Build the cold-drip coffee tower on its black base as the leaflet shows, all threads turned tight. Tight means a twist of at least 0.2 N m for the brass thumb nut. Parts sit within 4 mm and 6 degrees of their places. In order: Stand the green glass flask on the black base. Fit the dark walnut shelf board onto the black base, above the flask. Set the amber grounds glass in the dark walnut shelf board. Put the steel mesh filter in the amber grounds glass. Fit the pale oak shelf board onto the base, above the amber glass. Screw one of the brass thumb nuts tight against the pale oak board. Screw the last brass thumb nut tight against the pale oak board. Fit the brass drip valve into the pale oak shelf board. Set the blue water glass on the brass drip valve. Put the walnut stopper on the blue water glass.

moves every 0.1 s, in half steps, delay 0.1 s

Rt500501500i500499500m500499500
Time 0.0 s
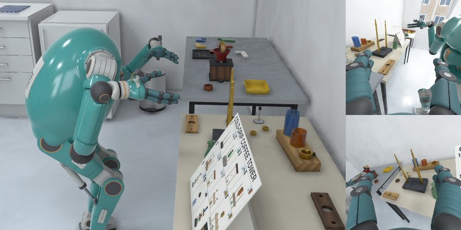C524 R496627589590507544540533414126t500425646i512574647m488574647e418691584 L488647732517507402402493483126t500575645i512426647m488426647e425694797

R514502496t500509500i500491500m500491500 L497514508502496505500
R536504488t500512500i500488500m500488500 L492536521506490513500
R562514478t500511500i500489500m500489500 L486558542511484519500
R582528473t500508499i500490499m500490499 L479576560514480526500
R594540475498518510500t500507500i500489500m500489500 L474582578518478534500
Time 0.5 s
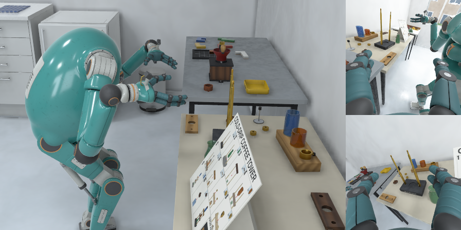C524 R506630585589507544540533415106t500437646i512561647m488561647e423691583 L486656739524515404405484473126t500575645i512426647m488426647e417694799

R599544477494544525500t500506500i500489500m500489500e523492487 L472578592518480536500
R591540483493560534500t500506500i500488500m500488500e505466463 L471566599512482536500
R581534489496566535500t500507500i500489500m500489500e516448444 L474556602503486536500
R574530494500568538500t500508500i500489500m500489500e564440442 L474554602492488539500
R574524494505570540500t500508500i500495500m500495500e614428446 L471560599477488541500
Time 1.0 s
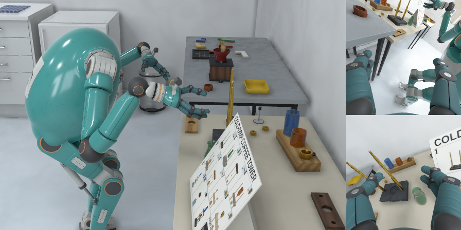C524 R530641580595532503491534406080t500447646i512544647m488544647e429685576 L479676765531534411421457456126t500575645i512426647m488426647e395688806

R575516496511574539500t500509500i500495500m500495500e647408455 L465572587465486543500
R573512497517574536500t500509500i500495500m500495500 L456590567453484541500
R569504497519568531500t500509500e635370482 L449596543450482540500
R563500498519560527500t500501500i500496500m500496500e601356485 L446592522459482534500
R556498498520554524500t500501500i500499500m500499500e583360499 L450586510466482531500
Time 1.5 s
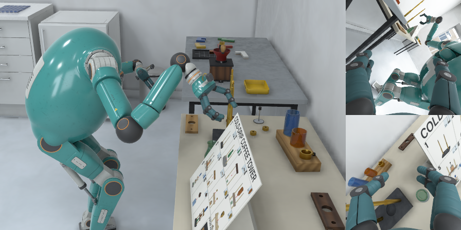C524 R550645578565562456428531438059t500460646i512537647m488537647e465659566 L467697783535511407451417472126t500575645i512426647m488426647e383689802

R551490496522550519500t500505499i500496499m500496499e569376512 L451580503470484527500
R544484495519542513500t500514497i500491498m500491498e559404523 L453570497476484524500
R537480494518538511500t500502500i500501500m500501500e554434530 L451564494480486523500
R535474495519536509500e558456540 L450562492481486522500
R531468495520534506500e551456538 L453556489483486521500
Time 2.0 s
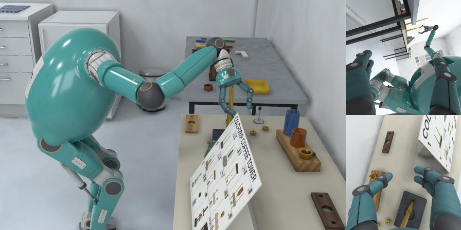C524 R561642575532579448405526481048t500467645i512532646m488532646e483629569 L454717783548498413476404489126t500575645i512426647m488426647e373692791

R524464495520532504500e536444530 L455548488485488520500
R521460493517534503500e529434531 L453548489487488519500e483500486
R522456490519534502500e529434535 L449550486487488519500e470500468
R522450486520536500500e530434541 L443552480488486521500
R520446482520536500500e529436548 L436552476487484524500
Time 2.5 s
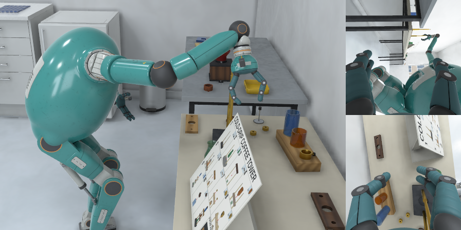C524 R567632573513589456404522518056t500463646i512536647m488536647e494614579 L440731780560496420495400501126t500575645i512426647m488426647e365692782

R524448480517532499500e533442558 L426556472484484527500
R532462483514526498500 L409564465483482530500
R526482490507518497500 L399562456484480532500
R513494494 L393558450485480535500
L392550446485480535500
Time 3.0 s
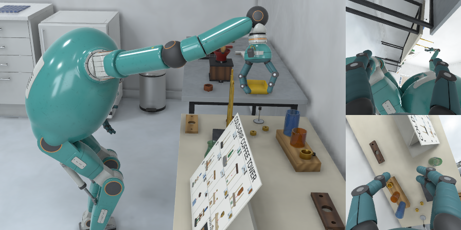C524 R573623569504594466412520543056t500463646i512536647m488536647e504600596 L414748769574505433524405519126t500575645i512426647m488426647e350687767

R499500498500500500500 L390544443485482535500
L395536443488484532500
L403528446489486529500
L416518451491488524500
L436512461494492520500
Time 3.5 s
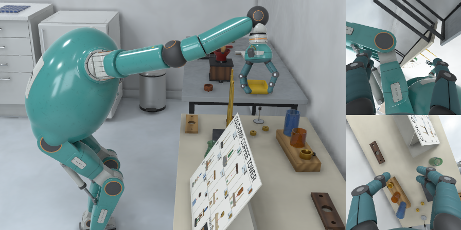C524 R573623568504594466412519543056t500463646i512536647m488536647e504600596 L389757755580519443544417534126t500575645i512426647m488426647e342680756

L461508476495496513500
L482502490498498505500
L497500497
hold
hold
hold
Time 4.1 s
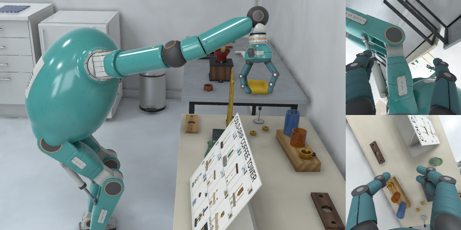C524 R573623568504594466412520543056t500463646i512536647m488536647e504601596 L382758751580524445549421538126t500575645i512426647m488426647e339677752

R485516507
R466534513
R447548518
R435554526499500498500e432522419
R426562532e425508427
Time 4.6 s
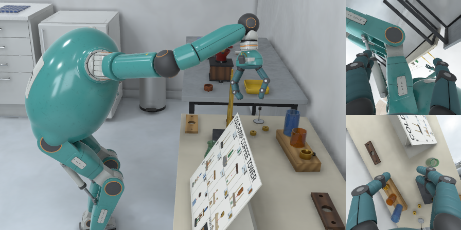C524 R565631572505594465412521543056t500463646i512536647m488536647e497606584 L382758751580524445549421538126t500575645i512426647m488426647e339677752

R421572534502502499500
R420584532503502503500
R426590530
R437594525503502503500
R446594521503502503500
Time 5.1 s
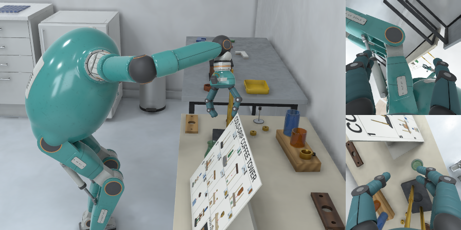C524 R545652580505594465412521543056t500463646i512536647m488536647e477606569 L382758751580524445549421538126t500575645i512426647m488426647e339677752

R460582514
R477562504
R490538498
R497516499
hold
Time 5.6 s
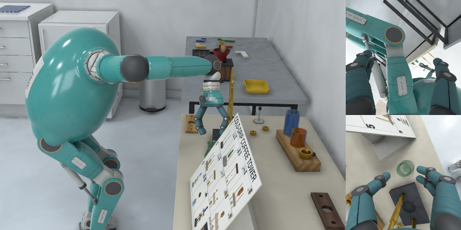C524 R538668582504594466413520544056t500463646i512536647m488536647e471604566 L382758751580524445549421538126t500575645i512426647m488426647e339677752

hold
R503516497500502500500
R504534494
R506544493
R503544492501500502500
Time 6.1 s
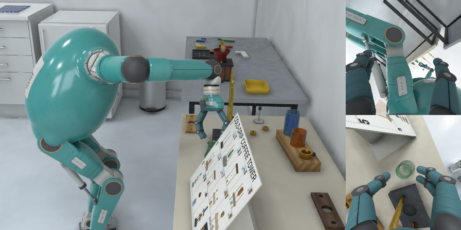C524 R538673582504594466413520545056t500463646i512536647m488536647e472605566 L382758751580524445549421538126t500575645i512426647m488426647e339677752

R501540493
R502534495
R501520497
hold
hold
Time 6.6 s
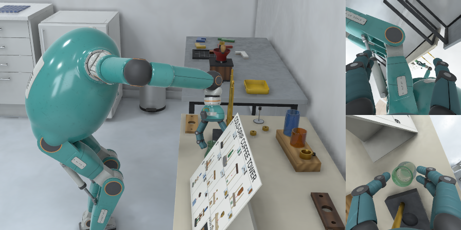C524 R539682580503594467413519545056t500463646i512536647m488536647e473608566 L382758751580524445549421538126t500575645i512426647m488426647e339677752

Rt500504500i500496500m500496500
Rt500512500i500488500m500488500
Rt500512500i500488500m500488500
Rt500513500i500488500m500488500
Rt500503499i500498499m500498499
Rt500508497i500494498m500494498
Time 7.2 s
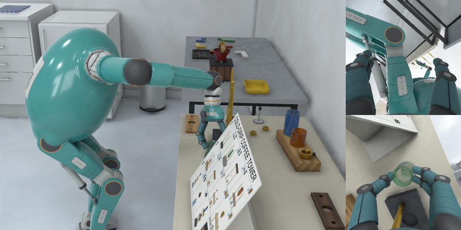C524 R539681580503594467413519545032t500475646i512523647m488525647e473608566 L382758751580524445549421538126t500575645i512426647m488426647e339677752

Rt500516494i500489496m500487496
Rt500520492i500485495m500484495
Rt500512496i500491498m500488497
Rt500512496i500490497m500486496
hold
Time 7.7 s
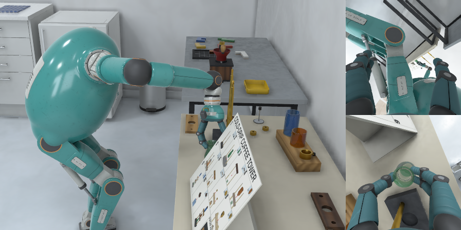C524 R539681580503594467413519545028t500478644i512522646m488524646e473608566 L382758751580524445549421538126t500575645i512426647m488426647e339677752

hold
R500478500499498498500
R498454505499492498500
R490440522500484500500
R483438541501476502500t500513496i500489497
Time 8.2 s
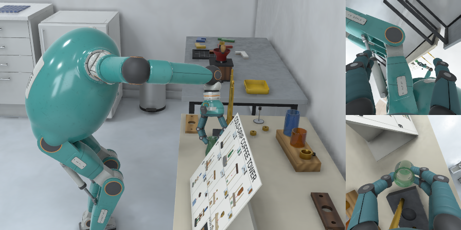C524 R538673582505594467410519540027t500478644i512522646m488522646e471605566 L382758751580524445549421538126t500575645i512426647m488426647e339677752

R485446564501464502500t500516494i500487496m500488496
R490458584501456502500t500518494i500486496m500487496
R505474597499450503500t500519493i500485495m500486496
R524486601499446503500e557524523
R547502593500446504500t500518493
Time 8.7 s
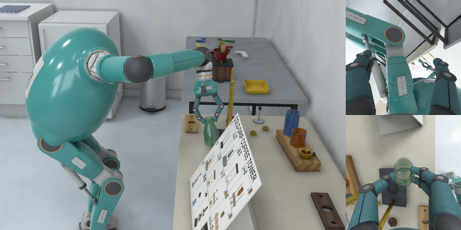C524 R537664603515594471402517504026t500479645i512521646m488522646e474605567 L382758751580524445549421538126t500575645i512426647m488426647e339677752

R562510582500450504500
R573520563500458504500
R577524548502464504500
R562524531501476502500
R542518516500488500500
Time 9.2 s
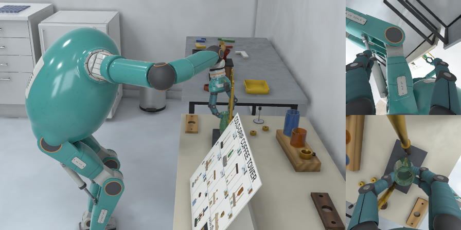C524 R556668621521595478407513465026t500479645i512521646m488522646e492615577 L382758751580524445549421538126t500575645i512426647m488426647e339677752

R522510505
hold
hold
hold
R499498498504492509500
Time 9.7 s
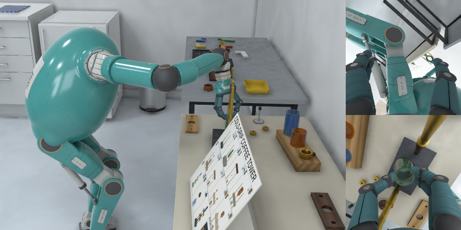C524 R560670622522595479408513462026t500479645i512521646m488522646e496618581 L382758751580524445549421538126t500575645i512426647m488426647e339677752

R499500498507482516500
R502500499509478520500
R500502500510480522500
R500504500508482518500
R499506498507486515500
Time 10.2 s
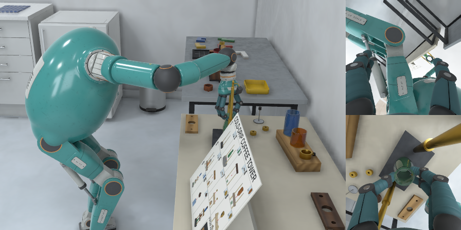C524 R560671622508599489415501447026t500479645i512521646m488522646e497618582 L382758751580524445549421538126t500575645i512426647m488426647e339677752

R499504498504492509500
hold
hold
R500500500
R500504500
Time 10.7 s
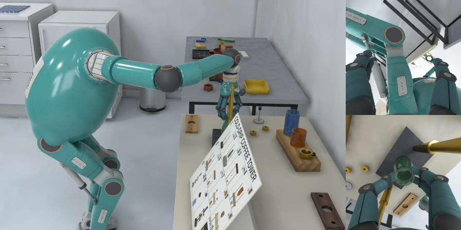C524 R559672622504600491417499444026t500479645i512521646m488522646e498619582 L382758751580524445549421538126t500575645i512426647m488426647e339677752

R501508502
R501508502
R502508499
R500510500
R500510500
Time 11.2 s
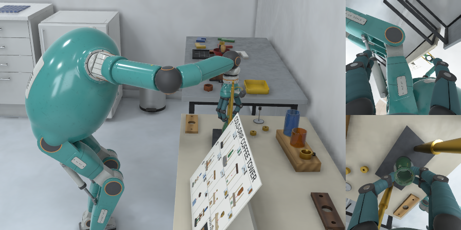C524 R560674622504600491417499444026t500479645i512521646m488522646e498620582 L382758751580524445549421538126t500575645i512426647m488426647e339677752

R500508500
R500508500
hold
R500500500
hold
hold
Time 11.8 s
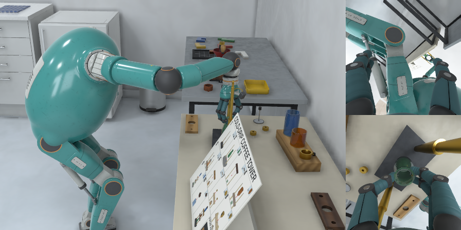C524 R560675622504600491417499444026t500479645i512521646m488522646e498620582 L382758751580524445549421538126t500575645i512426647m488426647e339677752

hold
hold
hold
Rt500516494i500486495m500487496
Rt500507498i500494498m500494498
Rt500499500i500501500m500501500
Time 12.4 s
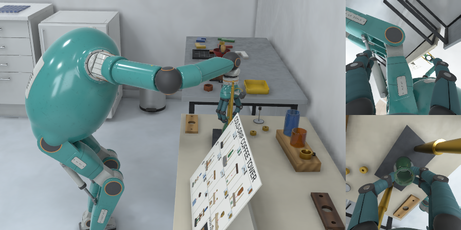C524 R560675622504600491417499444026t500478645i512521646m488522646e498620582 L382758751580524445549421538126t500575645i512426647m488426647e339677752

Rt500498500i500502500m500502500
Rt500497500i500503500m500503500
Rt500497500i500503500m500504500
Rt500490500i500510500m500510500
Rt500490500i500513500m500510500
Rt500492500i500509500
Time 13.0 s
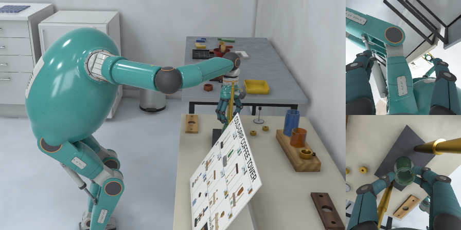C524 R560675622504600491417499444037t500473645i512527646m488527646e498620582 L382758751580524445549421538126t500575645i512426647m488426647e339677752

Ri500504500
Ri500500501
R500484500t500499501
R500464500
R500446500
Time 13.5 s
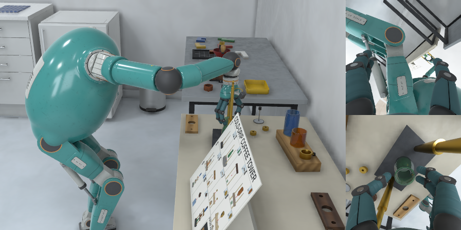C524 R560674622504600491417499444053t500465645i512535647m488535646e498620582 L382758751580524445549421538126t500575645i512426647m488426647e339677752

R499438498t500498500i500501500m500502501
R499424494501508497500t500490500i500510500m500510501
R498412486502518490500
R489410472502528481500
R482418460502532475500
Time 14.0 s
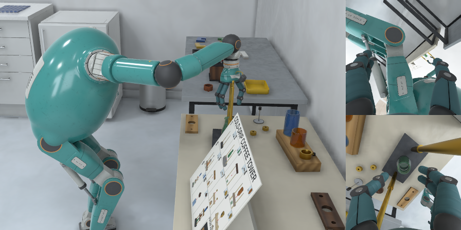C524 R559653620509599492412504452070t500456646i512543647m488543647e495612581 L382758751580524445549421538126t500575645i512426647m488426647e339677752

R480438447503532488500
R483458435507532510500
R494476424510532522500
R506486416510530522500
R510488425507522516500
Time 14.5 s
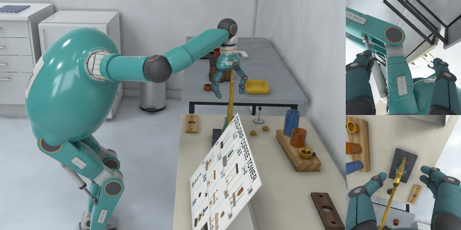C524 R555640605508600494403506478073t500455646i512545647m488544647e489608577 L382758751580524445549421538126t500575645i512426647m488426647e339677752

R509486448503512507500
R505488472501506502500
hold
hold
hold
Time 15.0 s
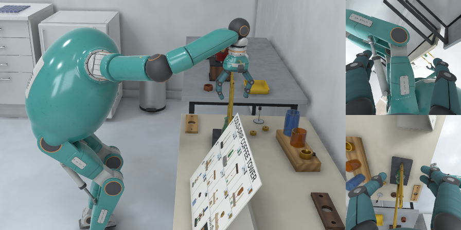C524 R556637593499600498400499490073t500455646i512545647m488544647e490608578 L382758751580524445549421538126t500575645i512426647m488426647e339677752

hold
B501498500
B502494501
B504490502
B506486502
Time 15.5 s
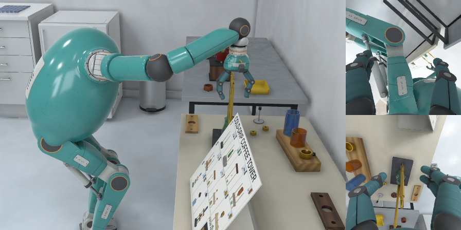C524 R558637592500600497400500490073t500455646i512545647m488544647e491608577 L382758749580524445549421538126t500575645i512426647m488426647e339677751

B507483503
B508480504
B509477504
B511474504
B512471505
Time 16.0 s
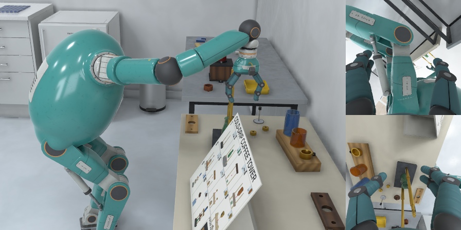C524 R565637584500600497401500489073t500455646i512545647m488544647e499608569 L388758740581524446548421538126t500575645i512426647m488426647e345677742

B513469505
B513467505
B514465506
B515464506
B515462506
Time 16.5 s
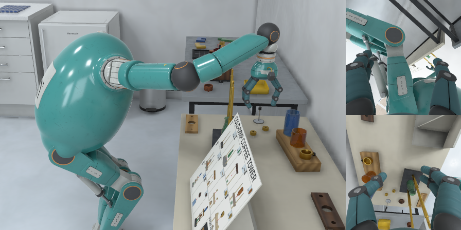C524 R580637571500600497401500487073t500455646i512545647m488544647e515608553 L400758722582524448547421539126t500575645i512426647m488426647e357677722

B515462506
B516462507
B516462507
B516462507
B515462506
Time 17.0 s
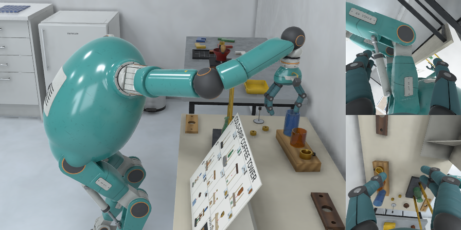C524 R595637558500600497401499484073t500455646i512545647m488544647e528608541 L411758706583524450546421540126t500575645i512426647m488426647e367677706

B515463506
B514465506
B513468505
B513469505
B512471505
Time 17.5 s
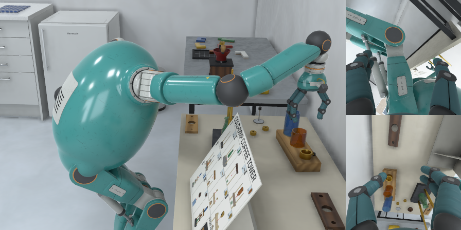C524 R610637546500600497402499482073t500455646i512545647m488544647e544608526 L423758689584524452546421541126t500575645i512426647m488426647e379677688

B511474505
B509477504
B508480503
B507483502
B505486502
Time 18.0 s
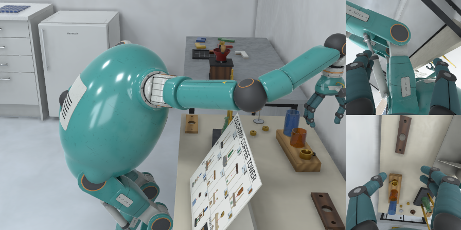C524 R621637537500600498402499481073t500455646i512545647m488544647e557608515 L432758677585524453545421542126t500575645i512426647m488426647e389677674

B504490502
B503494501
hold
hold
hold
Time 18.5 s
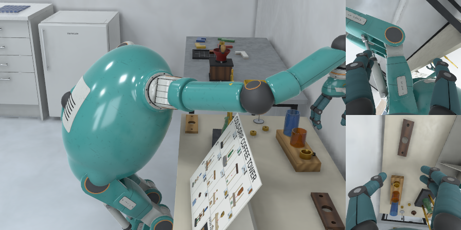C524 R623637535500600498402499480073t500455646i512545647m488544647e559608513 L434758675585524454545421542126t500575645i512426647m488426647e391677672

hold
hold
R500520494
R497542486499504498500
R495568479498508488500
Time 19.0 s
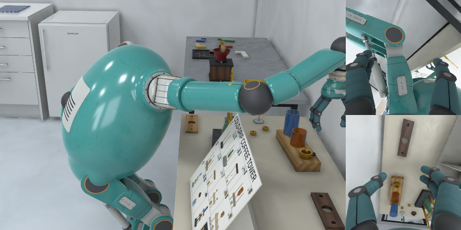C524 R623640534500600497402500481073t500455646i512545647m488544647e559608513 L433758675585524454545421542126t500575645i512426647m488426647e391677672

R493586473496512476500
R491594467495516466500
R491596467495518468500
R500596470504518494500
R513596470513518525500
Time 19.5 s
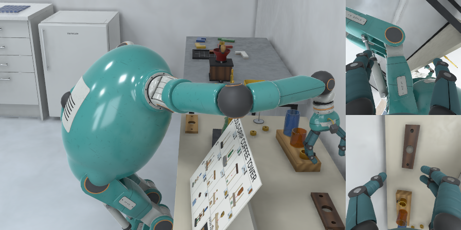C524 R622666525520598492402519495073t500455646i512545647m488544647e542606500 L433758675585524454545421542126t500575645i512426647m488426647e391677672

R520594472514514533500
R513586477511512526500
R505566484507508514500
R503544490502504506500
R501524496500502500500
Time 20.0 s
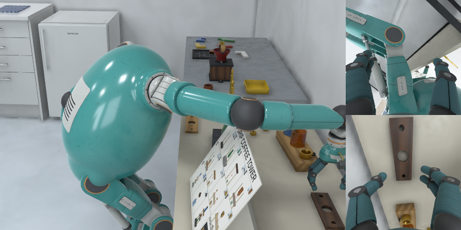C524 R624685520499600500400499505073t500455646i512545647m488544647e552616505 L433758675585524454545421542126t500575645i512426647m488426647e391677672

hold
hold
hold
R501518497
R502536495497502499500e506504504
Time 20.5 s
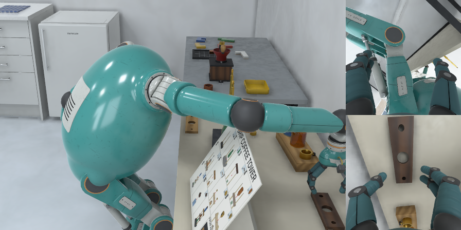C524 R624689519500600500400500506073t500455646i512545647m488544647e553618505 L433758675585524454545421542126t500575645i512426647m488426647e391677672

R501546496
R502544499
R499544498
R499534498
R500520500
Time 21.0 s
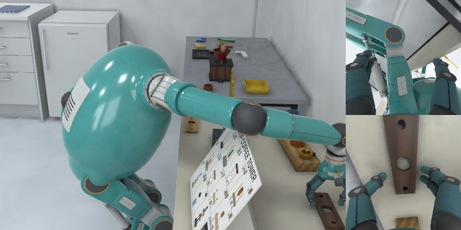C524 R625699518500600499400500507073t500455646i512545647m488544647e554620506 L433758675585524454545421542126t500575645i512426647m488426647e391677672

hold
hold
Rt500504500i500496500m500496500
Rt500512500i500488500m500489500
Rm500489500
Rt500512500i500488500m500488500
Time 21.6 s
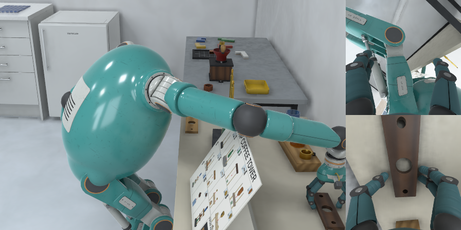C524 R625701518500600499400501507060t500461646i512538647m488538647e554622506 L433758675585524454545421542126t500575645i512426647m488426647e391677672

Rt500504499i500496499m500496499
Rt500516496i500489497m500489497
Rt500528491i500480495m500480495
Rt500533488i500475493m500475493
Rt500531488
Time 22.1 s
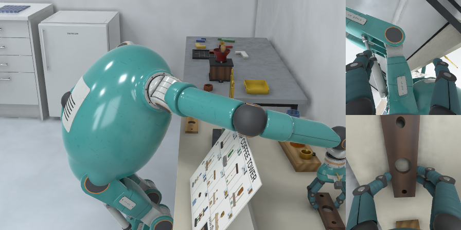C524 R625701518501600499400501507050t500467645i512534646m488534646e554621506 L433758675585524454545421542126t500575645i512426647m488426647e391677672

Rt500533488i500473493m500473493
Rt500532488
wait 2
R499478503500496500500
R496452506499488498500
R486430520496476489500
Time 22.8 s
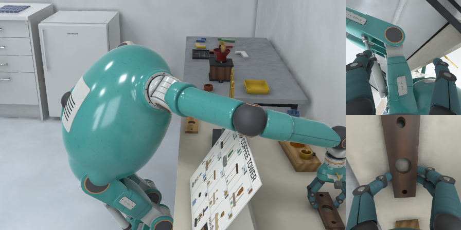C524 R625698519501600499400501505049t500467645i512534646m488534646e553619505 L433758675585524454545421542126t500575645i512426647m488426647e391677672

R476418536491462480500
R466416548483450470500
R459418558480442465500
R457422565482436472500
R457426567482432485500
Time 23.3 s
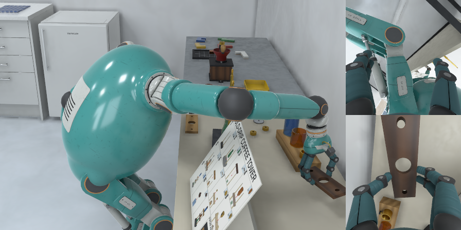C524 R618678529524597492408520467049t500467645i512534646m488534646e541605499 L433758675585524454545421542126t500575645i512426647m488426647e391677672

R458430569482428496500
R459434567480428503500
R459434567481426506500
R461436566481426506500
R463440565482426504500
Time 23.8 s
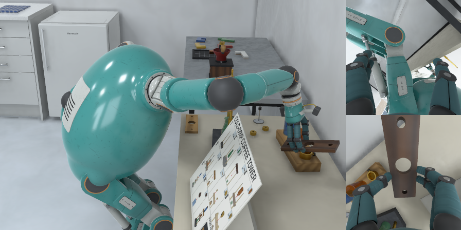C524 R607659548533594494450512414049t500467645i512534646m488534646e535599499 L433758675585524454545421542126t500575645i512426647m488426647e391677672

R463442565482424504500
R461442566482424504500
R462442568482426502500
R463446570482426502500e555516530
R463448572484426501500e560514539
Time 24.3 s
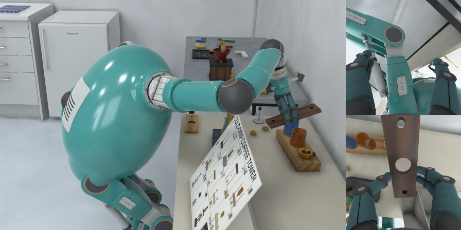C524 R597642567532595501519495402049t500467645i512534646m488534646e544603502 L433758675585524454545421542126t500575645i512426647m488426647e391677672

R463448572485430499500e562512546
R464454569487436498500
R471464556490450501500
R479476539493466504500e531494536
R490488520496482501500
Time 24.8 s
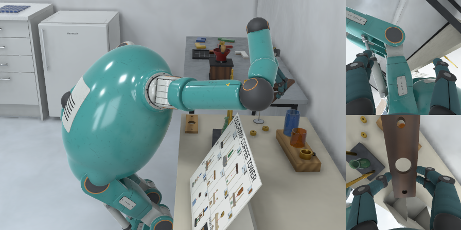C524 R587630585529595507571483432049t500467645i512534646m488534646e560606515 L433758675585524454545421542126t500575645i512426647m488426647e391677672

hold
hold
hold
R494492521499492504500e511494515
R486482545497480510500e526484540
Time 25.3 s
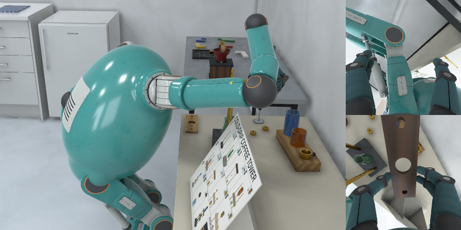C524 R586628588528596507576482438049t500467645i512534646m488534646e562605517 L433758675585524454545421542126t500575645i512426647m488426647e391677672

R477472569494462513500e534468562
R472464586491444516500e535456579
R466464588485442524500e533448597
R460470581479450531500e525446604
R462484562484468522500e509452575
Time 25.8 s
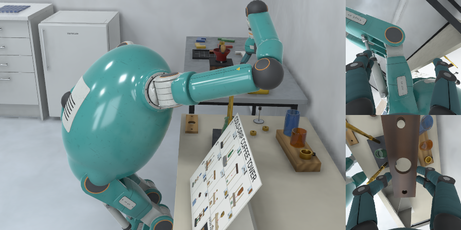C524 R579621606511599507596492472049t500467645i512534646m488534646e570595536 L433758675585524454545421542126t500575645i512426647m488426647e391677672

R469498538494488508500e498468537
R481502517e496482512
hold
hold
hold
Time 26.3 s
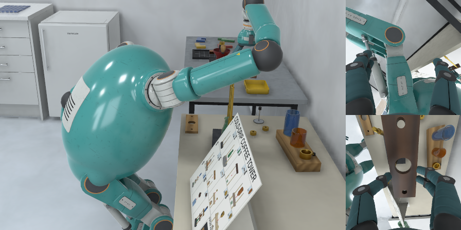C524 R572619616500600501599500487049t500467645i512534646m488534646e571588547 L433758675585524454545421542126t500575645i512426647m488426647e391677672

R480502503e496492499
R458504506502498499500e489480498
R448504507e487476498
R448506507
R461514505500500500500
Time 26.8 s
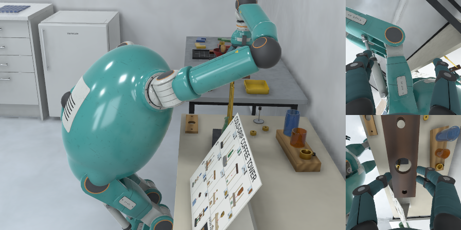C524 R563620618500600501599500488049t500467645i512534646m488534646e569584546 L433758675585524454545421542126t500575645i512426647m488426647e391677672

R478520503
R490514501
hold
R500500500
hold
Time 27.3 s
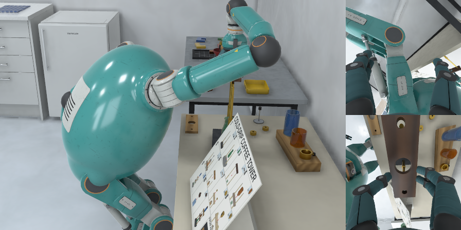C524 R559624618501600501599500488049t500467645i512534646m488534646e569584547 L433758675585524454545421542126t500575645i512426647m488426647e391677672

hold
R500504500499500498500
R500508500
R500512500
R500512500
R500510500502500499500
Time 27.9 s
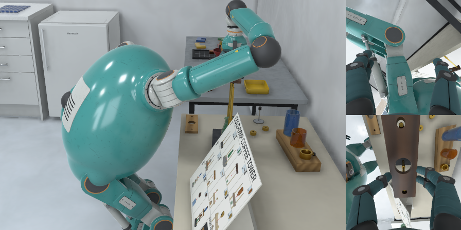C524 R559626618501600501599499488049t500467645i512534646m488534646e569585547 L433758675585524454545421542126t500575645i512426647m488426647e391677672

R500510500
R500510500
R500510500
R500510500
R500510500
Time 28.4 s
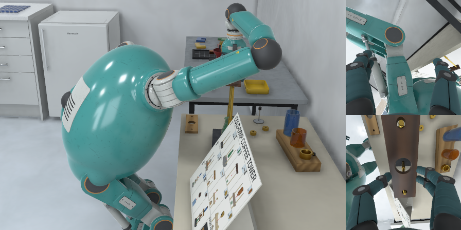C524 R559628618502600502599499488049t500467645i512534646m488534646e570586546 L433758675585524454545421542126t500575645i512426647m488426647e391677672

R500510500
R500510500
R500510500
R500500500
hold
hold
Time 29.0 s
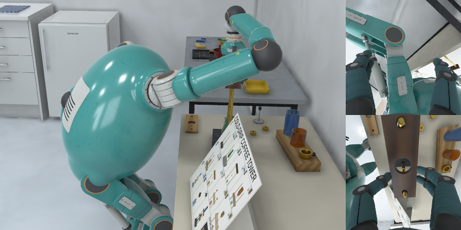C524 R559630618502600502599498488049t500467645i512534646m488534646e570587546 L433758675585524454545421542126t500575645i512426647m488426647e391677672

hold
R500500500
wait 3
R503500501
R503502501
R500502500
R498502501
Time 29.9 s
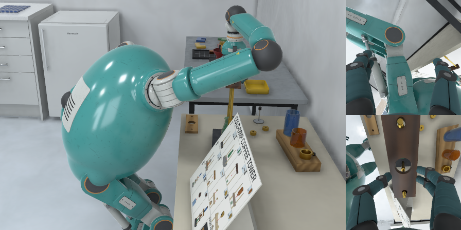C524 R559630619502600502599499488049t500468645i512534646m488534646e571587546 L433758675585524454545421542126t500575645i512426647m488426647e391677672

R498502501
R496502499
R496504499
R497504499
R499504498
hold
R501504497
R501506497
hold
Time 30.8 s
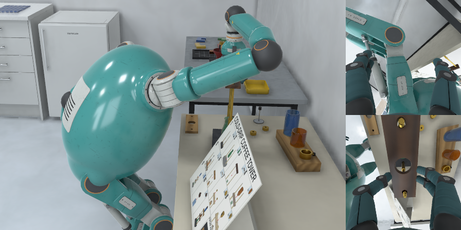C524 R559630618502600502599498488049t500467645i512534646m488534646e570587546 L433758675585524454545421542126t500575645i512426647m488426647e391677672

R502506499
hold
R502512499
R500516500
R502500499
Rt500531489i500472492m500472492
R500502500
hold
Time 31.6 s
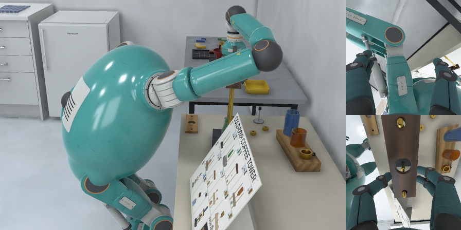C524 R559630618502600502599499488049t500468645i512534646m488534647e571587546 L434758675585524454545421542126t500575645i512426647m488426647e391677672

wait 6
R498502501
hold
R496504499
hold
R497504499
hold
R499504496
hold
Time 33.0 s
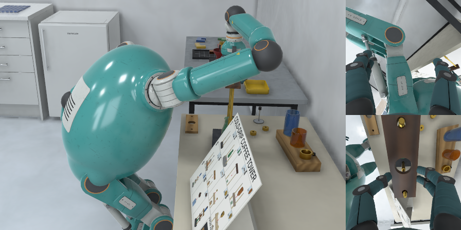C524 R559630618502600502599498488049t500468645i512534646m488534646e571587546 L433758675585524454545421542126t500575645i512426647m488426647e391677672

R499506498
R502504499
hold
R503500501
R501500502
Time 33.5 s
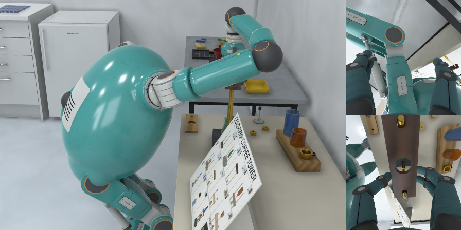C524 R559631618502600502599499488049t500468645i512534646m488534647e571588545 L433758675585524454545421542126t500575645i512426647m488426647e391677672

R498506501
R498510501
R500512500
R500510500
R500510500
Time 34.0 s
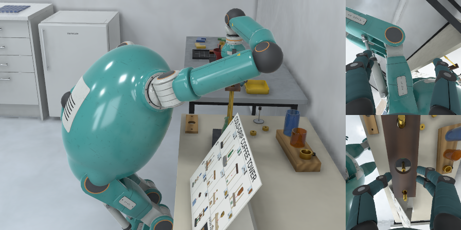C524 R559633618502600502599499488049t500468645i512534646m488534647e571589546 L433758675585524454545421542126t500575645i512426647m488426647e391677672

R500512500
R500510500
hold
hold
R500500500i500473493m500473493
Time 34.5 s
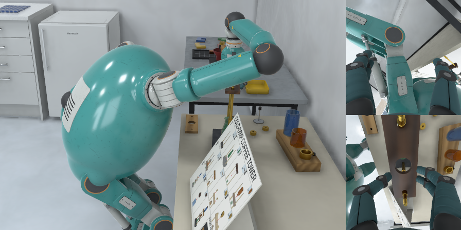C524 R559636618502600502599499488049t500468645i512534646m488534647e572590545 L433758675585524454545421542126t500575645i512426647m488426647e391677672

R500510500
R500524500
R500534500
R500538500
R500540500
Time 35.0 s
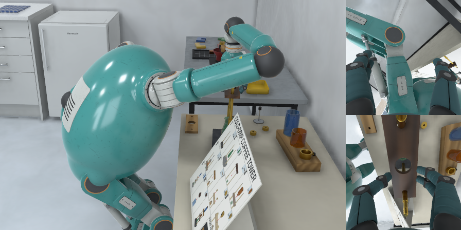C524 R559642618502600502599499488049t500468645i512534647m488534647e573593545 L433758675585524454545421542126t500575645i512426647m488426647e391677672

R500542500
R500542500
R500542500
R500542500
R500540500
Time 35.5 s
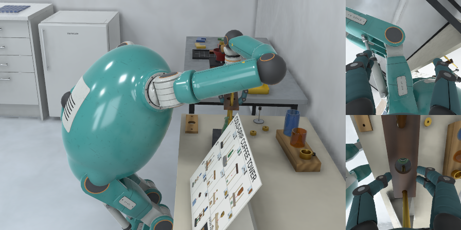C524 R559653618502600501599498488049t500468645i512534647m488534647e574597545 L433758675585524454545421542126t500575645i512426647m488426647e391677672

R500540500
R500538500
R500530500
R500524500
R500514500
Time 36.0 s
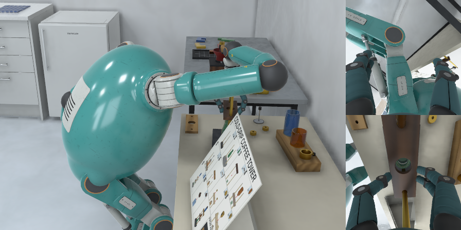C524 R559663618502600502599498488049t500468645i512534647m488534647e576603545 L433758675585524454545421542126t500575645i512426647m488426647e391677672

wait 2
R500502500t500527491i500477494m500477494
R500500500t500512497i500490498m500490498
R500500500t500499500i500501500m500501500
Rt500498500i500502500m500502500
Rt500497500i500503500m500503500
R500500500t500497500i500503500m500503500
Rt500493500i500506500m500506500
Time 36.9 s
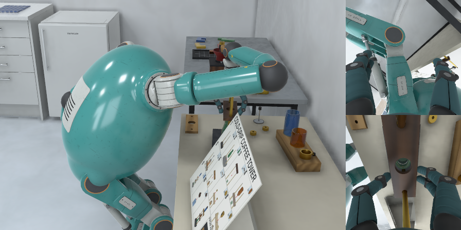C524 R559663618502600502599498488056t500464645i512537647m488537647e576603545 L433758675585524454545421542126t500575645i512426647m488426647e391677672

Ri500504500m500504500
Rt500496501i500502500m500502500
R500496500
R500476500
R500456500
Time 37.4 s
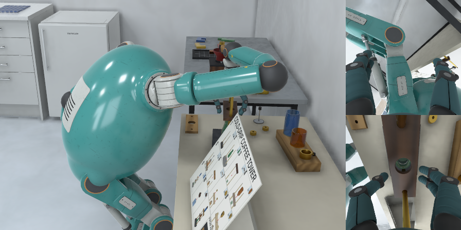C524 R559663618502600502599498488066t500458645i512541647m488541647e576603545 L433758675585524454545421542126t500575645i512426647m488426647e391677672

R500444500
R500442500t500496500i500504500m500504500
R504452501e490472501
R514464504
R536472507504506494500
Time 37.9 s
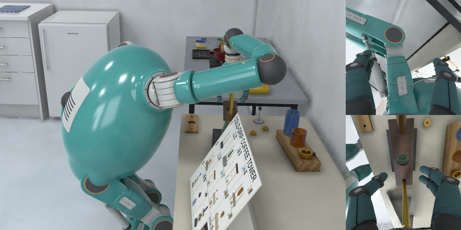C524 R559649618502600502599498488071t500456646i512543647m488543647e574597545 L433758675585524454545421542126t500575645i512426647m488426647e391677672

R563474506509510489500
R586480498516516480500
R601492491523520473500
R606506483523526473500
R607518478516528480500e485514456
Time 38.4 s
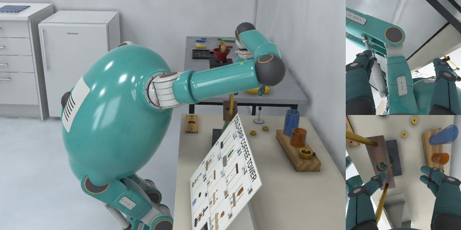C524 R581643618519597513595485473073t500454646i512545647m488545647e571598535 L433758675585524454545421542126t500575645i512426647m488426647e391677672

R605530475509530489500
R600538472505530496500
R596550472503528501500
R592558473501528502500
R583564476500524500500
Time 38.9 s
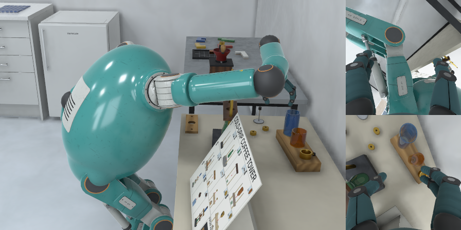C524 R606652611528595513585482450073t500454646i512545647m488545647e571603532 L433758675585524454545421542126t500575645i512426647m488426647e391677672

R573564479503520497500
R550554485502514495500
R531542492501508496500
R514522497501504496500
hold
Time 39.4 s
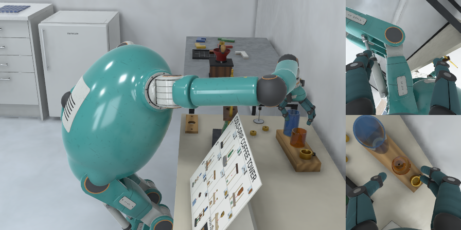C524 R624668605532594509575481436073t500454646i512545647m488545647e573611533 L433758675585524454545421542126t500575645i512426647m488426647e391677672

hold
hold
R500500500
R501510504
R503530509
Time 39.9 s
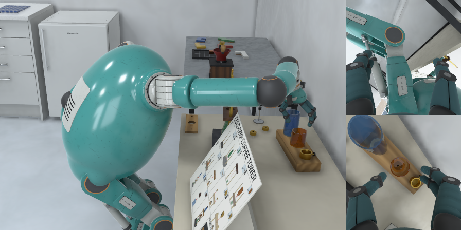C524 R624669605533594509574480436073t500454646i512545647m488545647e573611533 L433758675585524454545421542126t500575645i512426647m488426647e391677672

R506546513e509514514
R508552512e508516512
R507550508e508516510
R506548504e506520506 Le499500496
R506530504
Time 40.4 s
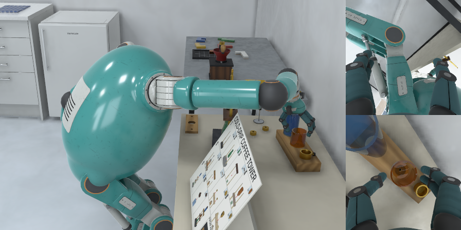C524 R625681608533594509574480436073t500454646i512545647m488545647e575615536 L433758675585524453545421542126t500575645i512426647m488426647e391677671

R503514501
hold
hold
Rt500508500i500492500m500492500
Rt500512500i500488500m500488500
Rt500512500i500488500m500488500
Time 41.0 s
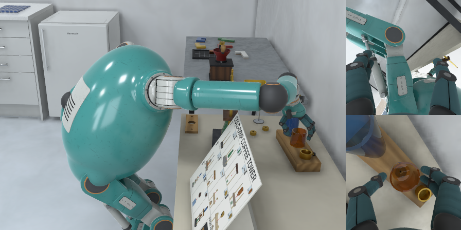C524 R626684608533594509574480436071t500456646i512544647m488544647e576617536 L433758675585524454545421542126t500575645i512426647m488426647e391677671

Rt500501500i500499500m500499500
Rt500506498i500496499m500496499
Rt500515496i500489498m500490498
Rt500523494i500483497m500483497
Rt500521495i500483497
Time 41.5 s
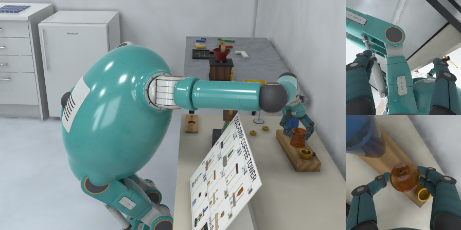C524 R626684608533594509574480436052t500466645i512535646m488534646e576617536 L433758675585524454545421542126t500575645i512426647m488426647e391677671

Rt500522494i500481496m500482496
hold
hold
R500482500
R500462500
R496446501
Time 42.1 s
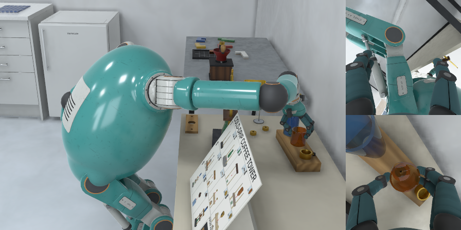C524 R626681608533594509574480436051t500466645i512534646m488533646e576616536 L433758675585524454545421542126t500575645i512426647m488426647e391677671

R489436498
R469422496502502499500
R447414493502506499500
R426416494500508500500
R415426497498508501500e482458485
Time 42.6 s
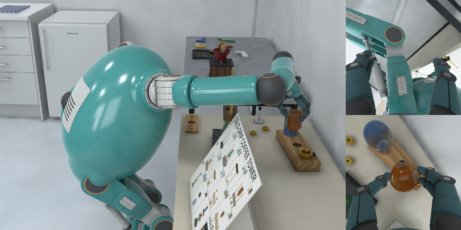C524 R615659607534594509572481433051t500466645i512534646m488533646e572607532 L433758675585524454545421542126t500575645i512426647m488426647e391677671

R405436505498508501500
R399442513498508501500
R398450524499508503500
R400460534499508503500
R398472541498508501500e512464553
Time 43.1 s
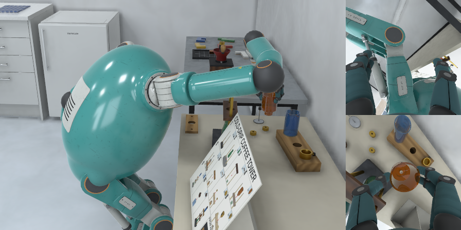C524 R591645611534594507567481429051t500466645i512534646m488533646e570599533 L433758675585524454545421542126t500575645i512426647m488426647e391677671

R394480542498508501500
R397490537500506500500
R403500531501504502500
R427508521501504502500
R449510513
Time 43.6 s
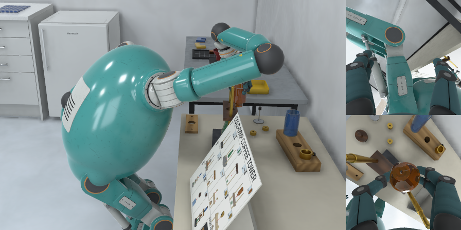C524 R564642621534594504563481425051t500466645i512534646m488533646e573591549 L433758675585524454545421542126t500575645i512426647m488426647e391677671

R474506505
hold
R500500500
hold
hold
R499502504499500503500
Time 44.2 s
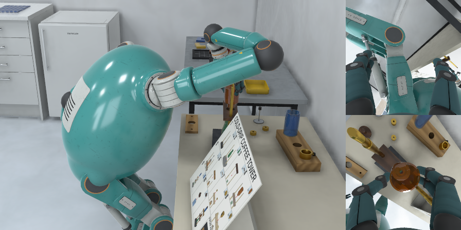C524 R559643622533594504563481424051t500466645i512534646m488533646e574589554 L433758675585524454545421542126t500575645i512426647m488426647e391677671

R500506506
R500510506
R499510504501500502500
R499510503
R501510502
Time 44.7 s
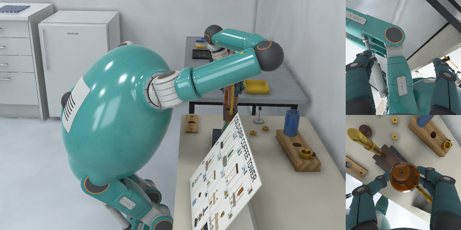C524 R559645624532595504563482425051t500466645i512534646m488533646e574591556 L433758675585524454545421542126t500575645i512426647m488426647e391677671

R501510502
R500510500e500500500
R500510500e500500500
R500510500e499500503
R500510500
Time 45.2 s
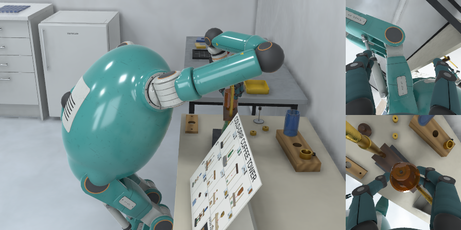C524 R559648624532595504563482425051t500466645i512534646m488533646e575591556 L433758675585524454545421542126t500575645i512426647m488426647e391677671

R500510500
R500510500
R498510501
R498510501
R500510500
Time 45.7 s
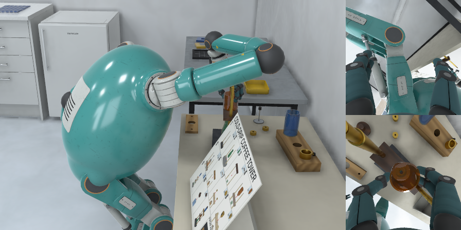C524 R559651624532595504563482425051t500466645i512534646m488533646e575593556 L433758675585524454545421542126t500575645i512426647m488426647e391677671

R500508500
R500500500
hold
hold
R500500500
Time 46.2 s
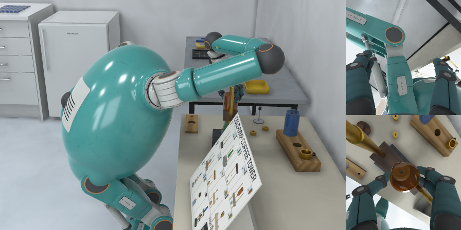C524 R559652624532595504563482425051t500466645i512534646m488533646e575593556 L433758675585524454545421542126t500575645i512426647m488426647e391677671

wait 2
Rt500517497i500486498m500487498
Rt500506499i500495499m500496499
Rt500499500i500501500m500501500
Rt500498500i500502500m500502500
Rt500497500i500503500m500503500
Rt500496500i500504500m500504500
Rt500494500i500506500m500507500
Rm500505500
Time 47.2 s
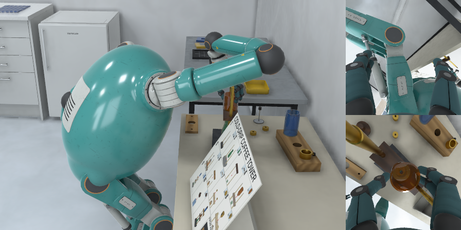C524 R559651624532595504563482425058t500462645i512538646m488537646e575593556 L433758675585524454545421542126t500575645i512426647m488426647e391677671

Ri500503500
Ri500501500
R500496500
R500478500
R500456500
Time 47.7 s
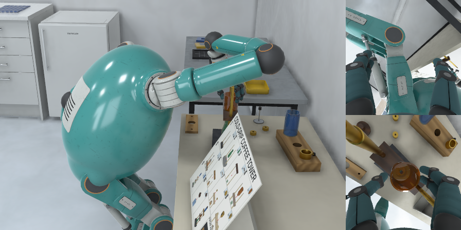C524 R559651624532595504563482425067t500457645i512542646m488541646e575593556 L433758675585524454545421542126t500575645i512426647m488426647e391677671

R500440500
R499430503t500504500i500496500m500496500
R499418511500498500500t500512500i500488500m500488500
R500408523503496501500t500512500i500488500e481460513
R503420539504494501500t500512500i500488500m500488500e484464522
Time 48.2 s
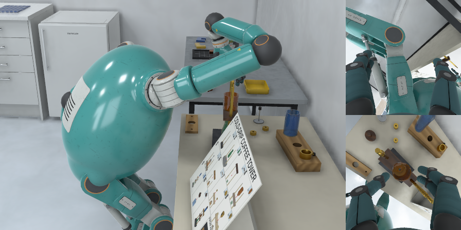C524 R559632626531595505564483425054t500464645i512536647m488535646e572586556 L433758675585524454545421542126t500575645i512426647m488426647e391677671

R507438552504494501500t500504500i500497500m500497500
R520466565504494501500t500506499i500495499m500496499
R532490576504492501500t500502500i500497500m500497500
R547516581507492502500t500504500i500495500m500496500
R556536582509490501500m500496501
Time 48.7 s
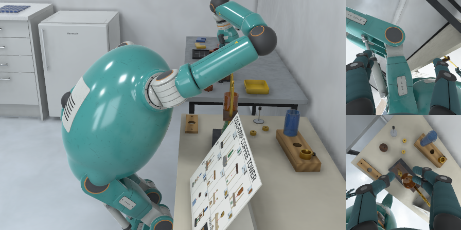C524 R564621643530595511569487429036t500473645i512527646m488527646e571581567 L433758675585524454545421542126t500575645i512426647m488426647e391677671

R562552576511490501500t500503500m500498500
R564560569511490501500t500511497i500492498m500492498e518542528
R566568564511488501500t500503500i500498500m500497500e518546521
R564572558511488501500t500508498i500493499m500493499e518552521
R563578555509490501500t500495502i500503501m500503501e517556519
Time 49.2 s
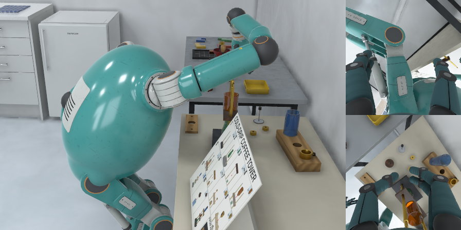C524 R581636662527594521576493435023t500481644i512521646m488520646e575592577 L433758675585524454545421542126t500575645i512426647m488426647e391677671

R562582553507490502500m500503501
R559584550507490502500i500504501
R555590545507492502500
R547590539505494502500
R537586534503494503500t500499500
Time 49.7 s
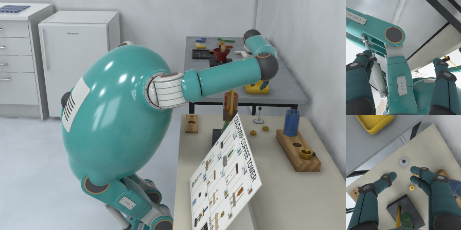C524 R599661676522593529581498442029t500477646i512523647m488523647e579611586 L433758675585524454545421542126t500575645i512426647m488426647e391677671

R525570523503494501500
R513550513
R506526504502500499500
R501508502
hold
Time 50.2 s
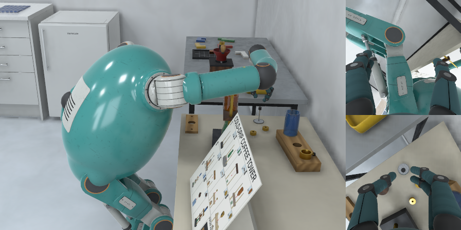C524 R602673680521593530583499444030t500476646i512523647m488523647e579618589 L433758675585524454545421542126t500575645i512426647m488426647e391677671

hold
R499516503503500501500
R500534506503498501500
R501546508
R503544509
R503542508
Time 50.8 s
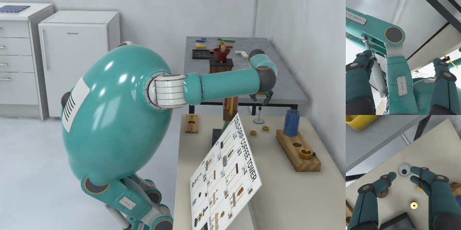C524 R602679681520593531583501445030t500476646i512523647m488523647e579621589 L433758675585524454545421542126t500575645i512426647m488426647e391677671

R502534506
R503520503
hold
hold
Rt500504500i500496500m500496500
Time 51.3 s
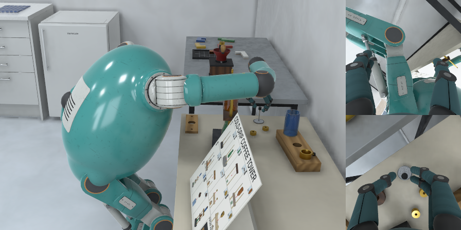C524 R603686682520593531583500444030t500476646i512523647m488523647e579625591 L433758675585524454545421542126t500575645i512426647m488426647e391677671

Rt500505500i500495500m500495500
Rt500505500i500495500m500495500
Rt500505500i500495500m500495500
Rt500505500i500495500m500495500
Rt500505500i500495500m500495500
Rt500505500i500495500m500495500
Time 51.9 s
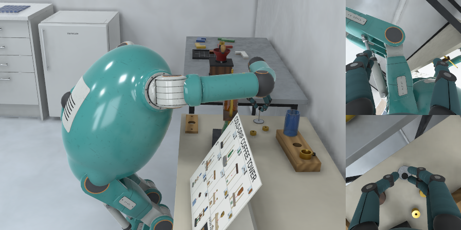C524 R603686682521593531583500444016t500483645i512516647m488516647e579625591 L433758675585524454545421542126t500575645i512426647m488426647e391677671

Rt500505500i500495500m500495500
Rt500505500i500495500m500494500
Rt500499500i500495500m500499500
Rt500499499i500495500m500500499
Rt500502499i500497500m500497499
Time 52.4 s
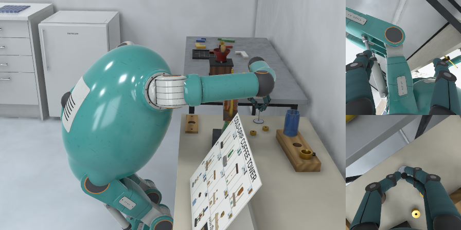C524 R603686682521593531583500444007t500487646i512509647m488512648e579625591 L433758675585524454545421542126t500575645i512426647m488426647e391677671

Rt500509498i500498499m500493498
Rt500512496i500496498m500491497
Rt500512496i500495497m500491497
Ri500494497m500490496
hold
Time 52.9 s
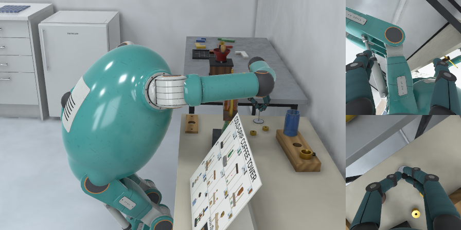C524 R603686682521593531583500444003t500489646i512507647m488511647e579625591 L433758675585524454545421542126t500575645i512426647m488426647e391677671

hold
R500490500
R500482500
R500486500
hold
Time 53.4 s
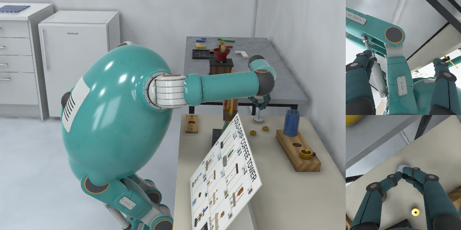C524 R603684682521593531583500445002t500490646i512507646m488512647e579624591 L433758675585524454545421542126t500575645i512426647m488426647e391677671

hold
R500498500
R500488500e499488498 L503492501e498490505
R502472499501500497500e496476499 L504478501e494476508
R502456499e493464498 L503466501501500497500e492462509
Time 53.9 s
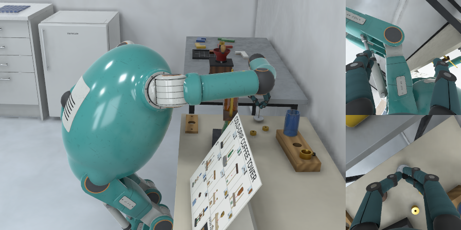C524 R603682682521593532583500444002t500490646i512507646m488512647e579623591 L434757675585524453545421542126t500575645i512426647m488426647e390676672

R500446500e490456501 L503454501e486452507
R500440500500500500500e488454502 L503446501e482446502
R500444500e486452503 L504448501e485450501
R499452503e484452503 L503456501e491456503
R499456503e482452504 L501456502499500498500e491458503
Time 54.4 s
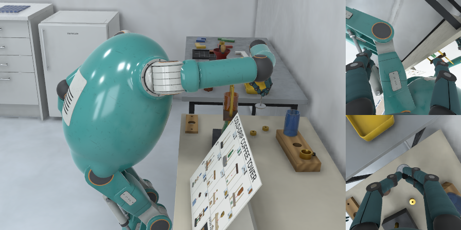C524 R603666682522592532583500444002t500490646i512507646m488512647e576611590 L435744675586523454544420542126t500575645i512426647m488426647e387663673

R500460500e482454502 L500462500e491462503
R499462498e480458503 L500462500e488460502
R500464500e476458504 L498460501e485458501
R498474501e473464507 L495466498501500502500e484462503
R498494501e470476510 L490478497499500504500e487468505
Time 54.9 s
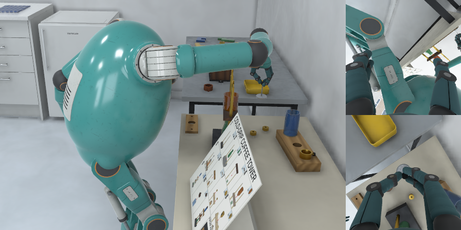C524 R603655682522592532583500444002t500490646i512507646m488512647e569597592 L435732675586523454543420542126t500575645i512426647m488426647e383650674

R498508501499500503500 L489490498e491480505
R497512499 L493498498
R499508498
hold
hold
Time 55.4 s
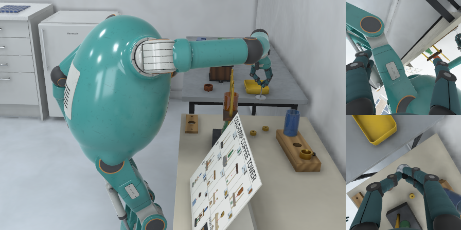C524 R603657682521593531583500444002t500490646i512507646m488512647e567596594 L433731675585524454545421542126t500575645i512426647m488426647e382648674

R489488485
R478476465
R471460445
R466448431i500496499m500489496
R465440423t500510495i500496498m500488495
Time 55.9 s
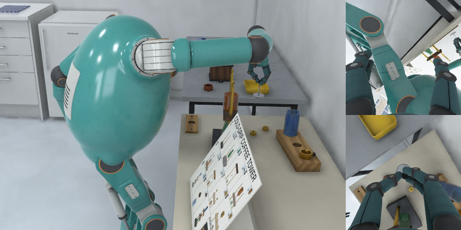C524 R598650673521593532583500444002t500490646i512507646m488512647e570593585 L433731675585524454545421542126t500575645i512426647m488426647e382648674

R464438419t500511495i500495498m500487495
R463440417t500512494i500493497m500486494
R463442417t500512494m500485494
R462446420498500501500
R462454426i500495498
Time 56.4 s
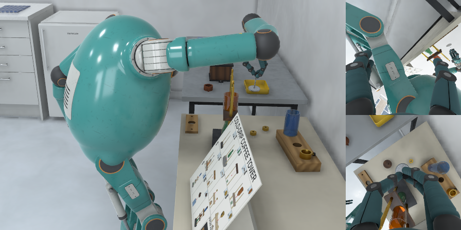C524 R587635652521592532583500444001t500491645i512505646m488512648e572583561 L433731675585524454545421542126t500575645i512426647m488426647e382648674

R470468443
R479478463
R488488483
hold
R500500500
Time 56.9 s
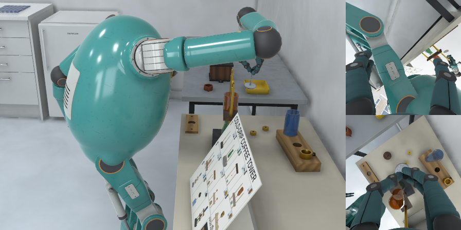C524 R581628641521593531583500444000t500491645i512505646m488512648e569578548 L433731675585524454545421542126t500575645i512426647m488426647e382648674

hold
R497498497
R484492484t500511495i500496498m500484493
R470486468
R453476448
R441470438499500498500e476470443
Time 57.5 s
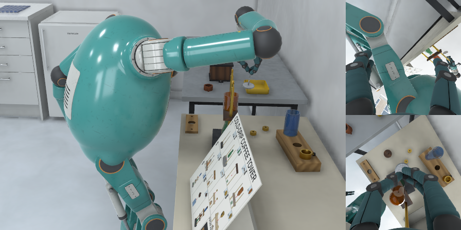C524 R578627637521593531583500444000t500491645i512505645m488512648e568577545 L434731675585524454545421542126t500575645i512426647m488426647e382648674

R435478440e474472450
R437494452e479484458
R449510467
R466522480
R484514491
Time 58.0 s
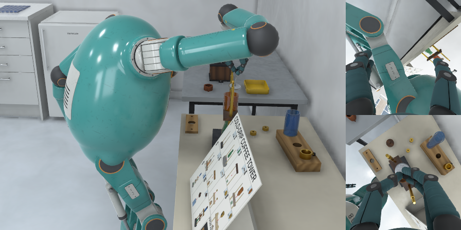C524 R562623624522592531583500444000t500491645i512505645m488512648e563572532 L433731675585524454545421542126t500575645i512426647m488426647e382648674

R495506498
hold
hold
R498502505485500499500m500483492
R494504508473500496500
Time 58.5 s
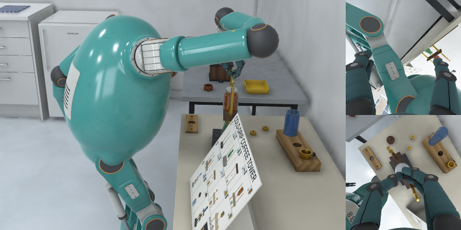C524 R559626622521593530583499444000t500491645i512505645m488512648e564572534 L434731675585524454545421542126t500575645i512426647m488426647e382648674

R495508510475498496500
R498512505484500497500
R498508501
R500502500497500499500
hold
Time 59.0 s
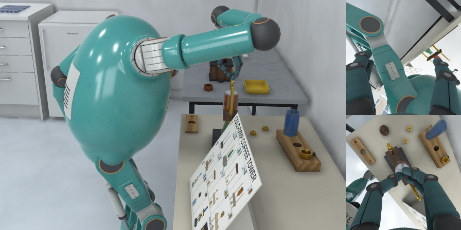C524 R558628624523596515583489445000t500491645i512505645m488512647e567571544 L433731675585524454545421542126t500575645i512426647m488426647e382648674

hold
hold
R499504503
R499508503502500499500
R501512502
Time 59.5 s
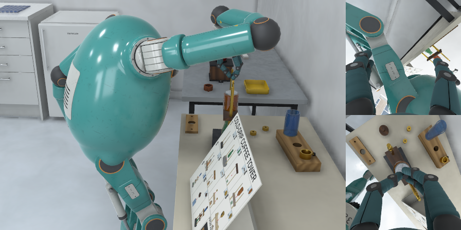C524 R558628624524596515583488446000t500491645i512505645m488512647e567571545 L433731675585524454545421542126t500575645i512426647m488426647e382648674

R500512500i500497499m500483492
R500512500
R501510502
R500510500
R500510500
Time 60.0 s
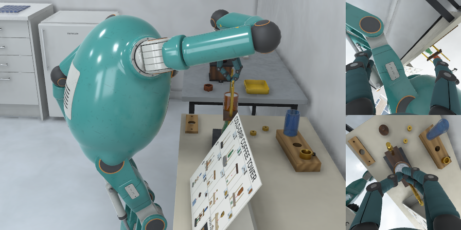C524 R558631624524596515583488446000t500491645i512505646m488512647e567573545 L433731675585524454545421542126t500575645i512426647m488426647e382648674

R500510500
R500512500
R500512500
R500512500
R500510500
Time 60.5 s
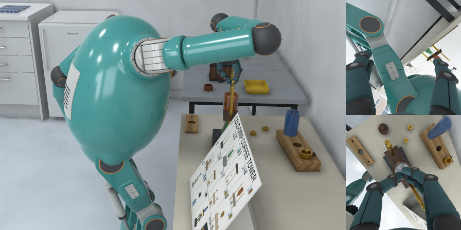C524 R558634624524596515583488446000t500491645i512505646m488512647e568575545 L433731675585524454545421542126t500575645i512426647m488426647e382648674

R500510500
R498510501
R498512501
R500512500
R500512500
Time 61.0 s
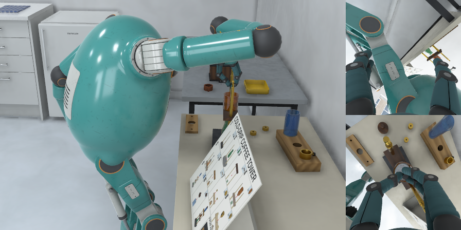C524 R558638624524596515583488446000t500491645i512505646m488512647e569577545 L433731675585524454545421542126t500575645i512426647m488426647e382648674

R500510500
R500510500t500510496m500482492e500498500
R500510500
R500510500
R500512500
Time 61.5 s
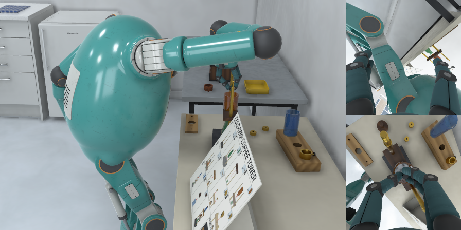C524 R558641624524596515583488446000t500491645i512505646m488511647e569577545 L433731675585524454545421542126t500575645i512426647m488426647e382648674

R500512500
R500510500
R500510500
R500512500
R499514498
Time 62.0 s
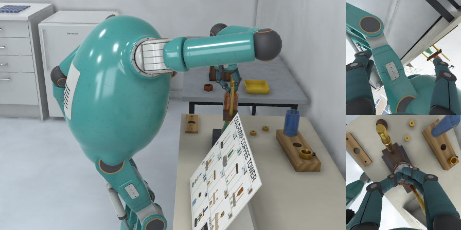C524 R558643624524596515583488446000t500491645i512505646m488511647e569579546 L434731675585524454545421542126t500575645i512426647m488426647e382648674

R500498500
hold
hold
hold
hold
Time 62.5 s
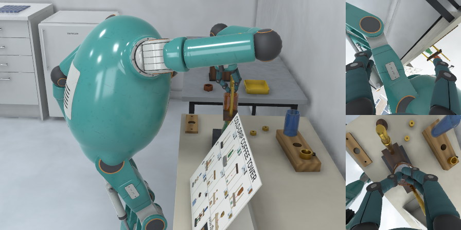C524 R558643624524596515583488446000t500491645i512505646m488511647e569579546 L434731675585524454545421542126t500575645i512426647m488426647e382648674

hold
R499498498t500506498i500499500m500490496
R499496498t500501500i500499500m500499500
R500496500t500499500i500501500m500501500
Rt500497500i500503500m500502500
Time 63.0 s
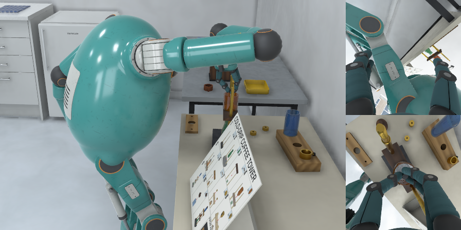C524 R558643624524596515583488446002t500490646i512505646m488513648e569579546 L434731675585524454545421542126t500575645i512426647m488426647e382648674

Rt500496499i500505499m500503499
Rt500493500i500511500m500506499
Rt500493500i500515501m500508499
Rt500494500i500513501m500505499
Ri500506501m500501500
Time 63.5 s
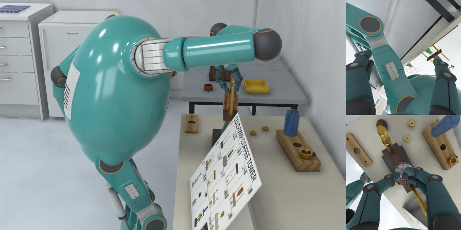C524 R558643624524596515583488446016t500483645i512514646m488518647e569579546 L434731675585524454545421542126t500575645i512426647m488426647e382648674

R500498500i500501500
R497484499
R497468497i500499500m500499500
R494464496
R495468498
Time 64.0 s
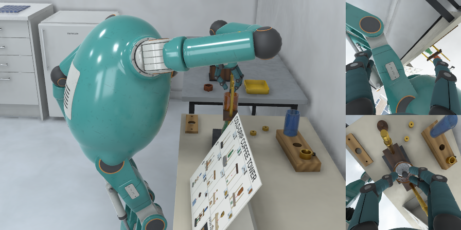C524 R558639624524596515583488446023t500480645i512520646m488520647e569577545 L434731675585524454545421542126t500575645i512426647m488426647e382648674

R497482499
R500492500
hold
hold
R487492511t500495500i500504500m500504500
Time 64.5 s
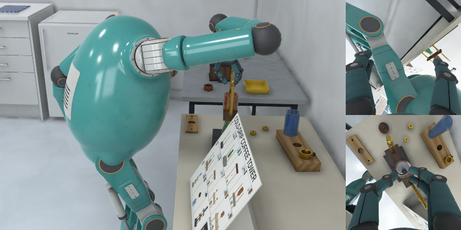C524 R557635624524596515583488446022t500480645i512519646m488519647e568574545 L433731675585524454545421542126t500575645i512426647m488426647e382648674

R471484527t500487500i500513500m500513500
R454480552500494500500t500479500i500521500m500521500
R445480574501490502500t500479500i500522500m500522500e506480593
R439488588503486501500e502484605
R442502596506482500500e498498604
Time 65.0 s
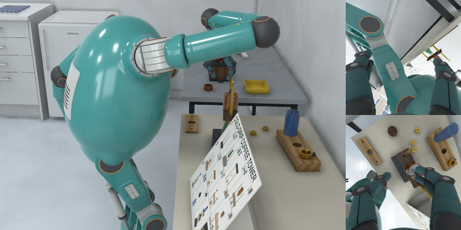C524 R548631634523596517585489449059t500461646i512537647m488537647e569571559 L434731675585524454545421542126t500575645i512426647m488426647e382648674

R452526595508478499500
R461548591509478501500
R470572578507478502500
R474588566505476502500
R476600555503474501500
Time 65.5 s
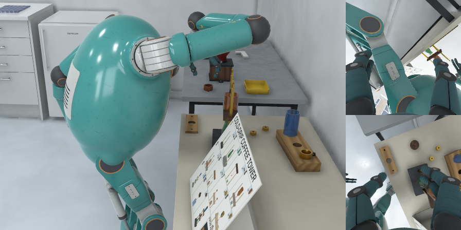C524 R535643661517595526594492468073t500454645i512545646m488545647e568582587 L433731675585524454545421542126t500575645i512426647m488426647e382648674

R478604546497476503500
R477608537482478508500
R477608531468480513500
R477606527463484515500
R481598519467488514500
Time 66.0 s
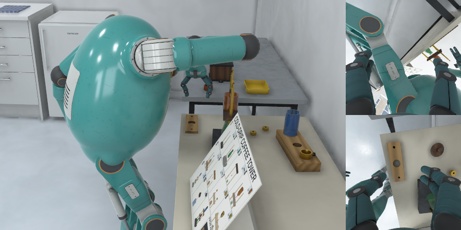C524 R529669671507598516599495487073t500454645i512545646m488545647e564596600 L434731675585524454545421542126t500575645i512426647m488426647e382648674

R487578511480492509500
R494556506
R498530501500500500500
hold
hold
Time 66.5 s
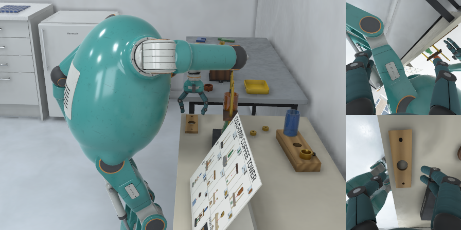C524 R526688673500600500600500494073t500454645i512545646m488545647e557607609 L433731675585524454545421542126t500575645i512426647m488426647e382648674

hold
Re500482506
Re499462515
R500500500e494450519
Re490448520
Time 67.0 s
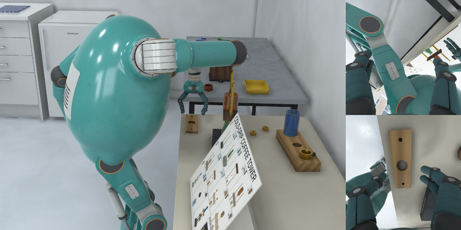C524 R526688673500600500600500494073t500454645i512545646m488545647e557603611 L433731675585524454545421542126t500575645i512426647m488426647e382648674

Re489454518
hold
hold
hold
R498518501
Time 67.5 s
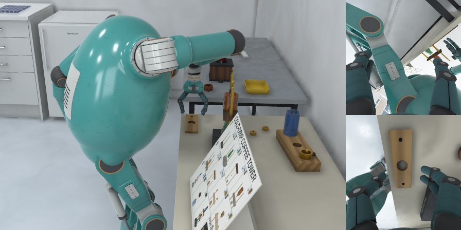C524 R526688674500600500600500494073t500454645i512545646m488545647e555595614 L434731675585524454545421542126t500575645i512426647m488426647e382648674

R497536503500502500500
R497546503
R497546503
R499542503
R498536501
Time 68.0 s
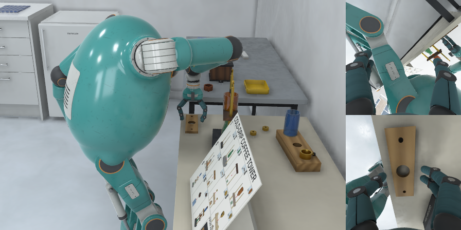C524 R525698674500600500600500493073t500454645i512545646m488545647e553601616 L434731675585524454545421542126t500575645i512426647m488426647e382648674

R500520500
R500506500
hold
Rt500504500i500496500m500496500
Rt500512500i500488500m500488500
Rt500512500i500488500
Rt500512500i500488500m500488500
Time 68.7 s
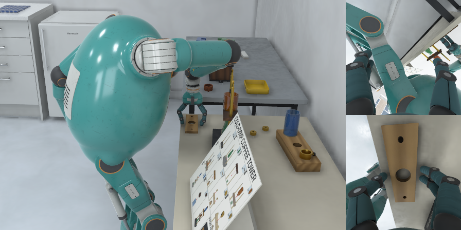C524 R525701674500600500600500493066t500458645i512541647m488541647e552605616 L433731675585524454545421542126t500575645i512426647m488426647e382648674

Rt500503500i500498500m500498500
Rt500514497i500490498m500490498
Rt500526492i500481496m500481495
Rt500532488i500476493m500476493
Rt500530489
Rt500532488i500473492m500473492
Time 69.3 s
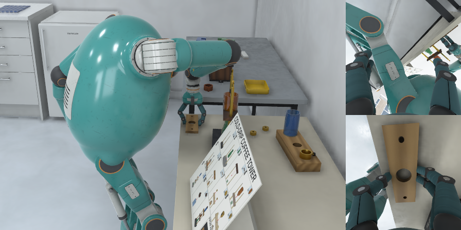C524 R525701674500600500600500493050t500467645i512534646m488534647e552605616 L433731675585524454545421542126t500575645i512426647m488426647e382648674

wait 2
R500476500
R502450499502500499500
R511424496511500496500e523434480
R520408491521502493500
R527398487532502487500
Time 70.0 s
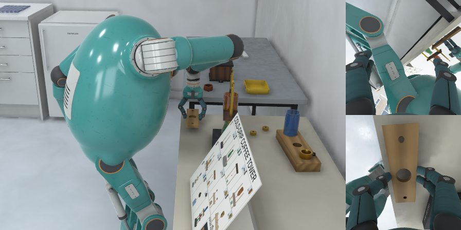C524 R526692674501600504600499493049t500467645i512534646m488534647e555597614 L433731675585523454545421542126t500575645i512426647m488426647e382648674

R528398484539502485500
R529396480532502487500
R530396475518502492500
R531400466506502494500
R528404459499502496500
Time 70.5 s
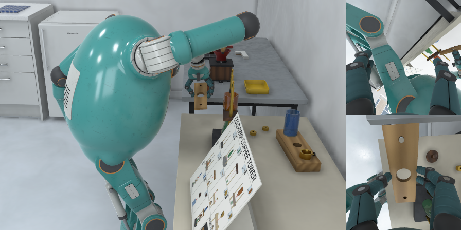C524 R535660669513594531599490489049t500467645i512534646m488534647e564571593 L433731675585523454545421542126t500575645i512426647m488426647e382648674

R524408447495504498500e500428430
R522412435e494432422
R520420428490502501500
R520426421482504504500
R520432417472504512500
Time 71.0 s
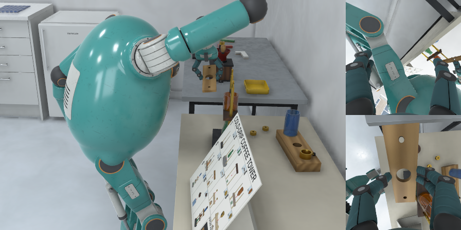C524 R541636652515595526598488487049t500467645i512534646m488534647e563554572 L433731675585523454545421542126t500575645i512426647m488426647e382648674

R519436413464502519500
R515444415467500520500
R515452419474500517500e491488444
R513468434485502511500e493492448
R512482454e492498458
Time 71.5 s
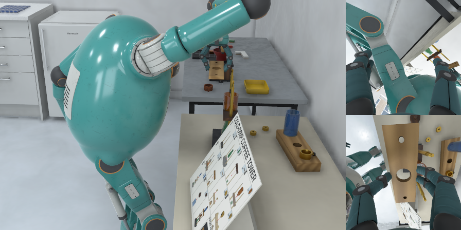C524 R545622631502600503599498488049t500467645i512534646m488534647e561551558 L434731675585523454545421542126t500575645i512426647m488426647e382648674

R507494477e495500480
hold
hold
hold
R519502500
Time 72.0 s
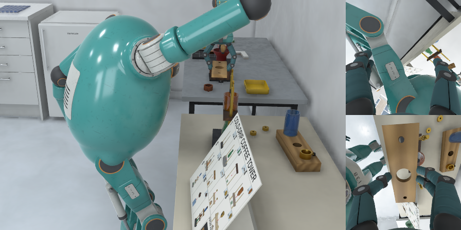C524 R547620624500600500599500487049t500467645i512534646m488534647e560550552 L434731675585523454545421542126t500575645i512426647m488426647e382648674

R537502498
R549504496
R550504498
R540510499
R525512500
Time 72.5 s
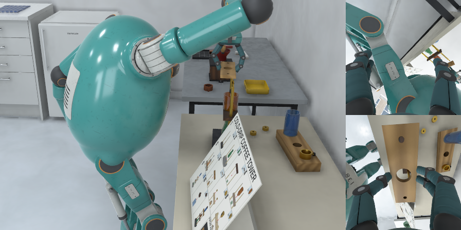C524 R556621624500600500599500487049t500467645i512534646m488534647e561553550 L434731675585524454545421542126t500575645i512426647m488426647e382648674

R513508500
R504502499
R500500500
hold
hold
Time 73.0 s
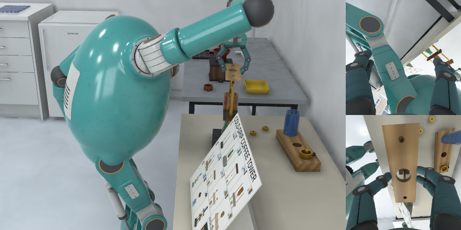C524 R560623623500600500599500487049t500467645i512534646m488534647e562555550 L433731675585524454545421542126t500575645i512426647m488426647e382648674

hold
R500502500
R499506498
R499510498503498501500
R500510500
R500510500500500500500e499498498
R500512500
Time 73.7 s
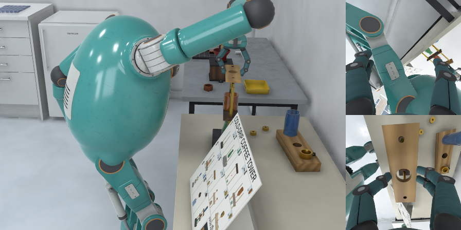C524 R560625623500600501599500487049t500467645i512534646m488534647e562556549 L433731675585524454545421542126t500575645i512426647m488426647e382648674

R500512500
R500514500
R500510500
R500510500
R500500500
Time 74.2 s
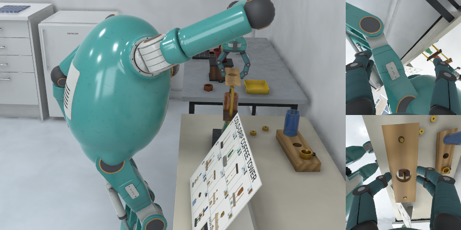C524 R560627623500600501599500487049t500467645i512534646m488534647e562556550 L434731675585524454545421542126t500575645i512426647m488426647e382648674

hold
hold
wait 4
R502500499
hold
R503502501
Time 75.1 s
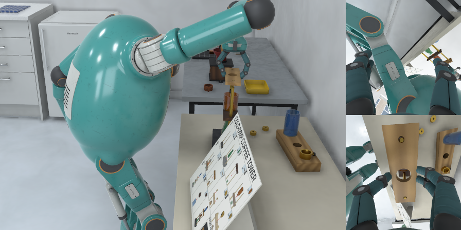C524 R560627623500600501599500487049t500467645i512534646m488534647e563557550 L433731675585524454545421542126t500575645i512426647m488426647e382648674

R501502502
R498502501
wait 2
R497502499
R497504499
R499504498
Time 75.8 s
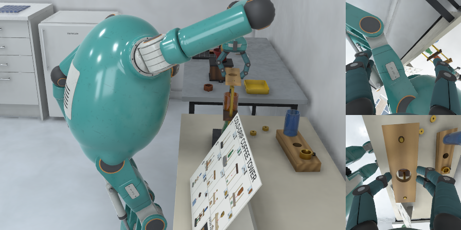C524 R560627623500600501599500487049t500467645i512534646m488534647e563557550 L433731675585524454545421542126t500575645i512426647m488426647e382648674

hold
hold
R502500499
hold
R503502501
R501502502
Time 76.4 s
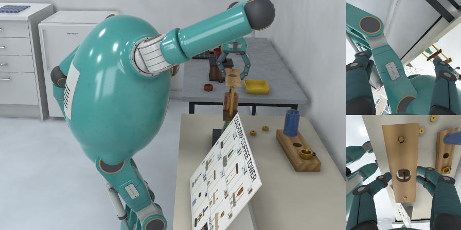C524 R560628623500600501599500487049t500467645i512534646m488534647e563557550 L434731675585524454545421542126t500575645i512426647m488426647e382648674

R501506502
R498510501
R498512501
R500510500
R500508500
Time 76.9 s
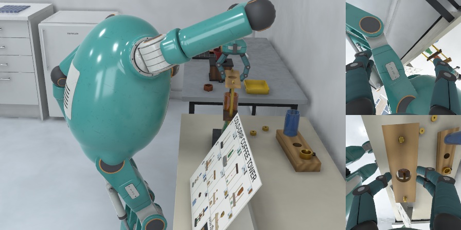C524 R560630623500600500599500487049t500467645i512534646m488534647e563558550 L434731675585524454545421542126t500575645i512426647m488426647e382648674

R500506500
hold
hold
R500500500
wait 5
Rt500518496i500484497m500485497
Rt500502500i500498500m500498500
Rt500499500i500501500m500501500
Rt500498500i500503500m500502500
Rt500497500i500503500m500503500
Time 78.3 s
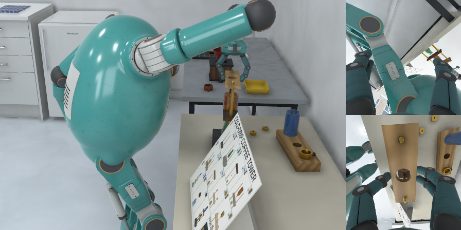C524 R560630623500600501599500487053t500465645i512535646m488535647e563558550 L433731675585524454545421542126t500575645i512426647m488426647e382648674

Rt500494500i500506500m500506500
Rt500494500i500505500
Ri500503500
Rm500501500
hold
R500490500
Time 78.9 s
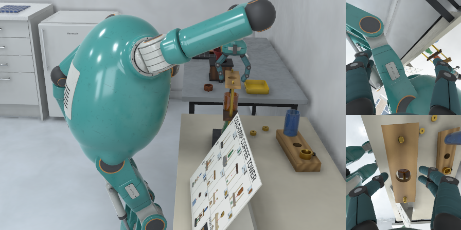C524 R560630623500600500599500487065t500458645i512540646m488541647e563558550 L434731675585524454545421542126t500575645i512426647m488426647e382648674

R500470500
R500456500
R500452500
R504452507500504500500t500508500i500492500m500492500
R513456521500514500500t500503500i500498500m500498500
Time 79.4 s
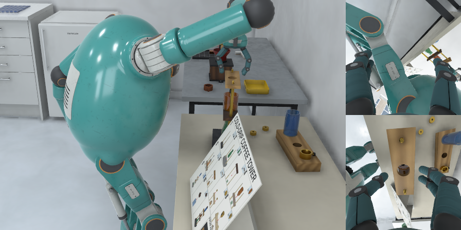C524 R560622623500600501599500487066t500458645i512540646m488541647e562555549 L433731675585524454545421542126t500575645i512426647m488426647e382648674

R521464531500518500500t500513499i500490499m500491499
R522470533500518500500t500505500i500495500m500495500
R515480525500512500500t500504500i500495500m500495500
R506490511t500501500i500499500
Rt500514497i500490498m500490498
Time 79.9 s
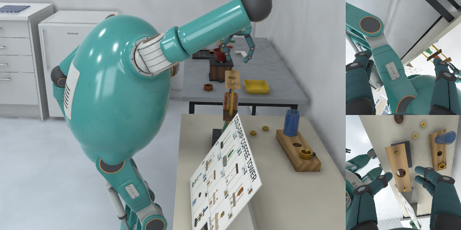C524 R564613630500600501597500474047t500468645i512532646m488533646e561552555 L434731675585524454545421542126t500575645i512426647m488426647e382648674

Rt500502500i500498500m500498500
Rt500506499i500494499m500494499
Rt500494502i500503501m500502501 B504501499
B515503495
Rm500503501 B529506491
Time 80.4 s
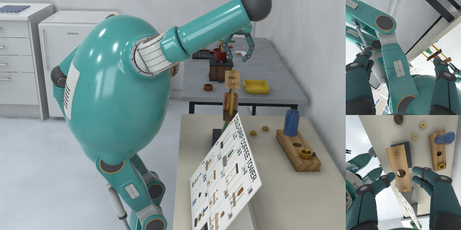C524 R565612630500600501596500474038t500473645i512527646m488527646e563552556 L434731675585523453545421542126t500575645i512426647m488426647e384648676

R510504505 B538507488
B536507489
B524505493
hold
hold
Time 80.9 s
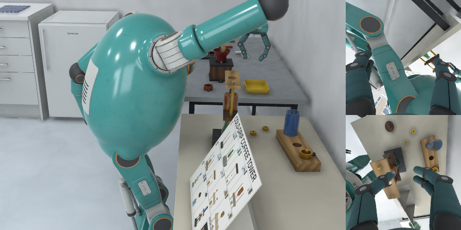C524 R581613636499600501596501470043t500470646i512529646m488529647e574552561 L451731685584524450546421541126t500575645i512426647m488426647e399648686

hold
hold
hold
hold
hold
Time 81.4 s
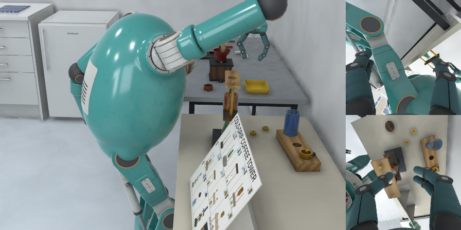C524 R580613635500600501596500470043t500470646i512529646m488529647e573552560 L450731684584524451546421541126t500575645i512426647m488426647e398648685

R505520502500502500500
R515544507501504497500
R530566512509506490500
R539580513518508480500
R543590511523512472500
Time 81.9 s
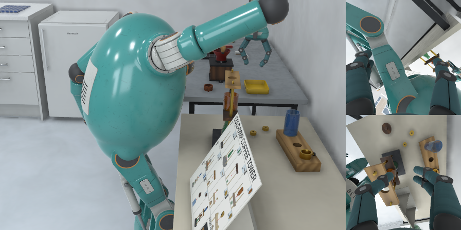C524 R584623637505600505594497467043t500470646i512529646m488529647e576558560 L450731684584524451546421541126t500575645i512426647m488426647e398648685

R540596515527514468500e512534481
R530600516523514476500e515540494
R520602520515514488500e520550514
R512604521507514502500e522556535
R504606522498514511500
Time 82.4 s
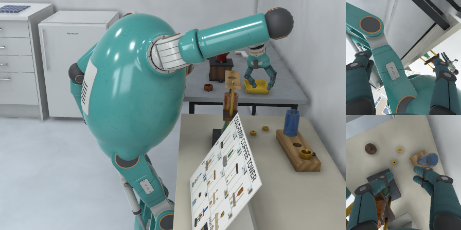C524 R593647641525595520588486455043t500470646i512529646m488529647e580567559 L450731684584523451546421540126t500575645i512426647m488426647e398648685

R496606523485512523500
R490600525478512532500
R487594522477510530500
R484588519481508524500
R488570513490504512500
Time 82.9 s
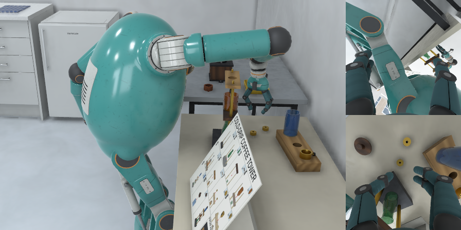C524 R591675647506600505584498446043t500470646i512529646m488529647e584585576 L450731684584524451546421541126t500575645i512426647m488426647e398648685

R492548507497502503500
R497522503
R498508501
hold
hold
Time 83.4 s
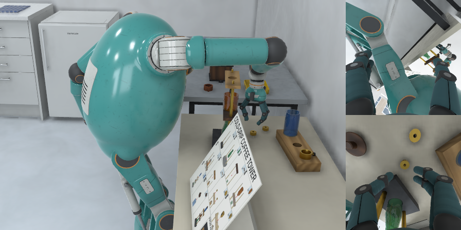C524 R589687648500600500583500444043t500470646i512529646m488529647e584594583 L450731684584524451546421540126t500575645i512426647m488426647e398648685

R504516500
R508536503
R506548504
R504548505501500502500
R503542503
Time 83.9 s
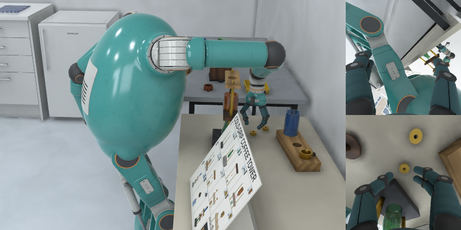C524 R590693649500600500583500444043t500470646i512529646m488529647e584598584 L450731684584524451546421541126t500575645i512426647m488426647e398648685

R500536500
R500520500e498506507
R500508500
hold
Rt500505500i500496500m500495500
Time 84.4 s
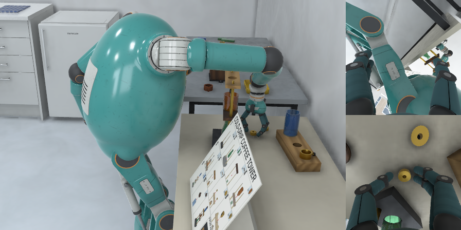C524 R591701649500600500583500444043t500470646i512529646m488529647e583603586 L450731684584524451546421541126t500575645i512426647m488426647e398648685

Rt500512500i500489500m500488500
Rt500512500i500489500m500488500
Rt500508500i500489500m500489500
Rt500506500i500495500m500494500
Rt500500499i500496500m500500499
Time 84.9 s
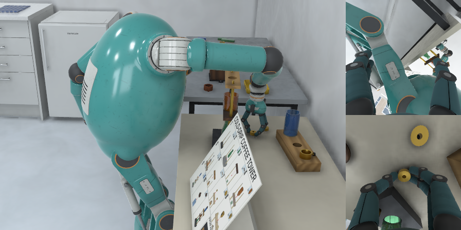C524 R591701649500600500583500444021t500480646i512518646m488519647e583603586 L450731684584524451546421541126t500575645i512426647m488426647e398648685

Rt500509496i500496498m500493497
Rt500517493i500491496m500487495
Rt500516494
Ri500492497m500486495
hold
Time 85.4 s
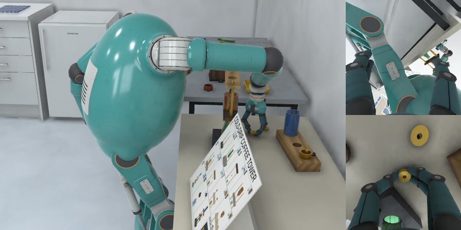C524 R591701649500600500583500444018t500483645i512516646m488519647e583603586 L450731684584524451546421541126t500575645i512426647m488426647e398648685

hold
R500474500500496500500
R499448498501488497500
R502420495506474489500
R505400490514460480500t500515494i500491497m500485495
R508388488519450467500t500517493i500490496m500483494
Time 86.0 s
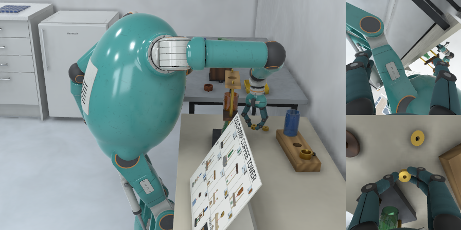C524 R591688648505600504590497456018t500483645i512516646m488519647e584591579 L450731684584524451546421541126t500575645i512426647m488426647e398648685

R508388488519442461500t500519492i500488496m500482493
R505388490509436467500t500520491i500487495m500481492e488414447
R502388493496432474500e481416462
R497386497486430480500e477420474
R490386497481428484500e474424478
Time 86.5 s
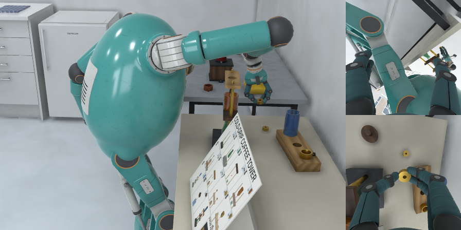C524 R593656646526594522595471512017t500483645i512515645m488518647e581568566 L450731684584523451546421541126t500575645i512426647m488426647e398648685

R476392494477428490500
R463392493475430497500
R447402490469432510500
R433414487464436522500
R422434481465444526500
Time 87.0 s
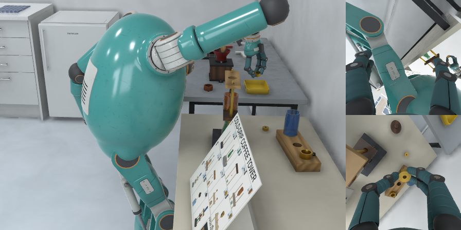C524 R585630645518597517570475567017t500483645i512515645m488518647e576555563 L450731684584524451546421541126t500575645i512426647m488426647e398648685

R418454476473454523500e492482518
R431476477483468513500e492484507
R452494482493482505500e495490498
R477500490499492503500e497496497
R492500497
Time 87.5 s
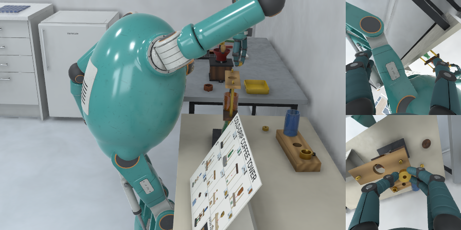C524 R566620639501600500541500591017t500483645i512515645m488518647e573550566 L450731684584524451546421541126t500575645i512426647m488426647e398648685

R500500500
hold
hold
hold
R498500501
R494502502
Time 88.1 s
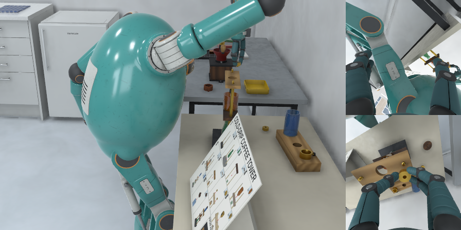C524 R565620639500600500540500591017t500483645i512515645m488518647e573550566 L450731684584524451546421541126t500575645i512426647m488426647e398648685

R491504504
R489504504
R491504504
R491506504t500514495i500493498m500485495
R492508501
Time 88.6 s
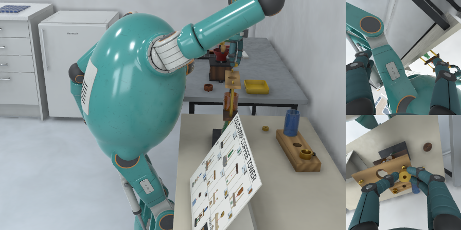C524 R562621640500600500540500591017t500483645i512515645m488518647e573550567 L450731684584524451546421541126t500575645i512426647m488426647e398648685

R494508500
R496510501
R496510501
R498510501
R500510500
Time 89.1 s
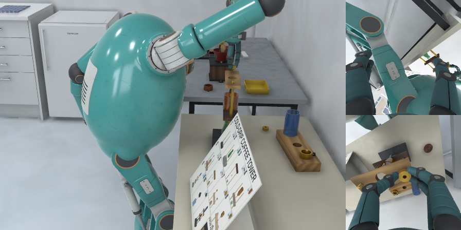C524 R561623640500600500540500592017t500483645i512516646m488519647e574551568 L450731684584524451546421541126t500575645i512426647m488426647e398648685

R500512500
R500512500
R500508500
R500500500
Rt500516493i500492497m500484494
hold
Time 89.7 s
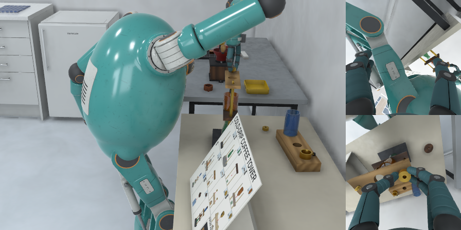C524 R561625640500600500540500591017t500482645i512515646m488518647e574552568 L450731684584524451546421541126t500575645i512426647m488426647e398648685

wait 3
R500500500500506500500
R500500500499544498500t500513495i500494498m500486495
R500500500499582498500
R500500500499600498500e485472506
R500500500499606498500t500516493i500492497m500484494
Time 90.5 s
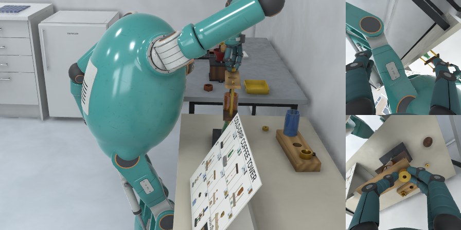C524 R561625640500600500566500575017t500482645i512515646m488519647e573550569 L450731684584523451546421541126t500575645i512426647m488426647e398648685

R500502500499606498500t500518492i500490496m500483493e479470508
R499502498500604500500t500520491i500488495m500481492
R499500498500604500500
R499500496499604498500m500480492e479472508
R499502496499606498500
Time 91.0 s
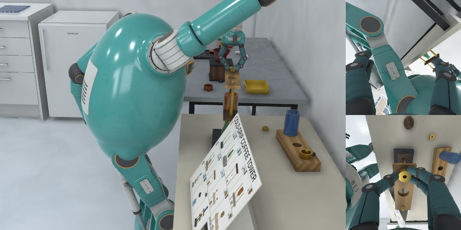C524 R561625641500600500599500487017t500483645i512515646m488518646e569543571 L450731684584524451546421541126t500575645i512426647m488426647e398648685

R498502494499606498500e476470509
R498500494499606498500
R496502495497604499500e475470512
R496502495497604499500
R495502493499604498500e468468517
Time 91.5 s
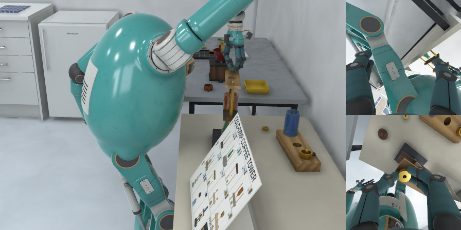C524 R562625641501600500543500410017t500483645i512515646m488518646e562535574 L450731684584524451546421541126t500575645i512426647m488426647e398648685

R493502494499604498500e476476509
R493502494500606500500e487488505
R494502496500604500500e497498503
R494502496499606498500e502502499
R492502497497606499500e497498503
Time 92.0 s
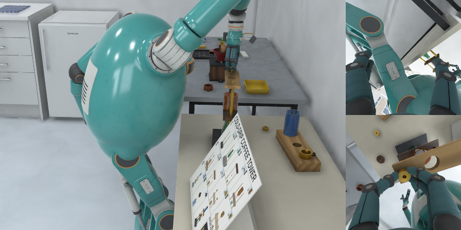C524 R562625641500600500450500413017t500483645i512515645m488518646e558531576 L450731684584524451546421541126t500575645i512426647m488426647e398648685

R492502497500606500500e495496504
R493502498499604498500i500489496m500482493e498498501
R493502498499604498500e503502501
R494502500500604500500e501502502
R494502500500604500500e498498501
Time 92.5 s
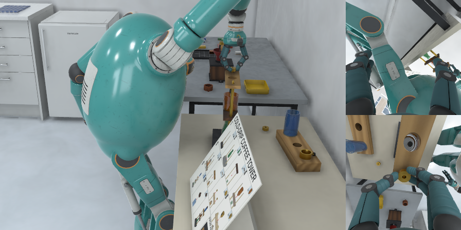C524 R562626640501600499400501494017t500482645i512514645m488517646e558531575 L450731684584524451546421541126t500575645i512426647m488426647e398648685

R494500500499604498500e502502499
R494502502499604498500
R494502502499606498500
R494502502499600498500t500516493i500493497m500486495
R496502501500564500500t500506498i500498499m500495499
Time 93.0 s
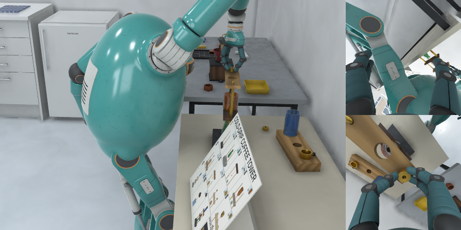C524 R562626640500600499439501579017t500482645i512514645m488517646e555528577 L450731684584524451546421540126t500575645i512426647m488426647e398648685

R498502501500526500500t500499500i500501500m500501500
Rt500498500i500502500m500502500
Rt500497500i500503500m500503500
Rt500496500i500505500m500504500
Rt500494500i500509501m500506500
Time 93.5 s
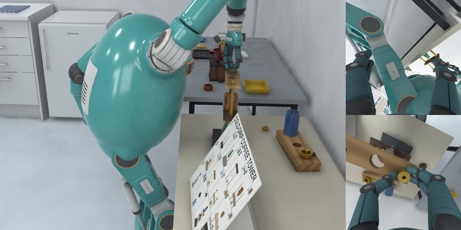C524 R561626640500600499465501594022t500479646i512516645m488520646e551526579 L450731684584524451546421541126t500575645i512426647m488426647e398648685

Rt500496500m500504500
Ri500505501
R500500500500492500500
R500500500501452502500
R502500499501410502500
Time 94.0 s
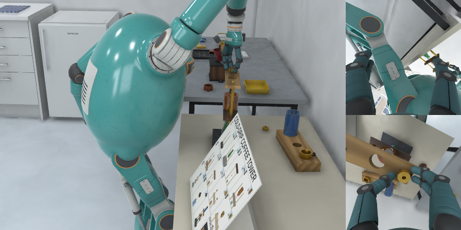C524 R561626640500600499462501593034t500474646i512524646m488525646e552526579 L450731684584524451546421541126t500575645i512426647m488426647e398648685

R504500500501390502500
R503500501501386502500
R501500502501386502500
R501500502501386502500
R501498502501384502500e525528488
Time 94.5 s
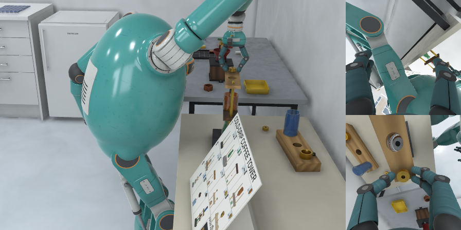C524 R562626640500600500402500522034t500474646i512524646m488525646e562535573 L450731684584524451546421541126t500575645i512426647m488426647e398648685

R500500500503386501500
R498500501503384501500
R499500503500386500500
R501500502500386500500e519526493
R501500502501386502500
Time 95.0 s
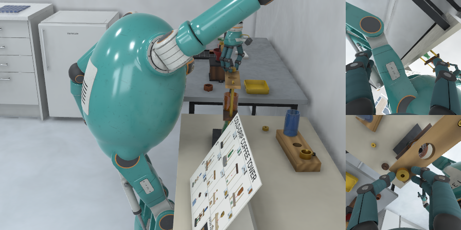C524 R561626640501600501434501424034t500474646i512524646m488525646e569543570 L450731684584524451546421541126t500575645i512426647m488426647e399648685

R498500501501386502500
R498498501500386500500e516522496
R498500501500386500500
R498500501501386502500
R500500500501386502500e513524495
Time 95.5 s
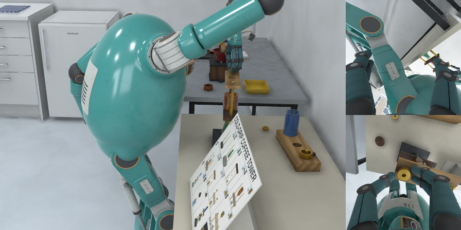C524 R561626640500600501535501406034t500474646i512524646m488525646e574551569 L450731684584524451546421540126t500575645i512426647m488426647e398648685

R500500500501386502500
R497500499500384500500
R499502498500384500500e511526502
R500500500501384502500
R500500500499386503500t500505500i500496500m500496500
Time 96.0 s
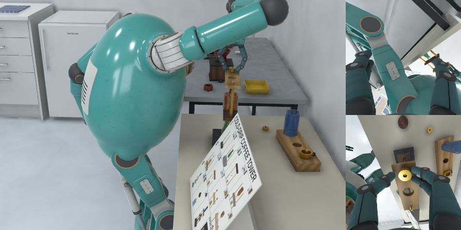C524 R561626640500600501599501486034t500474646i512524646m488525646e577558568 L450731684584524451546421541126t500575645i512426647m488426647e398648685

R499500498500386500500t500511500i500490500m500489500e510524503
R499498498500394500500t500505498i500497499m500496499
R500500500500434500500t500503500i500498500m500498500
R500500500501476502500t500503499i500498499m500497499
R498500501t500511497i500492498m500491498
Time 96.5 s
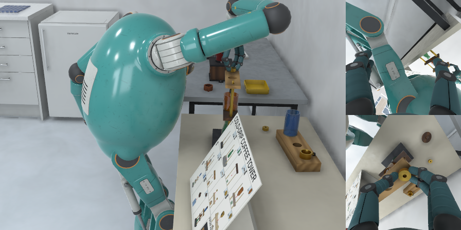C524 R561626640500600500570500571022t500481645i512519646m488520646e580564568 L450731684584524451546421540126t500575645i512426647m488426647e398648685

Rt500517493i500487496m500486495
Rm500486495
Rt500516493i500488496m500485495
R499500503500524500500t500517493i500488496m500484495e494486502
R499500503499564498500
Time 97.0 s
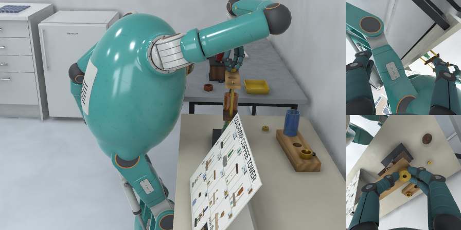C524 R561626640499600500570501572017t500484645i512516646m488519646e580564568 L450731684584524451546421540126t500575645i512426647m488426647e398648685

R497500503499594498500
R499500503499604498500t500515494i500490497m500487496
R499500503502604499500t500512495i500492497m500488496e489476500
R498500501502604499500t500511495m500489496
R498500501499604498500t500512495m500488496
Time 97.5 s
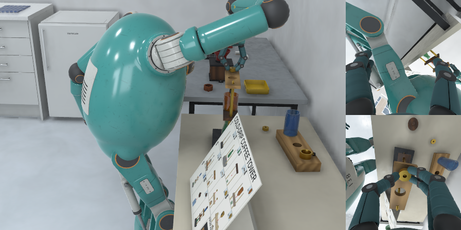C524 R561626640500600501600500501017t500484645i512516646m488519647e578559568 L450731684584524451546421541126t500575645i512426647m488426647e398648685

R500500500499604498500t500514494i500489496m500486495e488474502
R499500498499604498500t500515493i500488495m500485494
R499500498500604500500t500516493i500487495m500484494
R499500498500604500500e485474506
R497500497499604498500
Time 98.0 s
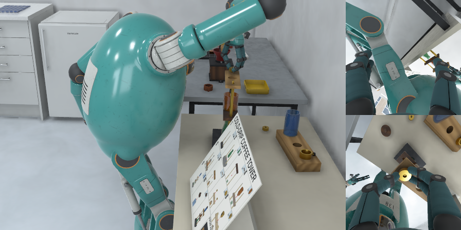C524 R561626641501600501556500417016t500484644i512517646m488519646e575553569 L450731684584524451546421541126t500575645i512426647m488426647e398648685

R497500497499604498500
R497500497499602498500
R496500495499604498500e481470507
R494500496499604498500
R495502498499604498500
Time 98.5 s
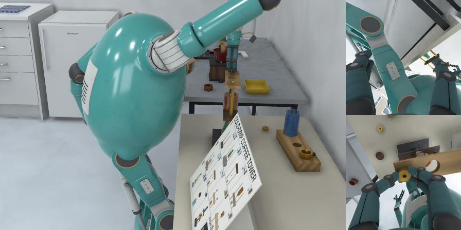C524 R562626641501600500464501407016t500483645i512516646m488518646e570546570 L450731684584524451546421541126t500575645i512426647m488426647e399648685

R495502498500604500500e480474510
R495500498500604500500
R495500498499602498500
R495502498499604498500t500518492i500490496m500487495
R493502498500604500500e472468515
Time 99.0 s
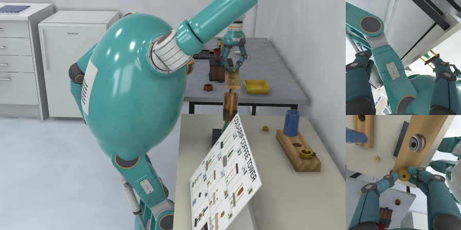C524 R562626640502600499401501487016t500483645i512515645m488517646e564537573 L450731684584524451546421540126t500575645i512426647m488426647e398648685

R493502498500604500500
R493502498499604498500
R494502500497604499500
R494502500500604500500
R496502500500582500500t500509497i500495499m500493498
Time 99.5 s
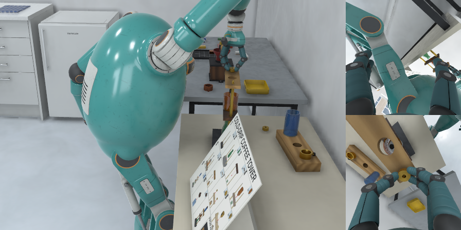C524 R562626640501600499427501568016t500483645i512515645m488517646e557530576 L450731684584524451546421541126t500575645i512426647m488426647e399648685

R496502500500542500500t500500499i500500501m500499500
R496502500500512500500t500498500i500501500m500501500
Rt500498500i500503500m500503500
Rt500497500i500504500m500504500
Rt500495500i500507500m500506500
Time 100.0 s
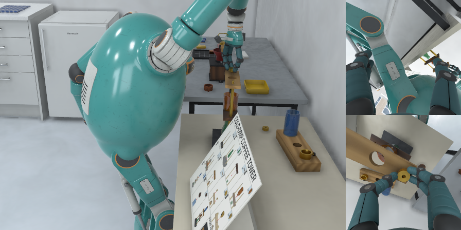C524 R561626640500600499458501591022t500480645i512517646m488520646e554527578 L450731684584524451546421541126t500575645i512426647m488426647e399648685

Rt500495500m500506500
Ri500505500m500503500
R500500500498474501500i500503501
R500500500499428503500i500502501
R502500499501396502500
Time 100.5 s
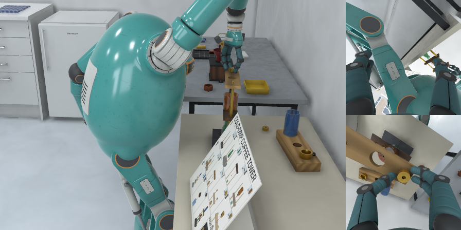C524 R561626640500600499451501587033t500474645i512524646m488525646e555528578 L450731684584523451546421541126t500575645i512426647m488426647e399648685

R504500499501384502500e533530479
R502500499501382502500
R501500502501384502500
R501500502501384502500
R501500502499384503500e525530488
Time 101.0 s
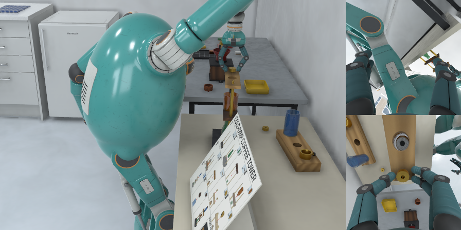C524 R561626640501600499400501502034t500474645i512525647m488525646e564537573 L450731684584524451546421541126t500575645i512426647m488426647e399648685

R499500503499384503500
R499500503501384502500e521528492
R501498502501382504500
R500500500500382504500
R498502501501384502500e518526495
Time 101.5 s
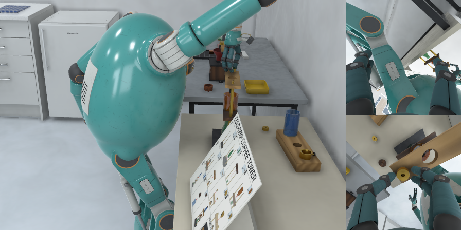C524 R561626640501600500452500412034t500474645i512525647m488525646e570545570 L450731684584523451546421540126t500575645i512426647m488426647e398648685

R498500501501384502500
R498500501501384502500
R498500501501384502500e515526494
R500500500501382502500
R500500500499384503500
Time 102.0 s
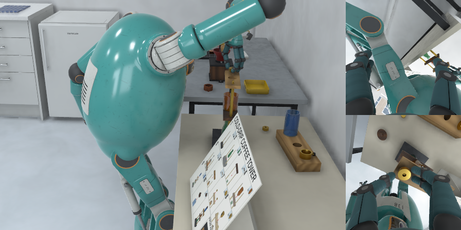C524 R561626640500600501564500423034t500474645i512525647m488525646e575554568 L450731684584524451546421541126t500575645i512426647m488426647e398648685

R500500500499384503500e513526499
R500500500501384502500
R497500499501382502500e509522501
R497502499501382502500
R499498498501384502500t500508500i500492500m500492500
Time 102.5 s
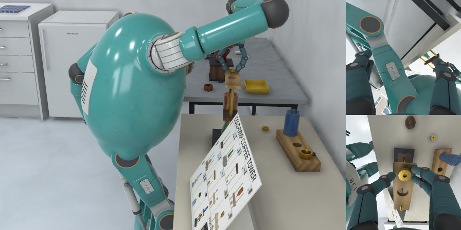C524 R561626640499600500599501511034t500474645i512525647m488525646e578560568 L450731684584524451546421541126t500575645i512426647m488426647e399648685

R501500497499384503500t500501500i500498500m500499500e509522501
R502500499499408503500t500508498i500494498m500494499
R500500500500456500500t500514495i500489496m500489497
Rt500519493i500485495m500485495
R500500500
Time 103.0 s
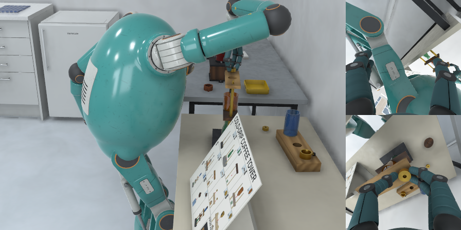C524 R561626640499600499557501582020t500482644i512518645m488520646e580565569 L450731684584524451546421541126t500575645i512426647m488426647e398648685

Rt500515494m500486496
R501500502500526500500
R501500502500568500500
R501500502500596500500m500486495e491478499
R501500502499606498500
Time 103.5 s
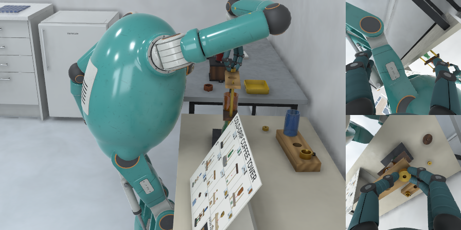C524 R561626640499600500580501559018t500483644i512516645m488519646e579563569 L450731684584524451546421541126t500575645i512426647m488426647e398648685

R500500500499608498500
R500500500500608500500e490476497
R502500499500608500500
R499500498499608498500
R499500498499608498500e487474501
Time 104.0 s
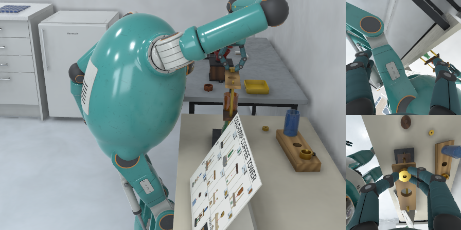C524 R561626641499600500597501474018t500483644i512516645m488518646e577558568 L450731684584524451546421541126t500575645i512426647m488426647e398648685

R499502496499608498500
R499502496499608498500
R499500496498606501500e487474499
R497500497498606501500
R497502497499606498500
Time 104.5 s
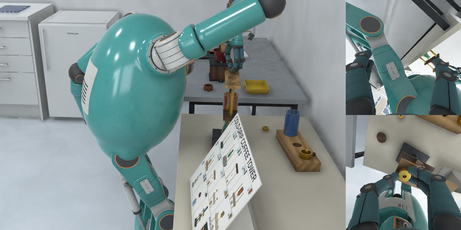C524 R562626641499600501529501404017t500483644i512517645m488518646e574551569 L450731684584524451546421541126t500575645i512426647m488426647e398648685

R496502495499608498500e485470506
R494502496497608499500
R495502498498608501500
R495502498500606500500e479470506
R495502498499606498500
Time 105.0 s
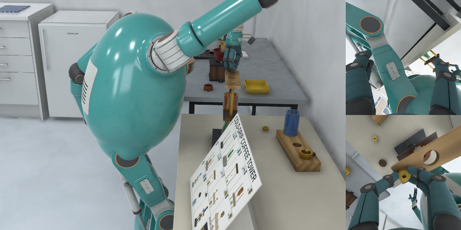C524 R562626640500600501428501431017t500482644i512516645m488517646e568542570 L450731684584524451546421541126t500575645i512426647m488426647e398648685

R493502498497606499500
R493502498498606501500
R493502498500608500500e473468513
R494502500499606498500
R494502500497606499500
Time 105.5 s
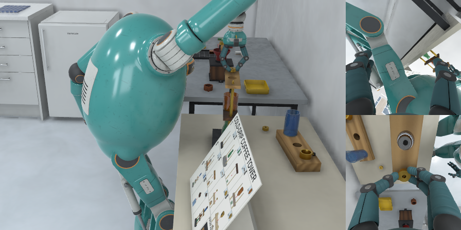C524 R562626640500600500401500514017t500482644i512516645m488517646e563536572 L450731684584524451546421541126t500575645i512426647m488426647e398648685

R496502500500608500500
R496502500499608498500
R496502501499584498500t500509497i500495499m500494498
R496502501500542500500t500499500i500499500m500499500
R498502501500514500500t500498500i500501500m500501500
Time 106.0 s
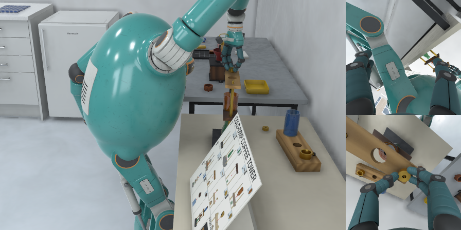C524 R562626640500600499452501588018t500482644i512516645m488518646e555528577 L450731684584524451546421541126t500575645i512426647m488426647e398648685

Rt500498500i500503500m500503500
Rt500497500i500504500m500504500
Ri500504500
Ri500503500
R500500500501474502500t500498500i500504500m500502500e505504496
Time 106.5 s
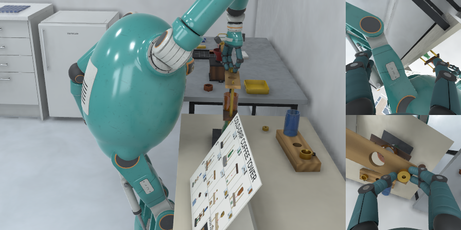C524 R561626640500600499458501591026t500477645i512519645m488521646e555528577 L450731684584524451546421541126t500575645i512426647m488426647e398648685

R500500500501430502500i500504501m500503501
R502500499501400502500t500498501
R502500499501388502500t500498501i500502501
R500500500501388502500m500501500
R501500502501388502500i500501500
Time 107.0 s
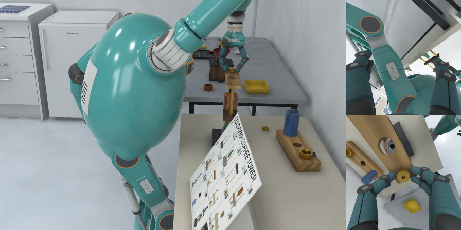C524 R561626640500600500411500546032t500475645i512524646m488524647e561533574 L450731684584524451546421541126t500575645i512426647m488426647e398648685

R501500502501390502500i500501500e524528491
R501500502501388502500
R499500503501386502500
R500502500501388502500e521530494
R500500500501388502500
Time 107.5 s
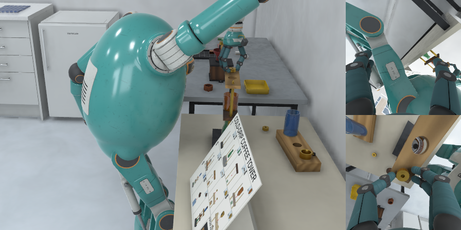C524 R561626640500600500416500446034t500474646i512525646m488525647e568542571 L450731684584524451546421541126t500575645i512426647m488426647e398648685

R498500501501388502500
R499500503501388502500e518526495
R500500500501388502500
R500500500501388502500
R500500500501388502500e515526494
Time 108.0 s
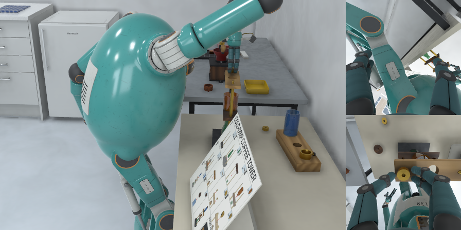C524 R561626640500600500504500400034t500474646i512525646m488525647e573550569 L450731684584524451546421541126t500575645i512426647m488426647e398648685

R498500501501390502500
R498500501501390502500
R500500500501388502500e512524498
R500500500501386502500
R497500499501386502500
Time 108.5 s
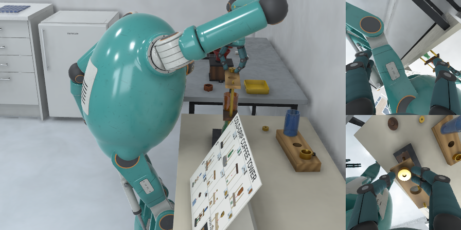C524 R561626640499600500593501463034t500474646i512525646m488525647e577558568 L450731684584524451546421541126t500575645i512426647m488426647e398648685

R499500498501388502500e509522501
R502500499501390502500
R500500500501388502500
R499502498501388502500t500509500i500492500m500491500e507520502
R499500498500388500500t500504499i500498500m500497499
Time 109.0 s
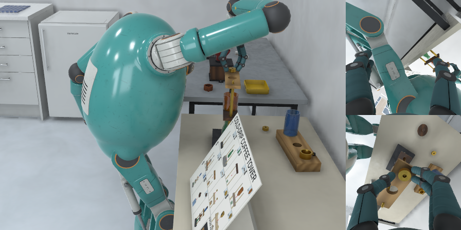C524 R561626640499600500584501554034t500474646i512525646m488525647e580564568 L450731684584524451546421541126t500575645i512426647m488426647e398648685

R500498500500414500500t500514495i500490497m500489497
R500500500500458500500t500505500i500495500m500499500
Rt500498501i500497501m500501501
Rt500506498i500497499m500495498
Rt500519491i500487494m500484494
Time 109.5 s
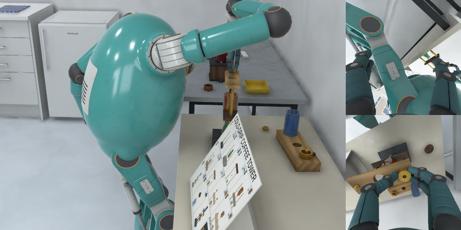C524 R561626640500600499538501592021t500481645i512518647m488520647e581567569 L450731684584524451546421540126t500575645i512426647m488426647e398648685

R500502500500524500500t500522489i500485493m500482493
R501500502500568500500t500522490i500485494m500482494e496486500
R501500502500598500500i500486495
R503500501499608498500t500522490i500486495m500481493e491474499
R503500501499608498500t500525488i500483494m500478492
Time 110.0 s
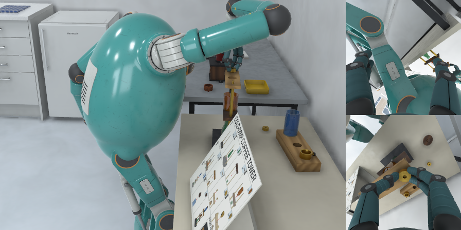C524 R561626640499600500573501568017t500483644i512516645m488519646e580565569 L450731684584523451546421541126t500575645i512426647m488426647e398648685

R502500499499610498500t500522490i500486495m500481493
R501502497500610500500t500525487i500484493m500478491e489476498
R501502497500610500500t500527486i500481492m500476490
R501502497497608499500t500528484i500480491m500474489
R500502496497608499500t500529484e489476504
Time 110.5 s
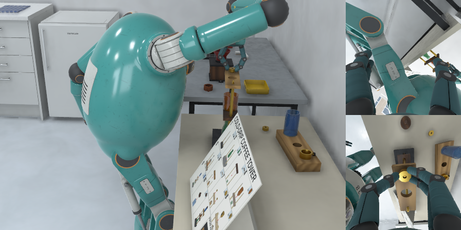C524 R561626641499600501597501474016t500484644i512515645m488519646e577558569 L450731684584523451546421541126t500575645i512426647m488426647e399648685

R498502494497610499500i500480491
R498502494500608500500
R498502494500608500500e485472499
R495502493497610499500
R493502494497594499500
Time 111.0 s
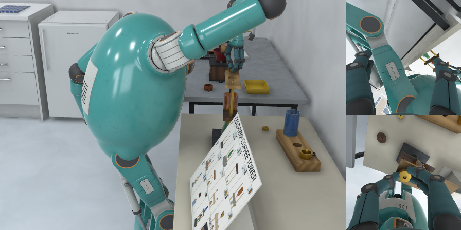C524 R562626641500600501528501404016t500484644i512515645m488519646e574552569 L450731684584524451546421541126t500575645i512426647m488426647e399648685

R494502496500566500500
R494502496500548500500
R492502497498540501500
R492502497498538501500
R492502497500538500500
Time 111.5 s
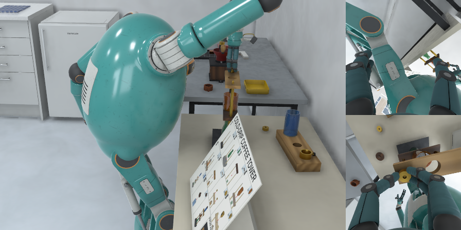C524 R563626641500600501467501406016t500484644i512515645m488518646e572548569 L450731684584524451546421541126t500575645i512426647m488426647e398648685

R492502497500540500500
R493502498498540501500e491486505
R493502498498540501500
R491502499500540500500
R491502499500538500500
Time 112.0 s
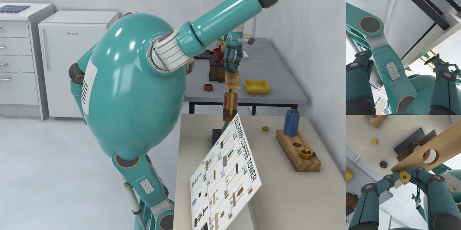C524 R563626640500600500434500425015t500484644i512514645m488518646e570544570 L450731684584523451546421541126t500575645i512426647m488426647e399648685

R494502500500538500500
R494502500498538501500
R492502501498540501500e488484509
R492502501500540500500
R492502501500540500500i500482492m500473488
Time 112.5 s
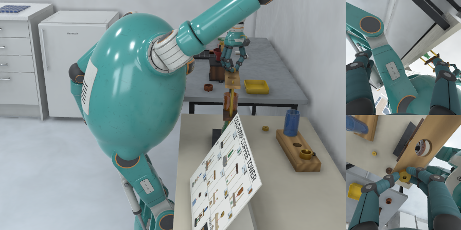C524 R563626640500600500411500454015t500484644i512514645m488518646e568542571 L450731684584524451546421540126t500575645i512426647m488426647e399648685

R494502502500540500500
R494502502500540500500
R493502503500534500500
R495502504500524500500
R495502504500516500500
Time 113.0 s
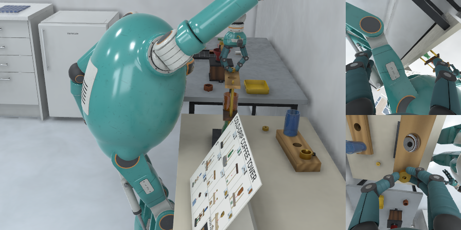C524 R562626639500600500401500488015t500484644i512513645m488518646e565539571 L450731684584524451546421540126t500575645i512426647m488426647e398648685

R495502504500514500500i500484493m500474488
R499500503500498500500
hold
R499500503
hold
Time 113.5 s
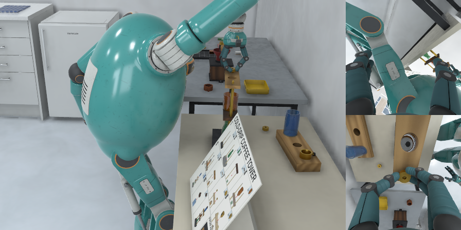C524 R562626639500600500400500494014t500484644i512512645m488519646e565539571 L450731684584524451546421541126t500575645i512426647m488426647e398648685

hold
R495500504500512500500
R493500505500522500500t500527485i500486494
R493500505500526500500
R495500504500526500500
R495500504499526498500
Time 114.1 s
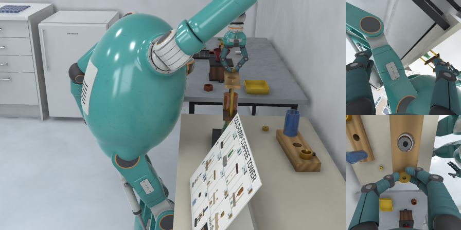C524 R562626639500600500400500509014t500484644i512511645m488519646e564537572 L450731684584524451546421540126t500575645i512426647m488426647e398648685

R495500504499526498500i500488495
R498500505500520500500
R498500505500514500500
R497500503500510500500
R497500503500510500500
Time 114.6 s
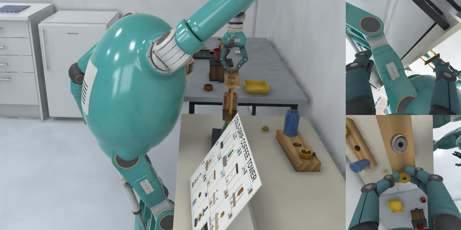C524 R562626640500600500403500526014t500484644i512511645m488519646e563536573 L450731684584524451546421540126t500575645i512426647m488426647e398648685

R497500503500510500500t500526486i500490495
R499500503500510500500
R499500503500510500500
R499500503500510500500
R499500503500510500500
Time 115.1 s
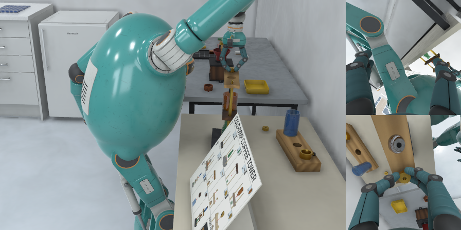C524 R562626640500600500406500533014t500484644i512510644m488520646e563536573 L450731684584524451546421540126t500575645i512426647m488426647e398648685

R499500503499510498500
R497500503499512498500
R497500503500512500500
R499500503500510500500
R499500503500510500500
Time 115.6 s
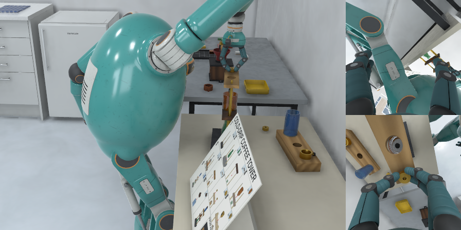C524 R561626640500600500409500541014t500484644i512510644m488520646e562535573 L450731684584524451546421540126t500575645i512426647m488426647e398648685

R499500503500510500500
R498500501500510500500
R498500501500512500500t500527485i500491496m500472487
R498500501500512500500
R498500501500512500500
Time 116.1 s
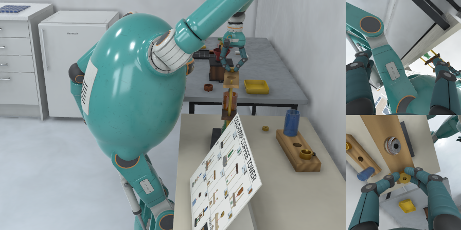C524 R561626640500600500412500547014t500484644i512510644m488520646e561534573 L450731684584524451546421541126t500575645i512426647m488426647e398648685

R498500501500510500500
R500500500500498500500
hold
hold
hold
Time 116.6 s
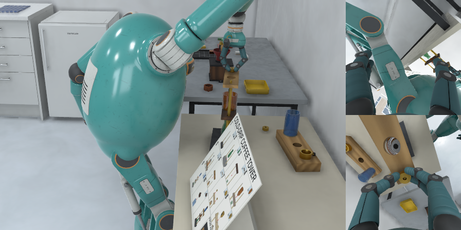C524 R562626640500600501413500549014t500484644i512510644m488520646e561534573 L450731684584524451546421541126t500575645i512426647m488426647e398648685

hold
Rt500518492i500494498m500480493
Rt500504499i500499500m500495499
Rt500499500i500501500m500501500
R498500501t500498500i500502500m500502500
Rt500497500i500504500m500503500
Rt500495500i500508500m500505500
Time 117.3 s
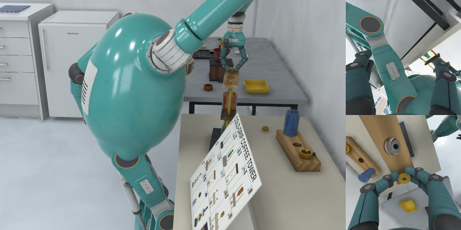C524 R561626640500600501413500550020t500481644i512512645m488522646e561534573 L450731684584524451546421541126t500575645i512426647m488426647e398648685

Rt500493500i500513501m500505500
Rm500502500
Rt500496501i500507501
Ri500503501
R500492500
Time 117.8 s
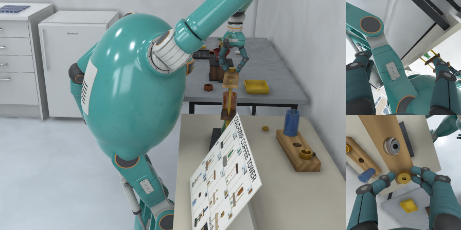C524 R561626640500600501413500550034t500474645i512525646m488526646e561534573 L450731684584524451546421541126t500575645i512426647m488426647e398648685

R500472500
R502456499i500501500
R505460502500498500500
R515472507500494500500t500496500i500504500m500503500
R541486517503484497500
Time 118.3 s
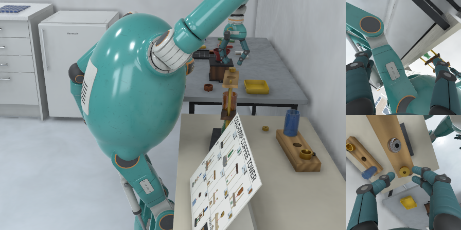C524 R562618640500600501413500549036t500473645i512526646m488526646e560532571 L450731684584524451546421540126t500575645i512426647m488426647e398648685

R566500526507472491500m500503500
R586512534516458479500
R597522540521446466500
R597532542519436461500e522526496
R595544543509430462500
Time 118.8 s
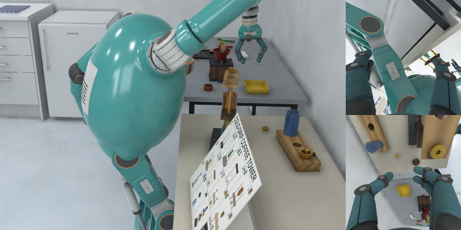C524 R583620649516598515402514515043t500469645i512529646m488529646e565538570 L450731684584524451546421541126t500575645i512426647m488426647e398648685

R589560543497426469500
R578578541486424475500
R560592533483422477500
R542606525480422480500e532566544
R523614517478424483500e526566541
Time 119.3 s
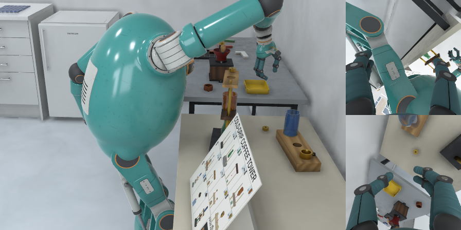C524 R604640658527594523422535448043t500469645i512529646m488529646e575553577 L450731684584524451546421540126t500575645i512426647m488426647e398648685

R512614510475426490500e523572538
R506608504470434505500
R503604503465440520500
R501606504465446526500
R500602504473450525500
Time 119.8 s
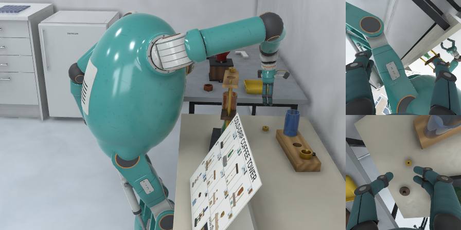C524 R607671660511599509470512405043t500469645i512529646m488529646e581575590 L450731684584524451546421541126t500575645i512426647m488426647e398648685

R499580503485464516500
R500556500494478507500
R500528500500490500500
R500510500
hold
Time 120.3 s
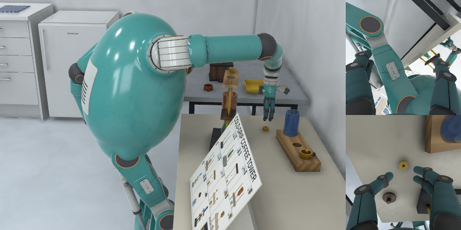C524 R607687660500600500492500400043t500469645i512529646m488529646e580595600 L450731684584524451546421540126t500575645i512426647m488426647e398648685

hold
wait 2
R503518501500498500500
R505536502
R503546501
R503546501
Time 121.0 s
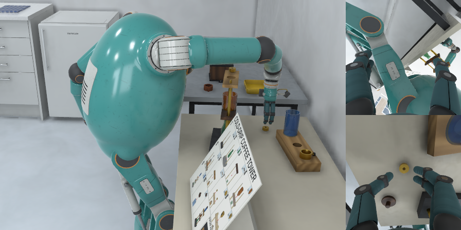C524 R607692660500600499493499400043t500469645i512529646m488529646e579598601 L450731684584524451546421541126t500575645i512426647m488426647e398648685

R502544499
R501536502
R500520500
hold
R500500500
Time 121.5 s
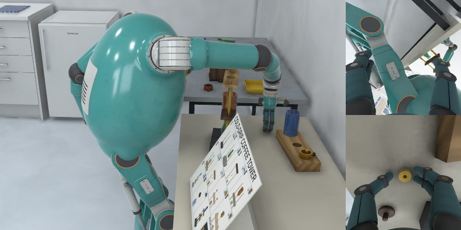C524 R607701660500600499493499400043t500469645i512529646m488529646e577605603 L450731684584524451546421541126t500575645i512426647m488426647e398648685

Rt500504500i500496500m500496500
Rt500512500i500489500m500488500
Rt500512500i500489500
Rt500511500i500489500m500489500
Rt500504499i500497499m500497499
Rt500510496i500493498m500492497
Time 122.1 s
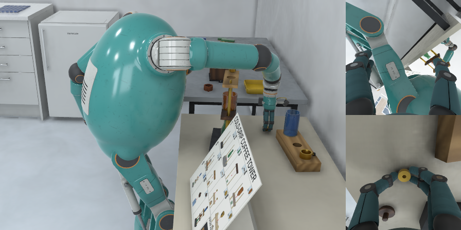C524 R607701660500600499493499400022t500480646i512519646m488519647e577605603 L450731684584524451546421541126t500575645i512426647m488426647e398648685

Rt500517492i500489495m500487494
Ri500489496m500486495
Rt500516493i500489496m500485495
hold
hold
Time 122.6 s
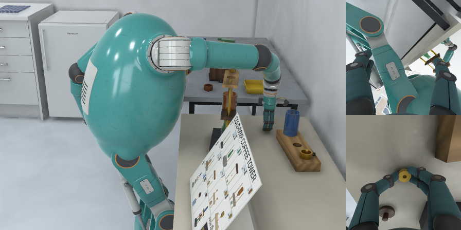C524 R608701660500600499493499400017t500483644i512516645m488519646e577605603 L450731684584524451546421541126t500575645i512426647m488426647e398648685

R500478500
R499452498502502499500
R500424494508506493500
R495410487515510484500e524396444
R492406479522514474500t500518493i500488496m500483494
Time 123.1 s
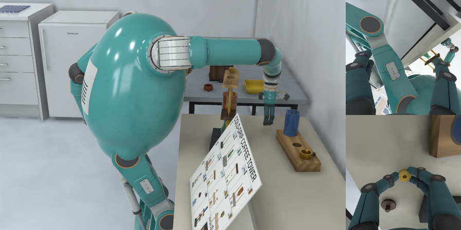C524 R607691660503600502491502400017t500483644i512516645m488518646e580597599 L450731684584524451546421541126t500575645i512426647m488426647e398648685

R487408473527516470500t500519492
R480404471525516476500
R476404466520518486500t500518492i500487495m500482493
R478402464513520495500
R477402462507522502500
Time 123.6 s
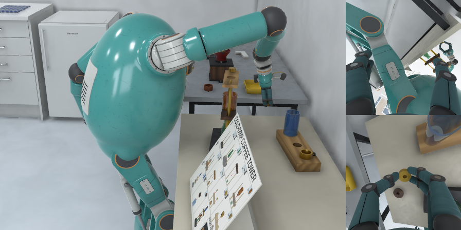C524 R604665654526594522480527406017t500484644i512516645m488519646e580567581 L450731684584523451546421541126t500575645i512426647m488426647e398648685

R474402459504522505500e472434444
R471406458503522507500e469438446
R464408456503522507500e467444442
R456414452503522507500e464450439 Le500502500
R448422449503520507500e460456440
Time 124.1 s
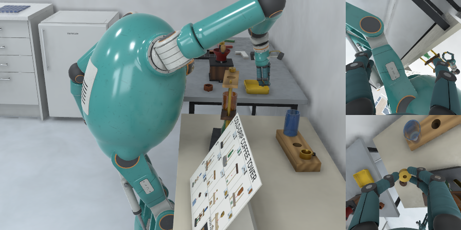C524 R595636641527594522458532415017t500484644i512516645m488519646e570547560 L450731684584523451546421541126t500575645i512426647m488426647e399648685

R441432446501520508500
R431442443500520511500
R423458439495520515500
R419470439487518522500
R417478440478514532500e477484479
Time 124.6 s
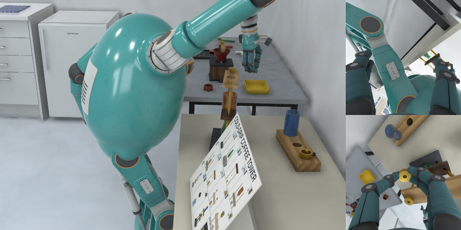C524 R579621627522596518442528424017t500484644i512516645m488519646e562540547 L450731684584524451546421541126t500575645i512426647m488426647e399648685

R418490443476512533500e484488485
R422498446480510527500e485494484
R435506454487506518500
R456506468
R476506481
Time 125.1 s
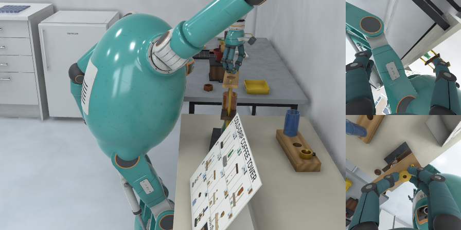C524 R557619612501600501431501428017t500484644i512516645m488518646e557538541 L450731684584524451546421541126t500575645i512426647m488426647e398648685

R492504495t500517493i500488496
Rt500511496i500492498m500486495
hold
Rt500512495
R502500499
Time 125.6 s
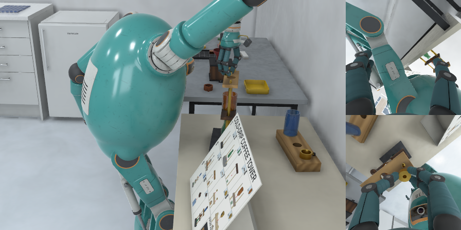C524 R554620610500600501431500428017t500483645i512516646m488518646e556539539 L450731684584524451546421541126t500575645i512426647m488426647e398648685

R505502496
R507506495
R509506495
R507506495
R505506496
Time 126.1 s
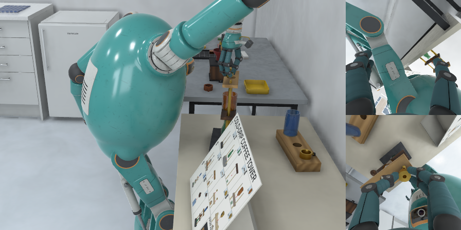C524 R555621609500600501431500428017t500483645i512516646m488518646e556540538 L450731684584524451546421541126t500575645i512426647m488426647e398648685

R503508497
R504510499
R504510499
R502510499
R500508500
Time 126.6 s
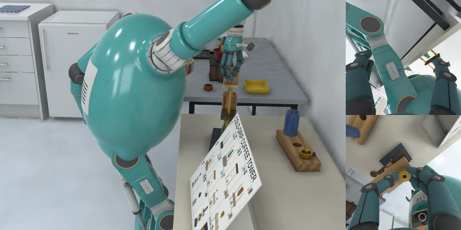C524 R557623608500600500431500428017t500483645i512516646m488518646e557541538 L450731684584524451546421541126t500575645i512426647m488426647e398648685

R500510500
R500510500
R500510500
R501506502
R500500500t500514494i500490496m500485494
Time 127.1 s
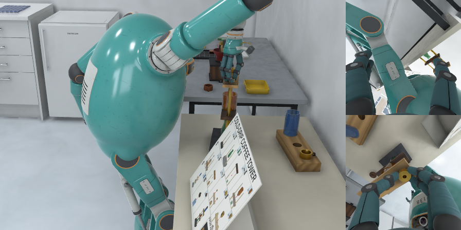C524 R557625608500600500431500428017t500483645i512516646m488518646e558541538 L450731684584524451546421540126t500575645i512426647m488426647e398648685

Rt500515494m500484494
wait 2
R501500502
hold
R501500502500504500500t500517492i500489496m500483493
R500500500500538500500t500518492i500488496m500482493
R500500500499580498500
R500500500501604497500
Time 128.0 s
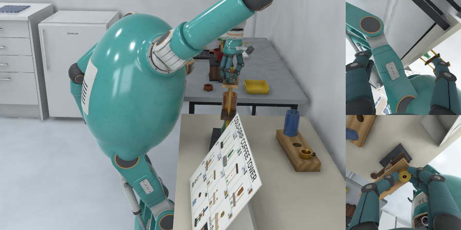C524 R557625608499600500423500436017t500483645i512516646m488518646e558541538 L450731684584524451546421540126t500575645i512426647m488426647e398648685

R500500500501610497500t500516493i500489496m500484494e494494500
R500500500501610497500t500518492i500488495m500482493
R501500502499610498500e500498500
R501500502499610498500
R501500502501610497500
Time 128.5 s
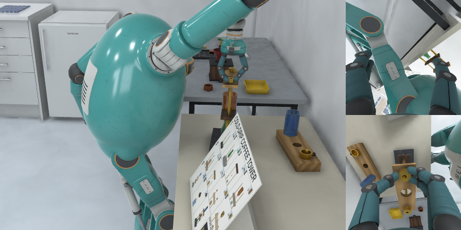C524 R556625607500600501405500531017t500483645i512515646m488518646e556539538 L450731684584524451546421540126t500575645i512426647m488426647e398648685

R501500502501612497500e493492505
R503500501499610498500t500516493i500490496m500485494
R503500501499576498500t500507498i500496499m500494498e500496504
R505500502499534498500t500499500i500501500m500501500
Rt500498500i500502500m500502500
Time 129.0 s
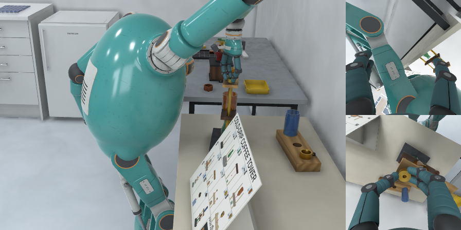C524 R555625607501600500468500595017t500482645i512516645m488518646e555537539 L450731684584523451546421541126t500575645i512426647m488426647e398648685

R504500500t500498499i500503500m500503500
Rt500497500i500504500m500504500
Rt500495500i500506500m500506500
Rt500495501i500507501m500504501
R500500500500496500500i500506501
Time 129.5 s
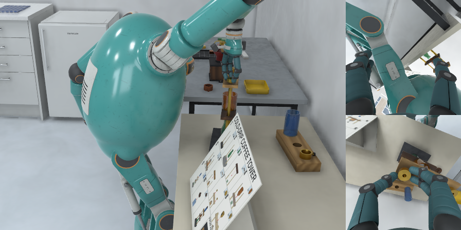C524 R556625608501600500471500596028t500477645i512522646m488524646e555537539 L450731684584524451546421541126t500575645i512426647m488426647e399648685

R502500499500460500500t500498500i500502500
R504500499501414502500
R502500499501388502500t500499500i500499500e513522489
R502500499501382502500
R501500502501382502500
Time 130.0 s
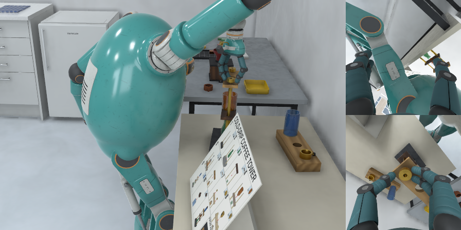C524 R557625607501600501426500567033t500475645i512525646m488525647e557541537 L450731684584524451546421540126t500575645i512426647m488426647e399648685

R501500502500380500500e510516498
R501500502500380500500
R501500502499380503500
R501500502499382503500e513516499
R499500503501382502500
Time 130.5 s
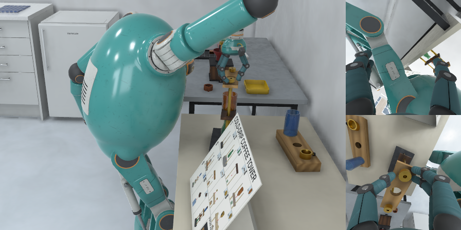C524 R557625608500600501407500463034t500474645i512525646m488525647e561546536 L450731684584523451546421540126t500575645i512426647m488426647e398648685

R497500503501382502500e509512501
R498502501500382500500
R498500501500380500500
R498500501501380502500e509514501
R498500501499380503500
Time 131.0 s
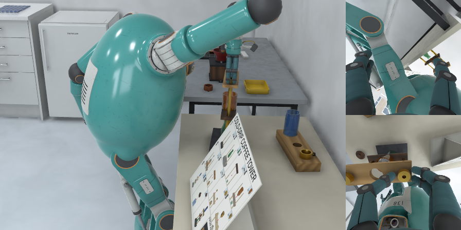C524 R556625608500600500491500400034t500474645i512525646m488525647e564551536 L450731684584524451546421541126t500575645i512426647m488426647e398648685

R498500501501380502500
R499502498501380502500e506514500
R499500498501382502500
R497498499501382502500
R499500498500382500500t500503500i500498500m500497500e506514500
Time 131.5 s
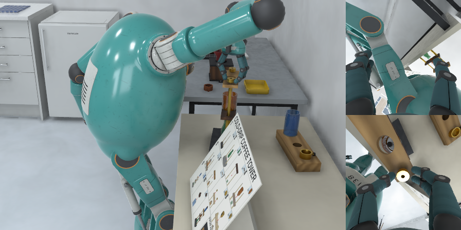C524 R556625608500600500586500449034t500474645i512525646m488525647e566554536 L450731684584524451546421541126t500575645i512426647m488426647e398648685

R499500498500382500500t500511500i500489500m500489500
R499500498499384503500t500504499i500497500m500496499
R502500499499422503500t500501500i500499500m500498500e504508500
R503500501500468500500t500499500i500495500m500495500
Rt500509498i500493499m500493499
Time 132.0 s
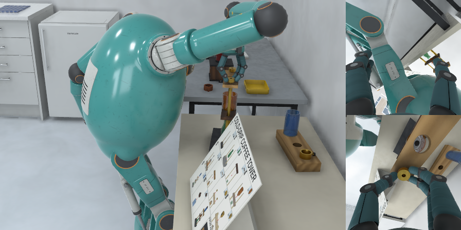C524 R556625608500600499589500546024t500478645i512520647m488519647e568558535 L450731684584523451546421540126t500575645i512426647m488426647e398648685

Rt500517494i500488496m500488496
R500500500500504500500t500521491i500487494m500486494
R500500500500536500500
R500500500499578498500t500520492i500487495m500486495
R500500500499602498500e492484501
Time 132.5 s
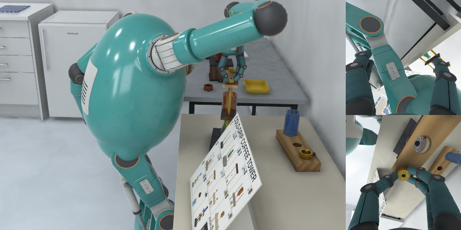C524 R556626608500600499593500537017t500482645i512516646m488515646e568558535 L450731684584524451546421541126t500575645i512426647m488426647e398648685

R501500502501608497500
R501500502501608497500
R503500501499606498500e492482501
R503500501500606500500
R503500501499608498500
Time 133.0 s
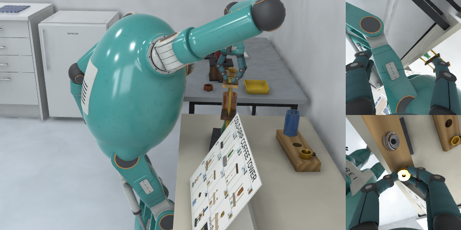C524 R555626608500600499583500444017t500482645i512516646m488515646e566554536 L450731684584524451546421540126t500575645i512426647m488426647e398648685

R504500500499608498500
R504500500499606498500e491484499
R504500500499608498500
R504500499499608498500
R506500498499608498500e489484498
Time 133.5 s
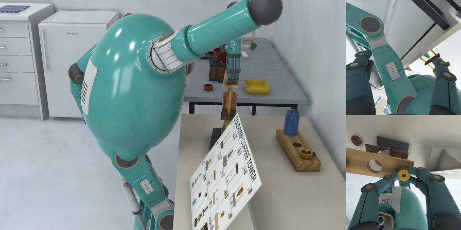C524 R556626608499600500497500400016t500482645i512516646m488515646e564550536 L450731684584523451546421541126t500575645i512426647m488426647e398648685

R506500498499606498500
R505500496499608496500
R505500496499608498500e487484501
R502500495499606498500
R502500495499608498500
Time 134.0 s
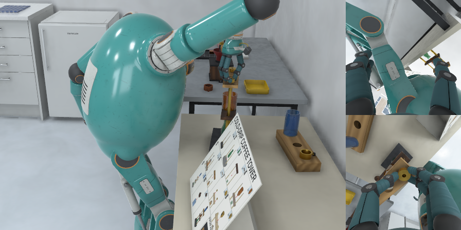C524 R556626608499600501409500458016t500483645i512516646m488516647e560546536 L450731684584523451546421541126t500575645i512426647m488426647e398648685

R502500495499608498500e487484505
R502500495497606499500
R500500494497608499500t500517492i500485494m500484493
R500502494499608498500e486482503
R498502494499606498500
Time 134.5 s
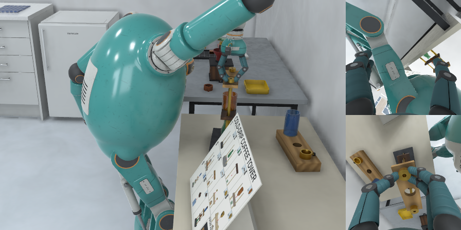C524 R556626608500600501411499546016t500483645i512517646m488516647e558542537 L450731684584523451546421541126t500575645i512426647m488426647e398648685

R499500496499604498500t500515494i500487495m500487495
R499500496497574499500t500506498i500495498m500494498
R499500496498534501500t500499500i500501500m500501500
Rt500498500i500502500m500502500
Rt500497500i500503500m500503500
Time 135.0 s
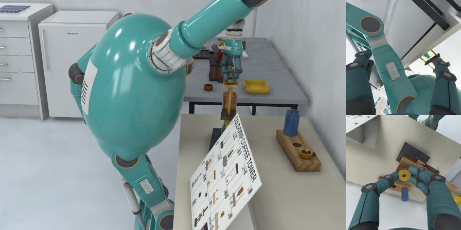C524 R556626608500600501465500594019t500482645i512518646m488517647e556539538 L450731684584524451546421541126t500575645i512426647m488426647e398648685

Rt500496500i500503500m500503500
Rt500494500i500506500m500507500
Ri500506500m500507500
Ri500503500
R500500500500498500500t500498500m500501500
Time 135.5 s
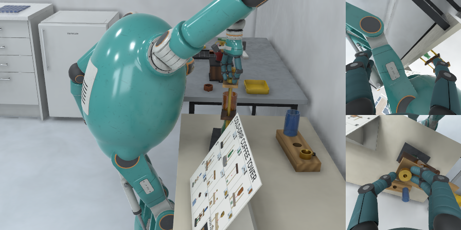C524 R556626607500600500465500594031t500476645i512524647m488524647e556539538 L450731684584524451546421541126t500575645i512426647m488426647e398648685

R501500502500460500500e502502499
R503500501500414500500
R503500501501388502500m500499500
R503500501501384502500e513518495
R501500502501384502500
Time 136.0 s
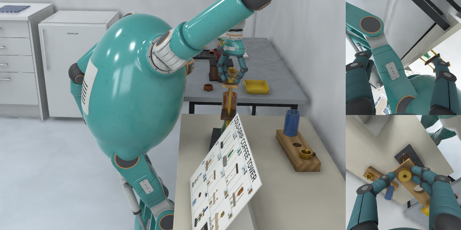C524 R556626607500600501422500563034t500474645i512525647m488525647e558542537 L450731684584524451546421541126t500575645i512426647m488426647e398648685

R501500502499382503500
R501502502499382503500e513516501
R501500502501382502500
R499500503501382502500
R499502503500382500500e511514500
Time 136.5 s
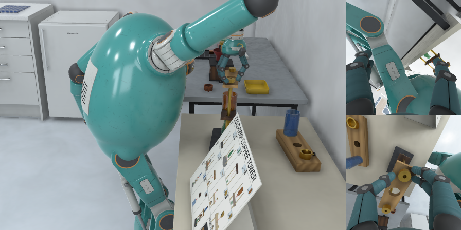C524 R556626608499600500413499450034t500474645i512525647m488525647e562547537 L450731684584524451546421541126t500575645i512426647m488426647e399648685

R499500503500382500500
R498498501499380503500e509512501
R498500501499382503500
R498502501501382502500
R497502499501382502500e506512498
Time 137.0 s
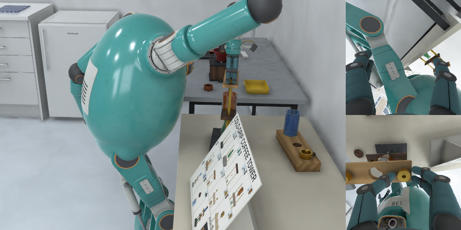C524 R556626608500600499494499400034t500474645i512525647m488525647e564550537 L450731684584523451546421540126t500575645i512426647m488426647e398648685

R497500499499382503500
R498498501499382503500
R500500500501382502500e507516495
R499500498501382502500
R499500496501382502500t500502500i500498500m500497500
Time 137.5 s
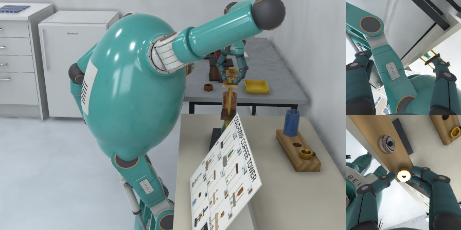C524 R556626608501600500592499460034t500474645i512525647m488525647e567555536 L450731684584524451546421541126t500575645i512426647m488426647e398648685

R499502498499384503500t500510500i500489500m500489500e507514495
R499502498499386503500t500503499i500497499m500497499
R500500500500420500500t500501500i500499500m500498500
R500500500500468500500t500504500i500495500m500495500
Rt500503500i500496500m500501500
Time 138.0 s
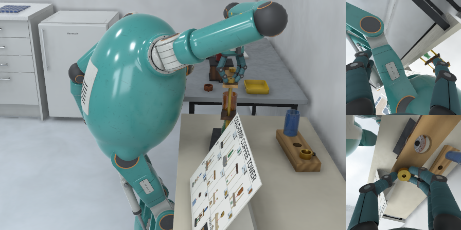C524 R555626608501600500589499545024t500479645i512520646m488520646e568559535 L450731684584524451546421541126t500575645i512426647m488426647e398648685

R500500500t500504500i500495500
R500500500500504500500t500503499i500498499m500496499
R500500500500536500500t500510497i500493498m500490498
R501500502500578500500e495488504
R501500502499602498500t500510496i500492497
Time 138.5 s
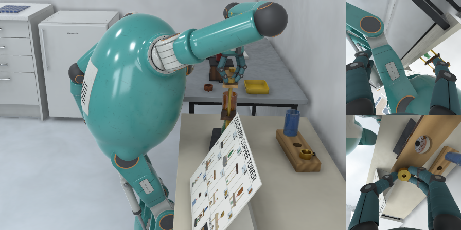C524 R555626608501600499596500529019t500481645i512517647m488517646e568558536 L450731684584524451546421541126t500575645i512426647m488426647e398648685

R501500502499606498500t500512495i500491497m500492497e491480505
R503500501499606498500t500513495m500491497
R503500501501608497500i500491497
R503500501501608497500t500514494i500490496m500490496e492486501
R504500500499608498500t500516494i500489496m500489496
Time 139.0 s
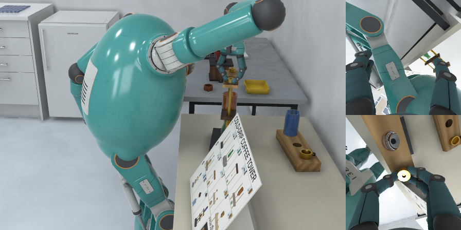C524 R555626608500600499583499444017t500482645i512516646m488516646e566554536 L450731684584523451546421541126t500575645i512426647m488426647e398648685

R504500500499606498500t500518492i500487495m500487495
R504498500499606498500e493488503
R504498500499608498500
R504498499499608498500e487482501
R506498498499606498500
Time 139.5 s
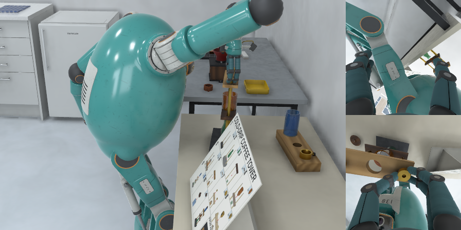C524 R556626608499600499497499400017t500482645i512516646m488516646e565551537 L450731684584524451546421541126t500575645i512426647m488426647e398648685

R506498498499606498500
R505498496499608498500e487484499
R503498497499606496500
R503498497499606496500
R502498495499608498500
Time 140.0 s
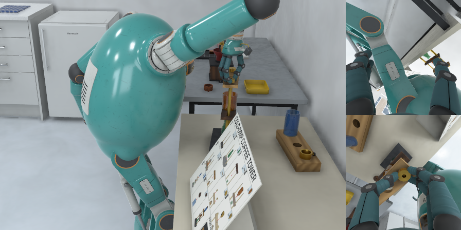C524 R556626608499600500414499448017t500482645i512516646m488516646e562546537 L450731684584523451546421541126t500575645i512426647m488426647e398648685

R502498495499608498500e485482499
R502498495499606498500
R500498496499606498500
R500498496499608498500e486482503
R499498496499608498500
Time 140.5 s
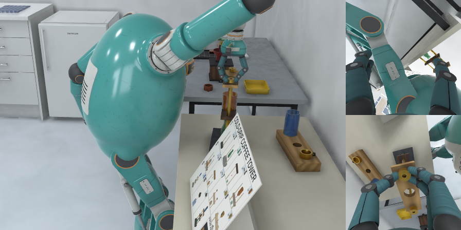C524 R556626608499600501410499544017t500483645i512517646m488517646e558543537 L450731684584523451546421541126t500575645i512426647m488426647e398648685

R499498496499604498500t500514494i500488495m500488495
R499498496499572498500t500506498i500495498m500495498e487484505
R499498498498532501500t500499500i500501500m500501500
R499498498498508501500t500498500i500501500m500502500
Rt500497500i500503500m500502500
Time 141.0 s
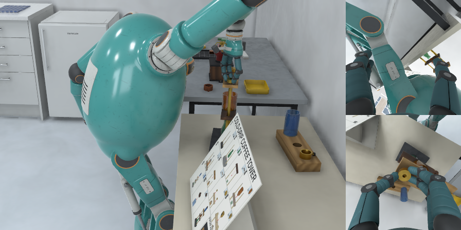C524 R556626608500600501463499593019t500482645i512518647m488518646e556539538 L450731684584524451546421541126t500575645i512426647m488426647e398648685

Rt500496500i500503500m500503500
Rt500495500i500506500m500506500
Rt500495500i500506500m500506500
Ri500504500
R500500500500498500500i500501500m500501500
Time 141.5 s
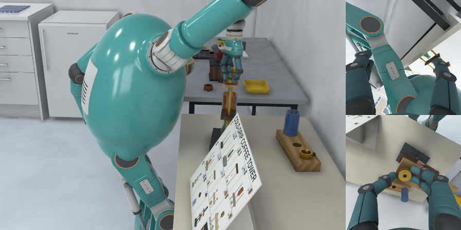C524 R556626607500600501463499593031t500476645i512524647m488524647e555539538 L450731684584524451546421541126t500575645i512426647m488426647e398648685

R500500500500462500500
R502500499501414502500
R503500501501388502500e514520492
R503500501501384502500
R501500504501384502500
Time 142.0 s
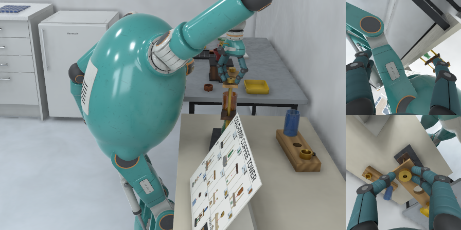C524 R556626607499600501421499562034t500474645i512525647m488525647e558542537 L450731684584524451546421541126t500575645i512426647m488426647e398648685

R501500502501384502500e510514498
R501500502501382502500
R499500503500382500500
R499500503500382500500e511514502
R499500503501382502500
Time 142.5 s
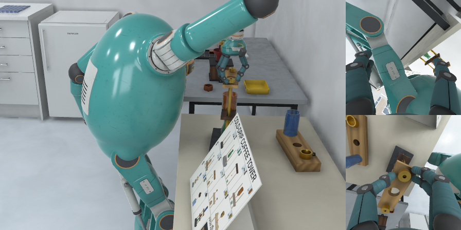C524 R556626608499600500409499459034t500474645i512525647m488525647e561547536 L450731684584524451546421541126t500575645i512426647m488426647e398648685

R499500503499382503500
R498500501498384501500e511512502
R498500501501382502500
R498500501501382502500e506510498
R497502499501382502500
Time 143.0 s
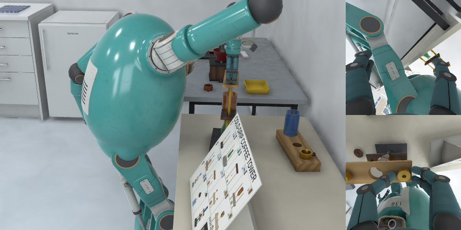C524 R556626608500600499495499400034t500474645i512525647m488525647e564550537 L450731684584523451546421541126t500575645i512426647m488426647e399648685

R497500499501384502500
R499500498501384502500e507516495
R500500500500384500500
R498500501500384500500e507514497
R497500499499384503500t500501501i500497500m500497500
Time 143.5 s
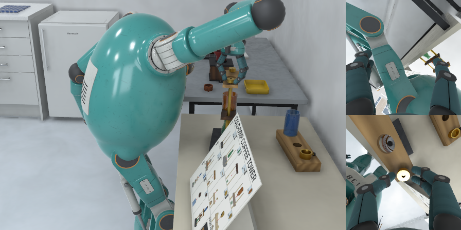C524 R556626608501600500587499451034t500474645i512525647m488525647e566555536 L450731684584524451546421540126t500575645i512426647m488426647e398648685

R499500498499384503500t500510501i500489500m500489500e506514493
R501500497501386502500t500503499i500497499m500497499
R501500497500422500500t500502500i500498500m500498500
R499500498500468500500t500501500i500498500m500498500
Rt500510498i500493499m500493499
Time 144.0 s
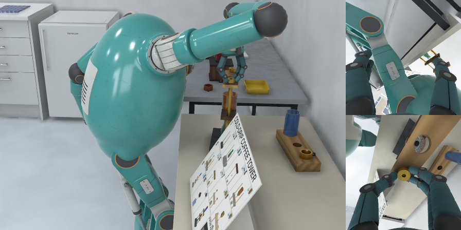C524 R555626608501600500589499545024t500479645i512520646m488520646e568559535 L450731684584524451546421541126t500575645i512426647m488426647e398648685

Rt500517494i500487496m500488496
R500500500500504500500t500520491i500485494m500485494
R501500502500536500500e498490505
R501500504499578498500i500485495m500485495
R501500504499602498500t500518492m500486495e495482508 Le500502500
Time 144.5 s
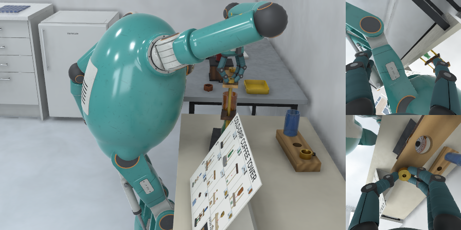C524 R555626608501600500593499538017t500483645i512517646m488517646e568558535 L450731684584524451546421541126t500575645i512426647m488426647e399648685

R503500503499608498500i500486495
R503498503501608497500
R503498503501608497500e491482505
R505500502499608498500
R505500502499608498500
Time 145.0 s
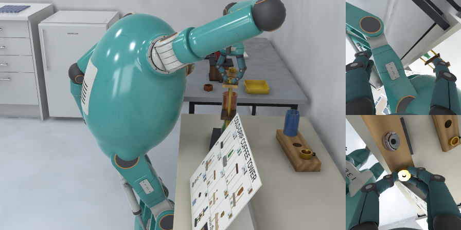C524 R555626608501600499577499436017t500482645i512516646m488516646e566553537 L450731684584523451546421540126t500575645i512426647m488426647e398648685

R505500502501608497500e491484504
R506500500501608497500
R506498500499606498500
R506500500499608498500e491484504
R506500498499608496500
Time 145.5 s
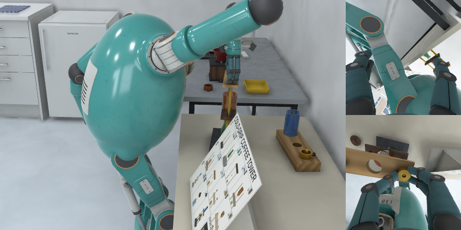C524 R556626608499600499498499400017t500483645i512516646m488516646e565551537 L450731684584523451546421541126t500575645i512426647m488426647e398648685

R506500498499608496500
R506500498499608498500e489486500
R505500496499608498500
R503500497499606498500
R502500495499608498500e487484499
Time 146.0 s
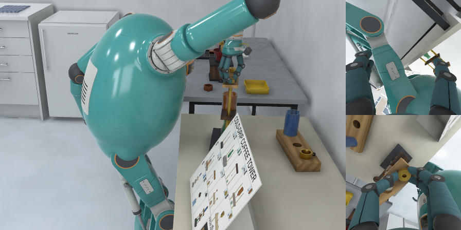C524 R556626608499600499410498457017t500483645i512517646m488517646e562546538 L450731684584523451546421541126t500575645i512426647m488426647e398648685

R502500495499608498500
R500500496499606498500
R500500496499608498500e485482499
R500500496499608498500
R499500496499608498500
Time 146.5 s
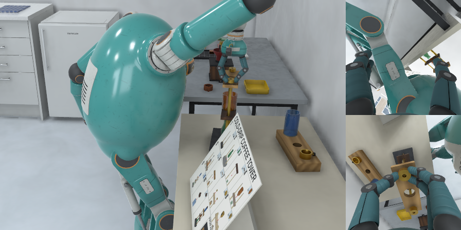C524 R556626608499600501410498544017t500483645i512517646m488517646e559542537 L450731684584524451546421541126t500575645i512426647m488426647e399648685

R499500496499606498500t500515494i500487495m500488496e485482506
R499500498497572499500t500507498i500495499m500495499
R499500498497532499500t500499500i500501500m500501500
Rt500498500i500502500m500502500
R499500498500502500500t500497500i500503500m500503500
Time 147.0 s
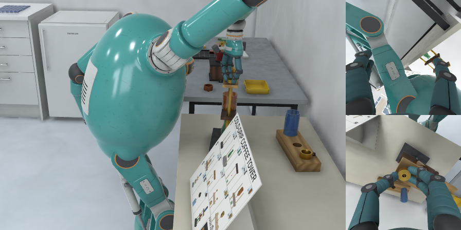C524 R556626608500600501463499593019t500482645i512518647m488517646e556539539 L450731684584523451546421541126t500575645i512426647m488426647e398648685

Rt500497500i500504500m500503500
Rt500495500i500506500m500506500
Rt500495500m500506500
Rm500504500
R500500500500496500500i500501500
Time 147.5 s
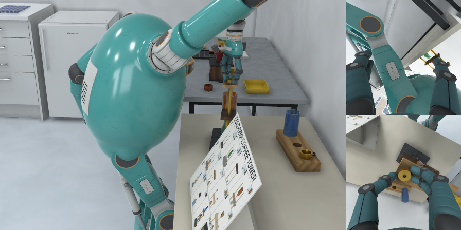C524 R556626607500600501464499593032t500475645i512524647m488525646e556539539 L450731684584524451546421541126t500575645i512426647m488426647e398648685

R502500499500460500500
R502500499501414502500
R503500501501390502500e513518495
R503500501501384502500
R501500502501382502500
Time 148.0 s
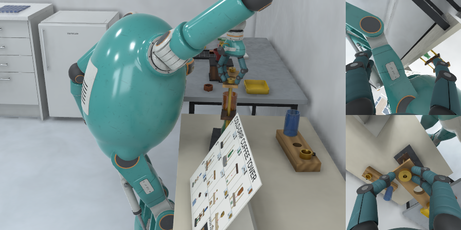C524 R556626607499600500415499553034t500474645i512525647m488525646e559543537 L450731684584524451546421540126t500575645i512426647m488426647e399648685

R501502502501384502500e512516498
R501500502501384502500
R499500503500382500500
R499500503501382502500e510512503
R499500503501384502500
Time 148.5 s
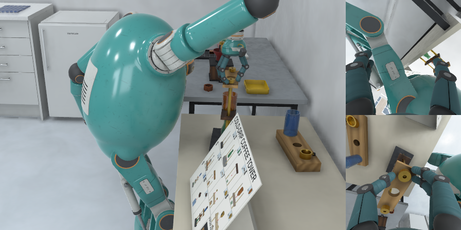C524 R556626608499600500409499458034t500474645i512525647m488525646e562547537 L450731684584524451546421541126t500575645i512426647m488426647e398648685

R499500503501382502500
R498500501500382500500e511518502
R498500501500382500500
R498500501501382502500e506512500
R499500498499384503500
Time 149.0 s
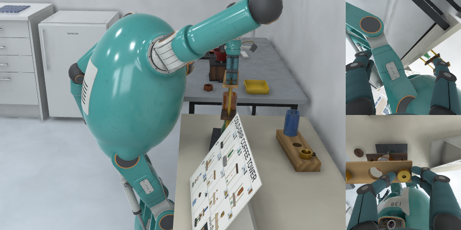C524 R556626608500600499508499400034t500474645i512525647m488525646e565551537 L450731684584524451546421541126t500575645i512426647m488426647e399648685

R499500498501384502500
R498502501501384502500e507514495
R497500499501382502500
R497498499501384502500e505514496
R499500498501384502500t500502500i500497500m500498500
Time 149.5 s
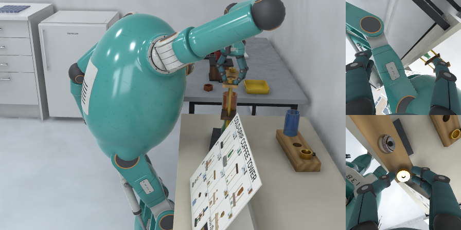C524 R556626608500600500588500452034t500474645i512525647m488525646e566555536 L450731684584524451546421541126t500575645i512426647m488426647e398648685

R501502497500382500500t500510500i500489500m500489500e505514496
R499502498500386500500t500506499i500495499m500496499
R500498500500422500500t500501500i500498500m500499500
R500498500498468501500t500499500i500495500m500495500
R502500499i500495500m500496500
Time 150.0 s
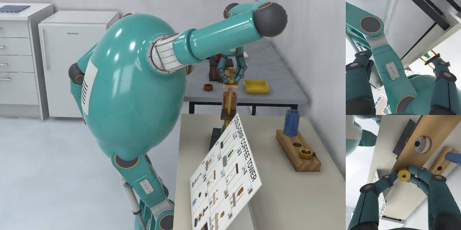C524 R555626608501600501589499545023t500479645i512519646m488520646e568559534 L450731684584524451546421541126t500575645i512426647m488426647e398648685

R500502500501500502500
Rt500506498i500495498m500496499
R499500498500504500500t500519492i500486494m500487495
R497500499499538498500t500530485i500477489m500478490e496490500
R498500501499580498500t500531484i500475488m500476489
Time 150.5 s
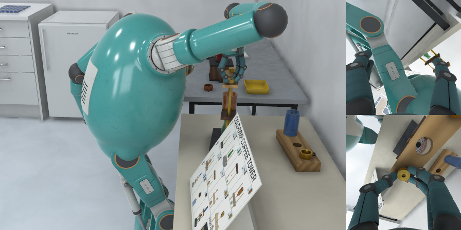C524 R556626608500600501590499544018t500481644i512516646m488516646e568558535 L450731684584524451546421541126t500575645i512426647m488426647e398648685

R498500501499604498500i500475488e493480503
R501500502500610500500t500528485
R501498502500612500500
R503498501499610498500t500526486i500477489m500479490e493482503
R503500501499610498500t500521490i500481492m500483493
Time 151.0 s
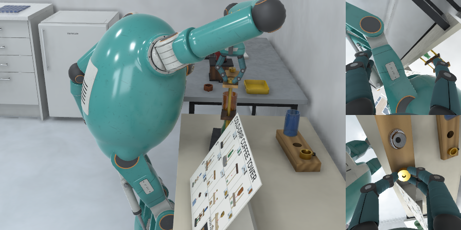C524 R555626608500600500591500460016t500482644i512515646m488516646e567555536 L450731684584524451546421541126t500575645i512426647m488426647e398648685

R503500501501612497500t500520491i500482493m500484494
R502498499501612497500t500521491e490484502
R504500499499608498500t500519492i500483493m500485494
R504500499499586498500t500522490i500481492m500483493
R502500499500560500500t500525488i500480491m500481492
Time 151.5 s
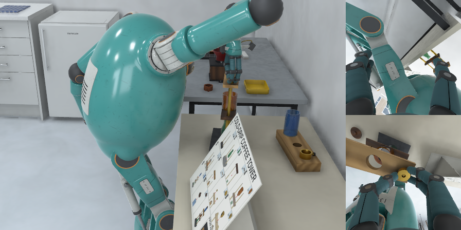C524 R556627608500600500513500401017t500482645i512515646m488516646e564551536 L450731684584523451546421541126t500575645i512426647m488426647e398648685

R504500499500546500500t500527487i500478490m500479491
R504500499500542500500
R504500499499540498500t500526487m500480491e494490502
R504500499499540498500
R504500499500540500500
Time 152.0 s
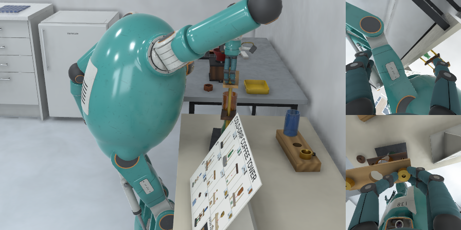C524 R556627608500600500467500406016t500482644i512515646m488515646e564550537 L450731684584523451546421541126t500575645i512426647m488426647e398648685

R504500499500542500500
R503500497499540498500
R503500497499540498500t500525488i500479491
R503500497500540500500e493492498
R503498497500540500500
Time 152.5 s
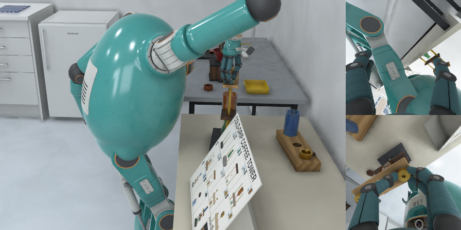C524 R556627608500600500434500425016t500482644i512515646m488515646e563548537 L450731684584523451546421541126t500575645i512426647m488426647e399648685

R503498497499540498500
R503500497499540498500
R503500497500542500500
R503500497500542500500
R503500497499540498500e492488501
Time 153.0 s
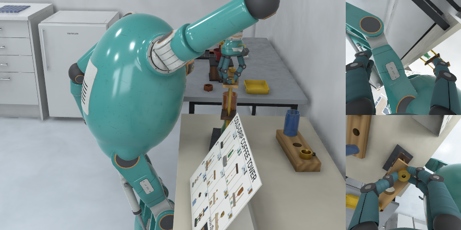C524 R556627608499600500411499455016t500482644i512515646m488516646e562547537 L450731684584523451546421541126t500575645i512426647m488426647e399648685

R503498497499538498500
R503498497500532500500t500523488i500481491m500480491
R503500497500522500500
R501500497500516500500
R501498497498514501500
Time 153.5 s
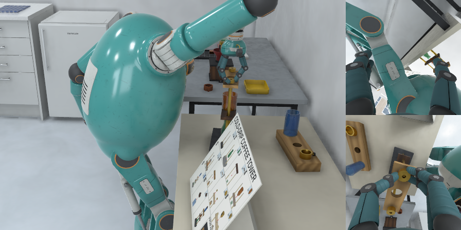C524 R556627608499600500401499486016t500483644i512514646m488517646e560545537 L450731684584523451546421541126t500575645i512426647m488426647e399648685

R501498497498514501500t500524488i500480491m500478490
R501500497499514498500
R500500500500496500500
hold
hold
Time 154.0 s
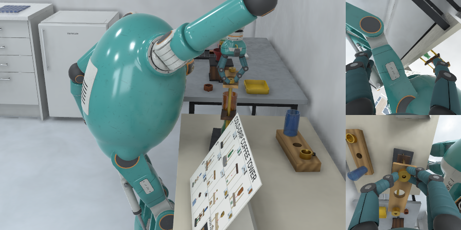C524 R556627608499600500400499492015t500483644i512514646m488516646e560545537 L450731684584523451546421541126t500575645i512426647m488426647e399648685

hold
hold
R502500499500512500500
R504500499500522500500
R504500499500526500500
R502500499499528498500
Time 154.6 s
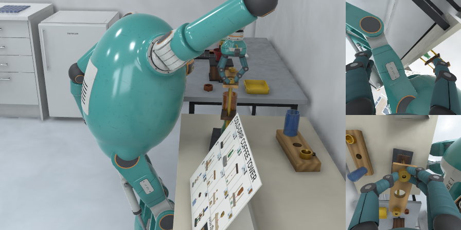C524 R556627608498600500400498498015t500483644i512514646m488517646e560545537 L450731684584524451546421541126t500575645i512426647m488426647e398648685

R502498499499528498500
R502498499500528500500
R502500499502522499500
R502500499501514497500
R502498499499512498500
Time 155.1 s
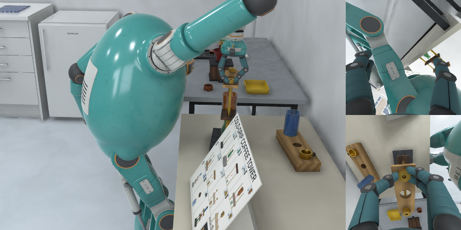C524 R556627607498600501402498520015t500483644i512514646m488517646e560545537 L450731684584524451546421541126t500575645i512426647m488426647e399648685

R502498499500512500500
R502500499500512500500
R502500499500510500500
R503498501500510500500m500476489
R503498501500512500500e494492502
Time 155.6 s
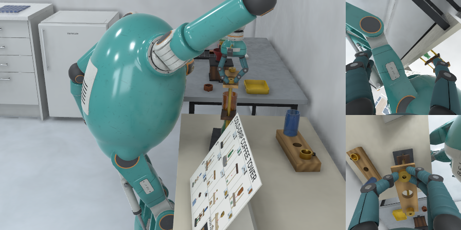C524 R556627607499600501404498528015t500483644i512513646m488517646e560544537 L450731684584523451546421541126t500575645i512426647m488426647e398648685

R503498501500512500500
R500500500500496500500
hold
hold
hold
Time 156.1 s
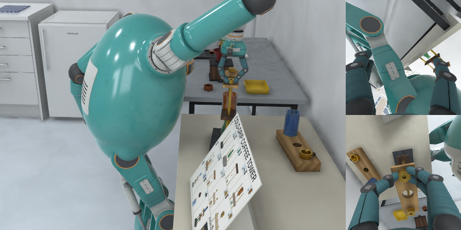C524 R556627607498600501404498529015t500483644i512513646m488517646e559544537 L450731684584524451546421541126t500575645i512426647m488426647e398648685

hold
Rt500515494i500488495m500485494
Rt500503499i500498499m500497499
Rt500499500i500501500m500501500
Rt500498500i500502500m500502500
Rt500497500i500503500m500503500
Rt500494500i500509500m500505500
Rt500492501i500512500m500506500
Rt500495501i500511500
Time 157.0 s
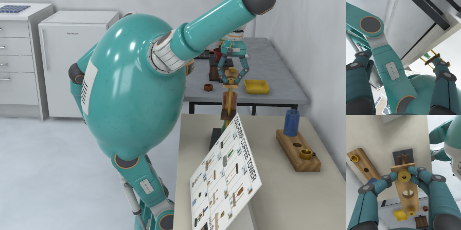C524 R556627607498600501405498530027t500477644i512520646m488523646e559544537 L450731684584524451546421541126t500575645i512426647m488426647e398648685

Ri500505500
Ri500501500m500501500
R500492500i500499500
R500472500
R500458500
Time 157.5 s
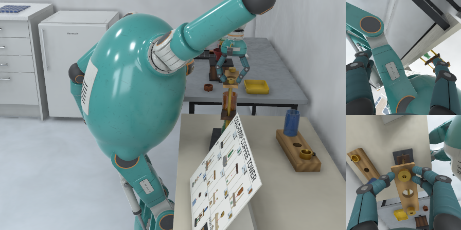C524 R556625607498600501405498530036t500473645i512527646m488526646e559544537 L450731684584524451546421541126t500575645i512426647m488426647e398648685

R502460499
R512470493t500493500i500507500m500507500
R530482484500502500500t500488500i500512500m500512500
R552492474504508494500
R571502462509516484500t500493500
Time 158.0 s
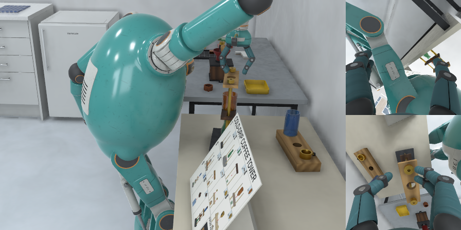C524 R563617604500600502405499533054t500464645i512535646m488535646e555545530 L450731684584524451546421541126t500575645i512426647m488426647e398648685

R584510457512524474500
R589520458513530467500
R593530463511536468500
R592540467509538479500
R591550470510540488500e509522495
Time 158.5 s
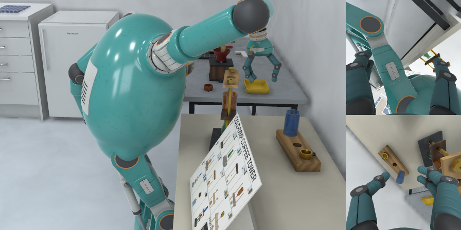C524 R585622594524597508418515556060t500461645i512538646m488538646e552553519 L450731684584524451546421541126t500575645i512426647m488426647e398648685

R587560475511542494500e517516506
R580568480509544496500e527514515
R574576487511544496500e535518523
R571580490512544498500
R567586491510542505500
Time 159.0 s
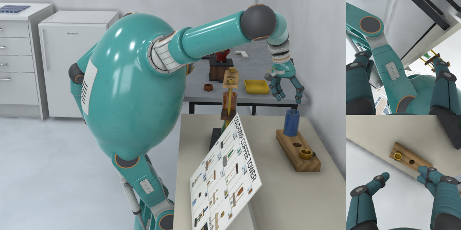C524 R607640588531595506448512585060t500461645i512538646m488538646e557558521 L450731684584524451546421541126t500575645i512426647m488426647e399648685

R564588493508540516500
R564590493503538531500
R557588493500534539500
R547588495498530535500e556558569
R535580495499524526500e544556558
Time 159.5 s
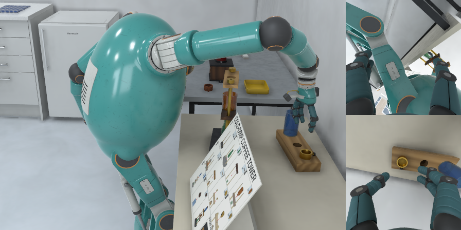C524 R625667584506600500482501598060t500461645i512538646m488538646e575572539 L450731684584524451546421540126t500575645i512426647m488426647e399648685

R520562497501516513500
R510540498501508502500
hold
R500504500
hold
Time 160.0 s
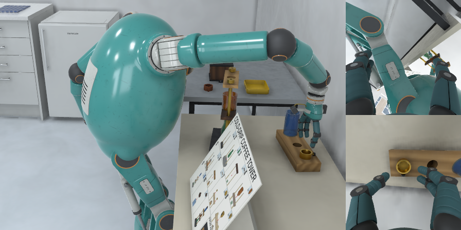C524 R627677584500600500490500599060t500461645i512538646m488538646e579578544 L450731684584524451546421540126t500575645i512426647m488426647e398648685

hold
R500518500
R500538500
R500548500498500501500
R500546500
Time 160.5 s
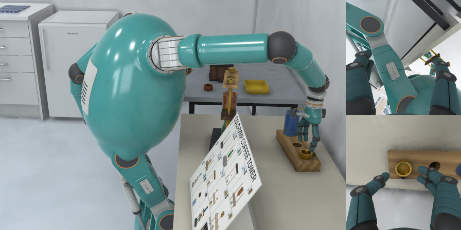C524 R627682584500600500490500599060t500461645i512538646m488538646e579581544 L450731684584524451546421541126t500575645i512426647m488426647e398648685

R498544501
R500538500
R500522500
hold
hold
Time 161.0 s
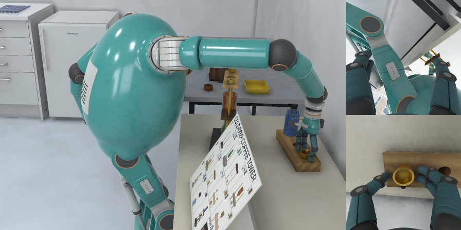C524 R627691584500600499490501599060t500461645i512538646m488538646e581587547 L450731684584524451546421541126t500575645i512426647m488426647e398648685

R500500500t500504500i500496500m500496500
Rt500512500i500488500m500488500
Rt500512500
Rt500512500i500488500m500488500
Rt500504499i500498500m500497500
Rt500509497i500495498m500494498
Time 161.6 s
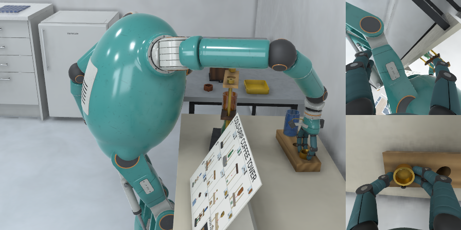C524 R627691584500600499490501599038t500472646i512527647m488527647e581587547 L450731684584524451546421541126t500575645i512426647m488426647e399648685

Rt500517494i500489496m500488496
Rt500520492i500485495m500484495
Rt500519493i500486496
Rt500521493i500484496m500483495
Rt500520493
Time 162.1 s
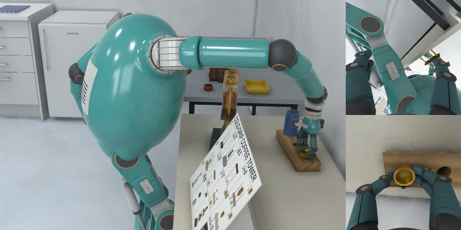C524 R627691584500600499490501599035t500474644i512526646m488527646e581587547 L450731684584524451546421541126t500575645i512426647m488426647e399648685

hold
hold
R500480500
R500462500
R500450500500496500500
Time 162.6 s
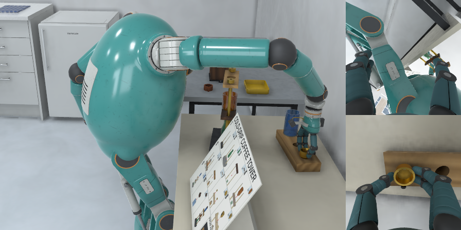C524 R627689584500600500490500599035t500474645i512526646m488527646e581586547 L450731684584524451546421541126t500575645i512426647m488426647e398648685

R494446500499490498500
R482428505501474491500
R469412508499456481500
R455408511499444468500
R447412514497436463500e449434445
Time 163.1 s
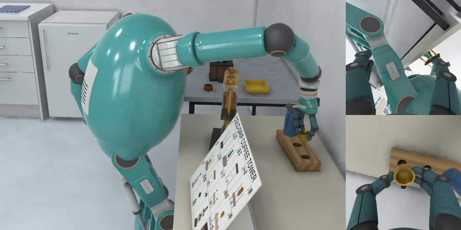C524 R623669585511599500466503594035t500474645i512526646m488527646e576574539 L450731684584524451546421541126t500575645i512426647m488426647e399648685

R445416519493428464500e449442451
R444420521487424473500
R444422521482422486500
R446426521476422494500
R447428524475422497500
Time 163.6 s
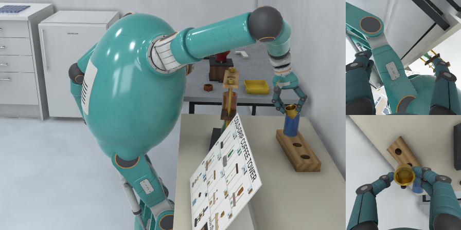C524 R608647591533594507417525549035t500474645i512526646m488527646e563560526 L450731684584524451546421541126t500575645i512426647m488426647e399648685

R448432526476420498500e478468498
R446434527478420498500
R445436530478420498500
R442438533480420497500
R441442535480420497500
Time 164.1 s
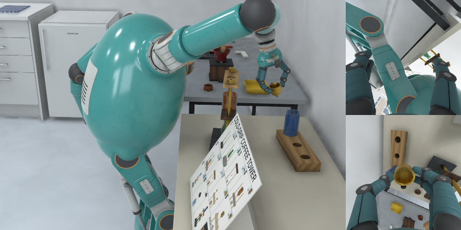C524 R592627600530595510411531466035t500474645i512526646m488527646e556551525 L450731684584524451546421541126t500575645i512426647m488426647e398648685

R436444539480420499500e492470518
R434448545479420506500e498462533
R430456552479422517500e510462554
R428468559476426526500
R425482563478434526500
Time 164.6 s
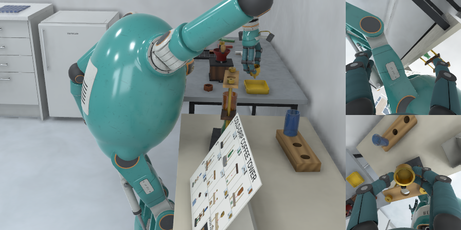C524 R575615612516598509451516414035t500474645i512526646m488527646e556544532 L450731684584524451546421540126t500575645i512426647m488426647e398648685

R425496563481440524500
R440508551489456515500
R460514535496474506500
R480510514499488503500
hold
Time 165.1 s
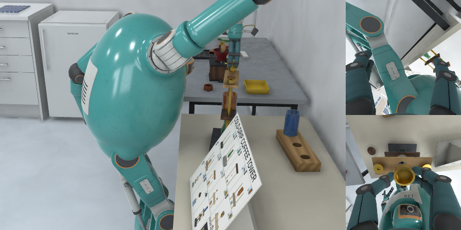C524 R559616625500600500489500401035t500474645i512526646m488527646e563540552 L450731684584524451546421541126t500575645i512426647m488426647e399648685

hold
hold
hold
R503504501e497496503
R503508503502498499500
R503508503
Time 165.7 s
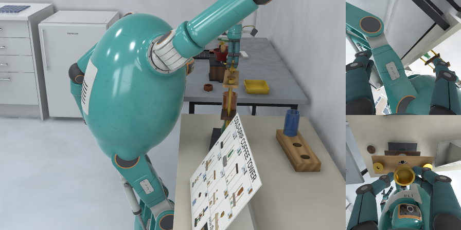C524 R559616625500600500490500400035t500474645i512526646m488527646e563539553 L450731684584524451546421540126t500575645i512426647m488426647e399648685

R503508501499498498500
R501510502
R501510502
R500510500
R500510500
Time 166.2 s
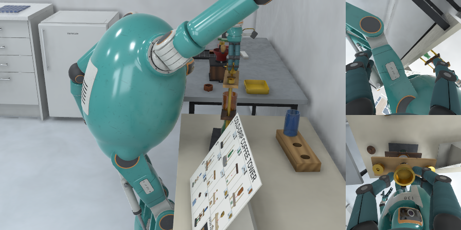C524 R559619625501600500492500400035t500474645i512526646m488527646e564540554 L450731684584524451546421541126t500575645i512426647m488426647e398648685

R500508500
R500508500
R500510500
R500510500
R500510500
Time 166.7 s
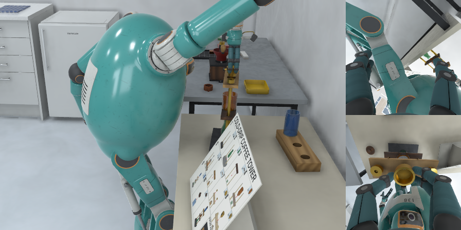C524 R559622625501600500492500400035t500474645i512526646m488527646e565541555 L450731684584524451546421541126t500575645i512426647m488426647e398648685

R500510500
R500510500
R500508500
R502512499t500519494i500483495m500482495
R503498501
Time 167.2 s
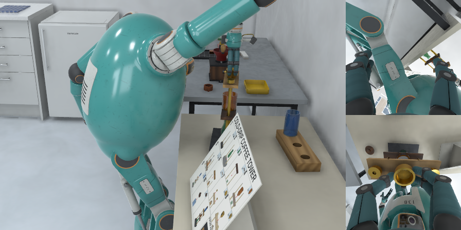C524 R559624625501600500492500400035t500474644i512526646m488527646e566542555 L450731684584523451546421540126t500575645i512426647m488426647e398648685

hold
R500492500
hold
hold
hold
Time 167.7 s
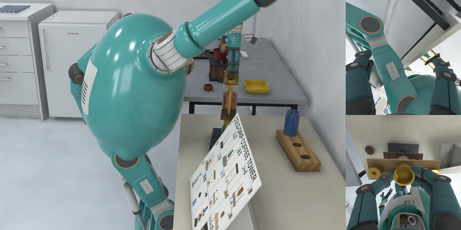C524 R559624625501600500492500400035t500474645i512526646m488526646e566542555 L450731684584524451546421540126t500575645i512426647m488426647e398648685

hold
hold
R503500501
R501500502
hold
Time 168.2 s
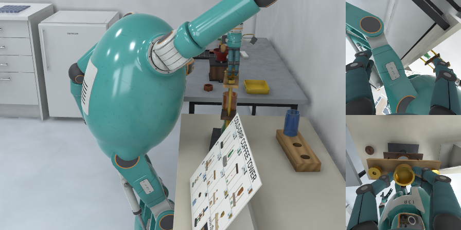C524 R559624625501600500492500400035t500474645i512526646m488526646e566542555 L450731684584524451546421541126t500575645i512426647m488426647e398648685

R499500503
R498502501
hold
R499500498
hold
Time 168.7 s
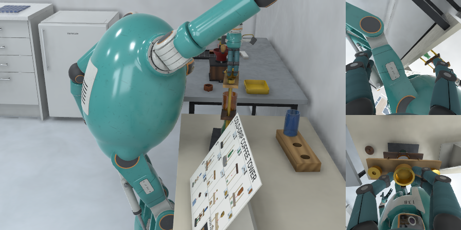C524 R559624625501600500492500400035t500474645i512526646m488526646e566542556 L450731684584524451546421541126t500575645i512426647m488426647e398648685

R501500497
hold
R502502499
hold
R503500501
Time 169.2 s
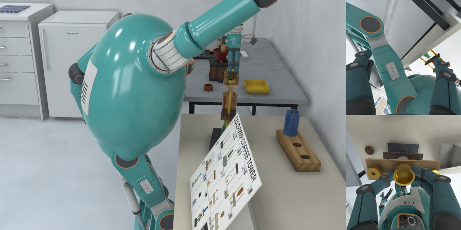C524 R559624625501600500492500400035t500474645i512526646m488526646e566542555 L450731684584524451546421541126t500575645i512426647m488426647e398648685

hold
R501502502
R501508502
R500510500
R500510500
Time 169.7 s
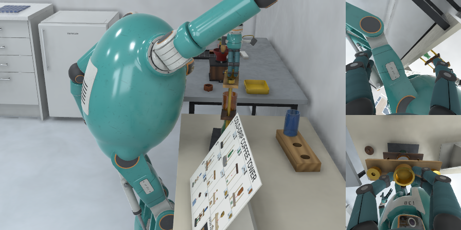C524 R559625625501600500492500400035t500474645i512526646m488526646e566542556 L450731684584524451546421540126t500575645i512426647m488426647e398648685

R500508500
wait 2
R500502500t500512497i500490498m500490498
R500500500t500502500i500498500m500498500
Rt500499500i500501500m500501500
Rt500498500i500502500m500502500
Rt500497500i500503500m500503500
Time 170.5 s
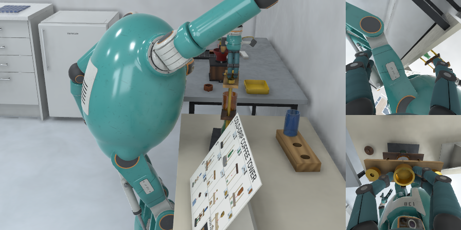C524 R559626625501600500492500400039t500472645i512528646m488528647e567543556 L450731684584524451546421541126t500575645i512426647m488426647e398648685

Rt500494500i500506500m500506500
Rt500493500i500507500m500506500
Ri500505500
hold
R500496500
R500480500
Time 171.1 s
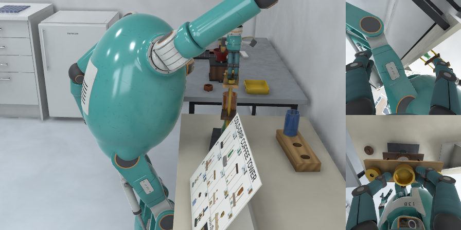C524 R559626625501600500492500400053t500465645i512534646m488534647e567543556 L450731684584524451546421541126t500575645i512426647m488426647e398648685

R500462500
R500458500
R500462500
R500476500
hold
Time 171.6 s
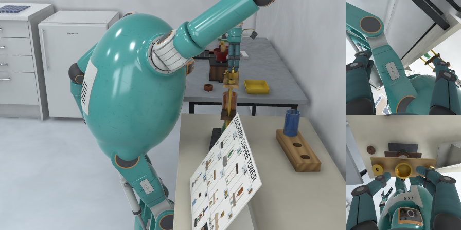C524 R559618625501600500492500400053t500464645i512534646m488534647e564541554 L450731684584524451546421541126t500575645i512426647m488426647e398648685

R500500500
hold
R503500501t500496500i500504500m500505500
R518502497500498500500t500490500i500511500m500511500e499500496
R539508496501496497500i500510500m500510500
R564516493506492487500
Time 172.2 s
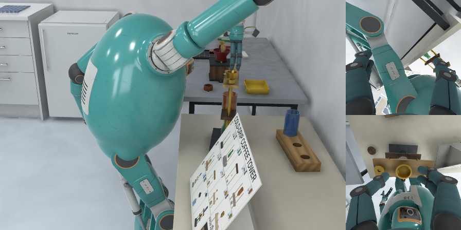C524 R563618625501600500493500400069t500457645i512542646m488542647e564541553 L450731684584524451546421541126t500575645i512426647m488426647e398648685

R583526492510486475500t500497500
R591536493511482468500
R597542497510478464500e509522479
R597550502504476471500e516524496
R593556507498476479500e525532510
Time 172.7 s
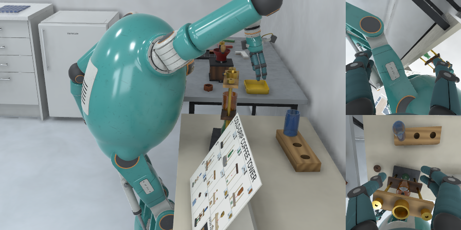C524 R586626623525596509509507401074t500454645i512545646m488545647e566546547 L450731684584523451546421540126t500575645i512426647m488426647e398648685

R590566513495474487500e533540524
R586570517493474494500
R580574519494474496500
R575578518499476496500
R571578518502480493500
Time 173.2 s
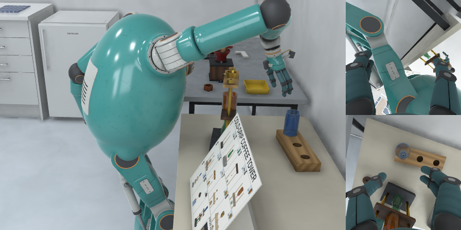C524 R612647627530594512535501406074t500454645i512545646m488545647e577561555 L450731684584524451546421541126t500575645i512426647m488426647e398648685

R563574514503482492500e522546524
R545560511503488492500e515536518
R528542506502494495500
R514524503501496497500
hold
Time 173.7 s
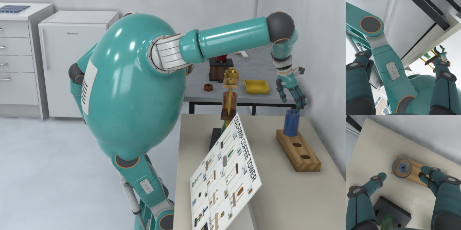C524 R622661629534593516544500410074t500454645i512545646m488545647e581569559 L450731684584524451546421541126t500575645i512426647m488426647e399648685

R500500500
R498500501
R500504500
R502518506502502499500
R505536509
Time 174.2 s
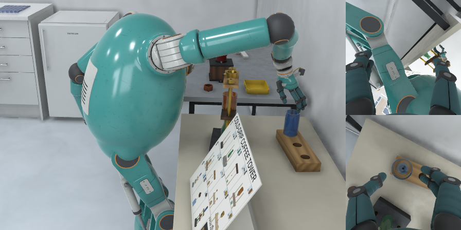C524 R623663630534592517544500410074t500454645i512545646m488545647e581571560 L450731684584524451546421540126t500575645i512426647m488426647e399648685

R505548509
R507550508
R507546508
R507540506
R505524502500502500500
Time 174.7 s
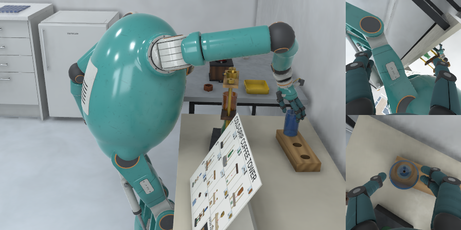C524 R624674632534592517544500410074t500454645i512545646m488545647e583578563 L450731684584524451546421541126t500575645i512426647m488426647e399648685

hold
hold
Rt500505500i500495500m500496500
Rt500512500i500488500m500488500
Rt500512500i500488500m500488500
Rt500511500i500488500m500488500
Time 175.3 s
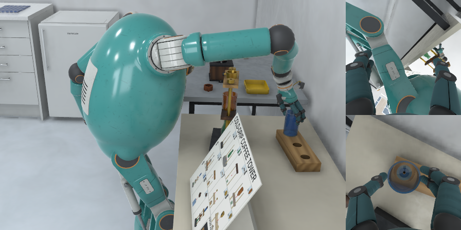C524 R625676632534592517543500410060t500461645i512538646m488538647e584580565 L450731684584524451546421541126t500575645i512426647m488426647e399648685

Rt500505500i500496500m500496500
Rt500512497i500492498m500492498
Rt500521494i500486497m500486497
Rt500522494i500484497m500485497
Rt500523494i500482496m500482496
hold
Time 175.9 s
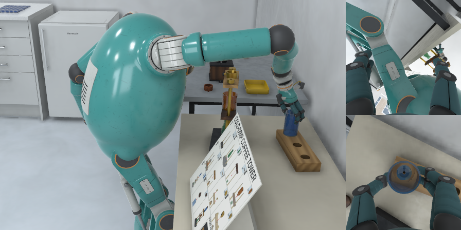C524 R625676632534592517543500410050t500466645i512534646m488534646e584580565 L450731684584524451546421541126t500575645i512426647m488426647e399648685

hold
R498482501
R497462499e493470494
R497442499
R490432497500498500500
R476416492500492500500
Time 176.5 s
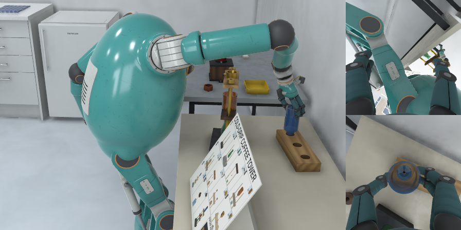C524 R625669632535592517543500410050t500467645i512534646m488534646e583575563 L450731684584523451546421541126t500575645i512426647m488426647e399648685

R461402487500484500500
R446400482500480500500
R436404479498476501500e463442443
R432406474498474501500e458444439
R432410473498472501500
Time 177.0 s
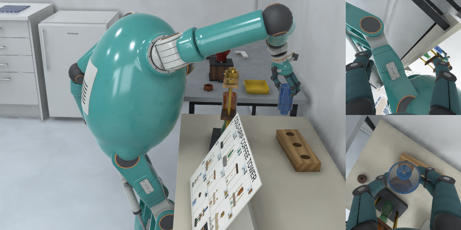C524 R611641628532592523558500419050t500467645i512534646m488534646e573557547 L450731684584524451546421541126t500575645i512426647m488426647e399648685

R430408469498470501500
R430408469501470502500
R430410469501468502500
R430412469498470501500e451482444
R427414466498470501500e450486448
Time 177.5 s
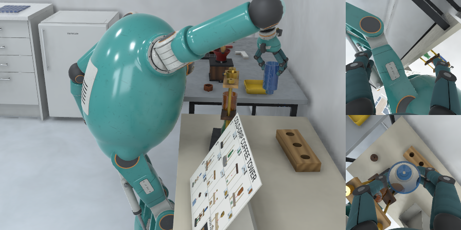C524 R594619621525592530576500435050t500467645i512534646m488534646e563552532 L450731684584524451546421541126t500575645i512426647m488426647e398648685

R421418466498472501500e451490450
R413430467499476503500e453494456
R404446472499480503500e458496463
R400464478498484501500e465496470
R402478484498490501500
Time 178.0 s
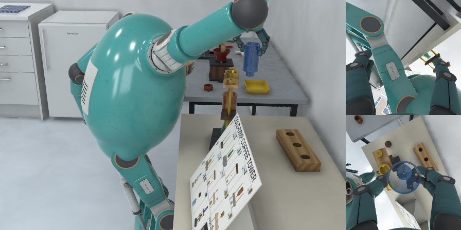C524 R571599613518592534589499455050t500467645i512534646m488534646e549550519 L450731684584524451546421541126t500575645i512426647m488426647e398648685

R421494489
R447504497e499504496
R472502500
hold
hold
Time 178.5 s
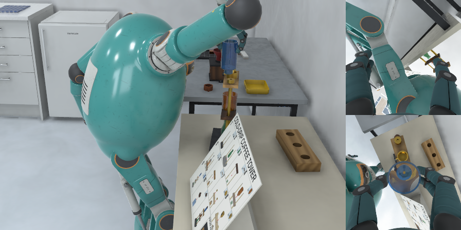C524 R552597610516592535591499460050t500467645i512534646m488534646e546550516 L450731684584524451546421541126t500575645i512426647m488426647e398648685

hold
R509502522
R518502542
R523502553
R523502553
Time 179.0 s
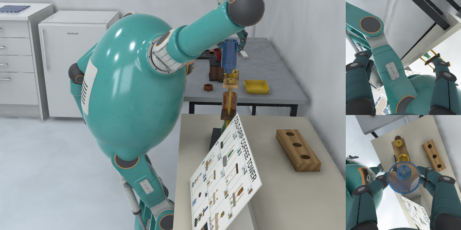C524 R554597615516593535591500459050t500467645i512534646m488534646e549547521 L450731684584524451546421540126t500575645i512426647m488426647e398648685

R519508544
R514510531
R506508515
R501502504
hold
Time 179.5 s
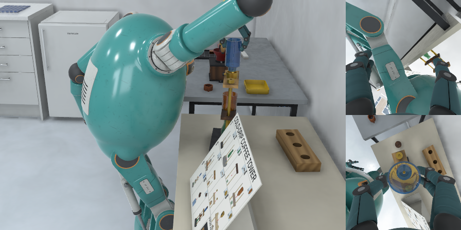C524 R559599625516593534591500459050t500467645i512534646m488534646e555544531 L450731684584524451546421541126t500575645i512426647m488426647e398648685

hold
R499502498
R499504498
R499508498
R499508498
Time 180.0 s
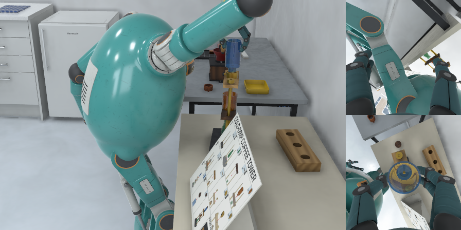C524 R558600625516592535591500459050t500467645i512534646m488534646e555544530 L450731684584524451546421541126t500575645i512426647m488426647e398648685

R499508498
R500508500
R500510500
R500510500
R500510500e499498498
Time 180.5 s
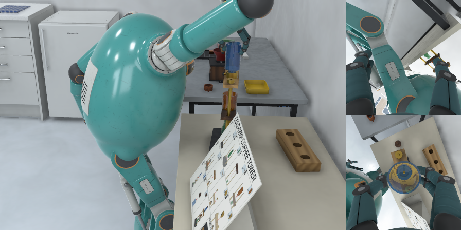C524 R558603625516593535591500460050t500467645i512534646m488534646e556545530 L450731684584524451546421541126t500575645i512426647m488426647e398648685

R500508500e497496499
R498508501
R500510500
R500506500
hold
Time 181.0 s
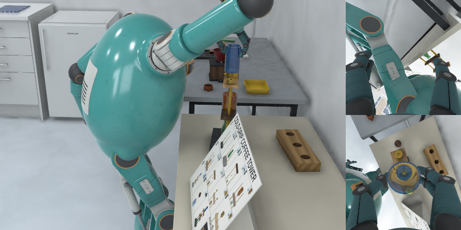C524 R558605625516592535591500459050t500467645i512534646m488534646e556545531 L450731684584524451546421541126t500575645i512426647m488426647e399648685

R500500500500500500500
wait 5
Rt500521494
Rt500510498i500491499m500491499
R499500498t500499500i500501500m500501500
Rt500498500i500502500m500502500
Rt500498500i500503500m500503500
Rt500497500i500503500m500504500
Rt500492500i500508500m500507500
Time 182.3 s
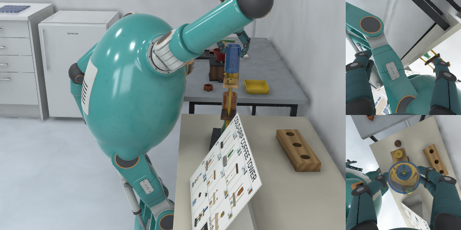C524 R558605624516592535591500459055t500464645i512536646m488536647e556545530 L450731684584524451546421541126t500575645i512426647m488426647e398648685

Ri500506500
Rm500504500
hold
hold
R499488498
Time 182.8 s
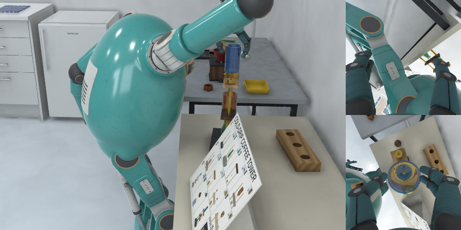C524 R558605624516592535591500459069t500456645i512542646m488543647e556545530 L450731684584524451546421541126t500575645i512426647m488426647e398648685

R498468494
R497454493
R495448491t500501500i500499500m500499500
R498454494498500501500t500510500i500491500m500491500
R503464501t500512500i500488500m500488500
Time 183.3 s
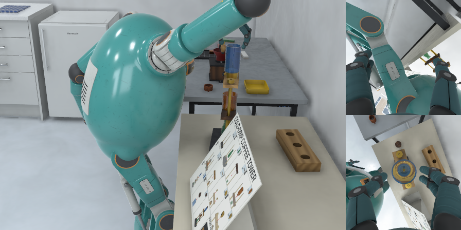C524 R558594623516592535591500459068t500457645i512542646m488542647e553544528 L450731684584524451546421541126t500575645i512426647m488426647e398648685

R515478518495506504500t500512500i500488500m500488500
R531486535491512505500e515472556
R540502549487516505500t500506499i500495499m500495499
R540522555485522506500t500503500i500497500m500496500
R537548557484528508500t500505499i500496499m500496499
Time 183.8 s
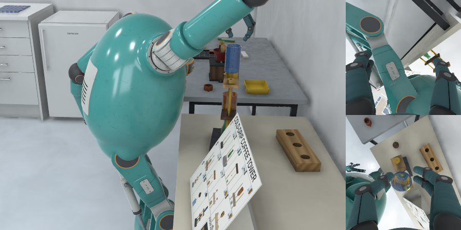C524 R565592632515596524586500449040t500472645i512528646m488528646e558538544 L450731684584524451546421541126t500575645i512426647m488426647e399648685

R531568559483532511500t500512497i500490498m500490498
R527574560480532516500t500502500i500498500m500498500
R527572558476530522500t500508498i500493499m500493499e532516616
R524558551479522519500t500495502i500503501m500503501
R519538540487514511500
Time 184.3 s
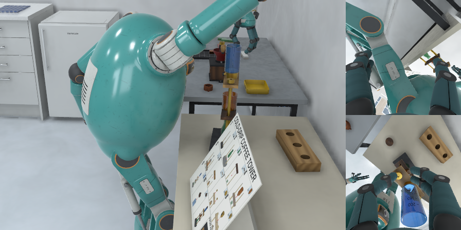C524 R572609646503600503570500429025t500480643i512522645m488522645e566539567 L450731684584524451546421541126t500575645i512426647m488426647e398648685

R512520521496506506500i500504501
R505506507
hold
R500500500500500500500
hold
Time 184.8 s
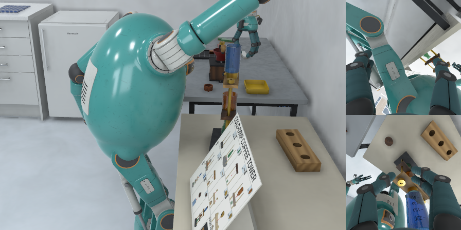C524 R575613650500600500567500426034t500474645i512525646m488525646e568543577 L450731684584524451546421540126t500575645i512426647m488426647e399648685

hold
B500501499
B499504497
B497507495
B495511492
B494515489
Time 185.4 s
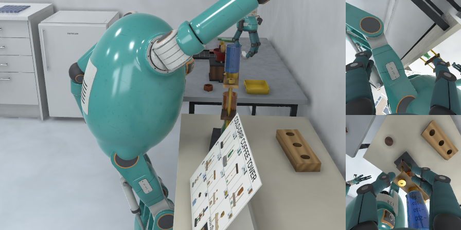C524 R574613650499600500566500425034t500474645i512525646m488525646e567543577 L450731685583524450546421540126t500575645i512426647m488426647e398648687

B493519486
B493522484
B492525482
B490527480
R498500501 B489530478
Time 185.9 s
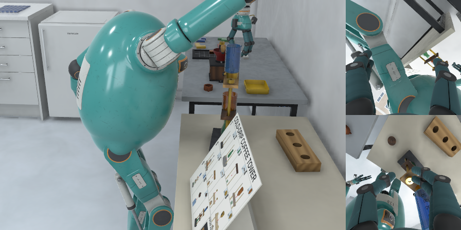C524 R569613654499600500562500422034t500474645i512525646m488525646e558543582 L447731696580524446549421538126t500575645i512426647m488426647e395648700

B488532476
B488534474
B487536473
B487538472
B487539472
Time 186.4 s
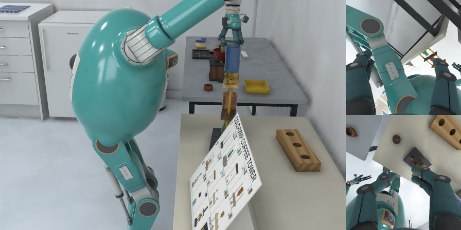C524 R560613660499600500555500416034t500474645i512525646m488525646e542543589 L442731713575524438552421533126t500575645i512426647m488426647e391648723

B487539471
B486539471
B486538472
B487538472
B487537472
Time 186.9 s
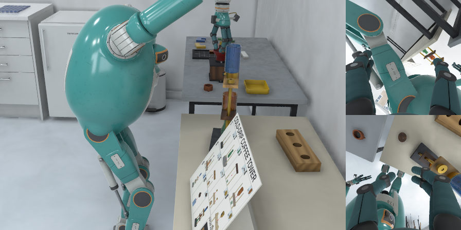C524 R551613669499600500545500411034t500474645i512525646m488525646e526543601 L439731735568524430555421527126t500575645i512426647m488426647e390648750

B487536474
B488535475
B489533476
B489530477
B490527479
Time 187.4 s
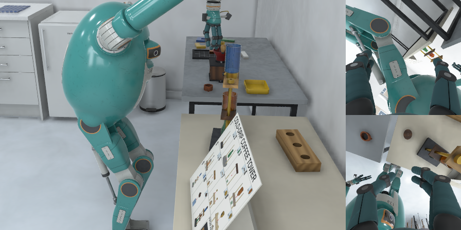C524 R543613678500600500536500407034t500474645i512525646m488525646e511543613 L439731755561523424557421521126t500575645i512426647m488426647e391648774

B491524482
B492521484
B494518487
B495515489
B496511492
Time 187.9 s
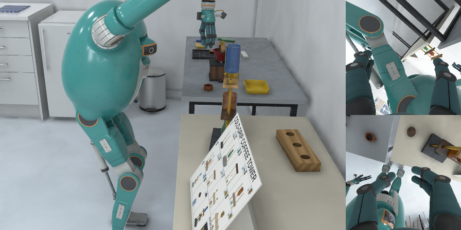C524 R538613685499600500530500405034t500474645i512525646m488525646e502543621 L440731768555523420559421518126t500575645i512426647m488426647e393648790

B497508494
hold
hold
hold
hold
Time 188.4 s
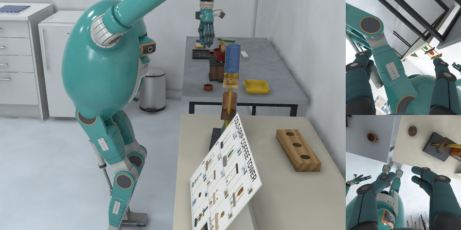C524 R537613687499600500528500404034t500474645i512525646m488525646e500543624 L440731771554523419559421517126t500575645i512426647m488426647e394648795

hold
R501502501
R510520498
R521540495501500496500
R531564494505506486500
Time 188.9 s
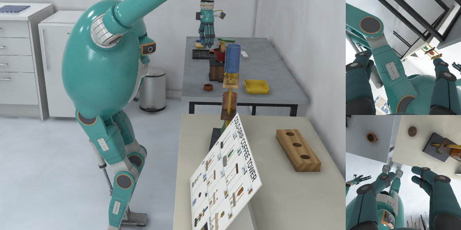C524 R538615686500600500528500404034t500474645i512525646m488525646e501544624 L440731771554523419559421517126t500575645i512426647m488426647e394648795

R538580492509512476500
R544590489513516466500
R548594487516518460500e504518479
R546594489516518468500e513524495
R545594490512520481500
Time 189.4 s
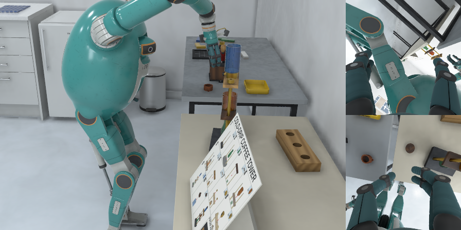C524 R550637684524597507518503402034t500474645i512525646m488525646e504550619 L440731771554524419559421516126t500575645i512426647m488426647e394648795

R549592492506522497500
R549596489502520513500
R551592490496518527500
R549588492490516537500
R547584494490510537500
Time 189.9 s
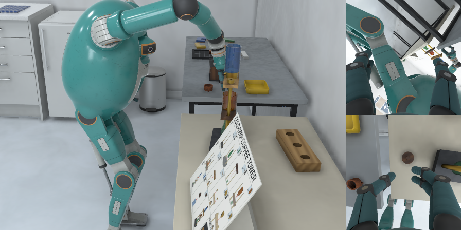C524 R563663681522597506499507400034t500474645i512525646m488525646e514567625 L440731771554524419559421516126t500575645i512426647m488426647e394648795

R542582496494504530500
R532566495498500517500
R521546495
R511524497
hold
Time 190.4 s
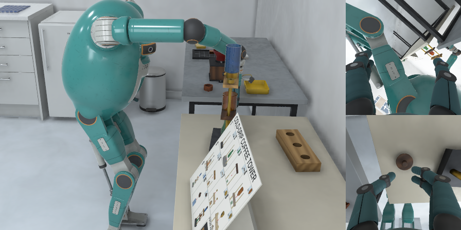C524 R572682679499600500494500400034t500474645i512525646m488525646e520590637 L440731771554524419559421516126t500575645i512426647m488426647e394648795

hold
hold
hold
R503518500500502500500
R503536500
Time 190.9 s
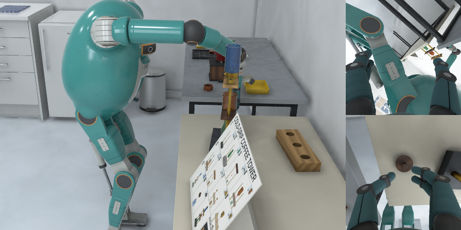C524 R572683679500600500494500400034t500474645i512525646m488525646e520591637 L440731771554524419559421517126t500575645i512426647m488426647e394648795

R501548499
R501546499
R500544500
R500536500
R500520500
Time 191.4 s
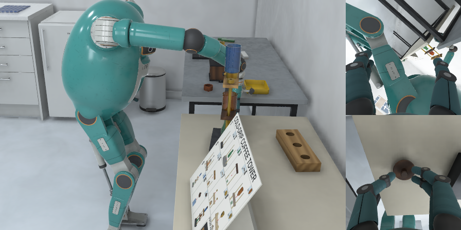C524 R572696678500600500493500400034t500474645i512525646m488525646e520600640 L440731771554524419559421517126t500575645i512426647m488426647e394648795

hold
hold
Rt500504500i500497500m500497500
Ri500496500m500496500
R500500500t500504500
Rt500504500i500496500m500496500
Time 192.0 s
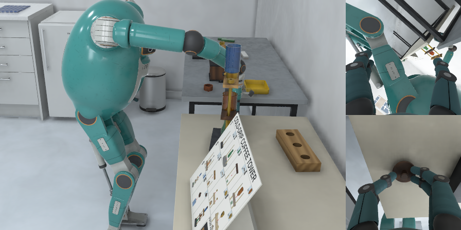C524 R572697678500600500493500400028t500477645i512522646m488522646e520602640 L440731771554524419559421517126t500575645i512426647m488426647e394648795

Rt500504500i500496500m500496500
Rt500504500i500496500m500496500
Rt500504500i500496500m500496500
Rt500504500i500496500m500496500
Rt500504500i500496500m500496500
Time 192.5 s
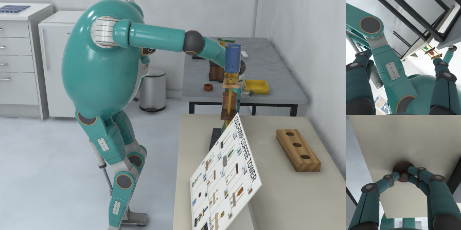C524 R572697678500600500493500400017t500483645i512517646m488517646e520602640 L440731771554524419559421517126t500575645i512426647m488426647e394648795

Rt500504500i500496500m500496500
Rt500504500i500496500m500496500
Rt500499500i500496500m500501500
Ri500496500
Ri500496501
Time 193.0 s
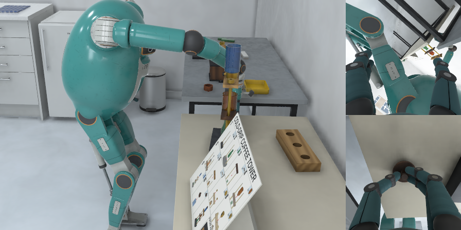C524 R572697678500600500493500400011t500485646i512512646m488516647e520602640 L440731771554524419559421517126t500575645i512426647m488426647e394648795

Ri500496500
Ri500495500
Rt500504499i500497499m500498500
Rt500510496i500493497m500493498
Rt500512495i500492496m500491497
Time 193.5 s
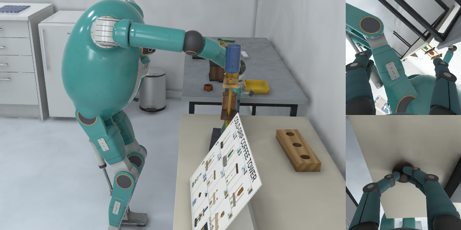C524 R572697678500600500493500400009t500485645i512507647m488516647e520602640 L440731771554524419559421517126t500575645i512426647m488426647e394648795

Rt500513495i500491496m500489496
Rt500513494m500486494
Rt500514494m500484494
Rt500514493m500482493
R500496500
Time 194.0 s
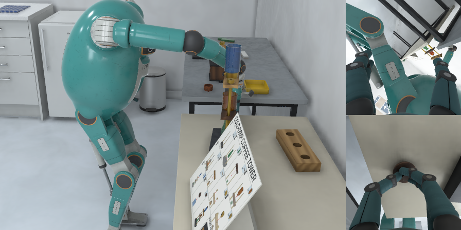C524 R572697678500600500493500400001t500489644i512500643m488516647e520602640 L440731771554524419559421517126t500575645i512426647m488426647e394648795

R500478500
R500454497
R497426494503502489500e499422466
R491410492505502477500i500499500m500481492
R487400485506504464500t500515493i500498499m500480491
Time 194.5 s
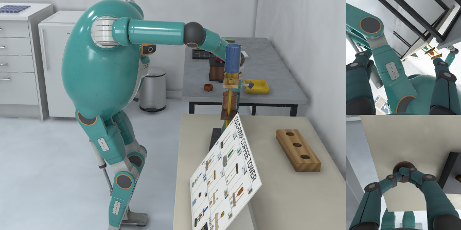C524 R572682678509600502492502400001t500490644i512500643m488516647e519586633 L440731771554523419559421517126t500575645i512426647m488426647e394648795

R483404481509506459500t500513494i500499500m500481492
R477402481510508466500
R474400478508508477500m500480492
R474398475504510490500
R474398472501510499500e452432463
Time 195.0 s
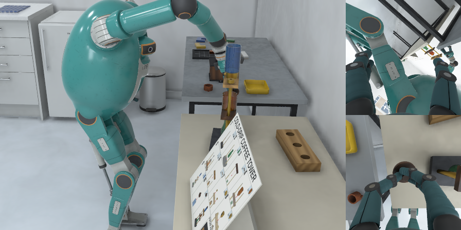C524 R567657673535593507488512401001t500490644i512500644m488516647e511563621 L440731771554524419559421517126t500575645i512426647m488426647e394648795

R472400471503510503500t500516492i500497499m500478490e451440465
R472400471503512503500
R471404467500512503500i500498499
R471398464500512503500t500518491i500497499m500476489
R468402461500512503500t500520489i500495497m500474487
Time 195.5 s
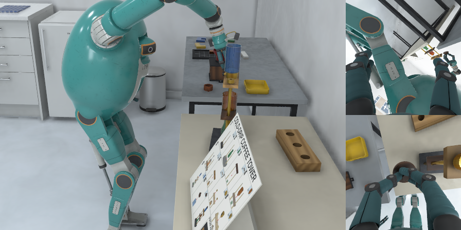C524 R560630664535594505478514403000t500490644i512500644m488516647e497548610 L440731771554523419559421517126t500575645i512426647m488426647e394648795

R469404457500510503500i500495498e441466466
R469408454500510503500m500473487e443470470
R470408450500512503500t500519490i500489494m500474488e443476470
R473410444497510511500
R477414437496510521500
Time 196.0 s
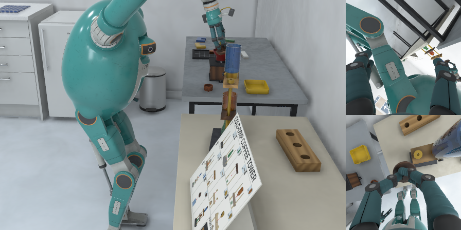C524 R551604652533595502467513407000t500491644i512497643m488516647e481539600 L440731771554524419559421517126t500575645i512426647m488426647e394648795

R488424431497508533500
R497434425498506542500
R508456428501504537500
R521478437501502523500
R527498451499500513500t500518491i500492495e524506515
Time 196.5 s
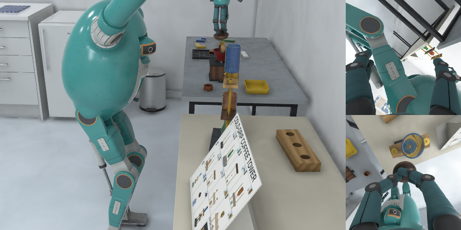C524 R550587631502600501459501409000t500491644i512497643m488516647e481540600 L440731771554524419559421517126t500575645i512426647m488426647e394648795

R530510468t500515493i500494497m500476489
R521510484t500512495i500497498m500479491
R508508494
hold
R500500500
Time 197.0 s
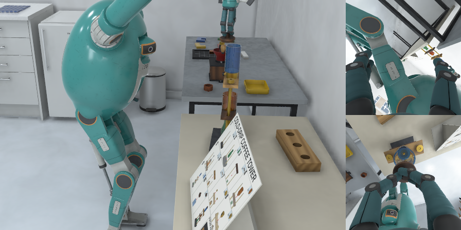C524 R554589626500600500460500408000t500490644i512497643m488516647e484541602 L440731771554524419559421517126t500575645i512426647m488426647e394648795

hold
R504500498
R508502497
R510502495
R510502495
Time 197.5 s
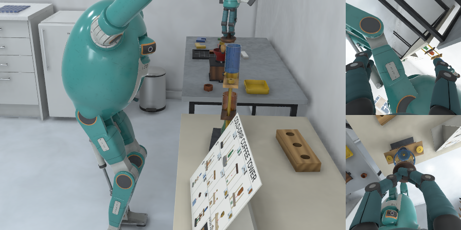C524 R555589626500600500460500408000t500490644i512497643m488516647e485541602 L440731771554524419559421517126t500575645i512426647m488426647e394648795

R510502495
R510502495
R510502495
R511502497
R510504495
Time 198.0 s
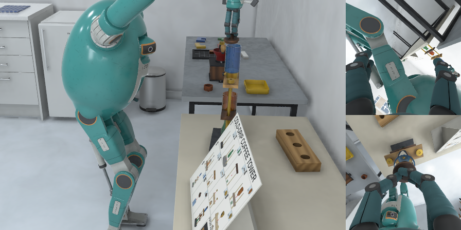C524 R558589624500600500460500409000t500490644i512497643m488516647e487542603 L440731771554524419559421517126t500575645i512426647m488426647e394648795

R510504495
R508504497
R507508498
R504510498
R501510499
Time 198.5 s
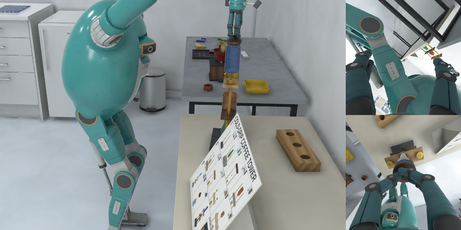C524 R560591623500600500460500408000t500490644i512497643m488516647e489543604 L440731771554524419559421517126t500575645i512426647m488426647e394648795

R501510499
R501512499
R500512500m500479490
R500512500t500514494i500495497m500478489
R499516499t500516492i500494496m500476488
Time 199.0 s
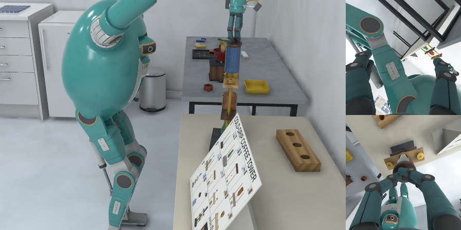C524 R560593623500600500460500408000t500490644i512497643m488516646e489544603 L440731771554523419559421517126t500575645i512426647m488426647e394648795

R500520497t500518491i500492495m500474487
R501520499t500519490
R501520499501500501500i500492495
R501524499
R501526499t500521489m500479493
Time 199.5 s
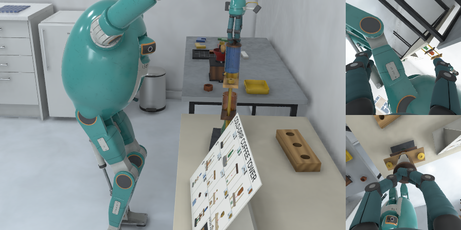C524 R560595624501600500460500408000t500490644i512496642m488515645e489544603 L440731771554523419559421517126t500575645i512426647m488426647e394648795

R500528497
hold
hold
R501514496t500518491i500494497m500481494
R501506496t500508497i500497499m500492498
R500504497t500499500i500501500m500499500
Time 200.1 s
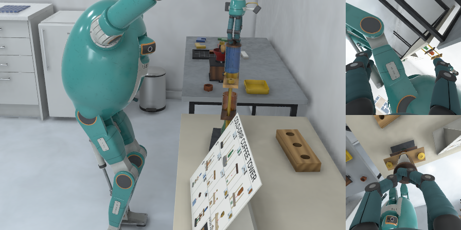C524 R560595624500600500460500408000t500491644i512496642m488516646e489545603 L440731771554524419559421517126t500575645i512426647m488426647e394648795

Rt500498500i500502500m500501500
Rt500497500i500503500m500502500
R501504499t500497500i500505501m500504500
Rt500490501i500522503m500510500
Rt500490501i500527504m500512500
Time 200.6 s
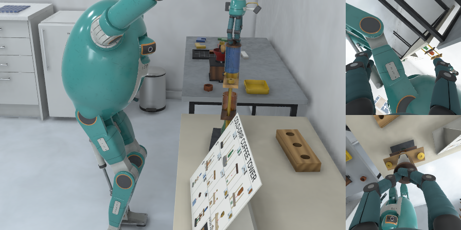C524 R560595623500600500460500409003t500488644i512497641m488519646e489545603 L440731771554523419559421517126t500575645i512426647m488426647e394648795

Rt500489502i500530504m500512501
Rt500491502i500516503m500509501
Rt500492502i500503502m500507501
Rt500497501m500498501
Rt500501499m500496500
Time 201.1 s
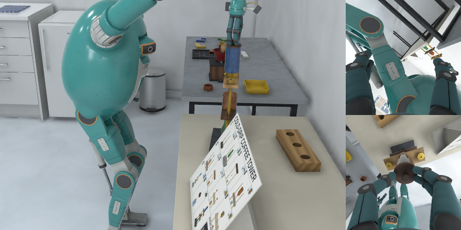C524 R560595623500600500460500408038t500474646i512527646m488532646e489545603 L440731771554523419559421517126t500575645i512426647m488426647e394648795

Rt500503499i500498500
Rm500495500
Rt500501500i500500501m500499500
Rt500505498i500496499m500496499
Rt500505499
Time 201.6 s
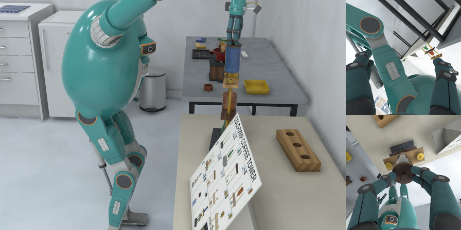C524 R560595623500600500460500409033t500476645i512523646m488529647e489545603 L440731771554523419559421517126t500575645i512426647m488426647e394648795

hold
R501500501i500498500
R500482503
R500460503t500495501i500503501m500496501
R499448501i500503501
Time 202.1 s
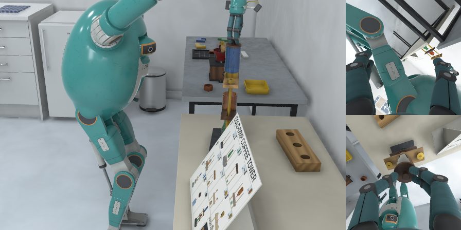C524 R560592623500600500460500408025t500481644i512520646m488525646e489544603 L440731771554524419559421517126t500575645i512426647m488426647e394648795

R496452502500500497500t500492501i500507501m500502501e493478516
R480460506495500490500t500488500i500511500m500509500
R459464511491500483500t500490500i500510500
R434474517489500476500
R417484523488500472500
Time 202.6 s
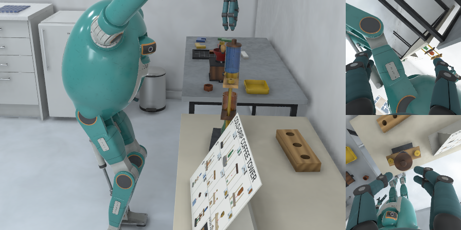C524 R552580626512599495460500408048t500467645i512532646m488532647e478537600 L440731771554523419559421517126t500575645i512426647m488426647e394648795

R424490522489500476500e432500452
R444494516493500485500e462514464
R472500506496500493500e485512481
R492500503
hold
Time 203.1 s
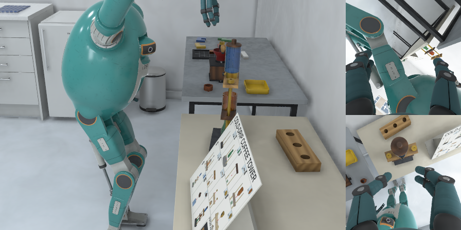C524 R540578629525596489460500408050t500466645i512533646m488533647e467538592 L440731771554523419559421517126t500575645i512426647m488426647e394648795

hold
hold
hold
hold
hold
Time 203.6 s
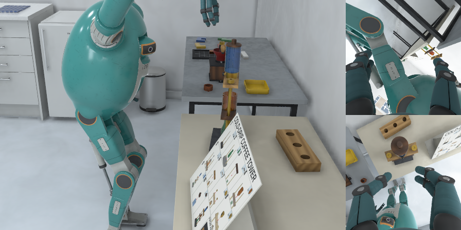C524 R540578630525596489460500408050t500466645i512533646m488533647e467538592 L440731771554524419559421517126t500575645i512426647m488426647e394648795

hold
hold
hold
hold
hold
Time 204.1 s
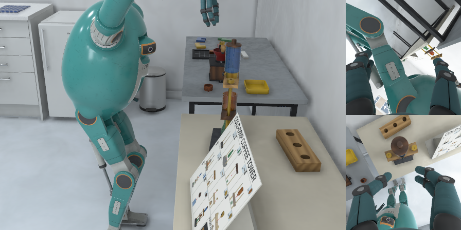C524 R540578630525596489460500408050t500466645i512533646m488533647e467538592 L440731771554524419559421517126t500575645i512426647m488426647e394648795

done
